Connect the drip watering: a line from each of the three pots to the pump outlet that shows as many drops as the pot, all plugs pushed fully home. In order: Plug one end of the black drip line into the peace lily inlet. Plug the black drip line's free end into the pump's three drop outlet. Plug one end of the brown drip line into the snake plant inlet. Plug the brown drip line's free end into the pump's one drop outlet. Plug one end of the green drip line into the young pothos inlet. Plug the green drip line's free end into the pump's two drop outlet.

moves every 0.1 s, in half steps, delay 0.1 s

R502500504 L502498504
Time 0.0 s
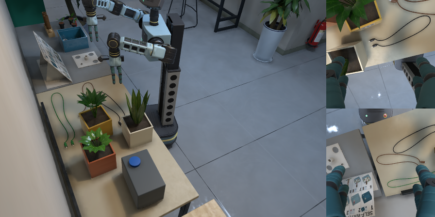C544 R400721635500600500523500403112t519434631i519566631m481566631r481434631e429700698 L448734547500600500477500597111t519566631i519434631m481434631r481566631e521700557

L502500502500498500500
L506508502500492500500
L510520498502480498500
L514538497502464496500e505528488
L516554497504448494500e507542482
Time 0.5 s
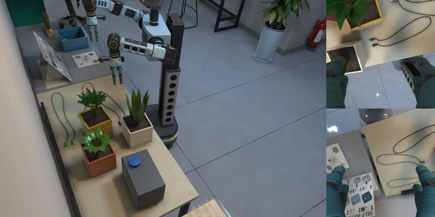C544 R400721635500600500523500403112t519434631i519566631m481566631r481434631e430700698 L448735546500600501472499596111t519566631i519434631m481434631r481566631e521701556

L516574501504436492500e507556478
L514588509504426492500e507566476
L511600522504418490500e501574476
L502604538501412488500e493582476
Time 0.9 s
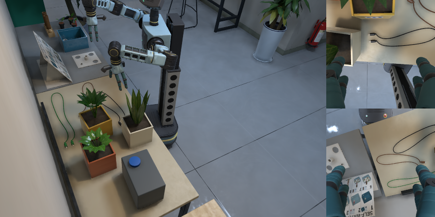C544 R400721635500600500523500403112t519434631i519566631m481566631r481434631e430700698 L451747546504600504441499580111t519566631i519434631m481434631r481566631e523709553

L492608556499410486500e483590477
L483606573497410488500e471590479
L476598589494412490500e461592484
L468586601492416492500e449590488
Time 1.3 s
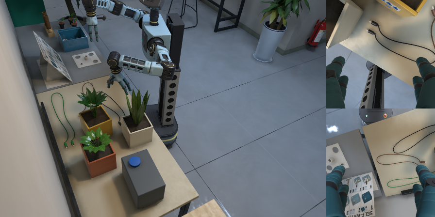C544 R400721635500600500523500403112t519434631i519566631m481566631r481434631e429700698 L450766554508599507408505539111t519566631i519434631m481434631r481566631e521724549

L465574612490422496500e440584495
L463560616490428500500e438568499
L467546616490436504500e434558505
L471532611490444506500e434548507
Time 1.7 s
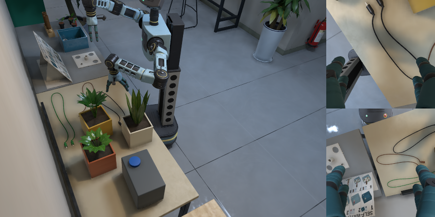C544 R400721635500600500523500403112t519434631i519566631m481566631r481434631e429699698 L444780572509599505401509492111t519566631i519434631m481434631r481566631e511738548

L476522601492452508500e440538509
L482516587492460508500e446526508
L487510571496468508500e458518508
L492504552498476508500e470512507
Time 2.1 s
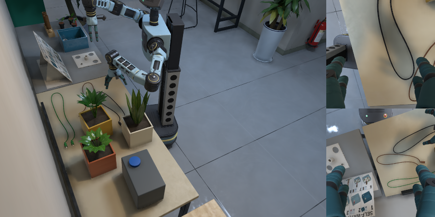C544 R400721635500600500523500403112t519434631i519566631m481566631r481434631e430700698 L439785589504600501408504462111t519566631i519434631m481434631r481566631e500746549

L497502532e484508505
L501500516500494502500e492504502
hold
hold
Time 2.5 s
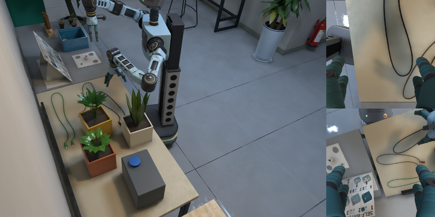C544 R400721635500600500523500403112t519434631i519566631m481566631r481434631e430700698 L438786596500600500412500452111t519566631i519434631m481434631r481566631e497747550

hold
hold
hold
L502496504
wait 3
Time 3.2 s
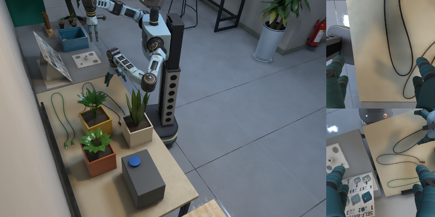C544 R400721635500600500523500403112t519434631i519566631m481566631r481434631e429700698 L438785596500600500412500452111t519566631i519434631m481434631r481566631e496747550

hold
R498500502498498504500
R488502499496494510500
R470504495495488520500
R450508490493480532500
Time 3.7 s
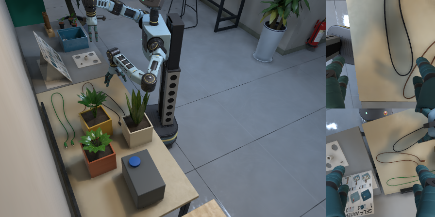C544 R399721635497600499525500403112t519434631i519566631m481566631r481434631e429700698 L438785596500600500412500452111t519566631i519434631m481434631r481566631e496747550

R429508487494470546500e493494520
R411506484495460558500e489490529
R397502483499448568500e488488537
R387500481505434578500e484492545
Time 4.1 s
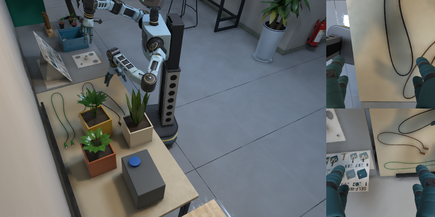C544 R385723632471595493542506410112t519434631i519566631m481566631r481434631e428699701 L438785596500600500412500452111t519566631i519434631m481434631r481566631e496747550

R383498479516420587500e482492551
R385492481524410595500e481490563
R393464491524412601500e482482581
R412422504513418604500e489474605
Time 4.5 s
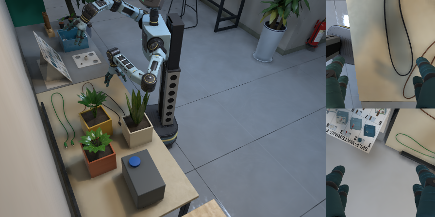C544 R364722627434572478566543439112t519434631i519566631m481566631r481434631e425697709 L438785596500600500412500452111t519566631i519434631m481434631r481566631e496747550

R443386519499420602500e496470626
R487378529494416596500e506474640
R530386535498410594500e514484644
R554400542506406594500e518498635
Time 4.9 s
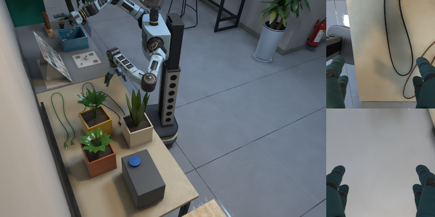C544 R354703629422527443550581470112t519434631i519566631m481566631r481434631e424692729 L438785596500600500412501452111t519566631i519434631m481434631r481566631e496747550

R568422553516406593500e519510623
R579462569530408591500e521520615
R582520590548412586500e523528607
R569584615568422579500e524536597
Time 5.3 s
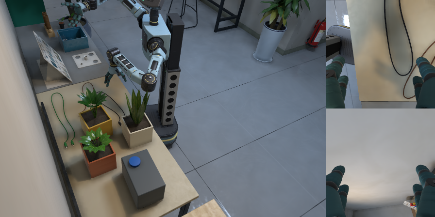C544 R367690637456501410508600497112t519434631i519566631m481566631r481434631e428692751 L438785596500600501412501452111t519566631i519434631m481434631r481566631e496747550

R544634640583432570500e524540585
R519670665595444560500e523540575
R500690688602454548500e525538567
R491694711606464533500e525538559
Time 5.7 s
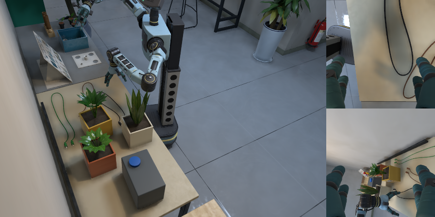C544 R375713660486534407461584537112t519434631i519566631m481566631r481434631e433699767 L438785596500600500412500452111t519566631i519434631m481434631r481566631e496747550

R488684727605474521500e526534551
R490666737603482509500e524534545
R496644734598488502500e522532537
R504618724592494494500e519530531
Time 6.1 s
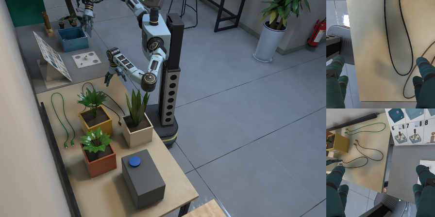C544 R373745699490579440444546569112t519434631i519566631m481566631r481434631e438706778 L438785596500600500412500452111t519566631i519434631m481434631r481566631e496747550

R511592706582498490500e517526525
R516568679572502489500e515520519
R519548649559502487500e511516514
R519532617548504490500
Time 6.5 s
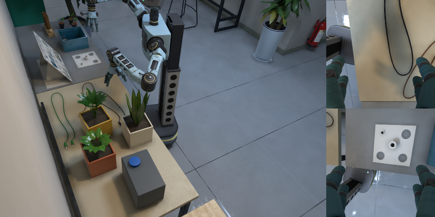C544 R374762734495598480444514582112t519434631i519566631m481566631r481434631e442712784 L438785597500600500412501452111t519566631i519434631m481434631r481566631e496747550

R516520583534504491500
R512512550522502495500
hold
hold
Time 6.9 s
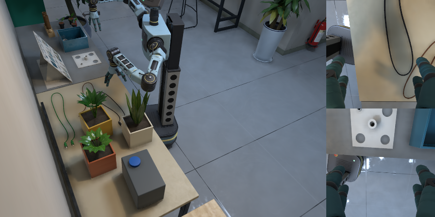C544 R376766749500600498445501584112t519434631i519566631m481566631r481434631e444714786 L438785597500600500412500452111t519566631i519434631m481434631r481566631e496747550

hold
R502498500
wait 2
R504496500
hold
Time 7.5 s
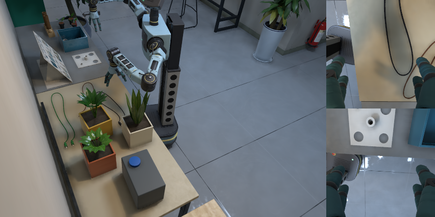C544 R377766749500600500445500584112t519434631i519566631m481566631r481434631e444714786 L438785597500600500412500452111t519566631i519434631m481434631r481566631e496747550

hold
hold
hold
B498499506
B495498521
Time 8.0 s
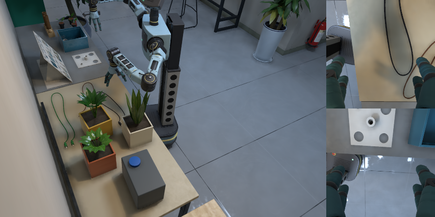C544 R377765749500600500445500584112t519434631i519566631m481566631r481434631e444714786 L438785596500600500412500452111t519566631i519434631m481434631r481566631e496747550

B491496540
B488494554
B485493562
B485493563
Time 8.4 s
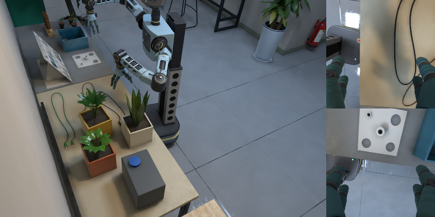C544 R373765735500600500435500576112t519434631i519566631m481566631r481434631e437714781 L452785591500600500419500442111t519566631i519434631m481434631r481566631e512747551

R502500502 B487493557
B490495544
B494497527
hold
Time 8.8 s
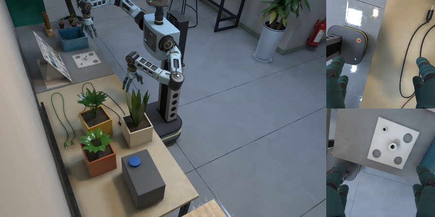C544 R370765717500600500425500566112t519434631i519566631m481566631r481434631e425714772 L470785587500600500428500430111t519566631i519434631m481434631r481566631e537747557

hold
hold
hold
hold
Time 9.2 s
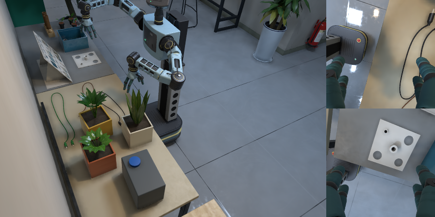C544 R369766716500600500424500565112t519434631i519566631m481566631r481434631e424714770 L470785587500600500429501430111t519566631i519434631m481434631r481566631e539747558

hold
hold
hold
R514504499500492500500t500511500i500489500m500489500r500511500 L495508486t500489500i500511500m500511500r500489500
R530510499500484500500t500512500i500488500m500488500r500512500e505522514 L489520470498498500500t500488500i500512500m500512500r500488500
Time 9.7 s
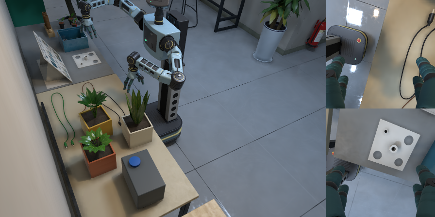C544 R370765716500600500424500565112t519434631i519566631m481566631r481434631e424714771 L470785587500600500429500430111t519566631i519434631m481434631r481566631e539747558

R548516500500472500500t500511500i500489500m500489500r500511500e511538526 L478538445498496502500t500489500i500511500m500511500r500489500
R558522499500466500500t500511499i500490499m500490499r500510499e513548529 L467550425496494502500t500489499i500511499m500511499r500489499
R554520500500468500500t500511500i500489500m500489500r500511500e513538523 L460562408496492502500t500489500i500511500m500511500r500489500
R542516500500474500500t500511500i500489500m500489500r500511500e511530518 L456568400494492502500t500489500i500511500m500511500r500489500
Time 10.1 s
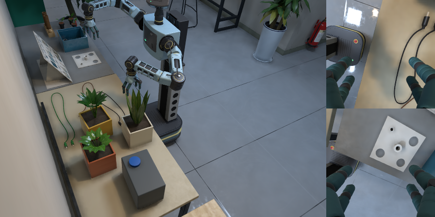C544 R376768716500600500416500554089t519448631i519553631m481553631r481447631e426719774 L466791579500600500430500428089t519552631i519447631m481447631r481553631e539748558

R526508499t500512500i500488500m500488500r500512500 L453572396494492504500t500488500i500512500m500512500r500488500
Rt500512500i500489500m500489500r500511500 L453572394494492504500t500488500i500512500m500512500r500488500
R506500500500498498500t500512500i500489500m500489500r500511500 L453572394494492504500t500488500i500511500m500511500r500489500
Rt500512500i500488500m500488500r500512500 L453570396492492504500t500488500i500512500m500512500r500488500
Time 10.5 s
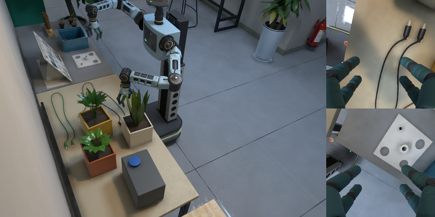C544 R381770716499600500410499544062t519462631i519540631m481540631r481460631e427723777 L458803561499600498434498425061t519538631i519460631m481460631r481540631e535752559

Rt500512500i500488500m500488500r500512500 L456568400492492504500t500488500i500512500m500512500r500488500
Rt500512500i500488500m500488500r500512500 L458560410492492504500t500488500i500512500m500512500r500488500
R502500502t500505500i500487500m500487500r500513500 L469548427t500495500i500513500m500513500r500487500
Rt500505500i500494500m500494500r500508500 L478534449494496504500t500495500i500506500m500506500r500494500
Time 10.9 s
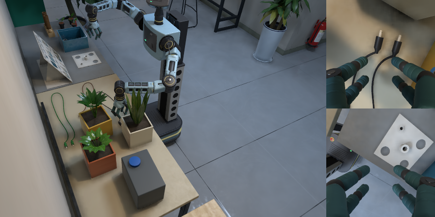C544 R381770716500600500410500544034t519477631i519527632m481527632r481473631e427723777 L450815544499600496438496422034t519523631i519473631m481473631r481527631e526757561

Rt500504500i500494500m500494500r500506500 L489518472t500496500i500506500m500506500r500494500
Rt500505499i500495498m500495498r500505498 L495506488496498502500t500495499i500505498m500505498r500495498
Rt500511496i500484494m500484494r500515494 L500500498t500490496i500516494m500516494r500484494
Rt500504499i500494498m500494498r500506498 Lt500496499i500506498m500506498r500494498
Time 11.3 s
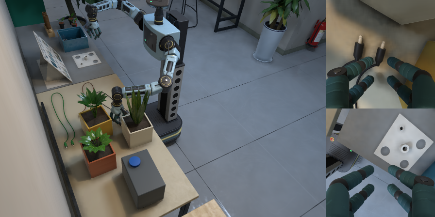C544 R381770716500600500410500544020t519483631i519519631m481519631r481482631e427723777 L447819537497600494439494421019t519517631i519481631m481481631r481519631e522758562

Rt500498501i500501501m500501501r500499501 Lt500502501i500498501m500498501r500502501
Rr500494503 L500500502500502500500
L500498504502512498500
L500498508506524496500
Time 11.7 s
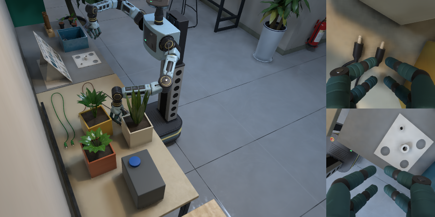C544 R381770716500600500410500544014t519485631i519514630m481514630r481486630e427723777 L447819537497600494439493421014t519516631i519485630m481485630r481515630e522758562

L499502512508534494500
L499506512508534494500
L500514510506524496500
L502522504502512498500
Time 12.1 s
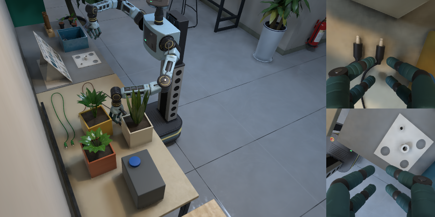C544 R381770716500600500410500544017t519483631i519516631m481516631r481484631e427723777 L446820538500600498427498432017t519517631i519483631m481483631r481517631e520758562

L502528502
L502528500
L502524502
L502518502
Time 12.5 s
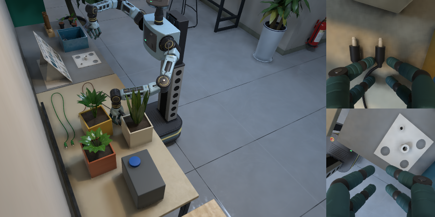C544 R381770716500600500410500544017t519483631i519516631m481516631r481484631e427723777 L446824539501600499423500436017t519517631i519483631m481483631r481517631e518759563

L502520502m500500501
Lt500495500i500504501m500503501r500496501
hold
hold
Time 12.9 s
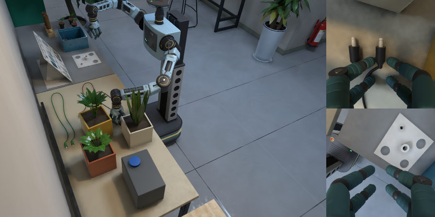C544 R382770716500600499410500544017t519483631i519516631m481516631r481484631e427723777 L446824539500600498423499436017t519517631i519484631m481483630r481517631e518760563

Lt500499500i500503500m500504500r500495500
Li500501500m500505500r500494500
L502522500
Lm500505500r500494499
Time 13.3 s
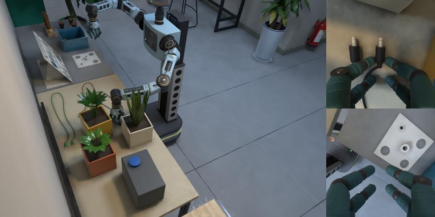C544 R382770716500600499410500544017t519483631i519516631m481516631r481484631e427723777 L446824539500600498423499436014t519514631i519484632m481486631r481517632e518760563

Lm500505500r500494499
Lm500505500
Li500501500r500499500
Lm500504500
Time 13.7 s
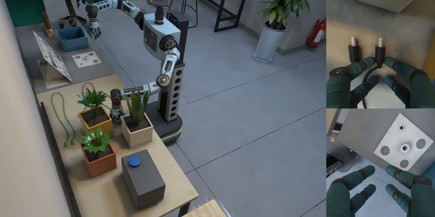C544 R382770717500600499410500544017t519483631i519516631m481516631r481484631e427723777 L446824539500600498423499436014t519514631i519484631m481490631r481514631e518760563

Lm500504500
hold
Lt500497499i500504499m500502499r500497499
Lt500493498i500510497m500507497r500491497
Lt500489496i500516494m500513494r500485494
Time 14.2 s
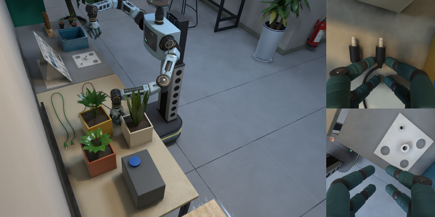C544 R382770717500600499410500544017t519483631i519516631m481516631r481484631e427723777 L446824539500600498423499436013t519514631i519484631m481493630r481513631e518760563

Lt500489496i500517494m500513494r500485494
Li500516494
Lt500490496
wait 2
L504520500504500500500
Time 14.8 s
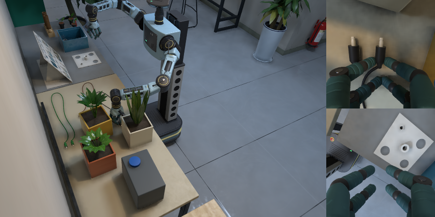C544 R381770717500600500410500544017t519483631i519516631m481516631r481484631e427723777 L446824539501600498423499436010t519512630i519485630m481497629r481508629e518760564

hold
L506510500
L506498500
L506490500
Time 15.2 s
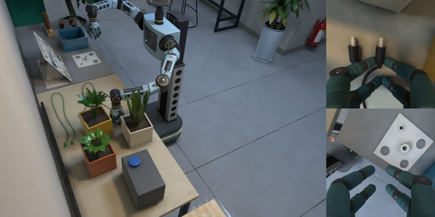C544 R381770716500600500410500544017t519483631i519516631m481516631r481484631e427723777 L446824539501600498423500436010t519512630i519486630m481497629r481508629e518760564

L504484500
Lt500492497i500513495m500507496r500492496
Lt500495499i500508498m500503499r500496499
L502496502t500496499i500507498m500501499r500498499
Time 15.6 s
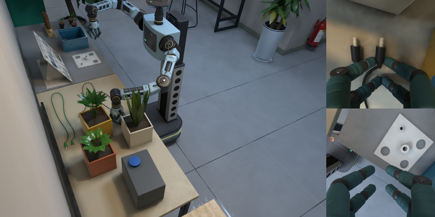C544 R381770716500600500410500544017t519483631i519516631m481516631r481484631e427723777 L447823539501600499423500436010t518512630i519485630m481496629r481508629e519759563

hold
hold
hold
hold
L504500500
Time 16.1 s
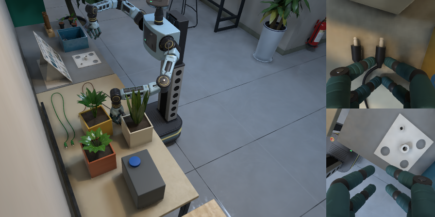C544 R381770716500600500410500544017t519483631i519516631m481516631r481484631e427723777 L447822539501600499423500436011t518512631i519485631m481495629r481509629e519759563

hold
hold
hold
L502486500t500497499i500506498r500498499
L502476500t500499500i500502500m500501500r500499500
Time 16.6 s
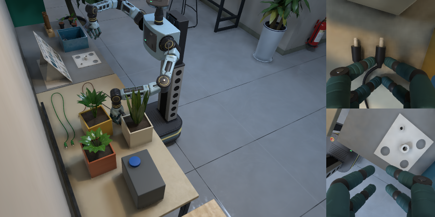C544 R381770716500600500410500544017t519483631i519516631m481516631r481484631e427723777 L447823539501600499423500436011t518512631i519485631m481495629r481509629e519759563

L502478500t500501500i500499500m500499500r500501500
L502488502t500503500i500497500m500497500r500503500
Lt500503500i500497500m500496500r500503500
Lm500497500
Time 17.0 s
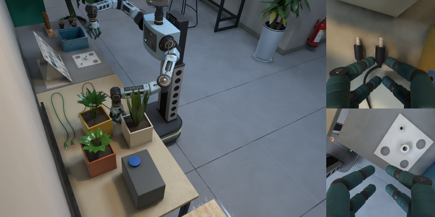C544 R381770716500600500410500544017t519483631i519516631m481516631r481484631e427723777 L447819539501600499423500436015t518515631i519483631m481494629r481510629e519758562

Li500501500m500493501r500504501
Lt500501500m500493501r500504501
Lm500493501r500504501
L502500500r500503501
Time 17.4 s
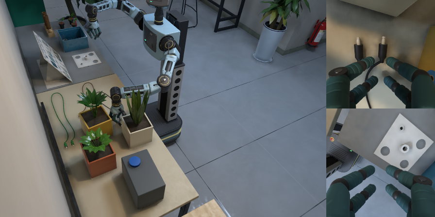C544 R381770716500600500410500544017t519483631i519516631m481516631r481484631e427723777 L447819539501600499423500436017t518516631i519483631m481487630r481514630e519758562

L502502494494486504500m500497501
L501504488488474511500
L503506488488476511500
L504508492494486506500
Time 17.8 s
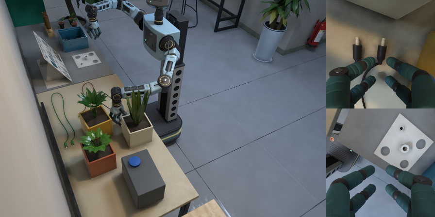C544 R381770716500600500410500544017t519483631i519516631m481516631r481484631e427723777 L447820537498600495429495429017t518517631i519483631m481483631r481516631e521758562

L502514498
L502520500
L502522502
L502520502
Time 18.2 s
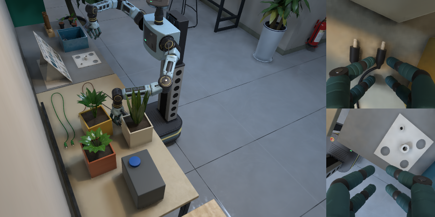C544 R381770716500600500410500544017t519483631i519516631m481516631r481484631e427723777 L447823537497600494432493427017t518517631i519483631m481483631r481516631e522759562

hold
L502508500t500495500i500505500m500504500r500495500
hold
Lt500495500
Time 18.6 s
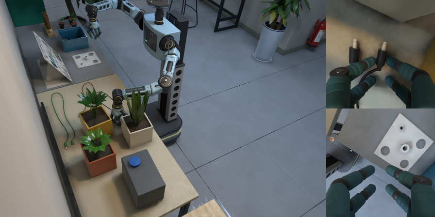C544 R382770716500600500410500544017t519483631i519516631m481516631r481484631e427723777 L447824537497600494432493427014t518515631i519485631m481485630r481514631e521759563

Lt500501500i500499500m500504501r500495500
Lm500504500r500495500
Lm500504500r500495500
Lm500504500r500495500
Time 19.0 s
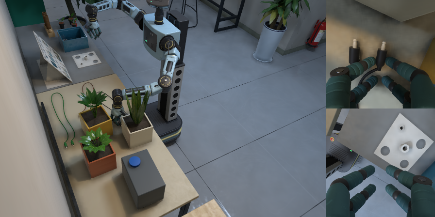C544 R381770716500600500410500544017t519483631i519516631m481516631r481484631e427723777 L447824537497600494432494427014t518515632i519484631m481488631r481509631e521759563

Lm500504500r500496500
Lm500504500
hold
Lm500504501
Lm500502500
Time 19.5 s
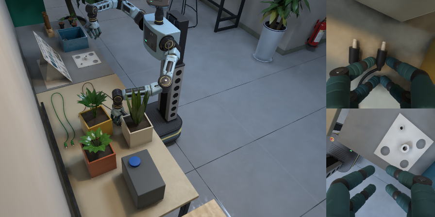C544 R381770716500600500410500544017t519483631i519516631m481516631r481484631e427723777 L447824537497600494432494427015t518515632i519484631m481492631r481506631e521759563

Lt500495498i500505498m500505498r500493497
Lt500490497i500512496m500511495r500487494
Lt500488495i500517493m500515492r500482490
Lr500483491
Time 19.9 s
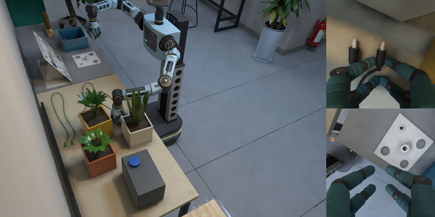C544 R381770716500600500410500544017t519483631i519516631m481516631r481484631e427723777 L447824537497600494432494427011t518513631i519485630m481493630r481504631e521759563

hold
hold
L502500498498500500500
L502494498
L502484498
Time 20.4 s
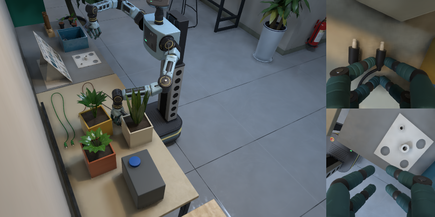C544 R381770716500600500410500544017t519483631i519516631m481516631r481484631e427723777 L447824537497600494432493427010t518512630i519486630m481493630r481504631e521759563

L502474498498500500500
L502470500
L502474502
L502484502
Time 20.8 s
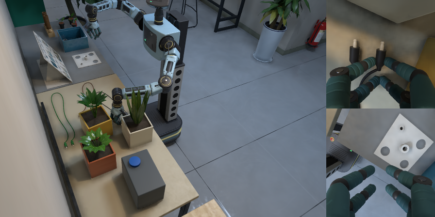C544 R381770716500600500410500544017t519483631i519516631m481516631r481484631e427723777 L447821536497600493432493427010t518512630i519486630m481493630r481504631e522758562

L502492500
hold
hold
hold
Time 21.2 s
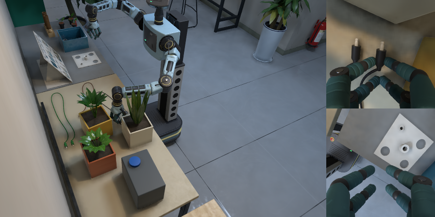C544 R381770716500600500410500544017t519483631i519516631m481516631r481484631e427723777 L447819536497600493432493427010t519512630i519486630m481493630r481504631e522758562

L504498504498510498500t500489496i500520492m500518491r500481489
L504498506498522496500t500482491i500529484m500527483r500471480
L506496508496540494500t500480490i500532481m500530480r500469477
L506494508494556492500t500479489m500530479r500469477
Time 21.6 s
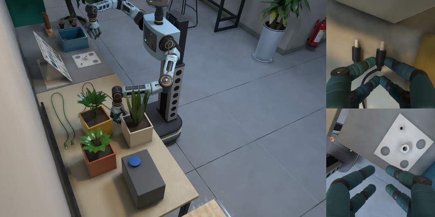C544 R381770716500600500410500544017t519483631i519516631m481516631r481484631e427723777 L447819537498600492427493433009t519512630i519486630m481493630r481503631e522757562

L508492508492568492500i500532481r500469477
L510494510492576490500
L510494508490578492500
L512494507488580493500
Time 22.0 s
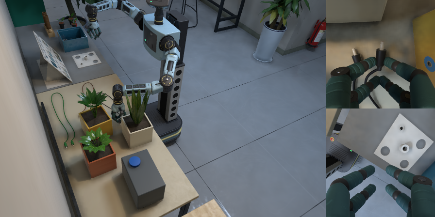C544 R381770716500600500410500544017t519483631i519516631m481516631r481484631e427723777 L448818538499599488406495467009t519512630i519487630m481494630r481503631e524756561

L510494506488580495500
L510494504488580497500
L508496500488580499500
L508496498488580501500
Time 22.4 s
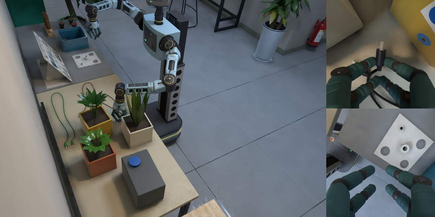C544 R381770716500600500410500544017t519483631i519516631m481516631r481484631e427723777 L450817539494598482401497515009t519512630i519487630m481494630r481503631e528754560

L504496496488580503500
L500498494488578503500
L492500492488570505500
L486504493490558504500
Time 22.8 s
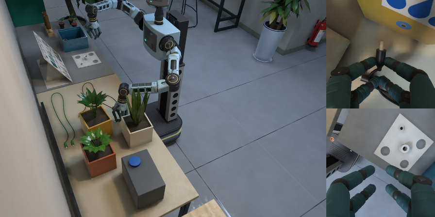C544 R381770716500600500410500544017t519483631i519516631m481516631r481484631e427723777 L450817538484597480419499559009t519512630i519487630m481494630r481503631e533752559

L476508493494538504500
L472510493
L478508495
hold
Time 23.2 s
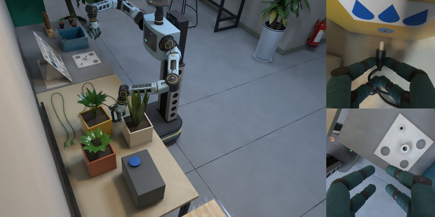C544 R381770716500600500410500544017t519483631i519516631m481516631r481484631e427723777 L445818536478596481434500575009t519512630i519487630m481494630r481503631e533753559

hold
hold
L498496496500502500500t500482491i500530482m500528481r500471479
L492496492500504500500t500484492i500527485m500525484r500473482
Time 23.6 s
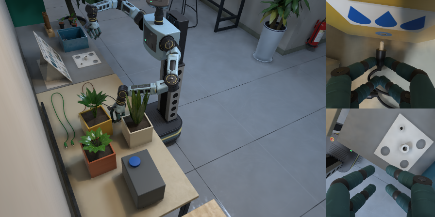C544 R381770716500600500410500544017t519483631i519516631m481516631r481484631e427723777 L444819536478596481434500575009t519512630i519487630m481494630r481503631e531753559

L488496491t500486493i500525487m500523486r500476484
L490498492t500487494i500523488m500521488r500477486
L494498496t500487495i500522489m500520489r500478487
L498498498t500488495i500521489r500479487
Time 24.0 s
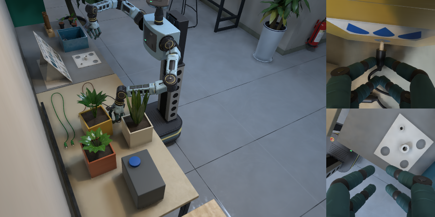C544 R381770716500600500410500544017t519483631i519516631m481516631r481484631e427723777 L442818534478596481435500576009t519512630i519487630m481493630r481503631e529753560

L500496498500502498500i500520490m500519490r500480488
L500494500502502496500t500488495
L500490500506500492500i500519491m500518491r500480489
L500486500508500492500t500489496r500481489
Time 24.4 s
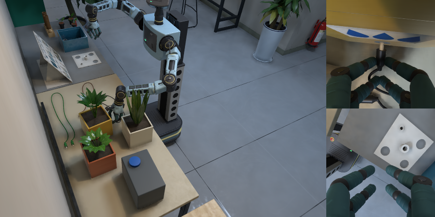C544 R381770716500600500410500544017t519483631i519516631m481516631r481484631e427723777 L442818534479596482436500577009t519512630i519487630m481493630r481504631e528754560

L500484500510500490500
L500486498508500492500
L498490500
L498494500502500498500
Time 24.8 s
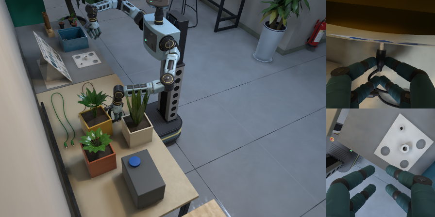C544 R381770716500600500410500544017t519483631i519516631m481516631r481484631e427723777 L442816534485598487436500577010t519513631i519487630m481493630r481504631e525753560

Lt500488494i500518492
hold
hold
L500498500t500482491i500527485m500527483r500472481
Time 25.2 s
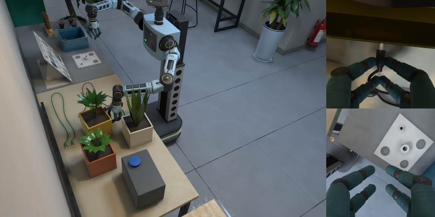C544 R381770716500600500410500544017t519483631i519516631m481516631r481484631e427723777 L442815534485598488436500577009t519512630i519487630m481493630r481504631e524753560

L498500498t500476486i500535477m500534474r500465472
L494500494t500475486i500536476r500464471
L490498492m500534473
L488498491t500476487m500534474
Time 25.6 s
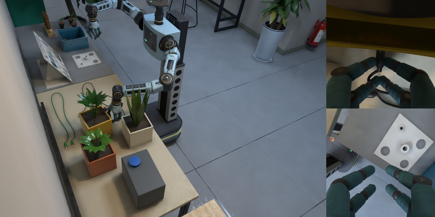C544 R381770716500600500410500544017t519483631i519516631m481516631r481484631e427723777 L441816534485598488436500577008t518511629i519487630m481494630r481503631e523753560

L488498491
L490498490
L490498492
L490500492
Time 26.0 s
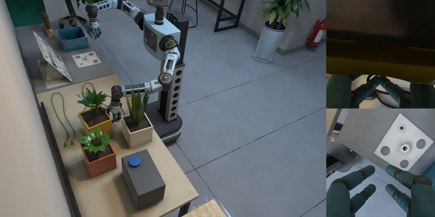C544 R382770716500600500410500544017t519483631i519516631m481516631r481484631e427723777 L440815533486598488436500577008t518511629i519487630m481494630r481503631e521753561

hold
hold
L496498496
hold
hold
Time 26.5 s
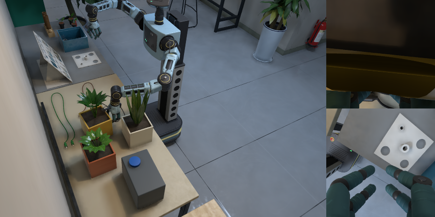C544 R382770716500600500410500544017t519483631i519516631m481516631r481484631e427723777 L439816532486598488436500577008t518511629i519487630m481494630r481503631e520754561

L500498498
L502498502
L504498504
L506498506
L506498506
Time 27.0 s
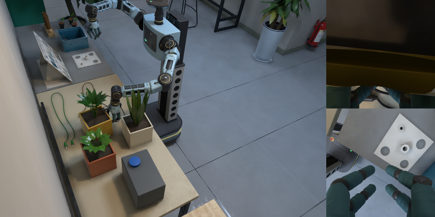C544 R381770716500600500410500544017t519483631i519516631m481516631r481484631e427723777 L440816532485598488436500577008t518511629i519487630m481494630r481503631e521753560

hold
hold
L502498502
hold
hold
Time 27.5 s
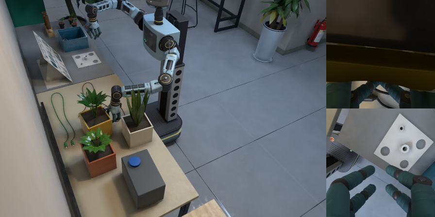C544 R381770716500600500410500544017t519483631i519516631m481516631r481484631e428723777 L440816533485598488436500577008t519511629i519487630m481494630r481503631e522753560

hold
Lt500480489i500532480m500530479r500469476
L506498504t500491496i500514494m500514493r500485492
Lt500501500i500499500m500499500r500501500
L508498504t500503500i500497500m500496500r500504500
Lt500504500i500496500m500494500r500506500
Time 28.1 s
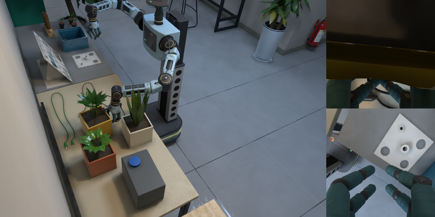C544 R381770716500600500410500544017t519483631i519516631m481516631r481484631e427723777 L440816533485598488436500577011t519513630i519485631m481492630r481505631e522753560

Lt500508501i500493500m500489500r500516500
Lt500509501m500489500r500514500
Lt500504501i500498501m500490501
Lm500492501
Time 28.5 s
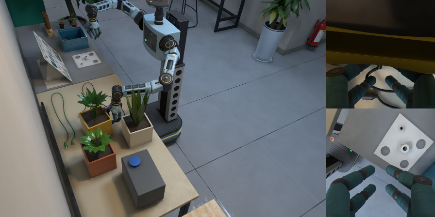C544 R381770716500600500410500544017t519483631i519516631m481516631r481484631e427723777 L440816533485598488436500577026t519521631i519479631m481483630r481518631e522753560

hold
L504498502t500499500i500501500r500500499
L510490506500498500500m500496501r500499500
L519482513500494500500
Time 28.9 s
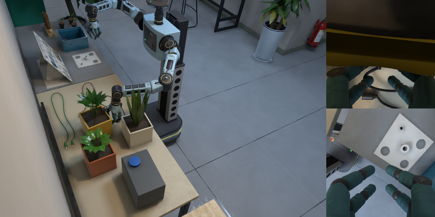C544 R381770716500600500410500544017t519483631i519516631m481516631r481484631e427723777 L440815533485598488436500577024t519520631i519480631m481480630r481520631e522753560

L529474523502474498500
L537474530506448496500
L533478533510424494500m500501500
L527486529512408493500t500497500i500503500m500504500r500497500
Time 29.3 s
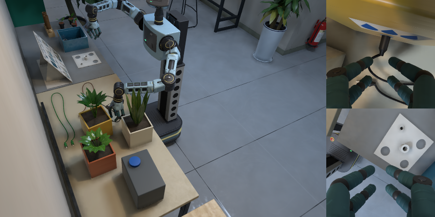C544 R382770716500600500410500544017t519483631i519516631m481516631r481484631e427723777 L445811537489598487423500563024t519520631i519480631m481477631r481520631e526752559

L517494523512400493500m500505500
L515498519512396495500t500499500i500503499m500503499
L517500517514396497500t500493498i500513496m500512496r500488496
L521504517514398501500t500498500i500504499m500504499r500497499
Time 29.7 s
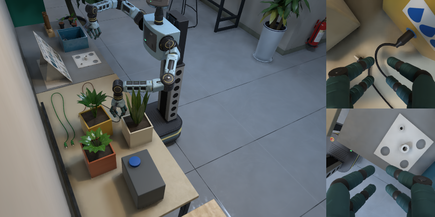C544 R381770716500600500410500544017t519483631i519516631m481516631r481484631e427723777 L448810541499599490400500509019t519518631i519483631m481481631r481517631e525752560

L531516517512402501500t500493498i500510497m500511497r500490497
L539532516508410502500t500503501i500494502m500497502r500505502
L537536514506428502500t500503501i500494502m500496502
L528530509504446502500
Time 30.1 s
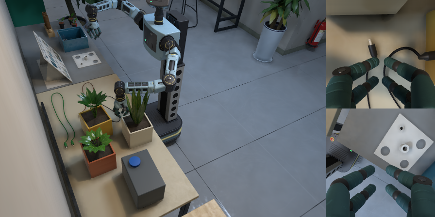C544 R381770716500600500410500544017t519483631i519516631m481516631r481484631e427723777 L454814544502600497411500454009t519514630i519489630m481488629r481511630e527754560

L516518505502468502500
hold
L504502500
hold
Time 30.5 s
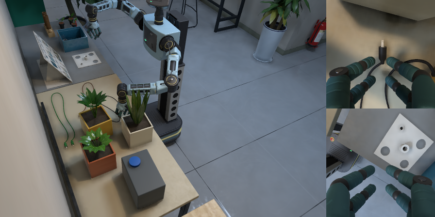C544 R381770716500600500410500544017t519483631i519516631m481516631r481484631e427723777 L456817545501600498422500437017t519517631i519483631m481484631r481516631e531755560

hold
L498498498502488502500
L496498494504474504500
L494500492506462506500
L496504492506462506500
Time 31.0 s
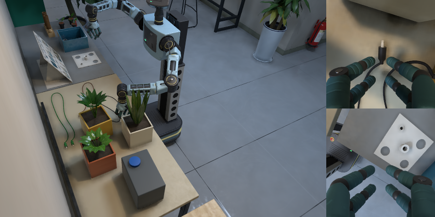C544 R381770716500600500410500544017t519483631i519516631m481516631r481484631e427723777 L456817544500600499426500433017t519517631i519483631m481484631r481516631e531755560

L498514494504472506500
L500522498
L502526500
L502526502500500500500
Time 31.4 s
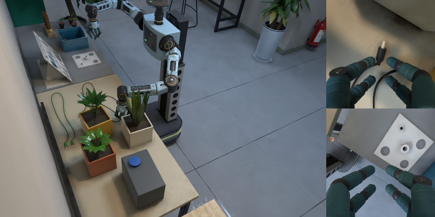C544 R381770716500600500410500544017t519483631i519516631m481516631r481484631e427723777 L455819543497600502439500421017t519517631i519483631m481484631r481516631e531756560

L502524502
L500520502
L502512502
L502506500
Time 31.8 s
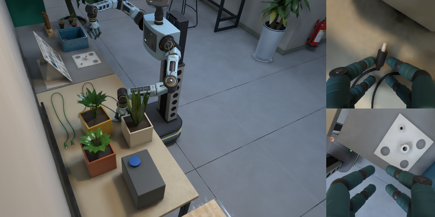C544 R381770716500600500410500544017t519483631i519516631m481516631r481484631e427723777 L455823543497600502439500421017t519517631i519483631m481484631r481517631e530758561

hold
Lt500495500i500505500m500505500r500495500
hold
Lt500495500m500505500r500494500
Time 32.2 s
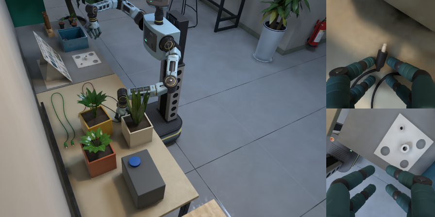C544 R381770716500600500410500544017t519483631i519516631m481516631r481484631e427723777 L455824543497600502439500421016t519516631i519483631m481484631r481517631e530758561

Lt500501500i500500499m500505500r500494500
Lm500505500r500494500
Li500500499m500505500r500493499
R502498500 Lm500505500r500493499
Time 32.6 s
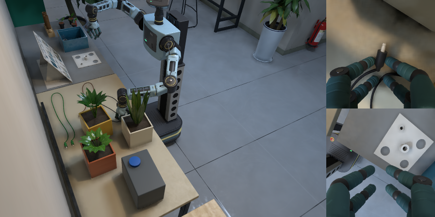C544 R381770716500600500410500544017t519483631i519516631m481516631r481484631e427723777 L455824543497600502439500421015t519515631i519484631m481490631r481512632e530758561

Lm500505500r500498499
Lm500505500
Lm500505500r500499499
Lt500497499i500504499m500504498r500493498
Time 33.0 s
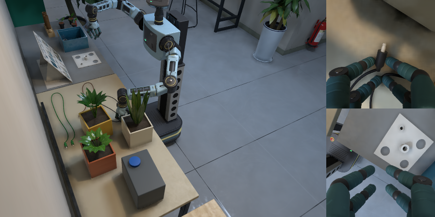C544 R381770716500600500410500544017t519483631i519516631m481516631r481484631e427723777 L455824543497600502439500421015t519515631i519484631m481496631r481511632e530758561

Lt500492497i500510496m500509494r500487494
Lt500489496i500516494m500515491r500481492
Lt500490496m500515491r500481491
Li500515494
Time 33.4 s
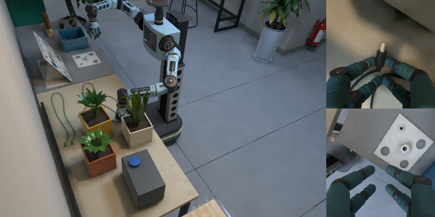C544 R381770716500600500410500544017t519483631i519516631m481516631r481484631e427723777 L455824543497600502439500421011t519513630i519486630m481497630r481509631e530758561

Lm500514492
L504498502
L504490502
L504480502
L502470502
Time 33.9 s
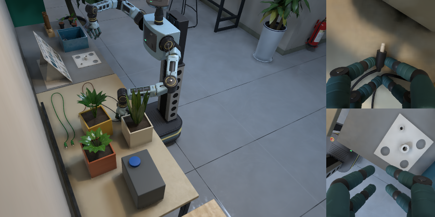C544 R381770716500600500410500544017t519483631i519516631m481516631r481484631e427723777 L455823543497600502439500421011t519513630i519486630m481497630r481508631e530758561

L502468502
L500470502
L500478500
hold
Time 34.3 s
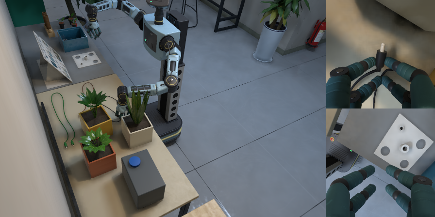C544 R381770716500600500410500544017t519483631i519516631m481516631r481484631e427723777 L455818543497600502439500421011t519513630i519486630m481497630r481508631e531756560

hold
hold
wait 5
L507496516500508500500t500485493i500523489m500522486r500475486
L513492533500518500500t500480490i500530483m500529479r500468479
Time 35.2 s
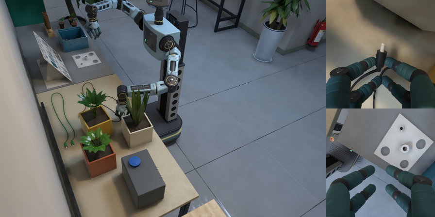C544 R381770716500600500410500544017t519483631i519516631m481516631r481484631e427723777 L455818543497600502439500421011t519513630i519486630m481497630r481508631e531756560

L527488561500532498500t500479489i500531482m500530478r500468478
L536482583498544498500r500468478
L545478602498556498500
L549476614500562498500t500480490
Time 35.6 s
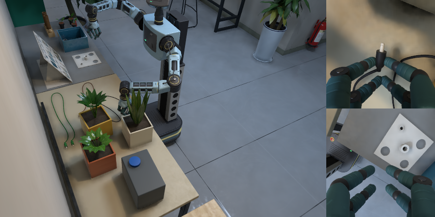C544 R381770716500600500410500544017t519483631i519516631m481516631r481484631e427723777 L459815553498600501425500434009t519512630i519486630m481497630r481507631e535754560

L553476618500566498500
L555478618500566498500
L553478610500562498500
L546480598500556498500
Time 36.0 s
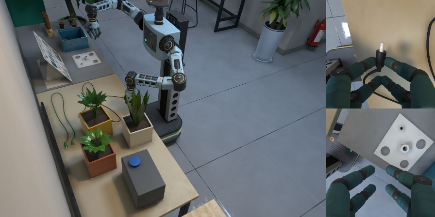C544 R381770716500600500410500544017t519483631i519516631m481516631r481484631e427723777 L468811573499600500405499467009t519512630i519486630m481497630r481507631e543751559

L535484575500544498500
L526490553500530498500
L515494529502518498500
hold
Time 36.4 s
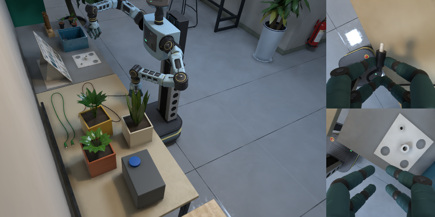C544 R381770716500600500410500544017t519483631i519516631m481516631r481484631e427723777 L473809586499600499400499492009t519512630i519486630m481497630r481507631e546749560

hold
hold
hold
B502506505
B506515514
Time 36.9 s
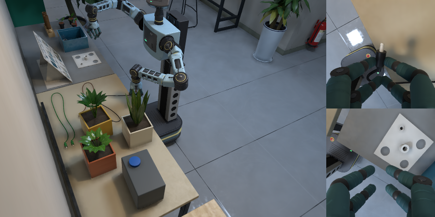C544 R381770716500600500410500544017t519483631i519516631m481516631r481484631e427723777 L474809587500600500400500494009t519512630i519486630m481497630r481507631e546749560

B510526525
B514537534
B516547543
B519554550
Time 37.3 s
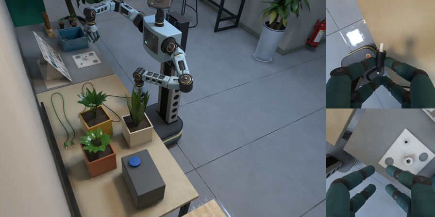C544 R381770698500600499408501538017t519483631i519516631m481516631r481484631e423723760 L482808574500600500401500488009t519512630i519486630m481497630r481507631e555749551

B520559556
B521563560
B521566562
B522566561
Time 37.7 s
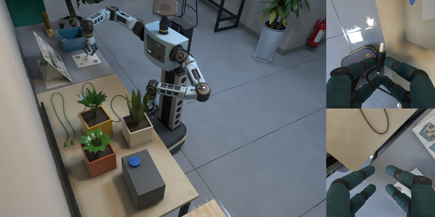C544 R386770651500600500403500523017t519483631i519516631m481516631r481484631e418723720 L505809545500600500404500472009t519512630i519486630m481497630r481507631e581749534

B521563559
Lt499481490i500531481 B520559555
B518553550
B515544542
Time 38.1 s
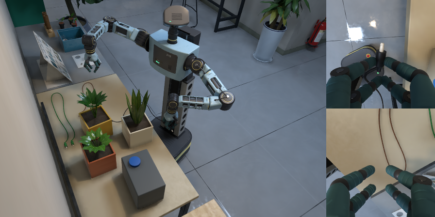C544 R401770601500600500400500506017t519483631i519516631m481516631r481484631e420723675 L536809517500600501410500456009t519512630i519486630m481497630r481507631e612749520

B512535533
B509525523
B505513513
hold
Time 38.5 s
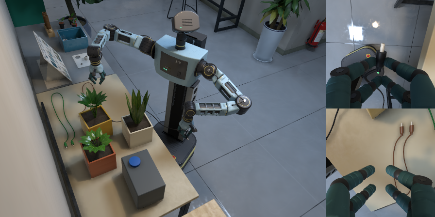C544 R414770573500600500400500496017t519483631i519516631m481516631r481484631e425723650 L556809503500600501415500447009t518512630i519486630m481497630r481507631e632749514

hold
hold
hold
hold
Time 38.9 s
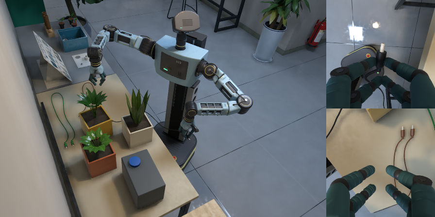C544 R413770573500600500400500496017t519483631i519516631m481516631r481484631e425723648 L557808504500600500415500447009t518512630i519486630m481497630r481507631e633749514

hold
hold
hold
hold
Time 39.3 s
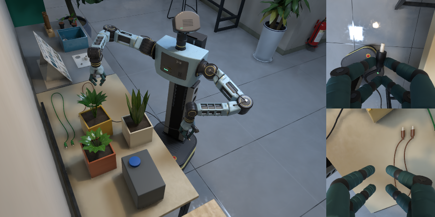C544 R414770572500600500400500495017t519483631i519516631m481516631r481484631e425723648 L557809503500600500415500447009t518512630i519486630m481497630r481507631e633749514

hold
hold
hold
hold
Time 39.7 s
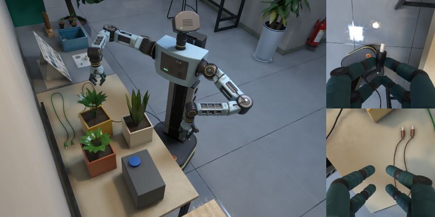C544 R414770572500600500400500496017t519483631i519516631m481516631r481484631e425723648 L557809503500600500415500447009t518512630i519486630m481497630r481507631e633749514

hold
hold
L494500492498512500500
L483504481496524498500
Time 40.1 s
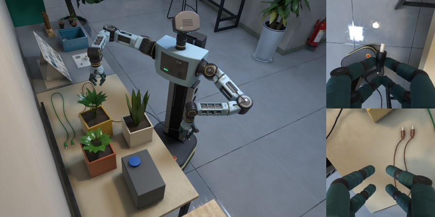C544 R414770572500600500400500496017t519483631i519516631m481516631r481484631e425723648 L557809503500600500415500447009t518512630i519486630m481497630r481507631e633749514

L466506461492544496500
L452510448488560495500
L443512434486574497500
L439512429484580499500
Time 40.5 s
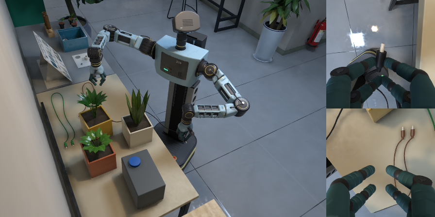C544 R414770572500600500400500496017t519483631i519516631m481516631r481484631e425723648 L552810497501600497406500466009t518512630i519486630m481497630r481507631e627753511

L441512423482582501500
L441512423482584503500
L440512421482584505500
L438512417482584507500
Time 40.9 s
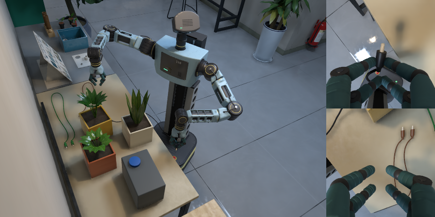C544 R414770572500600500400500495017t519483631i519516631m481516631r481484631e425723648 L542812484498599488401500514009t518512630i519486630m481497630r481507631e618757507

L438512415482584509500
L438512413482582511500t501481491i499532480
L442512418484574511500
L447512424488562511500
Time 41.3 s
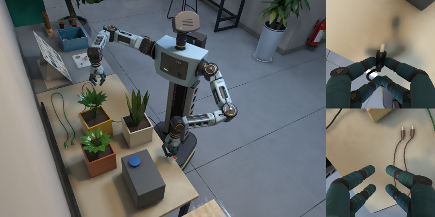C544 R414770572500600500400500496017t519483631i519516631m481516631r481484631e425723648 L530815470487598483420500560009t518512630i519486630m481497630r481507631e610758504

L453512438492544508500
L458514450494528506500
L464514462496514504500
L471514471496506504500
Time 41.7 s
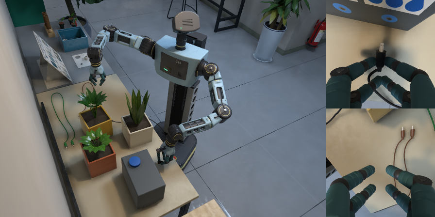C544 R414770572500600500400500496017t519483631i519516631m481516631r481484631e425723648 L521817458478596485442500581009t519512630i519486630m481497630r481507631e601758502

L483508483
hold
hold
hold
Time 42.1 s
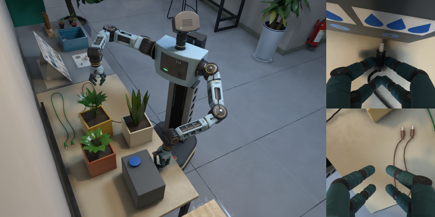C544 R414770572500600500400500495017t519483631i519516631m481516631r481484631e425723648 L517819454476596484444500583009t519512630i519486630m481497630r481507631e596759502

hold
hold
hold
hold
hold
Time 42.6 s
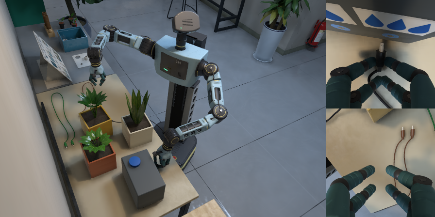C544 R414770572500600500400500496017t519483631i519516631m481516631r481484631e425723648 L517819454476596484444500583009t519512630i519486630m481497630r481507631e596759502

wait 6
L492498502500508500500t499483492i500530482m500528480r500470480
L482496505500514500500t499485493i500527485m500525483r500473483
L480496505500514500500t499487494i500525487m500523485r500475485
L486498501t500488495i500523488m500522486r500477486
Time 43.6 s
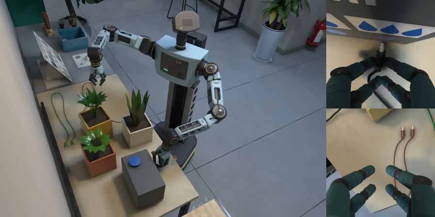C544 R414770572500600500400500496017t519483631i519516631m481516631r481484631e425723648 L515819454475596485448500585009t519512630i519486630m481497630r481507631e595759502

L492500500i500522489m500520488r500478488
L496498498500500500500t500489496i500521490r500479488
L498496500502500496500i500520490m500519489r500479489
L500492500504500492500r500480489
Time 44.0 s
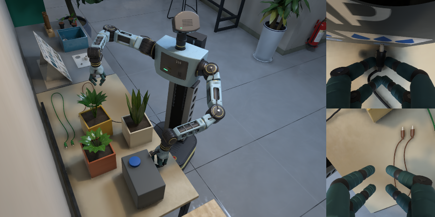C544 R414770572500600500400500495017t519483631i519516631m481516631r481484631e425723648 L513819454475596486450500586010t519513630i519486630m481497630r481507631e593759502

L500486502507500486500t499489496i500519491m500518489
L500482500511500481500
L498482500511500481500
L498484500509500484500t500490496m500518490r500480490
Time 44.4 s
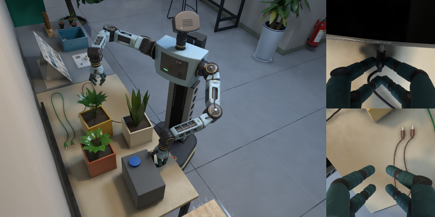C544 R414770572500600500400500496017t519483631i519516631m481516631r481484631e425723648 L513817454483598490450500586010t518513630i519486630m481497630r481507631e588757501

L500488502506500490500
L500492502
hold
hold
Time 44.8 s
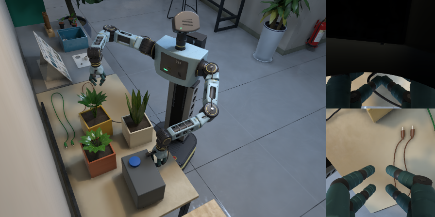C544 R414770572500600500400500495017t519483631i519516631m481516631r481484631e425723648 L513816454489599494449500586010t519513630i519486630m481497631r481507631e583755501

hold
L498498500t500487495i500522489m500521487r500477487
L496500498500500500500t500479489i500533479m500531476r500467476
L492500496t500477487i500535476m500534472r500464472
L490498494t500476487i500536476m500535472r500463472
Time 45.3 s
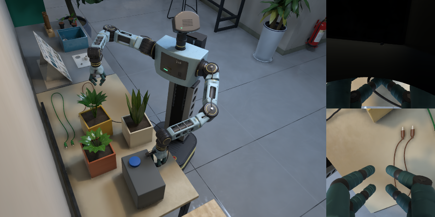C544 R414770572500600500400500496017t519483631i519516631m481516631r481484631e425723648 L513815454490599494450500586009t519512630i519487630m481497630r481507631e582755501

L488498495
L486498495
L486498495i500536475
L488498495
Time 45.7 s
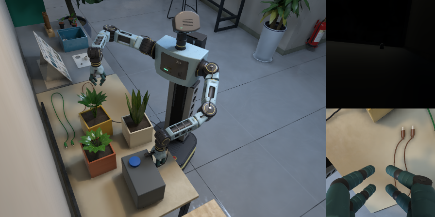C544 R414770572500600500400500495017t519483631i519516631m481516631r481484631e425723648 L512816453490599494449500586008t518512630i519487630m481497630r481507631e579755501

hold
hold
L494498498
hold
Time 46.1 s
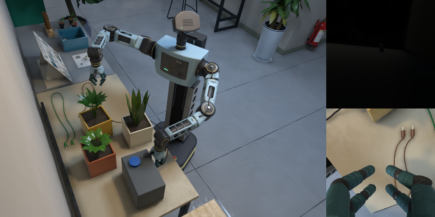C544 R414770572500600500400500495017t519483631i519516631m481516631r481484631e425723648 L511815453490599494449500586008t518512630i519487630m481497630r481507631e578754501

hold
L498498500
L500498502
L504498504
L506498504
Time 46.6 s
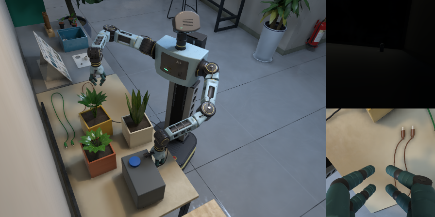C544 R414770572500600500400500496017t519483631i519516631m481516631r481484631e425723648 L511815453490599494449500586008t518512630i519487630m481497630r481507631e578754501

L506498504
hold
hold
hold
Lt500488494i500520490m500520488r500479488
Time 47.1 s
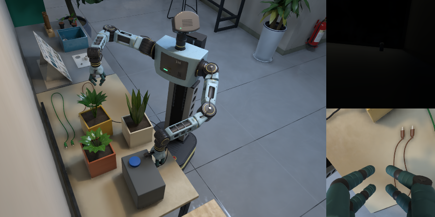C544 R414770572500600500400500496017t519483631i519516631m481516631r481484631e425723648 L511815453490599494450500586009t519512630i519487630m481497630r481507631e580755501

Lt499500500i500499500m500499500r500499500
Lt500502500i500498500m500498500r500502500
Lt500504500i500496500m500496500r500504500
Lt500508500i500493500m500488500r500511500
Lt500509500i500492500m500486500
Lt500504501i500496501
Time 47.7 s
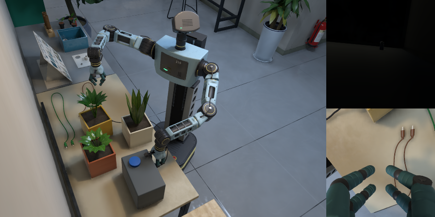C544 R414770572500600500400500495017t519483631i519516631m481516631r481484631e425723648 L511815453490599494449500586018t519517630i519483630m481492631r481511631e580755501

Lt500500501i500500501m500491501r500504500
Lm500493501
L504498502
R498508498 L510494506m500494501
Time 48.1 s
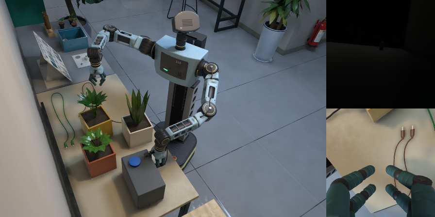C544 R414770572500600500400500496017t519483631i519516631m481516631r481484631e425723648 L511815453490599494450500586025t519521631i519479631m481482631r481519632e580755501

R492522494 L522484509
R479546487502498500500 L541472516500496500500m500495501
R467572479504496502500 L561462525500492500500
R455594472506494502500 L584458536502482498500m500499500
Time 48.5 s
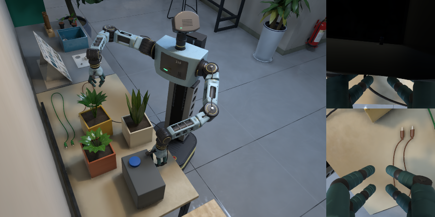C544 R412774571501600500400501495017t519483631i519516631m481516631r481484631e424723647 L514813454490599494449500586024t519520631i519480631m481479631r481520632e584754500

R447610468506494502500 L604454545504472498500m500502500
R442616467506494502500 L616454553504464498500t500497499i500504499m500505499r500495499
R442620467504494502500 L623452557506460496500t500490497i500514495m500515495r500485495
R442614467504492504500e492530420 L625452557506458496500t500496499i500505499m500506498r500494498
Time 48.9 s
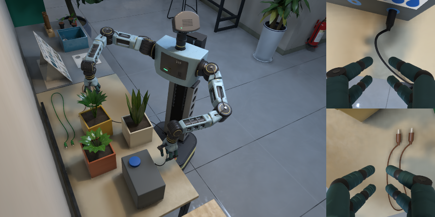C544 R403792566501600505400501492017t519483631i519516631m481516631r481484631e422723636 L530806461491599492438500578023t519520631i519480631m481478631r481519631e603753501

R445610468502492504500e494544416 L625452557506458496500t500491497i500514495m500515495r500485494
R455594474502494504500e499544428 L625454555506458496500t500503501i500495502m500497502r500506502
R467572479 L625454555506458496500
R479544489500498504500 L625452555508458498500t500505502i500492503
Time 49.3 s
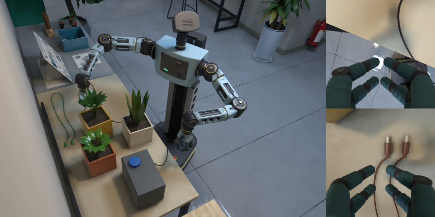C544 R393811560500600508401502488017t519483631i519516631m481516631r481484631e421729622 L551798471494600492420500560004t519512629i519491628m481490628r481507628e624747507

R490522494 L623452555508458498500
L623452555508458498500
L623452555506458498500
L623452555506458498500
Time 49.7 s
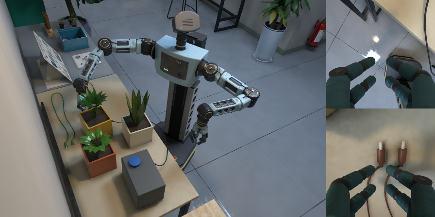C544 R391817558499600509401500487017t519483631i519516631m481516631r481484631e422732618 L572790480497600494408500539016t519517631i519484631m481484631r481516631e642735519

R500498502 L622452553506458498500
L622452553508458498500e547432620
L622452551506458500500e534442625
L618454551506460500500e523454623
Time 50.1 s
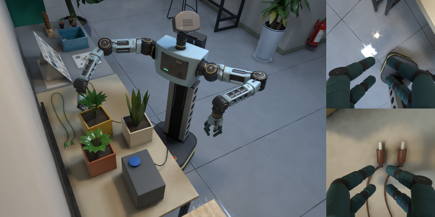C544 R391817558499600509401500487017t519483631i519516631m481516631r481484631e422732618 L593782489499600496401500515017t519517631i519483631m481484631r481516631e653721539

L614456547506462500500
L598462542506466500500
L576470533504474500500
L547480520504484500500
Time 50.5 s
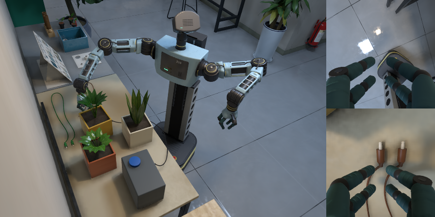C544 R391817559499600509401500487017t519483631i519516631m481516631r481484631e422732617 L613774497500600498400499492017t519517631i519483631m481484631r481516631e656713560

L525490511
L510496504502496498500
hold
hold
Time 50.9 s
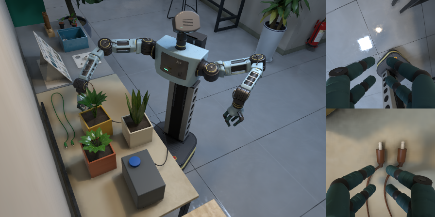C544 R391817558499600509401500487017t519483631i519516631m481516631r481484631e422732617 L618772499500600500401500485017t519517631i519483631m481484631r481516631e656712566

hold
R500502494494498498500
R499508486490496498500
R499516486490496498500
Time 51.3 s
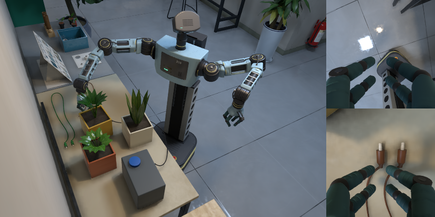C544 R391817558499600507401500487017t519483631i519516631m481516631r481484631e422732617 L619772499500600500401500485017t519517631i519483631m481484631r481516631e656712566

R502522492
R502526498
R502526500
R500524502
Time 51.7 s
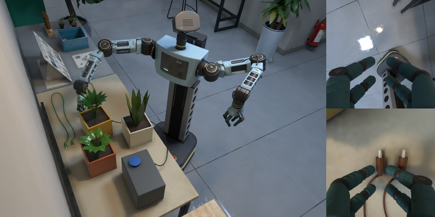C544 R391821556500600504401500485017t519483631i519516631m481516631r481484631e422734617 L619772499500600500401500485017t519517631i519483631m481484631r481516631e656712566

R502520502
R500512502
hold
Rr500499500
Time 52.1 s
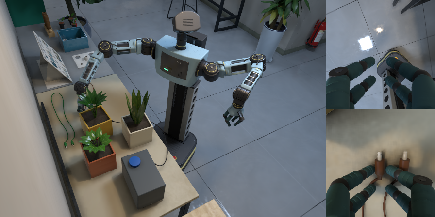C544 R391823556499600504401500485017t519483631i519516631m481516631r481484631e422735616 L619772499500600500401500485017t519517631i519483631m481484631r481516631e656712566

hold
Rt500505500i500496500m500496501r500504500
hold
Rt500505500i500496500
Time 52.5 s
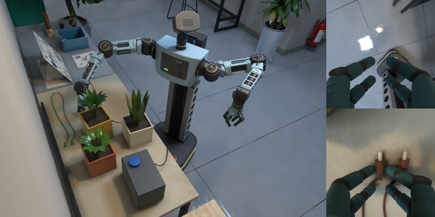C544 R390823556499600504401500485014t519485631i519515631m481516631r481484631e422735615 L619772499500600500401500485017t519517631i519483631m481484631r481516631e656712565

Rt500500499i500501500m500500499r500505500
Rr500505500
Rt500499500r500505500
Ri500499500m500501501r500505500
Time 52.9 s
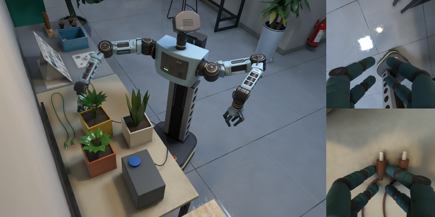C544 R390824556499600504401499485014t519486631i519516631m481515630r481489631e422735615 L619772499500600500401500485017t519517631i519483631m481484631r481516631e656712565

Rm500502501r500505500
Rr500505500
Rr500505500
Rm500502501r500505500
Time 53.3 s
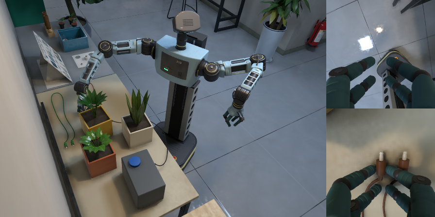C544 R390824556499600504401499485015t519485632i519516632m481516630r481495631e422735615 L619772499500600500401500485017t519517631i519483631m481484631r481516631e656712566

Rt500503499i500496499m500499500r500502499
Rt500507497i500490496m500493498r500507496
Rt500511496i500484494m500487496r500512493
Rt500512495i500482492m500485494r500513492
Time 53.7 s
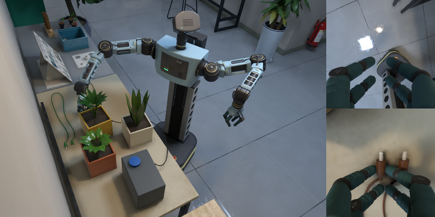C544 R390824556499600504401499485012t519487631i519514631m481515630r481500629e422735615 L619772499500600500401500485017t519517631i519483631m481484631r481516631e656712566

Ri500483493m500486495r500510494
hold
R504496502
R504488502
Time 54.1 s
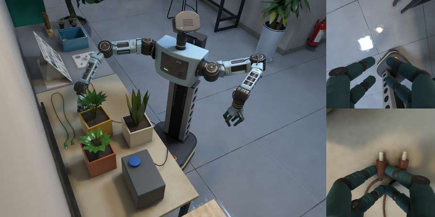C544 R390824556499600504401499485010t519488630i519514631m481514629r481502628e422735615 L619772499500600500401500485017t519517631i519483631m481484631r481516631e656712566

R502476502
R500468502
R500468502
R502474504
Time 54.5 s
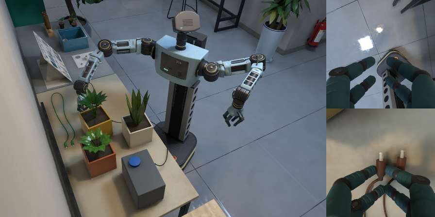C544 R391820556499600503401500485010t519488630i519514631m481513629r481501628e422734617 L619772499500600500401500485017t519517631i519483631m481484631r481516631e656712566

R502484502
L500500502
hold
hold
R517498511498504500500t500516492i500475487m500480490r500518488
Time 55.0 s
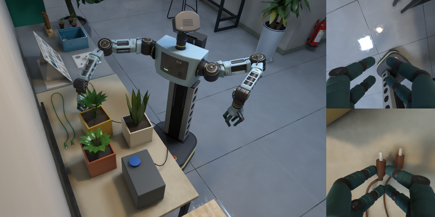C544 R391817556499600504401500485010t519488630i519514631m481513629r481501628e422733618 L619772499500600500401500485017t519517631i519483631m481484631r481516631e656712566

R539498520496510500500t500521489i500467481m500472484r500525482
R570496537494522498500t500522489i500467480r500525481
R596494548492530498500t500521489m500472483
R618494551490538498500
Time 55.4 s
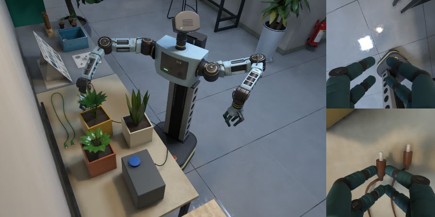C544 R396817559499600502400499490009t519488630i519513631m481512629r481502628e421732624 L618772499500600500401500485017t519517631i519483631m481484631r481516631e656712566

R632496544490542498500
R641496528490542498500
R647496512490542498500
R648496497490540500500
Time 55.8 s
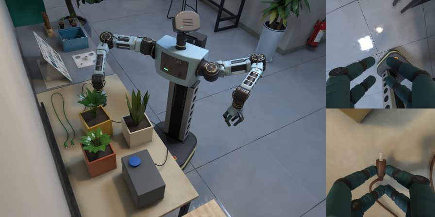C544 R417817566499600496401499514009t519488630i519514631m481512629r481502628e422732639 L619772499500600500401500485017t519517631i519483631m481484631r481516631e656712566

R648498489490540500500
R645498484492538500500
R645498480492536500500
R645496478492536502500
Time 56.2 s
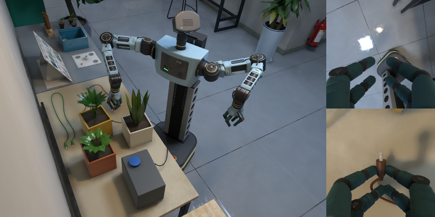C544 R442816564496599491407499537009t519488630i519514631m481512629r481502628e422733636 L619772499500600500401500485017t519517631i519483631m481484631r481516631e656712565

R645498476492536502500e503508380
R643498474492538502500e514514363
R643498468490538502500e531522348
R641498464490538504500e551532342
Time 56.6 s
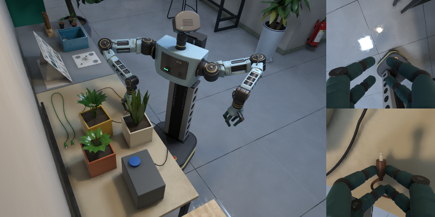C544 R467816560491599488417499556009t519488630i519514631m481512629r481502628e422734617 L619772499500600500401500485017t519517631i519483631m481484631r481516631e656712565

R638498456492538504500e573534339
R634498446492540506500
R629496434492540506500
R621496421492540506500
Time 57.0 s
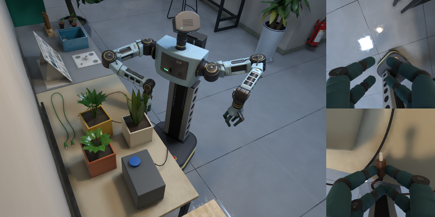C544 R491816552484598486432499574009t519488630i519514631m481512629r481502628e433740589 L619772499500600500401500485017t519517631i519483631m481484631r481516631e656712566

R610498413492536506500
R590502412492530506500
R566504417492520506500
R529508431
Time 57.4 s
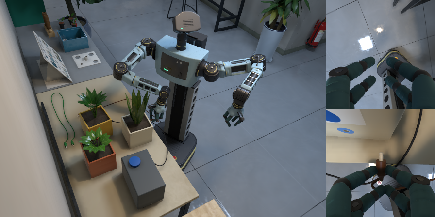C544 R510816537476596488450499587009t519488630i519514631m481512629r481502628e453746570 L619772499500600500401500485017t519517631i519483631m481484631r481516631e656712566

R498512446
R476514459
R473514467
R481508479
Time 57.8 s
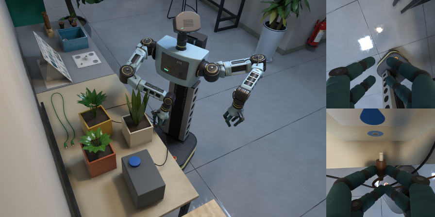C544 R513817526474596487454500589009t519488630i519514631m481512629r481502628e460747566 L619772499500600500401500485017t519517631i519483631m481484631r481516631e656712566

R492504490
hold
hold
hold
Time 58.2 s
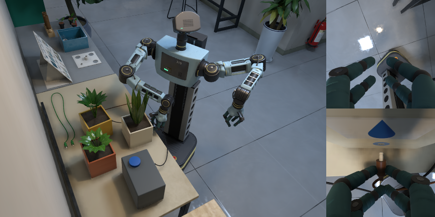C544 R511819523474596487454500589009t519488630i519514631m481512629r481502628e460747566 L619772499500600500401500485017t519517631i519483631m481484631r481516631e656712566

Ri500467479
hold
R498500502
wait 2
R490498498t500518491i500470482m500476486r500521484
R484498495500502500500t500516493i500473485m500478489r500519487
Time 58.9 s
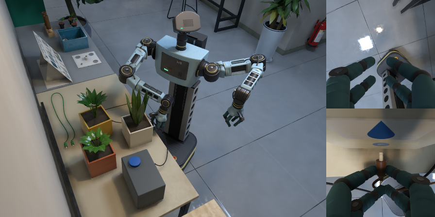C544 R511819523474596486454500589009t519488630i519513631m481512629r481502628e460747567 L619772499500600500401500485017t519517631i519483631m481484631r481516631e656712566

R482498495t500515493i500475486m500480490r500517488
R486498497t500514494i500476488m500482491r500516490
R492498498t500513495i500477489m500483492r500515491
R494498498i500478489r500514491
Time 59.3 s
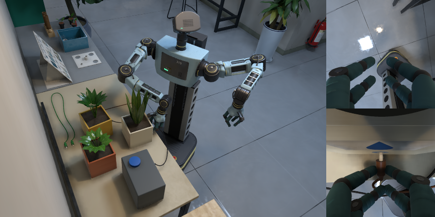C544 R508819522474596487455500589009t518488630i519514631m481512629r481502628e458747567 L619772499500600500401500485017t519517631i519483631m481484631r481516631e656712566

R496496500500500498500t500513495m500484493
R498492502502500496500i500479490
R498488502502500494500t500512495m500485493r500513492
R496486500504500492500i500480490
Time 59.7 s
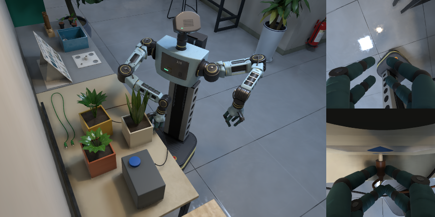C544 R508818522475596487455500589010t518488631i519513631m481512630r481502628e458746567 L619772499500600500401500485017t519517631i519483631m481484631r481516631e656712566

R496486500504500492500
R496486500504500494500
hold
hold
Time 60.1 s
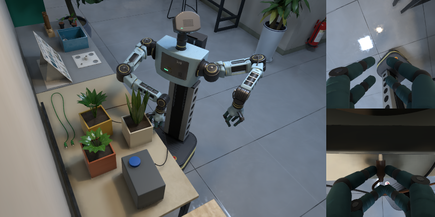C544 R508816522480597490454500589010t518488631i519513631m481512630r481502628e456746568 L619772499500600500401500485017t519517631i519483631m481484631r481516631e656712566

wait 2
R496498500t501519491i499471484m500476487r500521485
R494498498t501525486i499463475m500468479r500528476
R488498497m500467478r500529475
R486498497i499462474
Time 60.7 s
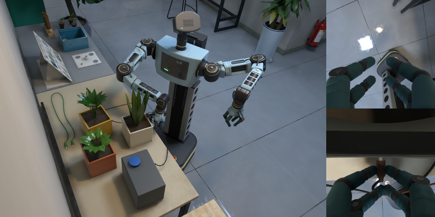C544 R508816522480597490455500589009t518488630i519513631m481512629r481502628e456746569 L619772499500600500401500485017t519517631i519483631m481484631r481516631e656712566

R482498495i499462474
R482498495i499462474
R482498493
R482500495
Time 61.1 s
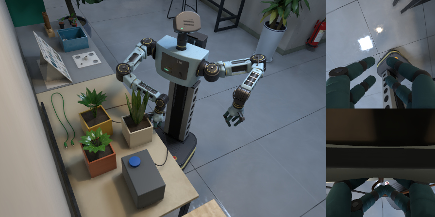C544 R506816521480598490454500589009t518488630i519513631m481512629r481502628e455746569 L619772499500600500401500485017t519517631i519483631m481484631r481516631e656712566

R486500495
hold
hold
hold
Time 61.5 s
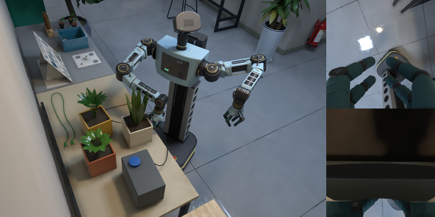C544 R505816521480598490454500589008t518488630i519513631m481512629r481502628e454745569 L619772499500600500401500485017t519517631i519483631m481484631r481516631e656712566

R492500498
R496500500
R500500502
R502500504
hold
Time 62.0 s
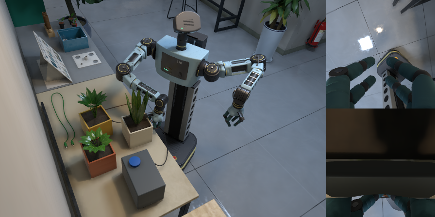C544 R506816521480597490455500589008t518488630i519513631m481512629r481502628e455745569 L619772499500600500401500485017t519517631i519483631m481484631r481516631e656712566

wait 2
Rt500519490i499470482m500474485r500523483
Rt500507497i500489495m500491496r500508495
Rt500499500i500501500m500501500r500499500
Rt500497500i500503500m500503500r500497500
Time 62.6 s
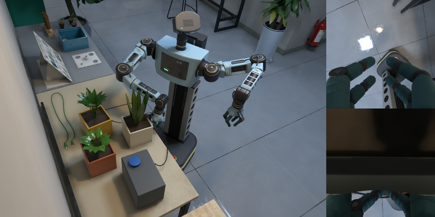C544 R506816521480597490455500589010t519487630i519514631m481513630r481502628e455745569 L619772499500600500401500485017t519517631i519483631m481484631r481516631e656712566

Rt500495500i500505500m500505500r500495500
Rt500493500i500507500m500505501r500483502
Rt500493500r500483502
Rt500497500i500502500r500485502
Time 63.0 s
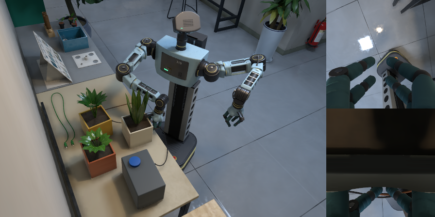C544 R506816521480597490455500589022t519481631i519519631m481517630r481493629e455745569 L619772499500600500401500485017t519517631i519483631m481484631r481516631e656712566

Rr500488501
Rm500501500r500489502
R504496504r500489502
R512488507m500501500r500489502
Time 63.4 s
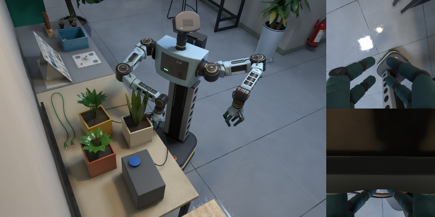C544 R505816521480597490455500589025t519479631i519520631m481519631r481485629e455745569 L619772499500600500401500485017t519517631i519483631m481484631r481516631e656712566

R519478517r500488502
R516470539498492500500
R505468564498484502500r500488503
R472474589498472504500r500496501
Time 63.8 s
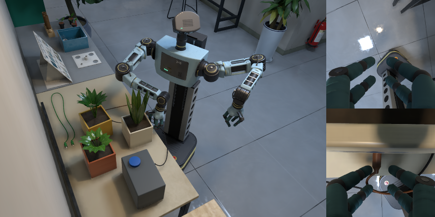C544 R508812525480597489453501588025t519479631i519520631m481520631r481476631e455744569 L619772499500600500401500485017t519517631i519483631m481484631r481516631e656712566

R437484605500462502500t500504500i500497500m500497500r500504500
R411496610506454496500r500507499
R397504607512450489500i500497500
R388506591515456487500r500506499
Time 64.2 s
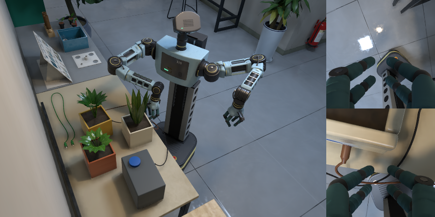C544 R498810542483597484434501575019t519483631i519518631m481518631r481478631e441740579 L619772499500600500401500485017t519517631i519483631m481484631r481516631e656712566

R381506575515466487500t500501500i500496499m500497499r500504499
R374504556514482491500t500505498i500490497m500491497r500510497e436474639
R370504542512492493500t500501500i500497499m500498499r500503499
R367504532508502494500t500504499i500493498m500493498r500508498
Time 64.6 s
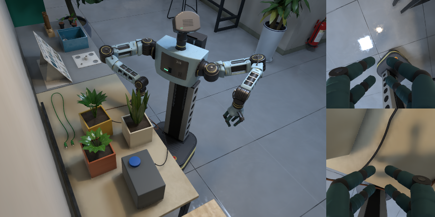C544 R477811554493599490421501561011t519486630i519512630m481513629r481485630e425737603 L619772499500600500401500485017t519517631i519483631m481484631r481516631e656712566

R367502526508506496500t500497502i500505502m500505502r500498502
R367502522506510496500
R367500518506512498500r500496502
R367500516504514498500
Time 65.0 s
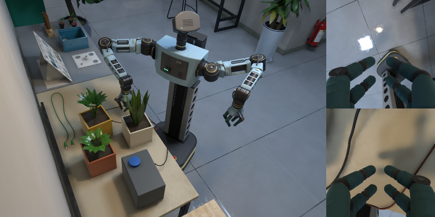C544 R454811558496600494423501564014t519484631i519515631m481515630r481485631e421735623 L619772499500600500401500485017t519517631i519483631m481484631r481516631e656712566

R367500516504512498500
R366502514504512498500
R366504514506510498500e501494520
R366506510506510496500e500494502
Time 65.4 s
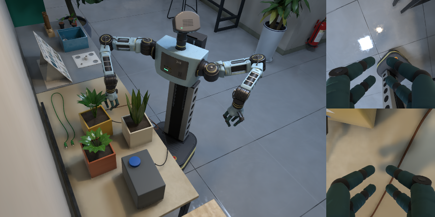C544 R431812560498600497428501570017t519483631i519516631m481517631r481484631e421734634 L619772499500600500401500485017t519517631i519483631m481484631r481516631e656712566

R366506506506508496500
R366510498506504496500
R370514492508502494500
R375516486508504494500
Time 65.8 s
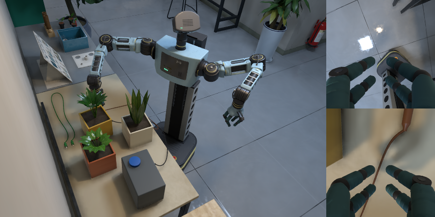C544 R408813561502600501431501572017t519483631i519516631m481517631r481484631e421734633 L619772499500600500401500485017t519517631i519483631m481484631r481516631e656712566

R389516481508508494500
R415514482506510498500
R441510485504510500500
R470506491
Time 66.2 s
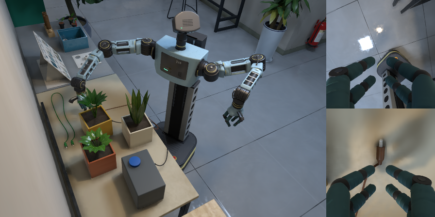C544 R390816558507600505434501576017t519483631i519516631m481517631r481484631e421737620 L618772499500600500401500485017t519517631i519483631m481484631r481516631e656712566

R488502497500504502500
hold
hold
hold
hold
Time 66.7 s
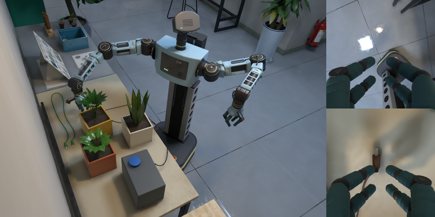C544 R387817557507600505436500577017t519483631i519516631m481517631r481484631e422738616 L619772499500600500401500485017t519517631i519483631m481484631r481516631e656712566

hold
hold
R502498500
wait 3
R506504498496504504500
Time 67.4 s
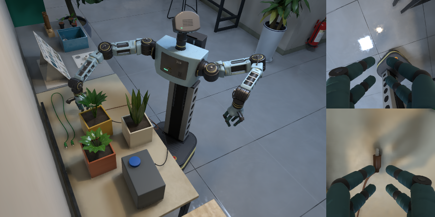C544 R387817557507600505436500577017t519483631i519516631m481517631r481484631e422738615 L619772499500600500401500485017t519517631i519483631m481484631r481516631e656712566

R512508495494506508500
R512516495
R508520498496502504500
R504526500
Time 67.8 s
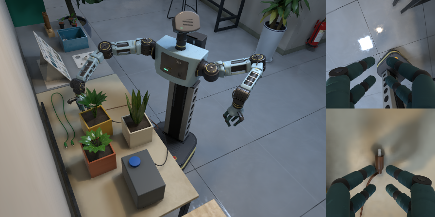C544 R388819556503600503438500579017t519483631i519516631m481517631r481484631e422738617 L619772499500600500401500485017t519517631i519483631m481484631r481516631e656712566

R502528502
R500524502
R500518502
R500512502
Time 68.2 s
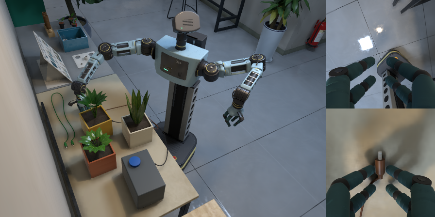C544 R388823556503600502438500579017t519483631i519516631m481517631r481484631e422740616 L619772499500600500401500485017t519517631i519483631m481484631r481516631e656712566

hold
hold
Rr500498501
Rt500506500i500495500m500495500r500503501
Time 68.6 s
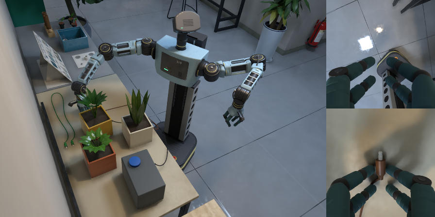C544 R389824555503600502438500579017t519483631i519516631m481517631r481485630e422740616 L619772499500600500401500485017t519517631i519483631m481484631r481516631e656712566

hold
Rt500506500i500494500
Rt500500499i500499499m500495500r500498500
Rm500495500r500498500
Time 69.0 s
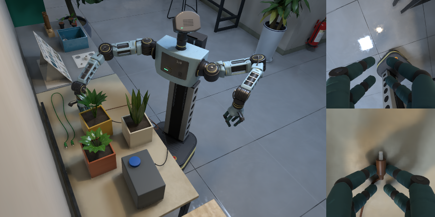C544 R389823555503600502438501579012t519487632i519515632m481512631r481486631e422740616 L619772499500600500401500485017t519517631i519483631m481484631r481516631e656712566

Rm500495500
Rm500495500
Rm500495500r500498501
Ri500499500m500495500
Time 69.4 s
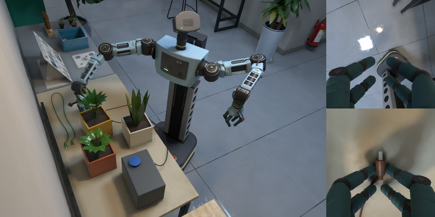C544 R389824555503600502438501579014t519486631i519515631m481507631r481485630e422740616 L619772499500600500401500485017t519517631i519483631m481484631r481516631e656712566

Rm500495500
Ri500498500m500499500r500499501
Rt500505498i500491497m500494497r500505499
Rt500510496i500485494m500489493r500512496
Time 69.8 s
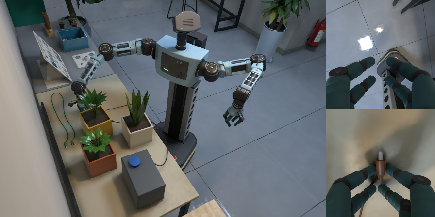C544 R389824555503600502438501579014t519486631i519515632m481502631r481485630e422740616 L619772499500600500401500485017t519517631i519483631m481484631r481516631e656712566

Rt500512495i500483492m500486491r500515494
Rm500489494r500514495
Rt500510496m500491495
Ri500484493
R498496504
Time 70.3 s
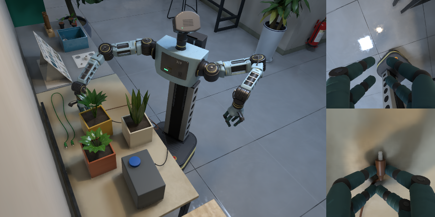C544 R389824555503600502438500579010t519487630i519514631m481498628r481486629e422740616 L619772499500600500401500485017t519517631i519483631m481484631r481516631e656712566

R498488504
R498476504
R500468504
R502468502
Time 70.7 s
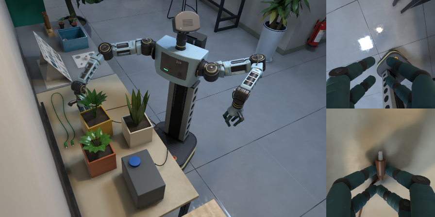C544 R388822556503600502438500579010t519487630i519514631m481498629r481487630e422740617 L618772499500600500401500485017t519517631i519483631m481484631r481516631e656712566

R502474500
R502484500
hold
hold
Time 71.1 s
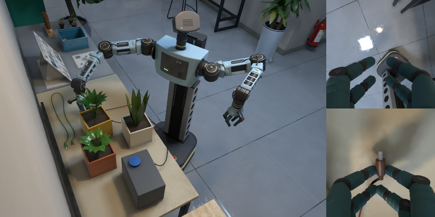C544 R389818556503600502438500579010t519487630i519514631m481498629r481487630e422738618 L619772499500600500401500485017t519517631i519483631m481484631r481516631e656712566

hold
R518496507t500516493i500476488m500483488r500521490
R541492512500496500500t500521489i500468481m500476481r500528484
R575488519500488500500i500467480m500475481r500528483e496478550
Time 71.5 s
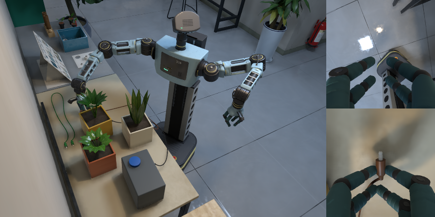C544 R390817556503600502438500579010t519488630i519514631m481498628r481488630e422738619 L618772499500600500401500485017t519517631i519483631m481484631r481516631e656712566

R601484524500480500500t500521489m500475481r500528483
R623482525500474500500
R633480522500472498500
R639480520500476498500
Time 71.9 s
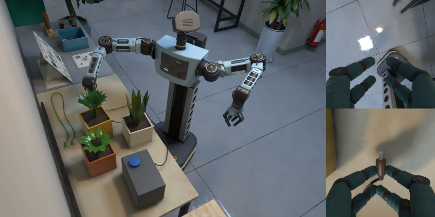C544 R407815559501600502430499571009t519488630i519513631m481498628r481488629e421734628 L619772499500600500401500485017t519517631i519483631m481484631r481516631e656712566

R641480518500482498500
R643480516
R643480514502494498500
R643480514
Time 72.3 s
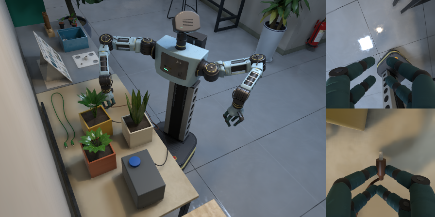C544 R431811562501600502423499564009t519488630i519513631m481498628r481488629e421734634 L619772499500600500401500485017t519517631i519483631m481484631r481516631e656712566

R643480514e497494470
R643478514500498496500e498492458
R643478514500496498500
R643478516500494498500
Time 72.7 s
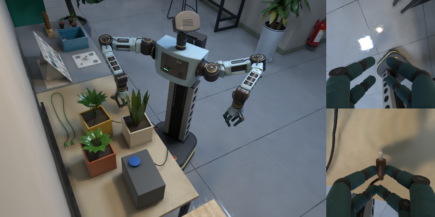C544 R455808564501600502422500563009t519488630i519513631m481498628r481488629e421733630 L619772499500600500401500485017t519517631i519483631m481484631r481516631e656712565

R641478516498492500500
R635480516498490500500
R625480514498488500500
R601484512498490498500
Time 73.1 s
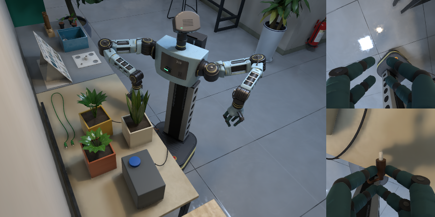C544 R479804566500600501419499559009t519489630i519513631m481498628r481488629e422732616 L619772499500600500401500485017t519517631i519483631m481484631r481516631e656712566

R572488509498492498500e517496435
R540494506e512494463
hold
hold
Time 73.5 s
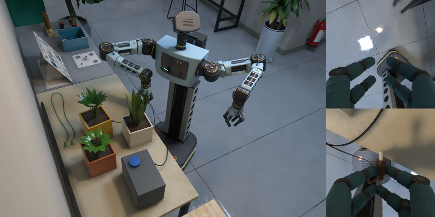C544 R491802567500600500417500555009t519489630i519514631m481498628r481488629e425732604 L619772499500600500401500485017t519517631i519483631m481484631r481516631e656712566

R500500504
hold
hold
hold
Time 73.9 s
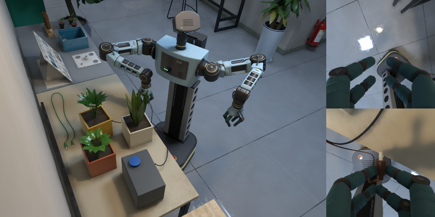C544 R491802567500600500417500555009t519489630i519514631m481498628r481488629e425732603 L619772499500600500401500485017t519517631i519483631m481484631r481516631e656712566

hold
B501504498
B502511496
B503518493
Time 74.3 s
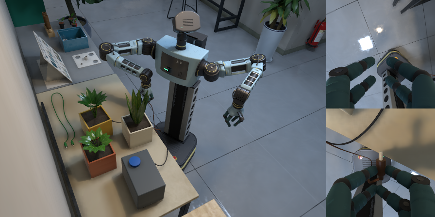C544 R491802567501600500417501555009t519489630i519514631m481498628r481488629e425732603 L619772498500600500401500485017t519517631i519483631m481484631r481516631e656712565

B504525490
B506532487
B507539484
B508545482
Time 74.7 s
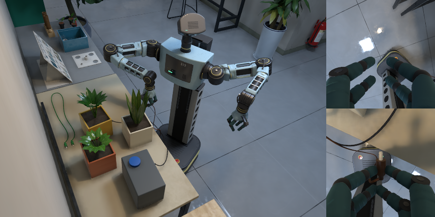C544 R499802561501600500419500558009t519489630i519514631m481498628r481488629e433732600 L624772488500600500401500488017t519517631i519483631m481484631r481516631e662712555

B509550480
R502498500 B511555479
B512559477
B512562475
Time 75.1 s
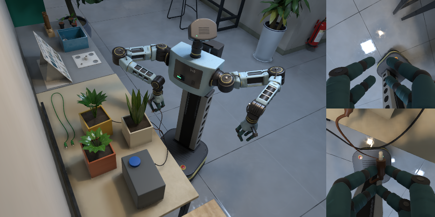C544 R512802550501600500422500563009t519489630i519513631m481498628r481488629e447732592 L633772469500600500400500494017t519517631i519483631m481484631r481516631e674712535

B512564474
B513566474
B513566473
B513566473
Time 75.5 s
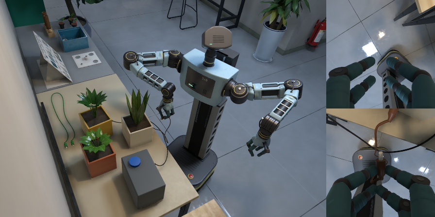C544 R527802534500600500427500568009t519489630i519514631m481498628r481488629e466732581 L642772445500600500400500502017t519517631i519483631m481484631r481516631e688712508

B513566474
B512564475
B512561475
B511558477
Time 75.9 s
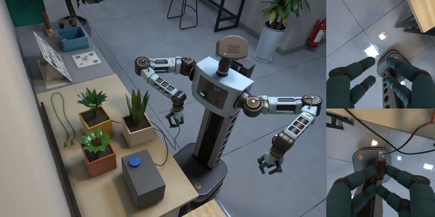C544 R542802516500600500432500574009t519489630i519513631m481498628r481488629e484732569 L649772419500600500400500509017t519517631i519483631m481484631r481516631e700712478

B510554479
B509549481
B508543482
Rt500520490i500466479 B507537485
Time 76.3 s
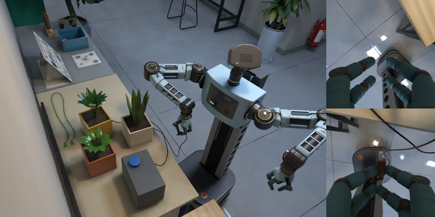C544 R552802502500600500437500578009t519489630i519514631m481498628r481488629e499732557 L654772398500600500401500515017t519517631i519483631m481484631r481516631e708712453

B506531487
B505525490
B503517493
B501509497
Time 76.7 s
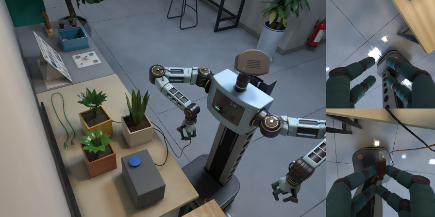C544 R558802493500600500440500580009t519488630i519513631m481498628r481488629e507732550 L655772386500600500402500519017t519517631i519483631m481484631r481516631e712712438

hold
hold
hold
hold
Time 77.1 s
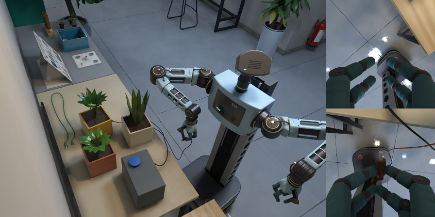C544 R558802493501600500440500580009t519488630i519513631m481498628r481488629e508732549 L655772385500600500402500519017t519517631i519483631m481484631r481516631e713712435

hold
hold
hold
hold
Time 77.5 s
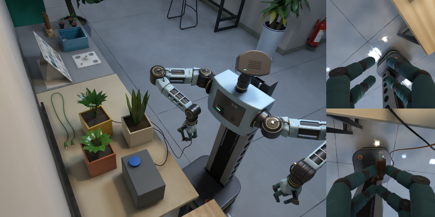C544 R558802492500600500440500580009t519488630i519513631m481498628r481488629e508732548 L655772385500600500402500519017t519517631i519483631m481484631r481516631e713712435

hold
hold
hold
R502482494498500502500
R501462482496502504500
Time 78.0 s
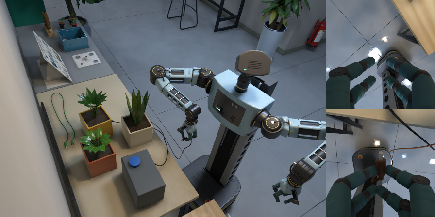C544 R558802492501600500440500580009t519488630i519513631m481498628r481488629e508732548 L655772385500600500402500519017t519517631i519483631m481484631r481516631e713712435

R500432466494504508500
R500410450492504510500
R501392440491506512500
R503384432491508514500
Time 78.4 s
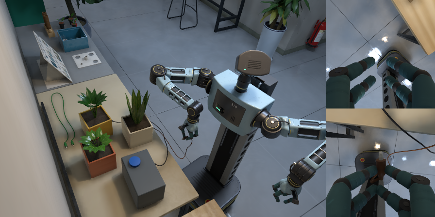C544 R558793487496600497441500581009t519488630i519513631m481498628r481488629e508727544 L655772385500600500402500519017t519517631i519483631m481484631r481516631e713712435

R503386422491514514500
R502398410491522516500e532434418
R501434392491538516500e542446402
R499478378491552516500e551466390
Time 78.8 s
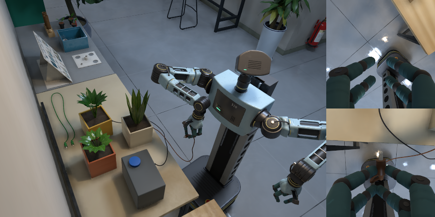C544 R558774474488599493448500585009t519488630i519513631m481498628r481488629e512717533 L655772385500600500402500519017t519517631i519483631m481484631r481516631e713712435

R491532380493552512500
R481574391494542510500
R468600409
R459610422494506506500
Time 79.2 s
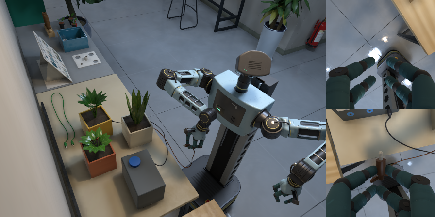C544 R557775453478597495474499597009t519488630i519513631m481498628r481488629e520714515 L656772385500600500402500519017t519517631i519483631m481484631r481516631e713712435

R451614432494492506500
R447616438494482506500
R443618442494476506500
R443616444494474506500
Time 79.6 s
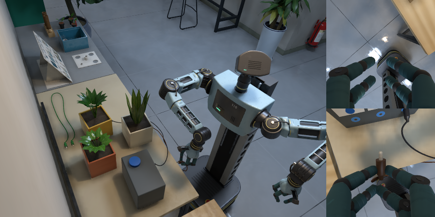C544 R549794440475597495474499597009t519488630i519513631m481498628r481488629e523724506 L655772385500600500402500519017t519517631i519483631m481484631r481516631e713712436

R448602450496476504500
R454582454496480504500
R460560458496486502500t500521489i500467480
R466542461
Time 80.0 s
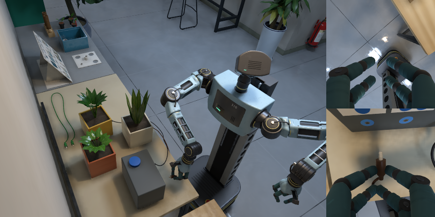C544 R540812430474596490461499592009t519488630i519513631m481498628r481488629e526734502 L655772385500600500402500519017t519517631i519483631m481484631r481516631e713712436

R470528465
R475518469
R483510481
hold
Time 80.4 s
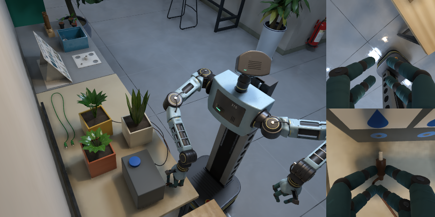C544 R534818423474596489458499591009t519488630i519513631m481498628r481488629e530739499 L655772385500600500402500519017t519517631i519483631m481484631r481516631e713712436

hold
hold
hold
hold
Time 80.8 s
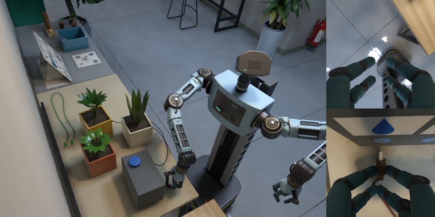C544 R534819422474596488458500591009t519488630i519513631m481498628r481488629e531740498 L655772385500600500402500519017t519517631i519483631m481484631r481516631e713712436

hold
R488498499500498500500
R478498497t500518491i500471483m500479484r500525486
R476498497t500516493i500473486m500481487r500522489
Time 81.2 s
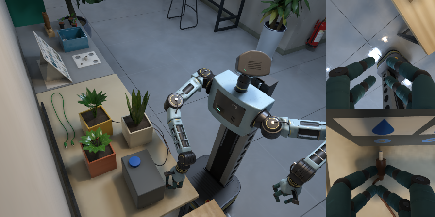C544 R533819422474596488458500591009t519488630i519513631m481498628r481488629e531740499 L655772385500600500402500519017t519517631i519483631m481484631r481516631e713712436

R482500497t500515494i500475488m500483489r500520490
R490498498t500514494i500477489m500484490r500519491
R494498500t500513494i500478489m500485490r500518491
R496494500500500496500m500485491r500517492
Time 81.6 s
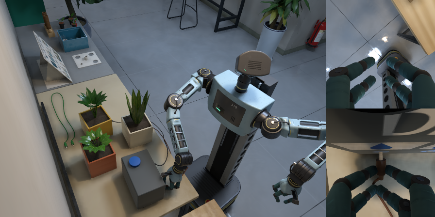C544 R530819421474596488457500590009t519488630i519514631m481498628r481488630e531740498 L655772385500600500402500519017t519517631i519483631m481484631r481516631e713712436

R498492502504500492500t500512495i500479490m500486491
R498488502505500486500r500516493
R498484500509500482500m500487492
R496484500509500482500i500480491
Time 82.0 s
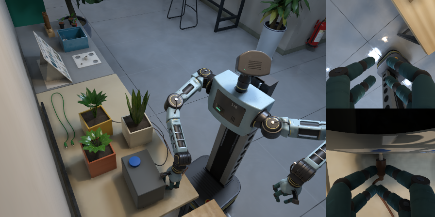C544 R529818421478597490457500590010t518488630i519514631m481498628r481488630e531740498 L656772385500600500402500519017t519517631i519483631m481484631r481516631e713712436

R496484500507500484500
R498488500504500490500
R498492502502500494500
hold
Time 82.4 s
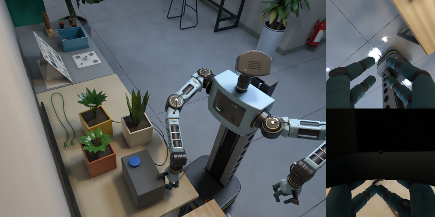C544 R529816420488599494457500590010t518488630i519514631m481498628r481488630e532741498 L655772385500600500402500519017t519517631i519483631m481484631r481516631e713712435

hold
hold
R496498500t500518491i500471483m500478484r500525486
R494498500t500524486i500463475m500471476r500533478
R490498498i500462474m500471475
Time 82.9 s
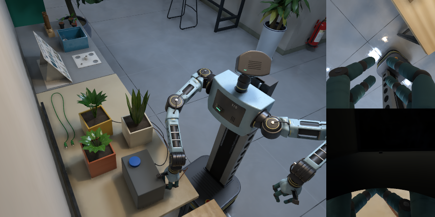C544 R529815420489599495457500590010t518488630i519514631m481498628r481488630e532741497 L655772385500600500402500519017t519517631i519483631m481484631r481516631e713712436

R488498497t500524486r500533478
R486498495
R484498495
R484498495
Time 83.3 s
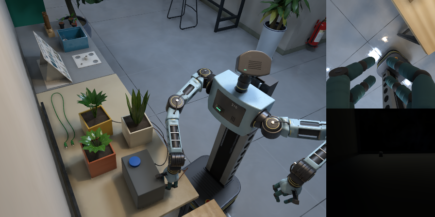C544 R528816420489599495457500590009t518489629i519514631m481498628r481488629e533742497 L656772385500600500402500519017t519517631i519483631m481484631r481516631e713712435

R484500495
hold
hold
hold
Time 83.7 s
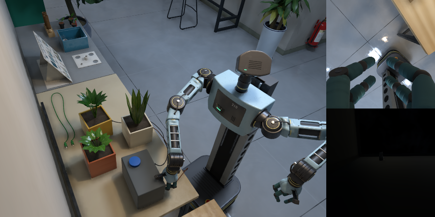C544 R527815419489599495457500590008t518489629i519514631m481498628r481488629e534742496 L656772385500600500402500519017t519517631i519483631m481484631r481516631e713712435

hold
R494500500
R496500502
R500500504
R502500506
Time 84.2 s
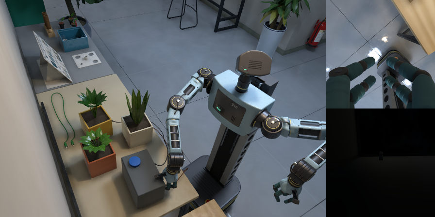C544 R527815419489599495457500590008t518489629i519514631m481498628r481488629e534742496 L656772385500600500402500519017t519517631i519483631m481484631r481516631e713712435

hold
hold
R502500504
hold
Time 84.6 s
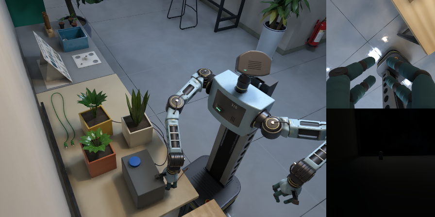C544 R527815419489599495457500590008t518489629i519514631m481498628r481488629e533742497 L655772385500600500402500519017t519517631i519483631m481484631r481516631e713712435

hold
Rt500523487i500463475m500472476
Rt500516492i500471483m500482486r500525486
R502498504t500502498i500490495m500503498r500507496
Rt500492501i500505500m500520503r500493501
Rt500491502i500507500m500521503r500491502
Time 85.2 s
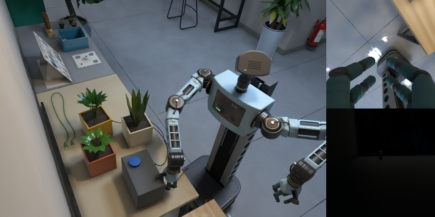C544 R527816420489599495457500590011t518487630i519514631m481501628r481489629e533742497 L655772385500600500402500519017t519517631i519483631m481484631r481516631e713712436

Rt500492502i500507501r500489503
Rt500496501r500490502
Rt500499500i500502500
Rt500501500r500499500
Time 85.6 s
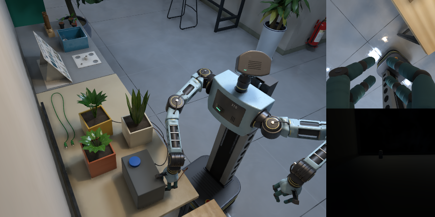C544 R527815420489599495457500590025t518479631i519520631m481519631r481479631e533741497 L656772385500600500402500519017t519517631i519483631m481484631r481516631e713712436

Ri500499500r500502500
R502496504 L496498504500498500500
R512488509 L484502509500488500500
R523474513 L467506515500472500500
R531454521500502500500 L439514523500450500500
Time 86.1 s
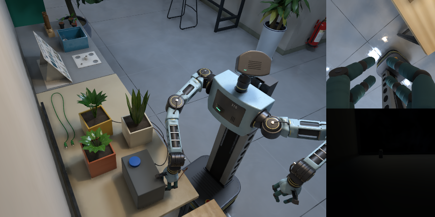C544 R528815420489599495457500590024t518480631i519520631m481520631r481479631e532741497 L655772385500600500401500517017t519517631i519483631m481484631r481516631e713712435

R531432529502504498500 L413520532500432500500
R526404535502506496500 L391524535500416500500
R516382537504508494500t500501500i500499500m500499500r500501500 L380528539498406502500
R508368538504510492500t500506498i500491497m500492498r500509497 L378528537498400502500
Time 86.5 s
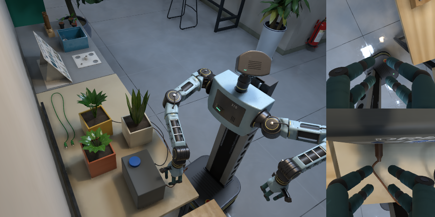C544 R533805424489599495459500591024t518480631i519520631m481520631r481480631e528735501 L642775389501600500402501481017t519517631i519483631m481484631r481516631e708712425

R506364540504510492500t500503500i500497500m500497500r500503500 L378530537498398502500
R506362544504508492500t500507498i500489497m500490497r500511497 L377530533500398502500
R506366550504506492500t500499501i500501501m500501501r500499501 L377530531500398504500
R503372564506500492500i500502501e482438545 L381530531500398504500e384620421
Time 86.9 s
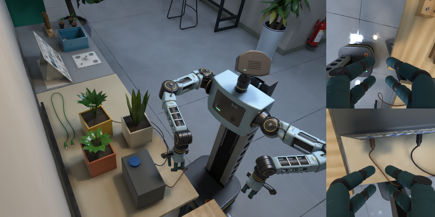C544 R534782430492600496464501593014t518484631i519514630m481515630r481485630e523724507 L620781395501600500429501429017t519517631i519483631m481484631r481516631e695723405

R502382580506492492500 L383528531498398502500e379610439
R499402604506482492500i500503501 L393526529498404502500
R495424622506470492500 L405522526498414500500
R492454636506460492500 L427518521498434502500
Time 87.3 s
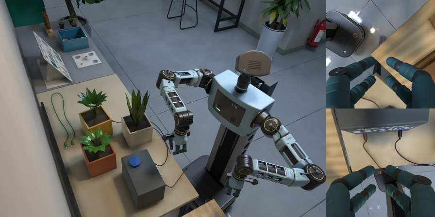C544 R535762442497600498461501592016t518483631i519516631m481517631r481484631e518714518 L600786400501600501482501402017t519517631i519483631m481484631r481516631e675742393

R490480645506452494500 L449512514498452500500
R488506647506446496500 L474506507498474502500
R488524647508440496500 L490502504500488502500
R486542643506438498500
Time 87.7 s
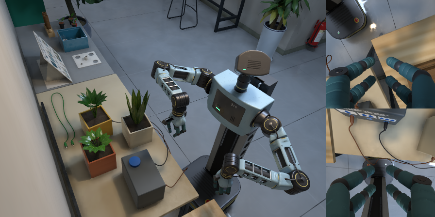C544 R533757466500600499439501579017t518483631i519516631m481517631r481484631e511714539 L590788402501600500515500401017t519517631i519483631m481484631r481516631e664749392

R486554639504436498500
R484566633504434500500
R486574627502434500500
R485578615500436500500
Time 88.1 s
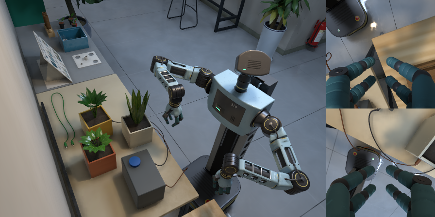C544 R531765490501600500414500551017t518483631i519516631m481517631r481484631e510722562 L589789402500600501516501401017t519517631i519483631m481484631r481516631e664750392

R488576601500442500500
R491562578500454500500
R494544554500468500500
R497524530500482500500
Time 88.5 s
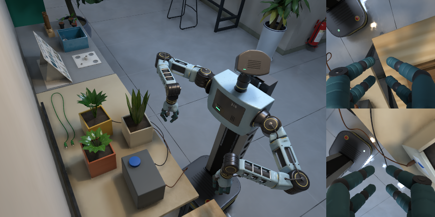C544 R528778508500600500402500518017t518483631i519516631m481517631r481484631e517729583 L589788402500600500516500401017t519517631i519483631m481484631r481516631e664750392

hold
R500502504
hold
hold
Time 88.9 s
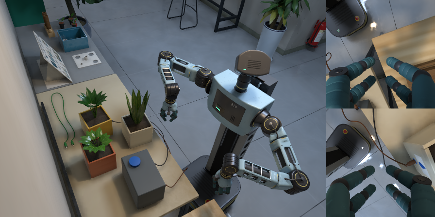C544 R528781511500600500401500510017t518483631i519516631m481517631r481484631e520730587 L589789402500600500516500401017t519517631i519483631m481484631r481516631e664750392

B500499500
B499495500
B497489500
B496483500
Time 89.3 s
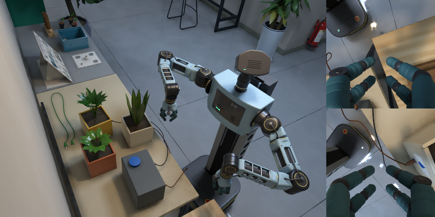C544 R527781512500600500401500510017t518483631i519516631m481517631r481484631e520730588 L589789403500600501516501401017t519517631i519483631m481484631r481516631e663750392

B495477500
B493471500
B492465500
B491460500
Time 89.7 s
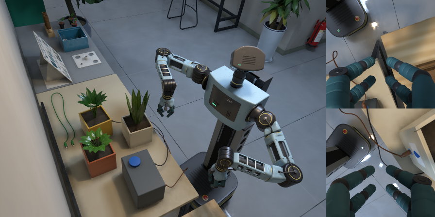C544 R523781522500600500401500510017t518483631i519516631m481517631r481484631e516730597 L584789413500600501516501401017t519517631i519483631m481484631r481516631e659750401

B490455500
B488451500
B487447500
B487442500
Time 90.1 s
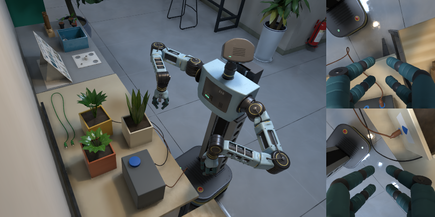C544 R514781539500600500401500510017t518483631i519516631m481517631r481484631e508730613 L576789430500600501516501401017t519517631i519483631m481484631r481516631e651750417

B486438499
B485436499
B484433500
B484431500
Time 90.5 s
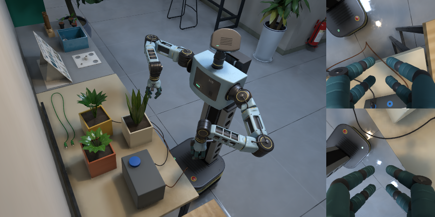C544 R502781564500600500401500510017t518483631i519516631m481517631r481484631e497730637 L564789455500600500516500401017t519517631i519483631m481484631r481516631e640750441

B484429500
B483427500
B483426500
B483426500
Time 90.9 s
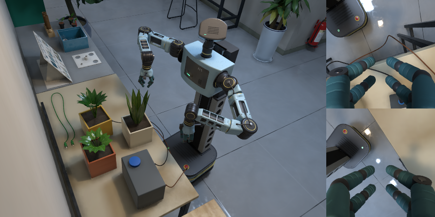C544 R489781591500600500401500510017t518483631i519516631m481517631r481484631e483730664 L551789482500600500516500401017t519517631i519483631m481484631r481516631e627750468

B483427500
B483427500
B483429499
B484430499
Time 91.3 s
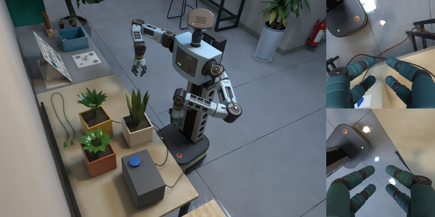C544 R475781620500600500401500510017t518483631i519516631m481517631r481484631e470730692 L537789511500600500516500401017t519517631i519483631m481484631r481516631e613750496

B484432500
B485435500
B486438500
B487442500
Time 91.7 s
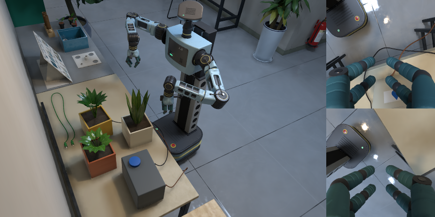C544 R463781646500600500401500511017t518483631i519516631m481517631r481484631e457730719 L524788537500600500516500401017t519517631i519483631m481484631r481516631e600750523

B487446500
B488450500
B489454500
B491459500
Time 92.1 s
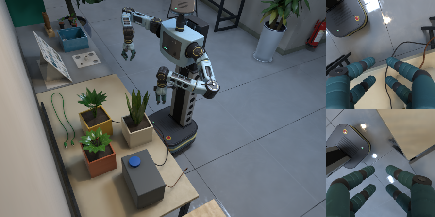C544 R453781666500600500401500511017t518483631i519516631m481517631r481484631e447730740 L515788557500600500516500401017t519517631i519483631m481484631r481516631e590750544

B492464499
B493470500
L502500498500500500500 B494476500
B496482500
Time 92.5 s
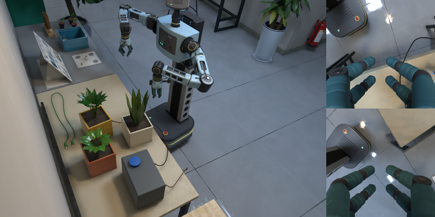C544 R447781680500600499401501511017t518483631i519516631m481517631r481484631e440730755 L508788571500600500516500401017t519517631i519483631m481484631r481516631e583750558

B497487500
hold
B500498497
B504498489
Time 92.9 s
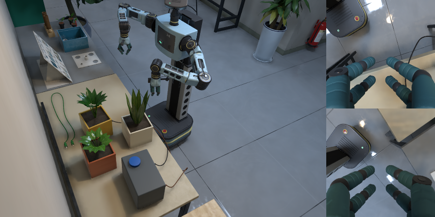C544 R445781684500600499401500511017t518483631i519516631m481517631r481484631e438730760 L506788575500600500516500401017t519517631i519483631m481484631r481516631e580750564

B508495477
B512492465
B515489455
B518487446
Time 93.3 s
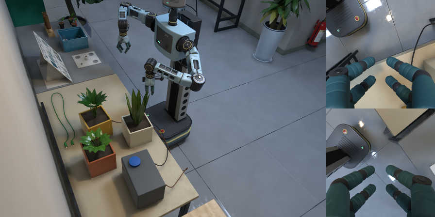C544 R441781690500600500402500518017t518483631i519516631m481517631r481484631e439730766 L494789577500600500508500400017t519517631i519483631m481484631r481516631e570750561

B520485437
B523483430
B525481424
B526480420
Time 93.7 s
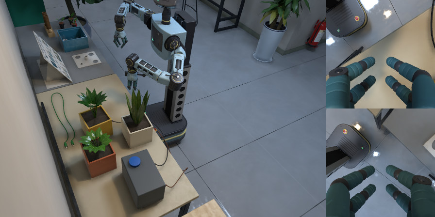C544 R433781710500600500407500536017t518483631i519516631m481517631r481484631e444730783 L464789589500600500489500401017t519517631i519483631m481484631r481516631e537750559

B526480418
B526480418
B526480419
B525481422
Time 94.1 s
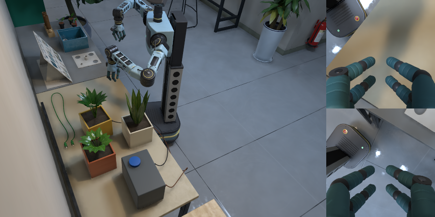C544 R428781736500600500418500557017t518483631i519516631m481517631r481484631e456730804 L429789611500600500466500406017t519517631i519483631m481484631r481516631e494750565

B523482427
B521484434
B519486442
B516488451
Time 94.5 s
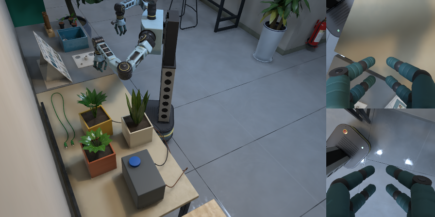C544 R429781760500600499431500573017t518483631i519516631m481517631r481484631e471730821 L404789637500600500448500415017t519517631i519483631m481484631r481516631e457750578

L504500498 B513491461
B509494472
B505496483
hold
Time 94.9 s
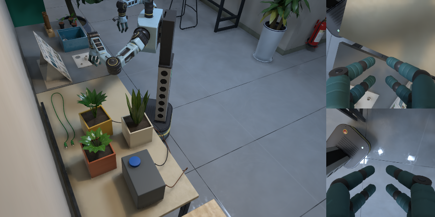C544 R431781771500600499439501579017t518483631i519516631m481517631r481484631e481730828 L394789652500600500439500421017t519517631i519483631m481484631r481516631e438750589

hold
hold
hold
hold
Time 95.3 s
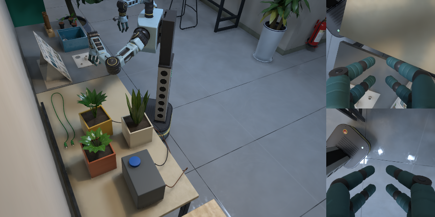C544 R432781771500600500440500580017t518483631i519516631m481517631r481484631e482730829 L394789652500600500439500421017t519517631i519483631m481484631r481516631e437750591

hold
hold
hold
L487504489502494502500
L471512477504488506500
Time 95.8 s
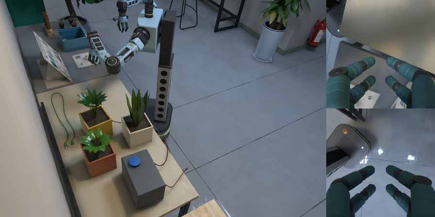C544 R431781772500600500440500580017t518483631i519516631m481517631r481484631e482730829 L394789652500600500439500421017t519517631i519483631m481484631r481516631e437750591

L444522458506478510500
L423530441509470514500
L407536428509462518500
L398540422509458520500
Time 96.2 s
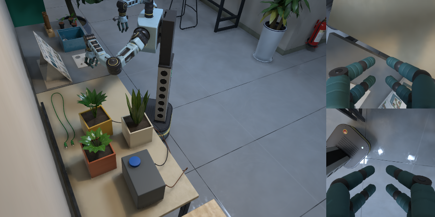C544 R431781772500600500440500580017t518483631i519516631m481517631r481484631e482730829 L386792647496600503448501415017t519517631i519483631m481484631r481516631e439749589

L396540419507458522500
L396542421505458524500
L396542421505456526500
L396542421503456526500
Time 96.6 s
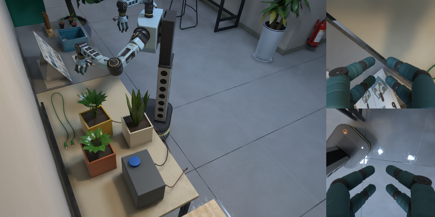C544 R431781771500600500440500580017t518483631i519516631m481517631r481484631e482730829 L367799633484599506470501405017t519517631i519483631m481484631r481516631e440750588

L396542421501456526500
L396542423499456524500
L398542422499456524500
L401542424497456524500
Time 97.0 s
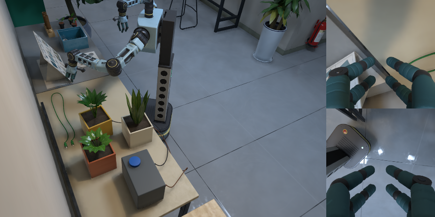C544 R431781771500600500440500580017t518483631i519516631m481517631r481484631e482730829 L349807620470596502495501400017t519517631i519483631m481484631r481516631e437754592

L405538428495458524500
L413534436495462524500
L432528449495470518500
L452520464495478514500
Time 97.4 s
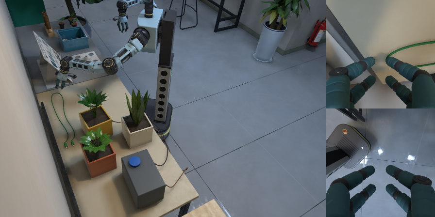C544 R431781771500600500440500580017t518483631i519516631m481517631r481484631e482730829 L332814607460591492520501402017t519517631i519483631m481484631r481516631e430758600

L473510481
L490502492
hold
hold
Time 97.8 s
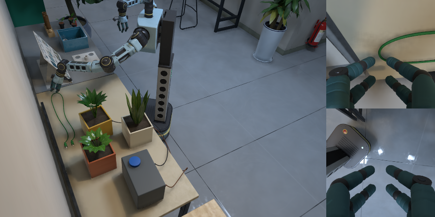C544 R431781771500600500440500580017t518483631i519516631m481517631r481484631e482730829 L325817602456589487529500404017t519517631i519483631m481484631r481516631e426758606

hold
hold
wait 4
L498510502
L494522504
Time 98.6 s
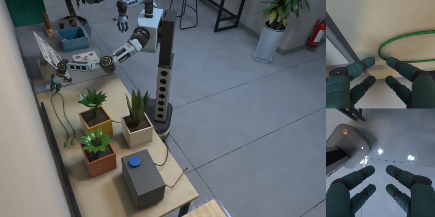C544 R431781771500600500440500580017t518483631i519516631m481517631r481484631e482730829 L325817602455588486529500404017t519517631i519483631m481484631r481516631e426758605

L490530502
L488528501
L492518498
hold
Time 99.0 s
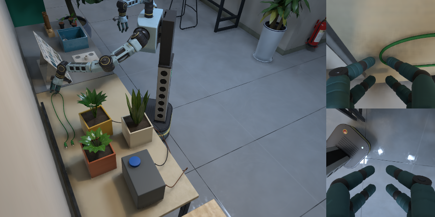C544 R431781771500600500440500580017t518483631i519516631m481517631r481484631e482730829 L323821602455588486529500404017t519517631i519483631m481484631r481516631e423759609

hold
hold
hold
Lt500496500i500504500m500504500r500496500
hold
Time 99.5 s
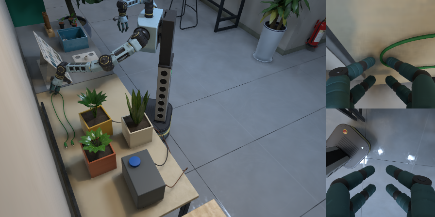C544 R431781772500600500440500580017t518483631i519516631m481517631r481484631e482730829 L322822602455588486529500404016t519517631i519484631m481484631r481516631e423759611

Lt500496500m500505500r500496500
Lt500496500i500504500m500505500r500495500
Lt500496500i500504500m500505500
Lt500496500i500504500m500505500r500496500
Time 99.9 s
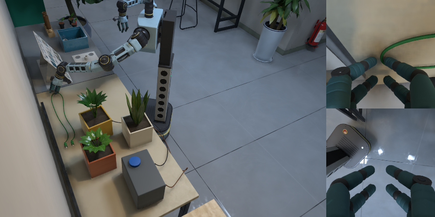C544 R431781772500600500440500580017t518483631i519516631m481517631r481484631e482730829 L322822603455588486529500404009t519512631i519487631m481488631r481512631e423759611

Lt500496500i500504500m500505500r500495500
Lt500496500i500504500m500505500
Lt500496500i500504500r500496500
Lt500496500i500499500m500505500r500495500
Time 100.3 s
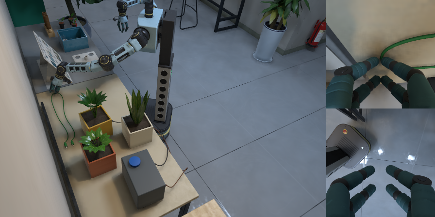C544 R431781772500600500440500580017t518483631i519516631m481517631r481484631e482730829 L322822603455588486529500404001t519508631i519490631m481493631r481508631e423759611

Lt500495500i500499500m500506499r500494499
Lt500495500m500506499r500493499
Lt500499499i500502499m500504498r500496498
Lt500495498i500509497m500511495r500489495
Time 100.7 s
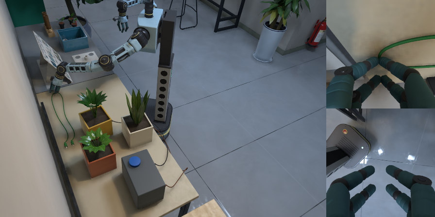C544 R431781771500600500440500580017t518483631i519516631m481517631r481484631e482730829 L322822602455588486529500404000t518504631i519489631m481494633r481507632e423759611

Lt500492495i500516493m500518491r500483491
Lt500489494i500518492m500521489r500480489
hold
Lt500490495
hold
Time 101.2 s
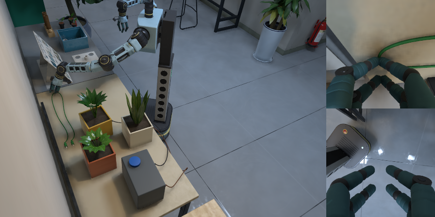C544 R431781772500600500440500580017t518483631i519516631m481517631r481484631e482730829 L322822603455588486529500404000t518503630i519491631m481495632r481506632e423759611

hold
Lr500480490
hold
L510498506500502500500
L521496517500504500500
L538496536502510498500
L556496554502516496500
L571496567502520494500
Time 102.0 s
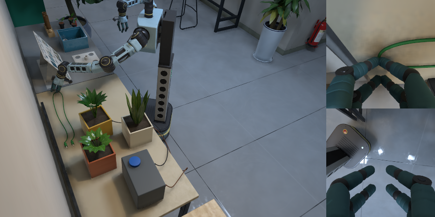C544 R431781771500600500440500580017t518483631i519516631m481517631r481484631e482730829 L325822605455588487527500404000t518503630i519491631m481495632r481506632e426760607

L581498572502522492500
L585500574502522492500
L591500572504524492500
L597500570504524490500
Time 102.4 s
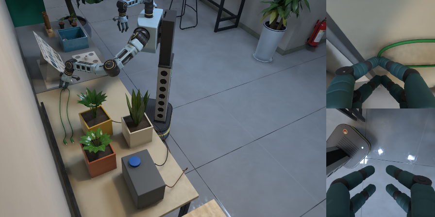C544 R431781771500600500440500580017t518483631i519516631m481517631r481484631e482730829 L338822617457590493515499401000t518503630i519491631m481495632r481506632e434761598

L601500568502526490500
L603500566502526490500
L605500563502524490500
L605500563502524490500
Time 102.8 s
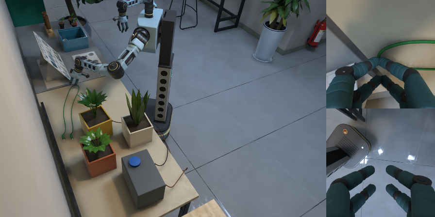C544 R431781771500600500440500580017t518483631i519516631m481517631r481484631e482730829 L354822629460592499501499400000t518503630i519491631m481495632r481506632e442759591

L605500563500524490500e525476475
L605500563500526492500
L607500561500526490500
L607502561500526490500
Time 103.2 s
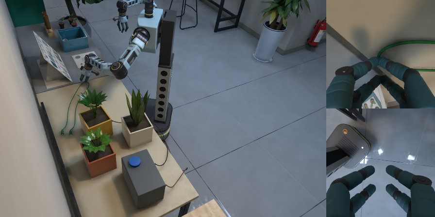C544 R431781771500600500440500580017t518483631i519516631m481517631r481484631e482731829 L372822640465594504487499401000t518503630i519491631m481495632r481506632e447755586

L607502563500524490500
L605502563500524490500
L605500563500524492500
L607500563498524492500
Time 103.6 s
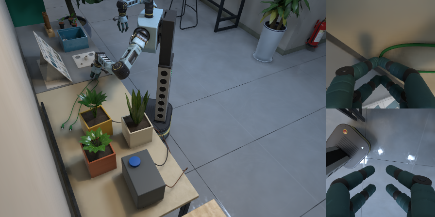C544 R431781771500600500440500580017t518483631i519516631m481517631r481484631e482731829 L390822650470595508472500404000t518503630i519492631m481495632r481506632e450754585

L607500563498524492500
L605500561498524492500
L601500560498524492500
L586500552498520492500
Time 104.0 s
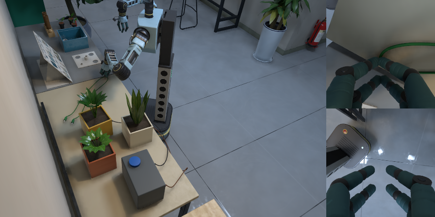C544 R431781771500600500440500580017t518483631i519516631m481517631r481484631e482731829 L408822661476596511459500409000t518503630i519492631m481495632r481506632e451757586

L568500541498516494500
L543500526498510496500
L523500511500506498500
hold
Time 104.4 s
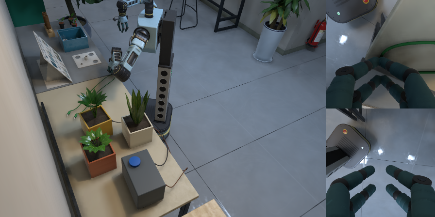C544 R431781772500600500440500580017t518483631i519516631m481517631r481484631e482731829 L421822669480597511450500414000t518503630i519492631m481495632r481506632e450763589

hold
hold
hold
hold
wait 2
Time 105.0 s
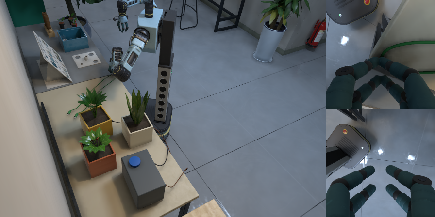C544 R431781772500600500440500580017t518483631i519516631m481517631r481484631e482731829 L422822669481597512449500414000t518503630i519492631m481495632r481506632e450763589

L502502500
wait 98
Lt500492496i500514494m500517491r500483491
L502500500t500501498i500505497m500506495r500494495
Lt500513500i500493499m500491498r500508498
Lt500517501i500488501m500485499r500514499
Li500488501
hold
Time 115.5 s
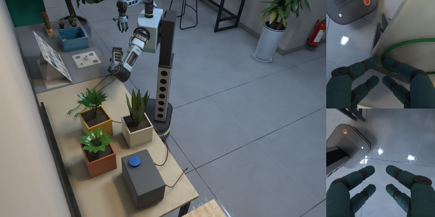C544 R431781772500600500440500580017t518483631i519516631m481517631r481484631e482731829 L422823669481597512449500414014t518516631i519485630m481487631r481514631e450763589

hold
hold
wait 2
L498492498
L492476494498500498500
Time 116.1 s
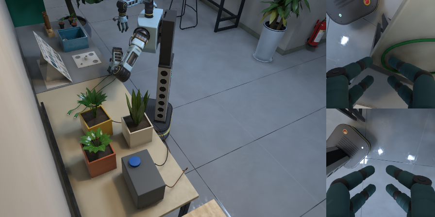C544 R431781772500600500440500580017t518483631i519516631m481517631r481484631e482731829 L422823669481597512449500414024t518520631i519480631m481480631r481520631e450763589

L477468485494500490500
L455470468483500475500
L436480447476500461500
L423492423472506457500
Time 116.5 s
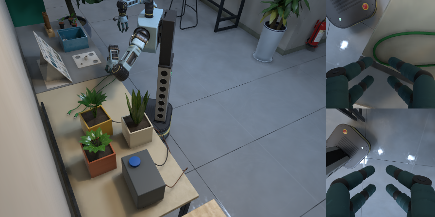C544 R431781772500600500440500580017t518483631i519516631m481517631r481484631e482731829 L417818666489599506449500414024t518520631i519480631m481480631r481520631e448762589

L420500403476512463500t500498500i500502500m500502500r500498500
L427504389483516473500t500495498i500507498m500507498r500492498
L435504381489520484500t500498500i500501500m500502500r500498500
L440502377494522494500t500495499i500507498m500508498r500493498
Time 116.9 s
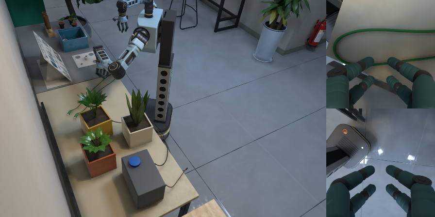C544 R431781772500600500440500580017t518483631i519516631m481517631r481484631e482731829 L404818649510599493443500418018t518517630i519483630m481483630r481517630e443759591

L442498376496524500500t501500500i500501500m500501500r500499500
L444498376498524502500t500495499i500508498m500508498r500492498
L444496376500526502500t500501501i500498501m500497501r500503501
L444496376500526502500
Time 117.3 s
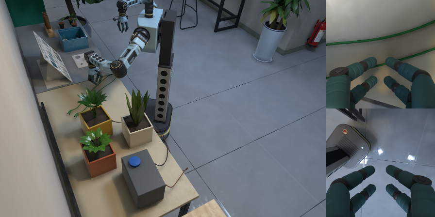C544 R431781771500600500440500580017t518483631i519516631m481517631r481484631e482731829 L394818628511599491432501427011t519514630i519487629m481488630r481512630e446752586

L446496376500526504500t500503501
L446498376500526504500
L450498374500526504500
L452496372500528504500
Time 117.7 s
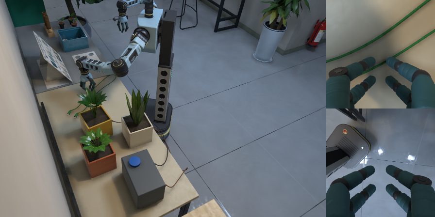C544 R431781771500600500440500580017t518483631i519516631m481517631r481484631e482731829 L384818607508599491421501439016t518517631i519484631m481484631r481517631e449748583

L458496372502532504500
L466496369502536504500
L474498367504540506500
L482498367504542506500
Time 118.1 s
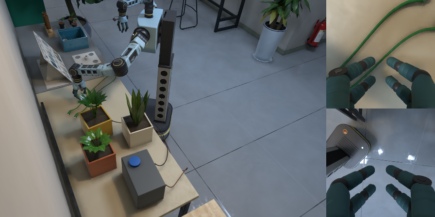C544 R431781771500600500440500580017t518483631i519516631m481517631r481484631e482731829 L377818584505600492411501455017t518517631i519484631m481484631r481517631e449747583

L490498368506546506500
L500498372506548504500
L505498390506544504500
L508498416504536504500
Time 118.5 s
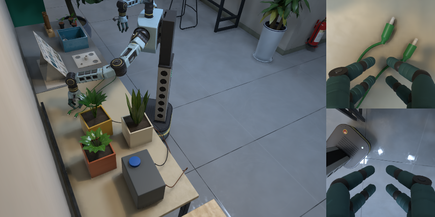C544 R431781771500600500440500580017t518483631i519516631m481517631r481484631e482731829 L375818561501600497402501481017t518517631i519484631m481484631r481517631e447747584

L506498446502524502500
hold
hold
hold
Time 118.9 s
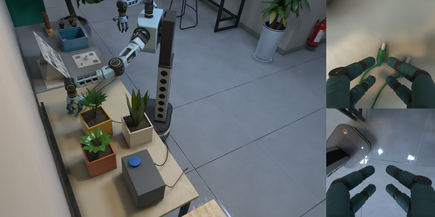C544 R431781771500600500440500580017t518483631i519516631m481517631r481484631e482731829 L375818552500600499400500494017t518517631i519484631m481484631r481517631e443748586

hold
hold
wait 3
L504496504
hold
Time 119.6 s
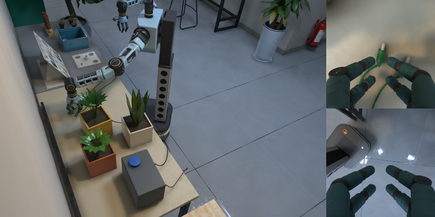C544 R431781771500600500440500580017t518483631i519516631m481517631r481484631e482731829 L375818552500600498400500494017t518517631i519484631m481484631r481517631e443748586

hold
L502498502
hold
L500500504
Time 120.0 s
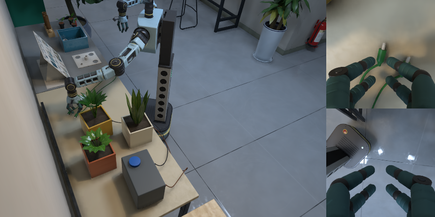C544 R431781771500600500440500580017t518483631i519516631m481517631r481484631e482731829 L375817552500600498400500494017t518517631i519484631m481484631r481517631e444748586

L500502506
L500508508
L502516506
L502522504
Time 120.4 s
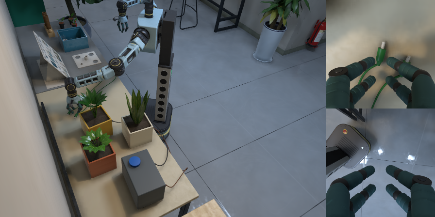C544 R431781771500600500440500580017t518483631i519516631m481517631r481484631e482731829 L375818553500600498400500494017t518517631i519484631m481484631r481517631e443748586

L502526502
L502524502
L502522502
L502516502
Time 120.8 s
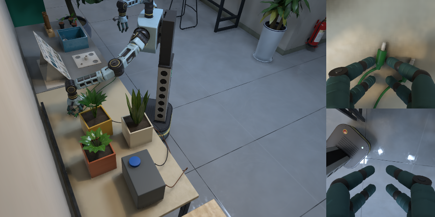C544 R431781771500600500440500580017t518483631i519516631m481517631r481484631e482731829 L375823553500600498400500494017t518517631i519484631m481484631r481517631e442750587

hold
hold
hold
Lt500495500i500504501m500503501r500496501
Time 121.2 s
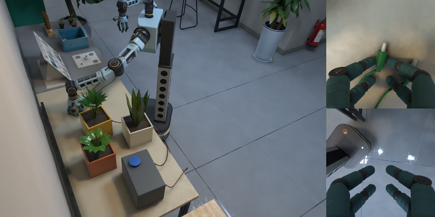C544 R431781771500600500440500580017t518483631i519516631m481517631r481484631e482730829 L375824553500600498400500494017t518517631i519484631m481484631r481517631e442751588

Lm500504501
Lt500495500i500504500r500496500
Lt500501500i500500499m500506500r500494500
Lt500501499i500500499m500506499r500494499
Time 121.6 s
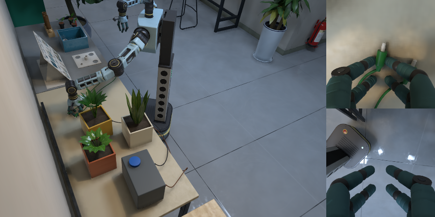C544 R431781772500600500440500580017t518483631i519516631m481517631r481484631e482731829 L375824554500600498400500494013t518514632i519485632m481486632r481514631e442751588

Lr500494499
L500504500m500506500r500495500
Lm500505500r500495500
hold
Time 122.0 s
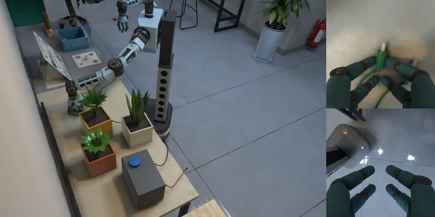C544 R431781771500600500440500580017t518483631i519516631m481517631r481484631e482731829 L375824554500600498400500494015t518515631i519484631m481491631r481508631e442751588

Li500502499m500502499r500499499
Lt500495498i500509497m500508496r500493496
Lt500491496i500515494m500514493r500487493
Lt500489496i500516493m500515492r500485492
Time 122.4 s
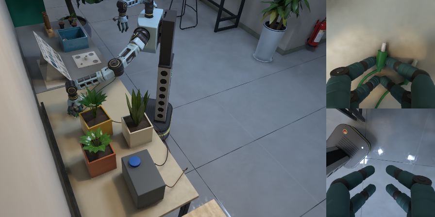C544 R431781771500600500440500580017t518483631i519516631m481517631r481484631e482731829 L375824553500600498400500494012t518515630i519486631m481493630r481506630e442751588

Li500515494r500486493
Lt500491497m500514493
L502494500
L502486500
L502474500
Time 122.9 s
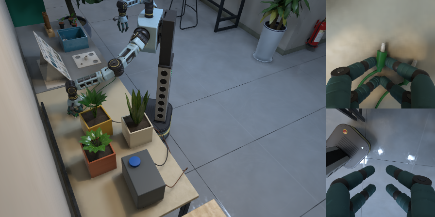C544 R431781771500600500440500580017t518483631i519516631m481517631r481484631e482731829 L375824553500600498400500494010t518513630i519487630m481494630r481505630e442751588

L502468502
L502466502
L502472502
L502482502
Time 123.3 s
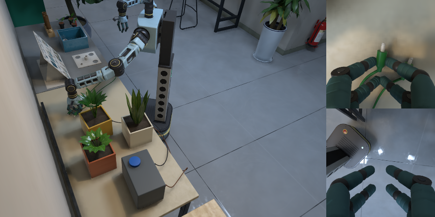C544 R431781771500600500440500580017t518483631i519516631m481517631r481484631e482731829 L375820553500600498400500494010t518513630i519487630m481494630r481505630e443749586

hold
L502496502
hold
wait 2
R497500514500502500500 L507494518500502500500
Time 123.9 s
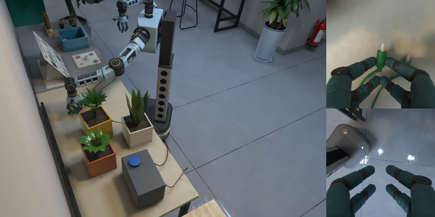C544 R431781771500600500440500580017t518483631i519516631m481517631r481484631e482731829 L375818553500600498400500494010t518513630i519487630m481494630r481505630e444748586

R489498532500504500500 L510488540500504500500t500485493i500523488m500522487r500479487
R480496557500508500500 L519480571500506502500t500480490i500531482m500529481r500471481
R473494579500512500500 L526472597502510500500t500479490i500531481m500530480r500471480
R466494598500516500500 L533468619502512500500t500480490
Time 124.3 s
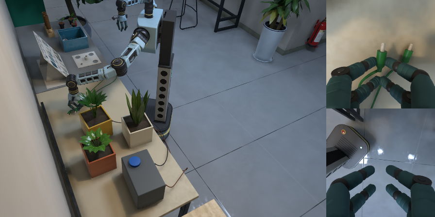C544 R429781777500600499442501581017t518483631i519516631m481517631r481484631e484731829 L377816561500600498400499497009t518513630i519487630m481495630r481504630e448746583

R461494608500518500500 L536466629504512500500
R457494612502518502500 L536466633504512500500i500531481
R457494612502518502500 L536466633504512498500
R461494606502516502500 L536466633504514498500
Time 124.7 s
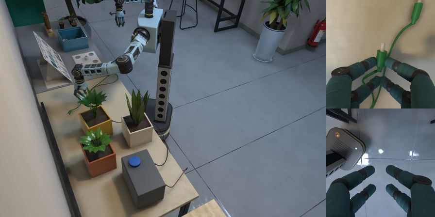C544 R422780795501600499451501587017t518483631i519516631m481517631r481484631e489731830 L382810582499600498400499504009t518513630i519487630m481495630r481504630e457737579

R466494594502516502500 L536464633504514498500
R473496573502512502500 L536464633504514500500
R482496551502508500500 L536464633504512500500
R491498528502504500500 L536466631504512498500
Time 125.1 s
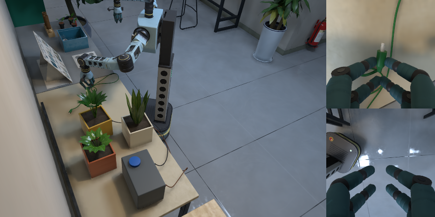C544 R416779811500600499458501591017t518483631i519516631m481517631r481484631e490731830 L388805605499600499401499512009t518513630i519487630m481495630r481504630e459734578

L534466631502512498500
L532468625502512498500e463536514
L529470615502512500500
L524476589
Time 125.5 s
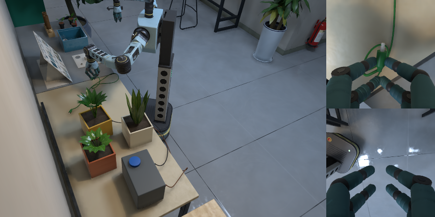C544 R415779813500600500459500591017t518483631i519516631m481517631r481484631e489731830 L394799627499600499402500519009t518513630i519487630m481495630r481504630e455738579

L519482565502506500500
L512490536
hold
hold
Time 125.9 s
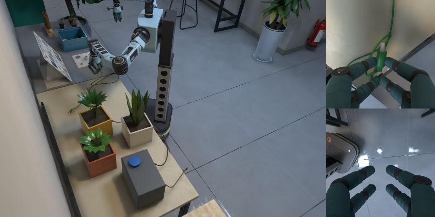C544 R415779813500600500459500591017t518483631i519516631m481517631r481484631e489731830 L396796638499600500403499523009t518513630i519487630m481495630r481504630e449743582

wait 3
L502500498
hold
hold
L502500498 B499501503
B496505510
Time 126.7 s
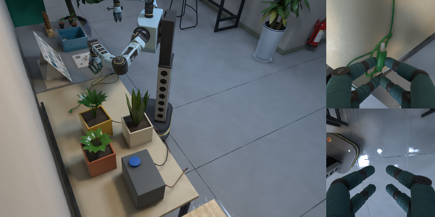C544 R415779813500600500459500591017t518483631i519516631m481517631r481484631e489731830 L396796638499600500403499523009t518513630i519487630m481495630r481504630e449743582

R502498498 B491510521
B485516533
B480521544
B476526553
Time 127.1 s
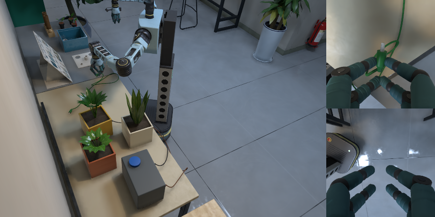C544 R411779805500600499454501589017t518483631i519516631m481517631r481484631e485731825 L403796628500600500402500517009t518513630i519487630m481495630r481504630e459742575

B473529562
B469532569
B466534575
B464537579
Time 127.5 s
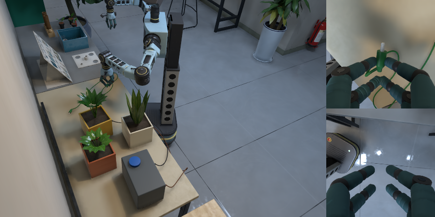C544 R404779774500600500440500580017t518483631i519516631m481517631r481484631e473731807 L426796599500600500400500500009t518513630i519487630m481495630r481504630e491743556

B462538582
B462538583
B462537582
B464536579
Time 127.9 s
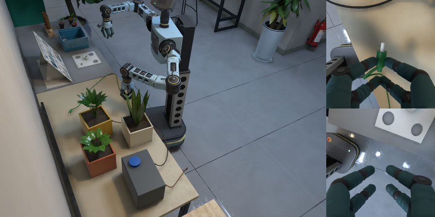C544 R404779732500600500423500564017t518483631i519516631m481517631r481484631e463731781 L466796567499600500403499477009t518513630i519487630m481495630r481504630e539742541

B466534575
B469532569
B472529562
B477525553
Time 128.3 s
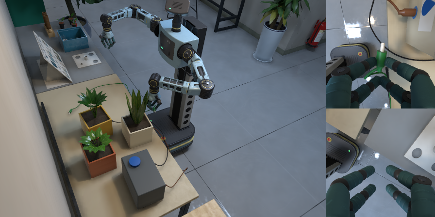C544 R412779694500600500411500545017t518483631i519516631m481517631r481484631e459731755 L509796547499600500410499456009t518513630i519487630m481495630r481504630e585743537

B481520543
B486515532
B491510521
hold
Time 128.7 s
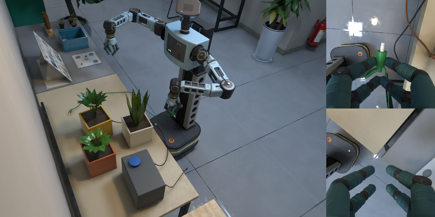C544 R421779673500600500406500533017t518483631i519516631m481517631r481484631e459731739 L536796539499600500417499445009t518513630i519487630m481495630r481504630e613743540

B503503503
B512505503
B522509507
B531512510
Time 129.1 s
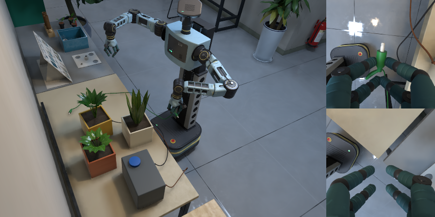C544 R421779669500600500405500531017t518483631i519516631m481517631r481484631e458731734 L539796538499600499418499443009t518513630i519487630m481495630r481504630e616743539

B539516512
B546519514
L500500498 B552522516
B556524518
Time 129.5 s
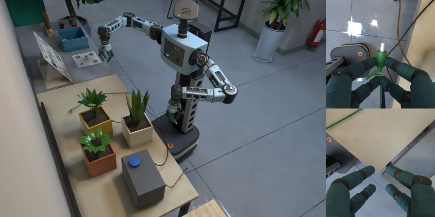C544 R413779649500600500404500528017t518483631i519516631m481517631r481484631e448731716 L535796522499600499420499440009t518513630i519487630m481495630r481504630e612743526

B559525519
B560526519
B560526519
B558525518
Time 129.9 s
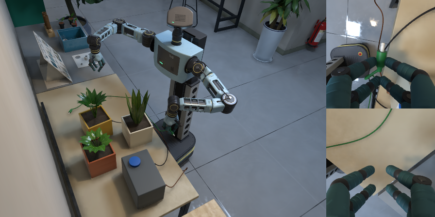C544 R402779617500600500403500523017t518483631i519516631m481517631r481484631e433731686 L530796497500600500423499436009t518513630i519487630m481495630r481504630e607743505

B555523517
B550521516
B544519514
B537515511
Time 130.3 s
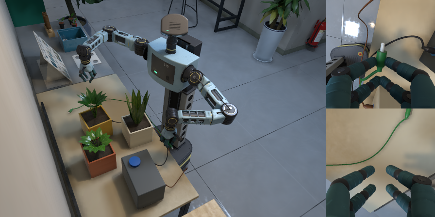C544 R393779586500600500402500518017t518483631i519516631m481517631r481484631e421731658 L527796473500600500426500432009t518513630i519487630m481495630r481504630e604743485

B528512509
Lt500481491i500532480 B519508506
B510504503
hold
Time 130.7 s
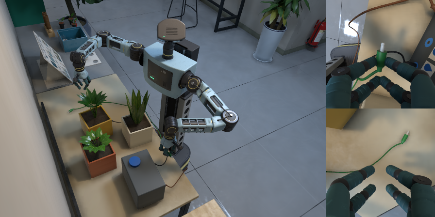C544 R389779569500600500401500515017t518483631i519516631m481517631r481484631e415731642 L526796459500600500428500430009t518513630i519487630m481495630r481504630e602742474

hold
hold
hold
hold
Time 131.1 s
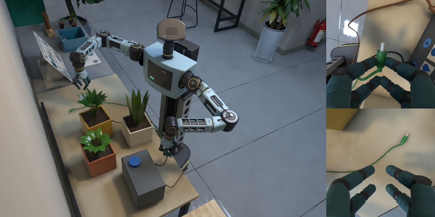C544 R388779570500600500401500515017t518483631i519516631m481517631r481484631e414731641 L526796460500600499428499430009t518513630i519487630m481495630r481504630e602743474

hold
hold
hold
L488492511496510500500
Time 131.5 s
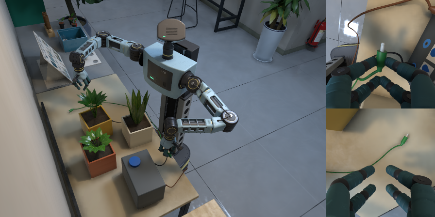C544 R388779569500600500401500515017t518483631i519516631m481517631r481484631e414731641 L526796459500600500428499430009t518513630i519487630m481495630r481504630e602743474

L471484517494524500500
L443470531488542503500
L422460541484558505500
L406452548480570509500
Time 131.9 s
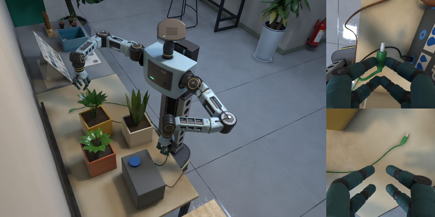C544 R388779569500600500401500515017t518483631i519516631m481517631r481484631e414731641 L522794461499600497421497439009t518513630i519487630m481495630r481504630e598745472

L398452549480576511500
L392454541483578513500
L389464529485578513500
L386488505488572511500
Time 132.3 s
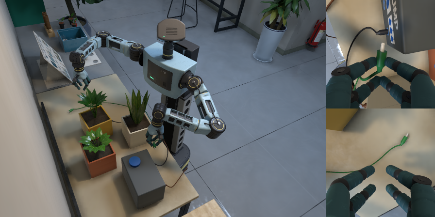C544 R388779569500600500401500515017t518483631i519516631m481517631r481484631e414731641 L504786469490599488403488479009t518513630i519487630m481495630r481504630e583752467

L387514483490564508500
L391544479496562504500
L397566489498564504500
L410586500498570504500
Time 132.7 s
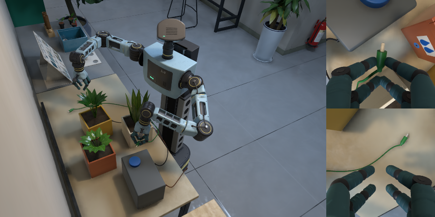C544 R388779569500600500401500515017t518483631i519516631m481517631r481484631e414731641 L484787468481598489403484520009t519513630i519488630m481495630r481504630e567755465

L422600503494574506500
L436610503492574508500
L446608502492570508500
L456592506492554508500
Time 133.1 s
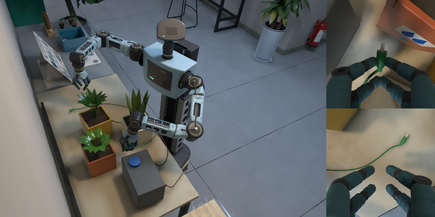C544 R388779569500600500401500515017t518483631i519516631m481517631r481484631e414731641 L469802469477597496421483559009t519513630i519488630m481495630r481504630e558760467

L464570512494538508500
L473544519496520506500
L479528523
L487514519500502502500
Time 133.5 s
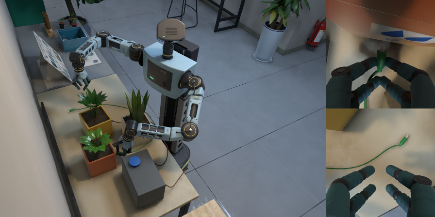C544 R388779569500600500401500515017t518483631i519516631m481517631r481484631e414731641 L461816471473596500441483579009t519513630i519488630m481495630r481504630e553764470

hold
hold
L504500500500500502500
hold
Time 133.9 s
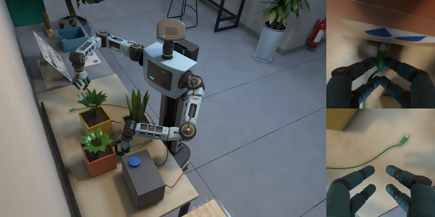C544 R388779569500600500401500515017t518483631i519516631m481517631r481484631e414731641 L459818473472596500442483579009t519513630i519488630m481495630r481504630e551765470

hold
hold
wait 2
L504498498
hold
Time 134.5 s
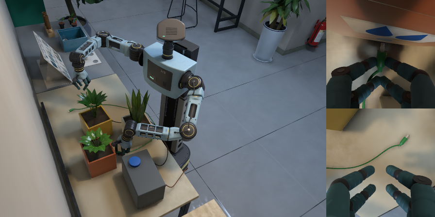C544 R388779569500600500401500515017t518483631i519516631m481517631r481484631e414731641 L459818473472596500442482579009t519513630i519488630m481495630r481504630e552765470

hold
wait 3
L500500500500504500500t500483492i500530481m500527482r500473482
L498498500500506500500t500485494i500527484m500524485r500476485
L496498498500506500500t500487495i500525486m500522487r500478487
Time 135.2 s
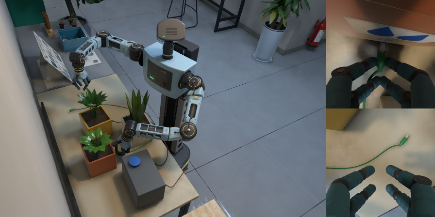C544 R388779569500600500401500515017t518483631i519516631m481517631r481484631e414731641 L459818473472596501442482580009t519513630i519488630m481495630r481504630e552765470

L494498498t500488495i500523487m500521488r500480488
L494500496t500487494i500520490m500520489r500481489
Li500519491m500519490
L500498498500500498500t500488495m500518490r500482490
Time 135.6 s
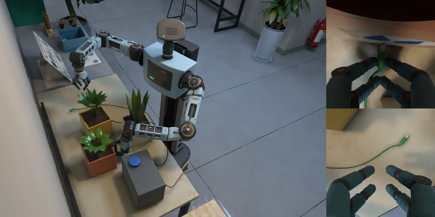C544 R388779569500600500401500515017t518483631i519516631m481517631r481484631e414731641 L458818472472596501444482581009t519514630i519488630m481494630r481505630e550764470

L500494498502500498500i500519491
L500492498504502496500i500518491r500483490
L500490498506502494500i500518492m500517491r500483491
L500490498506502494500
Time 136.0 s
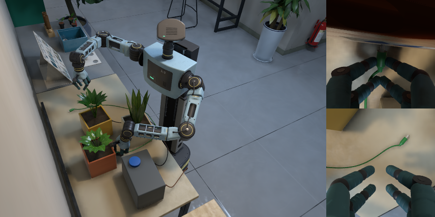C544 R388779569500600500401500515017t518483631i519516631m481517631r481484631e414731641 L458817472473596502444482581009t519513630i519487630m481494630r481505630e549764471

L500490498504502494500
hold
hold
hold
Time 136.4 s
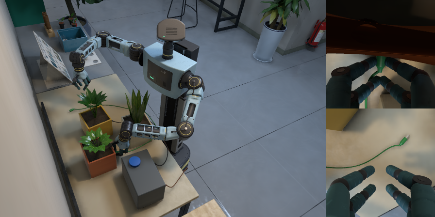C544 R388779569500600500401500515017t518483631i519516631m481517631r481484631e414731641 L458816472477597505444482581010t519513630i519487630m481494630r481505630e547763471

L500498498t500486494i500522489m500521488r500480488
L498498496t500479489i500533480m500531478r500470478
L494498494t500476487i500536476m500534474r500467474
L490498492
L486498491r500467474
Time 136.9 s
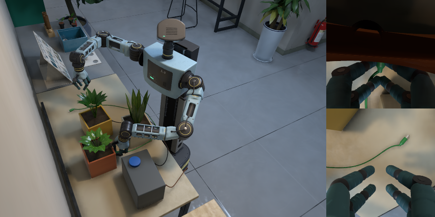C544 R388779569500600500401500515017t518483631i519516631m481517631r481484631e414731641 L457816471478597506444482581009t518513630i519488630m481495630r481504630e546763471

L486498491
L486498491
hold
L490500494
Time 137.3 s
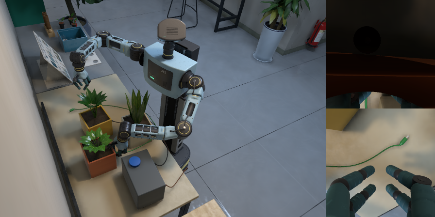C544 R389779569500600500401500515017t518483631i519516631m481517631r481484631e414731641 L456816470478597506444482581008t518513630i519488630m481495630r481504630e544762471

hold
hold
hold
hold
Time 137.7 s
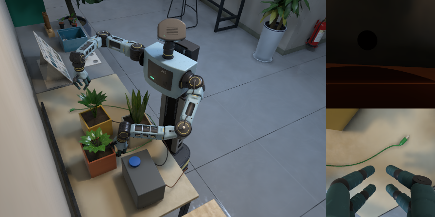C544 R389779569500600500401500515017t518483631i519516631m481517631r481484631e414731641 L455816470478597506444483581008t518512630i519488630m481495630r481504630e544762471

L498500498
L502500500
L504498502
L506498504
L506498504
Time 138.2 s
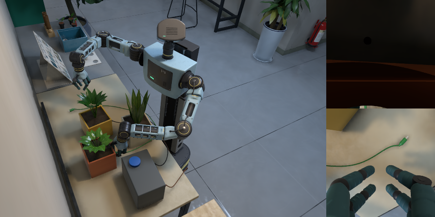C544 R388779569500600500401500515017t518483631i519516631m481517631r481484631e414731641 L455816470477597505444483581008t518512630i519488630m481495630r481504630e545762471

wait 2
Lm500533475r500467475
Lt500483492i500527484m500524484r500477484
Lt500497498i500508495m500503496r500497496
Lt500506501i500494500m500487501r500514501
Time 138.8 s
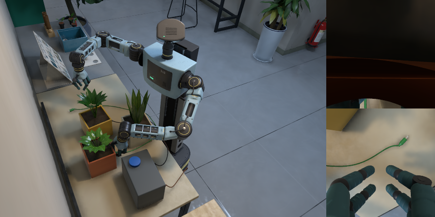C544 R388779569500600500401500515017t518483631i519516631m481517631r481484631e414731641 L456816470477597505444483581009t519513630i519488630m481495630r481505630e545762471

Lt500508502i500492501m500485502r500515502
Lt500508501i500492501m500485502r500513502
Lt500504501m500487502
L504500500t500501500i500498500m500490501
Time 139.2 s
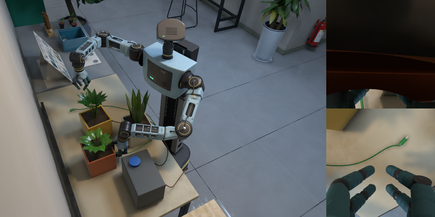C544 R388779569500600500401500515017t518483631i519516631m481517631r481484631e414731641 L456816471477597505444482581022t519520631i519481631m481485630r481517631e545762471

Lt500499500m500491501
Li500501500
R502502500500502500500 L506498500
R494516498502508500500 L516492505
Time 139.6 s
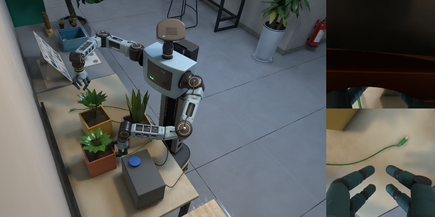C544 R388779569500600500401500515017t518483631i519516631m481517631r481484631e414731641 L456816471477597505444482581025t519521631i519479631m481479631r481520631e546762471

R486534497502520500500 L529484511500496500500
R470562493504536500500 L543468512500486500500m500496501
R458588490506550500500 L552452508500470500500m500498501
R447608488506560500500 L556428494500446498500m500500501
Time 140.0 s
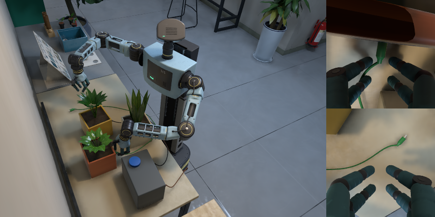C544 R385784569501600501403501525017t518483631i519516631m481517631r481484631e413732639 L460813472477597504442483580024t519520631i519480631m481476631r481520631e549762470

R441616487506564498500 L553408478502424498500t500496500i500503500m500505500r500497500
R441616487506564498500 L553398468502414498500m500507499
R443608488506560498500 L558396461502418498500t500497500i500503500m500507499
R456586490504548500500 L572402463504440494500t500497499i500504499m500506498r500496499
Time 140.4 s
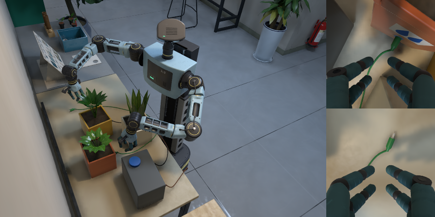C544 R375804566505600505419501558017t518483631i519516631m481517631r481484631e409736630 L469799469477597496417483552020t519518631i519481631m481478632r481518631e557758467

R470560493502536502500 L589410466506466490500t500494498i500510497m500511497r500490497
R486532497 L609424473507500484500t500501500i500500501m500502500r500500501
R496514498 L625438480507530482500t500502501i500498501r500502501
R500502500 L636452486507556478500
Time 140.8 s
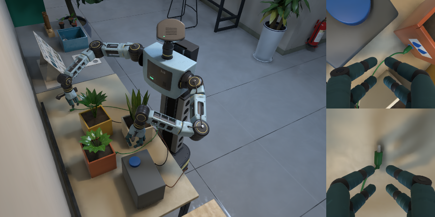C544 R369816565508600506435501576017t518483631i519516631m481517631r481484631e408740622 L482784463483598492405486529009t519513630i519488629m481487630r481512630e566752464

L640464490507568478500
L640470490505564478500e601450516
L638474492503552480500
L630476492
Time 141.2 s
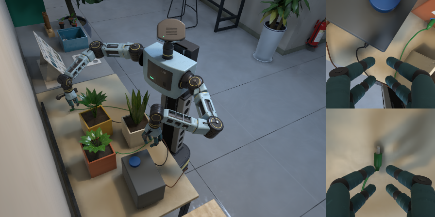C544 R369817565507600506435500576017t518483631i519516631m481517631r481484631e408741622 L506777461493600499420495559017t519517631i519484631m481484631r481516631e583745465

L618478495502510490500
L592482496502496494500
L566488499500490496500
L536494500
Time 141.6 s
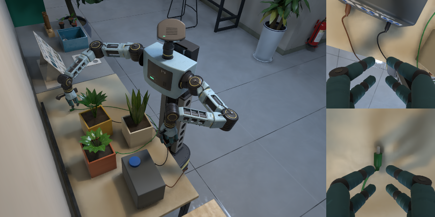C544 R369817565507600506435500576017t518483631i519516631m481517631r481484631e408741622 L526773460499600500427500568017t519517631i519483631m481484631r481516631e600737472

hold
hold
hold
R504502496496508504500
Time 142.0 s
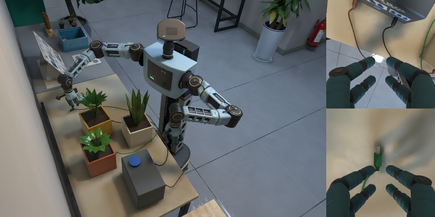C544 R369817565507600506435500576017t518483631i519516631m481517631r481484631e408741622 L531773460500600500425500566017t519517631i519483631m481484631r481516631e604734474

R508506492494514508500
R508514492494514508500
R506522496
R502528498
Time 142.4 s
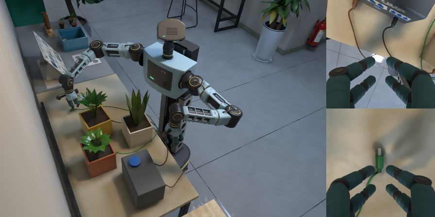C544 R369818563503600503440500580017t518483631i519516631m481517631r481484631e408741623 L531772460500600500425500566017t519517631i519483631m481484631r481516631e604734474

R502528500
R500524502
R502518502
R502510502
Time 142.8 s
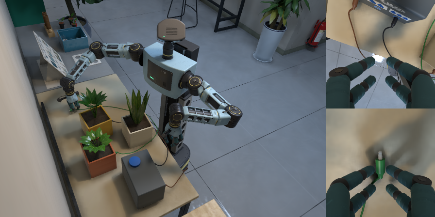C544 R369823563503600503441500581017t518483631i519516631m481517631r481484631e408742622 L531773460500600500425500566017t519517631i519483631m481484631r481516631e604734474

hold
R500506502
Rr500498501
Rt500506500i500495500m500495500r500503501
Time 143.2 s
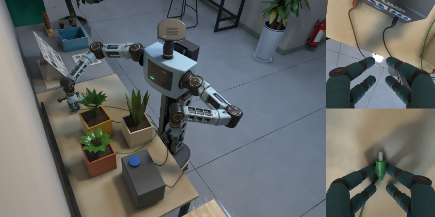C544 R370824563503600502441500581017t518483631i519516631m481517631r481485630e408743622 L531773460500600500425500566017t519517631i519483631m481484631r481516631e604734474

hold
Rt500506500i500494500m500495500
Rt500500499i500499500m500495500r500498501
Ri500499499m500495500
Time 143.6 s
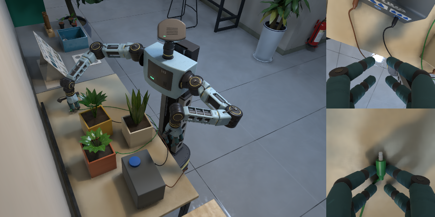C544 R370823563503600502441500581012t518487632i519515632m481513631r481486631e408743622 L531773460500600500425500566017t519517631i519483631m481484631r481516631e604734474

Rm500495500r500498500
Rm500495500
Rm500495500
Rm500495500r500498501
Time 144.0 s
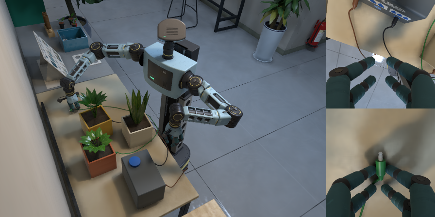C544 R370824563503600502441500581014t518486631i519515632m481507631r481485630e408743622 L531773460500600500425500566017t519517631i519483631m481484631r481516631e604734474

Rm500495500
Rt500502499i500496498m500497498r500501500
Rt500506498i500489496m500492496r500507498
Rt500510496i500483493m500488492r500513495
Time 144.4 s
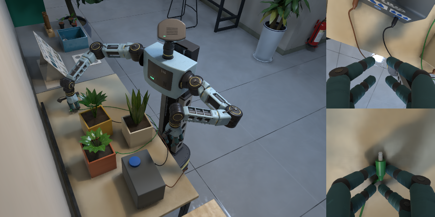C544 R370824563503600502441500581013t518486631i519515631m481502631r481485630e408743622 L531773460500600500425500566017t519517631i519483631m481484631r481516631e604734474

Rt500511496i500482493m500488493r500514495
Ri500483493r500514495
hold
R498500504
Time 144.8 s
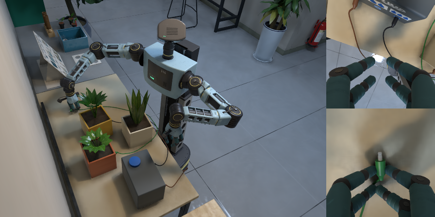C544 R370824563503600502441500581010t518487630i519514631m481498628r481486629e408743622 L531773460500600500425500566017t519517631i519483631m481484631r481516631e604734474

R500492504
R500482504
R500472502
R502468502
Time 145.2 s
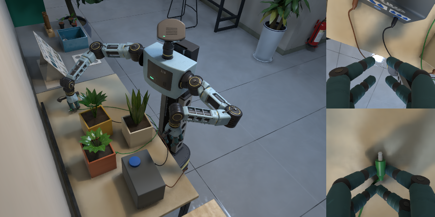C544 R369822563503600502441500581010t518487630i519514631m481498628r481487629e408742622 L531773460500600500425500566017t519517631i519483631m481484631r481516631e604734474

R502470502
R502478500
hold
hold
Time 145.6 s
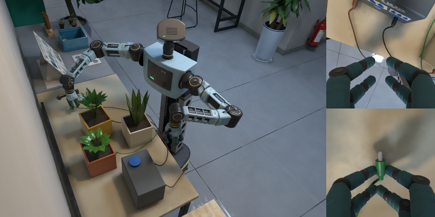C544 R370818563503600502441500580010t518487630i519514631m481498628r481487629e408741624 L531772460500600500425500566017t519517631i519483631m481484631r481516631e604734474

hold
hold
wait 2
B499504498
B497512494
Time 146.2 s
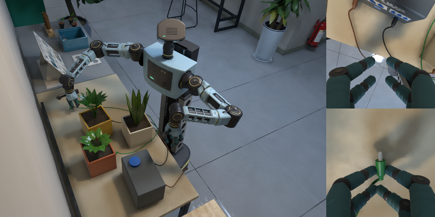C544 R370817563503600502441500581010t518487630i519514631m481498628r481487629e408741624 L531772460500600500425500566017t519517631i519483631m481484631r481516631e604734474

B494521490
B492530486
B489538482
B488546479
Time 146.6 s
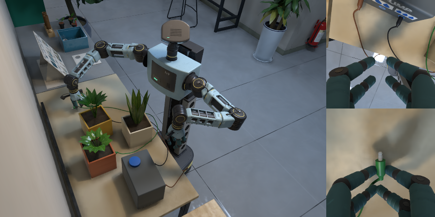C544 R378818564503600502443500582010t518487630i519514631m481498628r481487629e416741623 L536772456500600499427501568017t519517631i519483631m481484631r481516631e609734469

B486552476
B485558473
B484563470
B483567469
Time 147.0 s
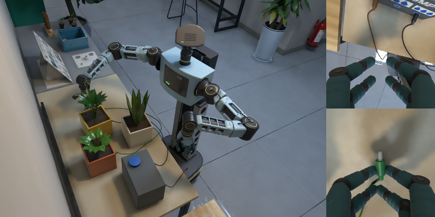C544 R398818565503600502449500586010t518487630i519514631m481498628r481487629e439741621 L547772445500600500432501573017t519517631i519483631m481484631r481516631e620734454

B482569468
B482571467
B482571466
B483570467
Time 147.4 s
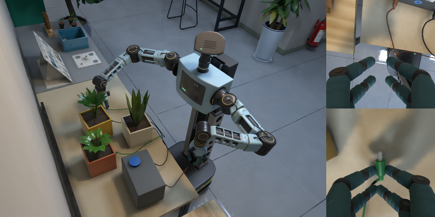C544 R423817563503600502458500591010t518487630i519514631m481498628r481487629e469741616 L561772430500600500439500579017t519517631i519483631m481484631r481516631e634734433

B483568468
B483565470
B484560472
B486554474
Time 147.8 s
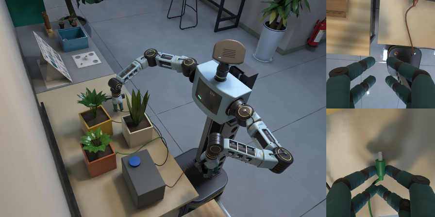C544 R448817559503600502466500594010t518487630i519514631m481498628r481487629e499741608 L573773414500600500447500585017t519517631i519483631m481484631r481516631e646734410

B488548477
R498502504 B489541481
B491534485
B493525488
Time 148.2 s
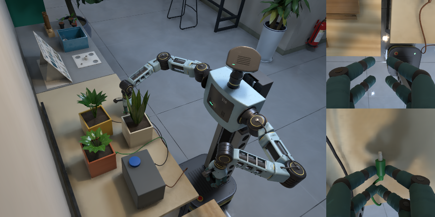C544 R464817556503600502472499596010t518487630i519514631m481498628r481487629e519741600 L580773403500600500452500588017t519517631i519483631m481484631r481516631e653734393

L500498504500500500500 B496516492
B498507496
hold
hold
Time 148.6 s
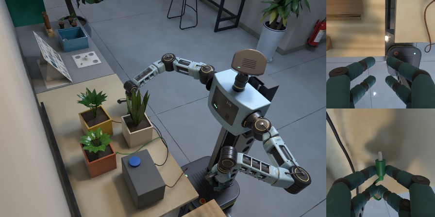C544 R469817555503600501474500597010t518487630i519514631m481498628r481487629e527741597 L582773399500600500454500589017t519517631i519483631m481484631r481516631e655735386

hold
hold
hold
hold
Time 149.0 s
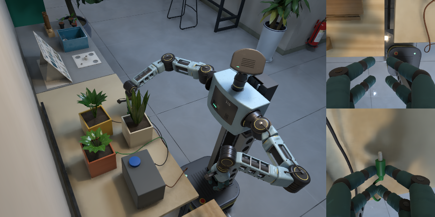C544 R469818555504600501474500597010t518487630i519514631m481498628r481487629e527741597 L581773400500600500454500589017t519517631i519483631m481484631r481516631e655734387

hold
hold
hold
hold
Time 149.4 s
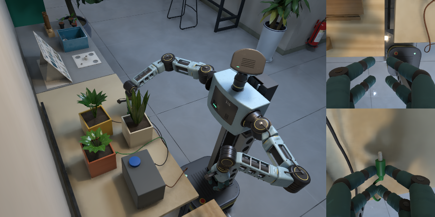C544 R469818555504600501474500597010t518487630i519514631m481498628r481487629e527741597 L581773400500600500454500589017t519517631i519483631m481484631r481516631e655734387

hold
R504496500
R514488495502494498500t500515493i500475487m500482488r500521490
R530478491502488494500t500520489i500467480m500475481r500528483
R558464487504478490500t500521489r500529483
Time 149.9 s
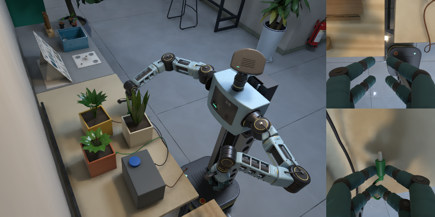C544 R470817555504600502473499596010t518488630i519513631m481498628r481488629e527741598 L581773400500600500454500589017t519517631i519483631m481484631r481516631e655734387

R584456488503472486500
R608456497503470488500i500467479
R620466503504476492500
R626476486502486496500
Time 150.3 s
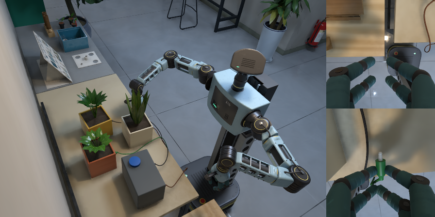C544 R484810553509599505458500591009t518488630i519513631m481498628r481488629e531738602 L581773400500600500454500589017t519517631i519483631m481484631r481516631e655734387

R622486459498498500500
R611490427496510502500
R598492406496516504500
R587492392496520504500
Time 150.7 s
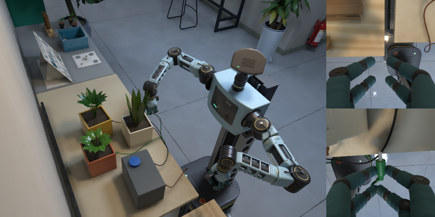C544 R504807545508600505457499590009t518488630i519513631m481498628r481488629e537736609 L582773400500600500454500589017t519517631i519483631m481484631r481516631e655734387

R581492384496522506500
R577494380494522506500e443516428
R575494381494520508500
R569496379496518508500
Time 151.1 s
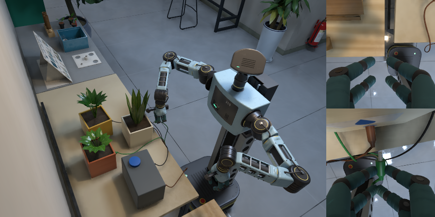C544 R518806525504600502469499595009t518488630i519513631m481498628r481488629e529739601 L581773400500600500454500589017t519517631i519483631m481484631r481516631e655734387

R565498377496514510500
R554502373495508512500
R548502372495502514500
R538506372493498514500
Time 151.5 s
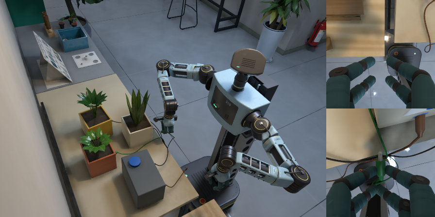C544 R528806504497600500476499597009t518488630i519513631m481498628r481488629e519743582 L581773400500600500454500589017t519517631i519483631m481484631r481516631e655734387

R532508372493492516500
R522512371493486518500
R514514371493480518500
R506516372491478518500
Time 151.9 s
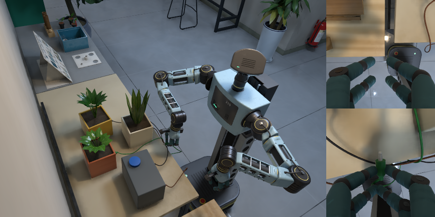C544 R533808481488599498471499596009t518488630i519513631m481498628r481488629e515748558 L582773400500600500454500589017t519517631i519483631m481484631r481516631e655734387

R500518372491478518500
R494522374489482519500
R489526378489486519500
R483530397491490514500
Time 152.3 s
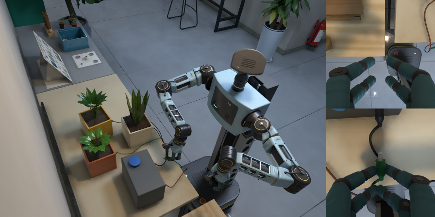C544 R533811458479597492461499592009t518488630i519513631m481498628r481488629e519749537 L582773400500600500454500589017t519517631i519483631m481484631r481516631e655734387

R476530419494496510500
R471524439
R470520453
R472516463496500502500
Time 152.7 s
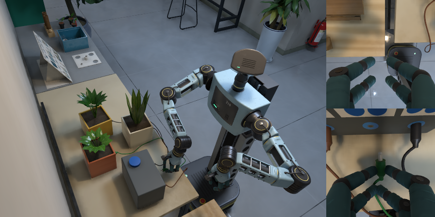C544 R529816444474596489459499591009t518488630i519513631m481498628r481488629e525751524 L582773400500600500454500589017t519517631i519483631m481484631r481516631e655734387

R477514471
R483510483
R492504492
R496500500
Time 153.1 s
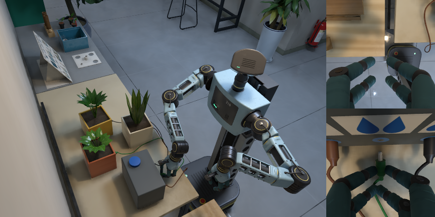C544 R526819438474596489459500591009t518488630i519513631m481498628r481488629e529752519 L582773400500600500454500589017t519517631i519483631m481484631r481516631e655734387

hold
hold
hold
hold
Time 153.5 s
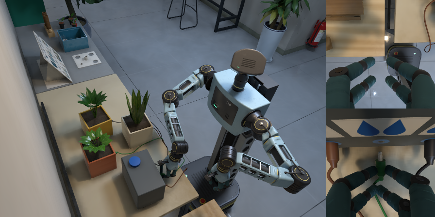C544 R525819438473596488459500591009t518488630i519513631m481498628r481488629e529752519 L582773400500600500454500589017t519517631i519483631m481484631r481516631e655734387

hold
R500498504
hold
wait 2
R490498498500502500500t501519491i500469482m500477483r500526485
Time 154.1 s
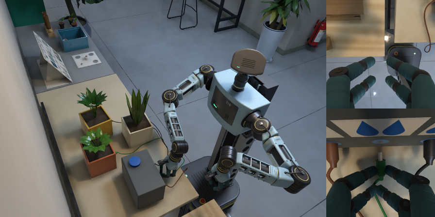C544 R525819438473596488459500591009t518488630i519513631m481498628r481488629e529752520 L582773400500600500454500589017t519517631i519483631m481484631r481516631e655734387

R480498495500504500500t501516492i500472484m500480485r500523487
R478498493t500515493i500474486m500482487r500521489
R486498495t500514494i500476488m500483489r500519491
R492498496t500513494i500477488m500484490r500518491
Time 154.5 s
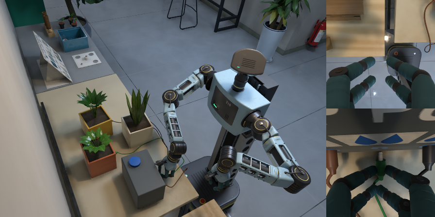C544 R523819437473596489460500592009t519488630i519513631m481498628r481488629e529751519 L582773400500600500454500589017t519517631i519483631m481484631r481516631e655734387

Rt500512495i500478489m500485491r500517492
R496494502500500496500m500486491r500516492
R498492502504500490500i500479490r500516493
R498486502505500484500m500486492
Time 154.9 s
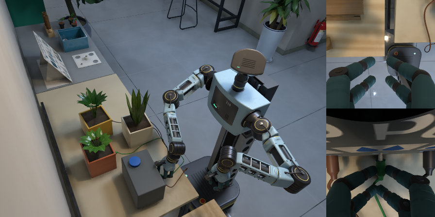C544 R522819437474596489460500592009t518488630i519513631m481499628r481488629e529751518 L582773400500600500454500589017t519517631i519483631m481484631r481516631e655734387

R498484502509500482500t500511495r500515493
R496482500509500482500m500487492
R498484500507500484500i500480491
R498488502503500488500
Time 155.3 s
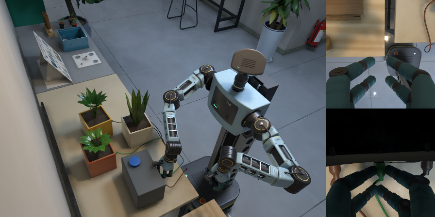C544 R521816437484598493460500592010t518488630i519513631m481499629r481488630e530750516 L582773400500600500454500589017t519517631i519483631m481484631r481516631e655734387

hold
hold
hold
R498498500t501514494i500476488m500483489r500519491
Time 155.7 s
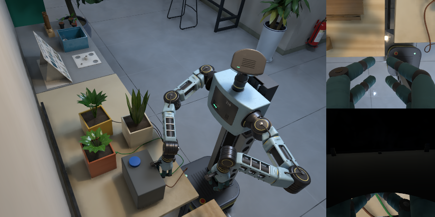C544 R521815437489599495460500592010t518487630i519513631m481499629r481488630e531750515 L582773400500600500454500589017t519517631i519483631m481484631r481516631e655734387

R496498500t501522489i500466478m500473479r500530482
R492498498t501524487i500463475m500471476r500533479
R488498497i500463474m500471475r500533478
R486498495m500471475
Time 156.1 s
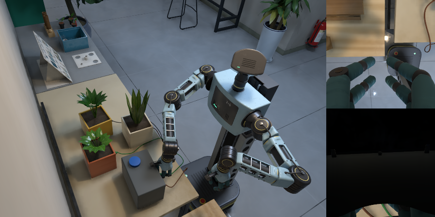C544 R521815436489599495460500592009t518488630i519513631m481498628r481489629e531750515 L582773400500600500454500589017t519517631i519483631m481484631r481516631e655734387

R484498495
R484498495i500462474
R484500497
R488500497
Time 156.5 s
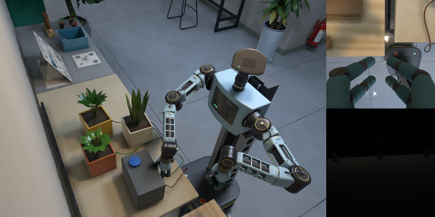C544 R519815435490599495460500592008t518488630i519513631m481498628r481489629e533750514 L582773400500600500454500589017t519517631i519483631m481484631r481516631e655734387

hold
hold
hold
hold
R494500502
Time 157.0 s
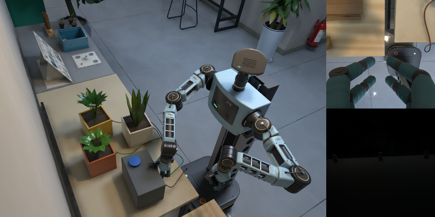C544 R519815435490599495460500592008t518488630i519513631m481498628r481489629e533749513 L582773400500600500454500589017t519517631i519483631m481484631r481516631e655734387

R498500504
R502500506
R504500506
R504500506
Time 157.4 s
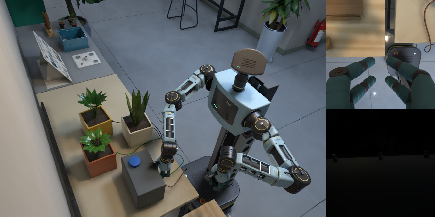C544 R519815436489599495460500592008t518488630i519513631m481498628r481489629e532750514 L581773399500600500454500589017t519517631i519483631m481484631r481516631e655734386

R504500506
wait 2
Ri500463475m500471476r500532479
Rt500517492i500472483m500481486r500524486
Rt500503498i500491495m500503498r500507497
Rt500493501i500505500m500520503r500493501
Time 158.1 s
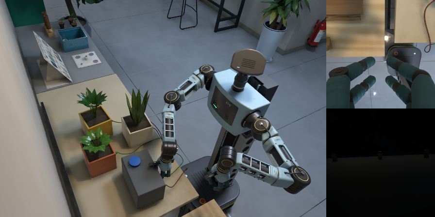C544 R519815436489599495460500592009t519488630i519513631m481498628r481489629e532750515 L581773399500600500454500589017t519517631i519483631m481484631r481516631e655734387

Rt500492501i500508500m500521503r500491502
R504498504t500492502i500508501r500489503
Rt500496501m500509501r500490502
Rt500499500i500502500r500492501
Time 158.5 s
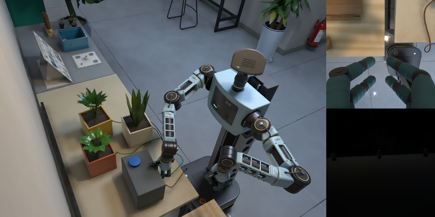C544 R520815436489599495460500592022t519480631i519519631m481517631r481483631e532750515 L582773400500600500454500589017t519517631i519483631m481484631r481516631e655734387

hold
Rt500501500i500499500r500501500
R502496504t500494500i500506500m500507500r500497500
R510488508t500482500i500517500m500518500r500486499
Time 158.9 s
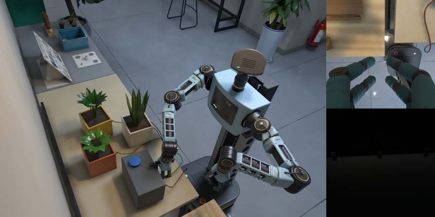C544 R520815436489599495460500592025t519480631i519521631m481520631r481476632e532750515 L582773400500600500454500589017t519517631i519483631m481484631r481516631e655734387

R521476513t500483500i500517500
R533458519502500498500
R541438522502500496500r500495500
R541412524504500492500
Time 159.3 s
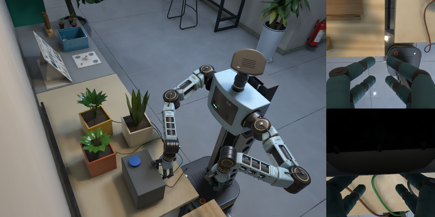C544 R523812437489599495460500592056t519463631i519536631m481536631r481464631e530749517 L582773400500600500454500589017t519517631i519483631m481484631r481516631e655734387

R537392524505500488500
R531382521507500486500
R527388519507500486500
R523410515508500490500
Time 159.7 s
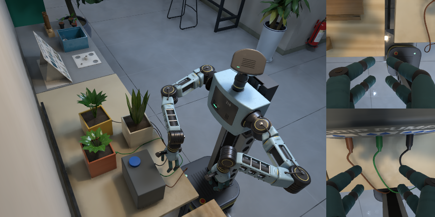C544 R529795441494600497460501592060t519462631i519538631m481538631r481462631e526742519 L582773400500600500454500589017t519517631i519483631m481484631r481516631e655734387

R517436513506500492500
R510464508
R504482506
hold
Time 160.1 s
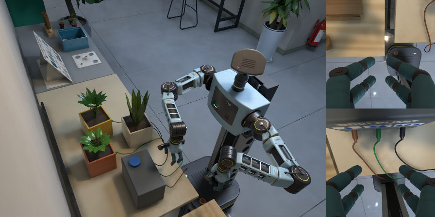C544 R532783443499600500460500592060t519462631i519538631m481538631r481462631e526737519 L582773400500600500454500589017t519517631i519483631m481484631r481516631e655734387

hold
hold
hold
hold
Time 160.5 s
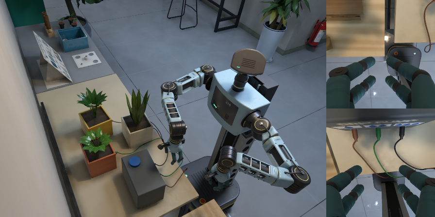C544 R532782443500600500460500592060t519462631i519538631m481538631r481462631e526737519 L582773400500600500454500589017t519517631i519483631m481484631r481516631e655734387

hold
hold
hold
hold
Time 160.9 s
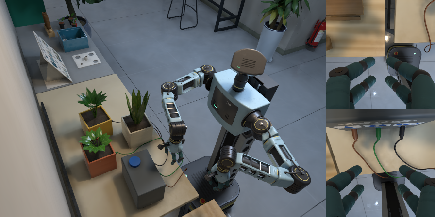C544 R532782443500600500460500592060t519462631i519538631m481538631r481462631e526737519 L582773400500600500454500589017t519517631i519483631m481484631r481516631e655734387

done
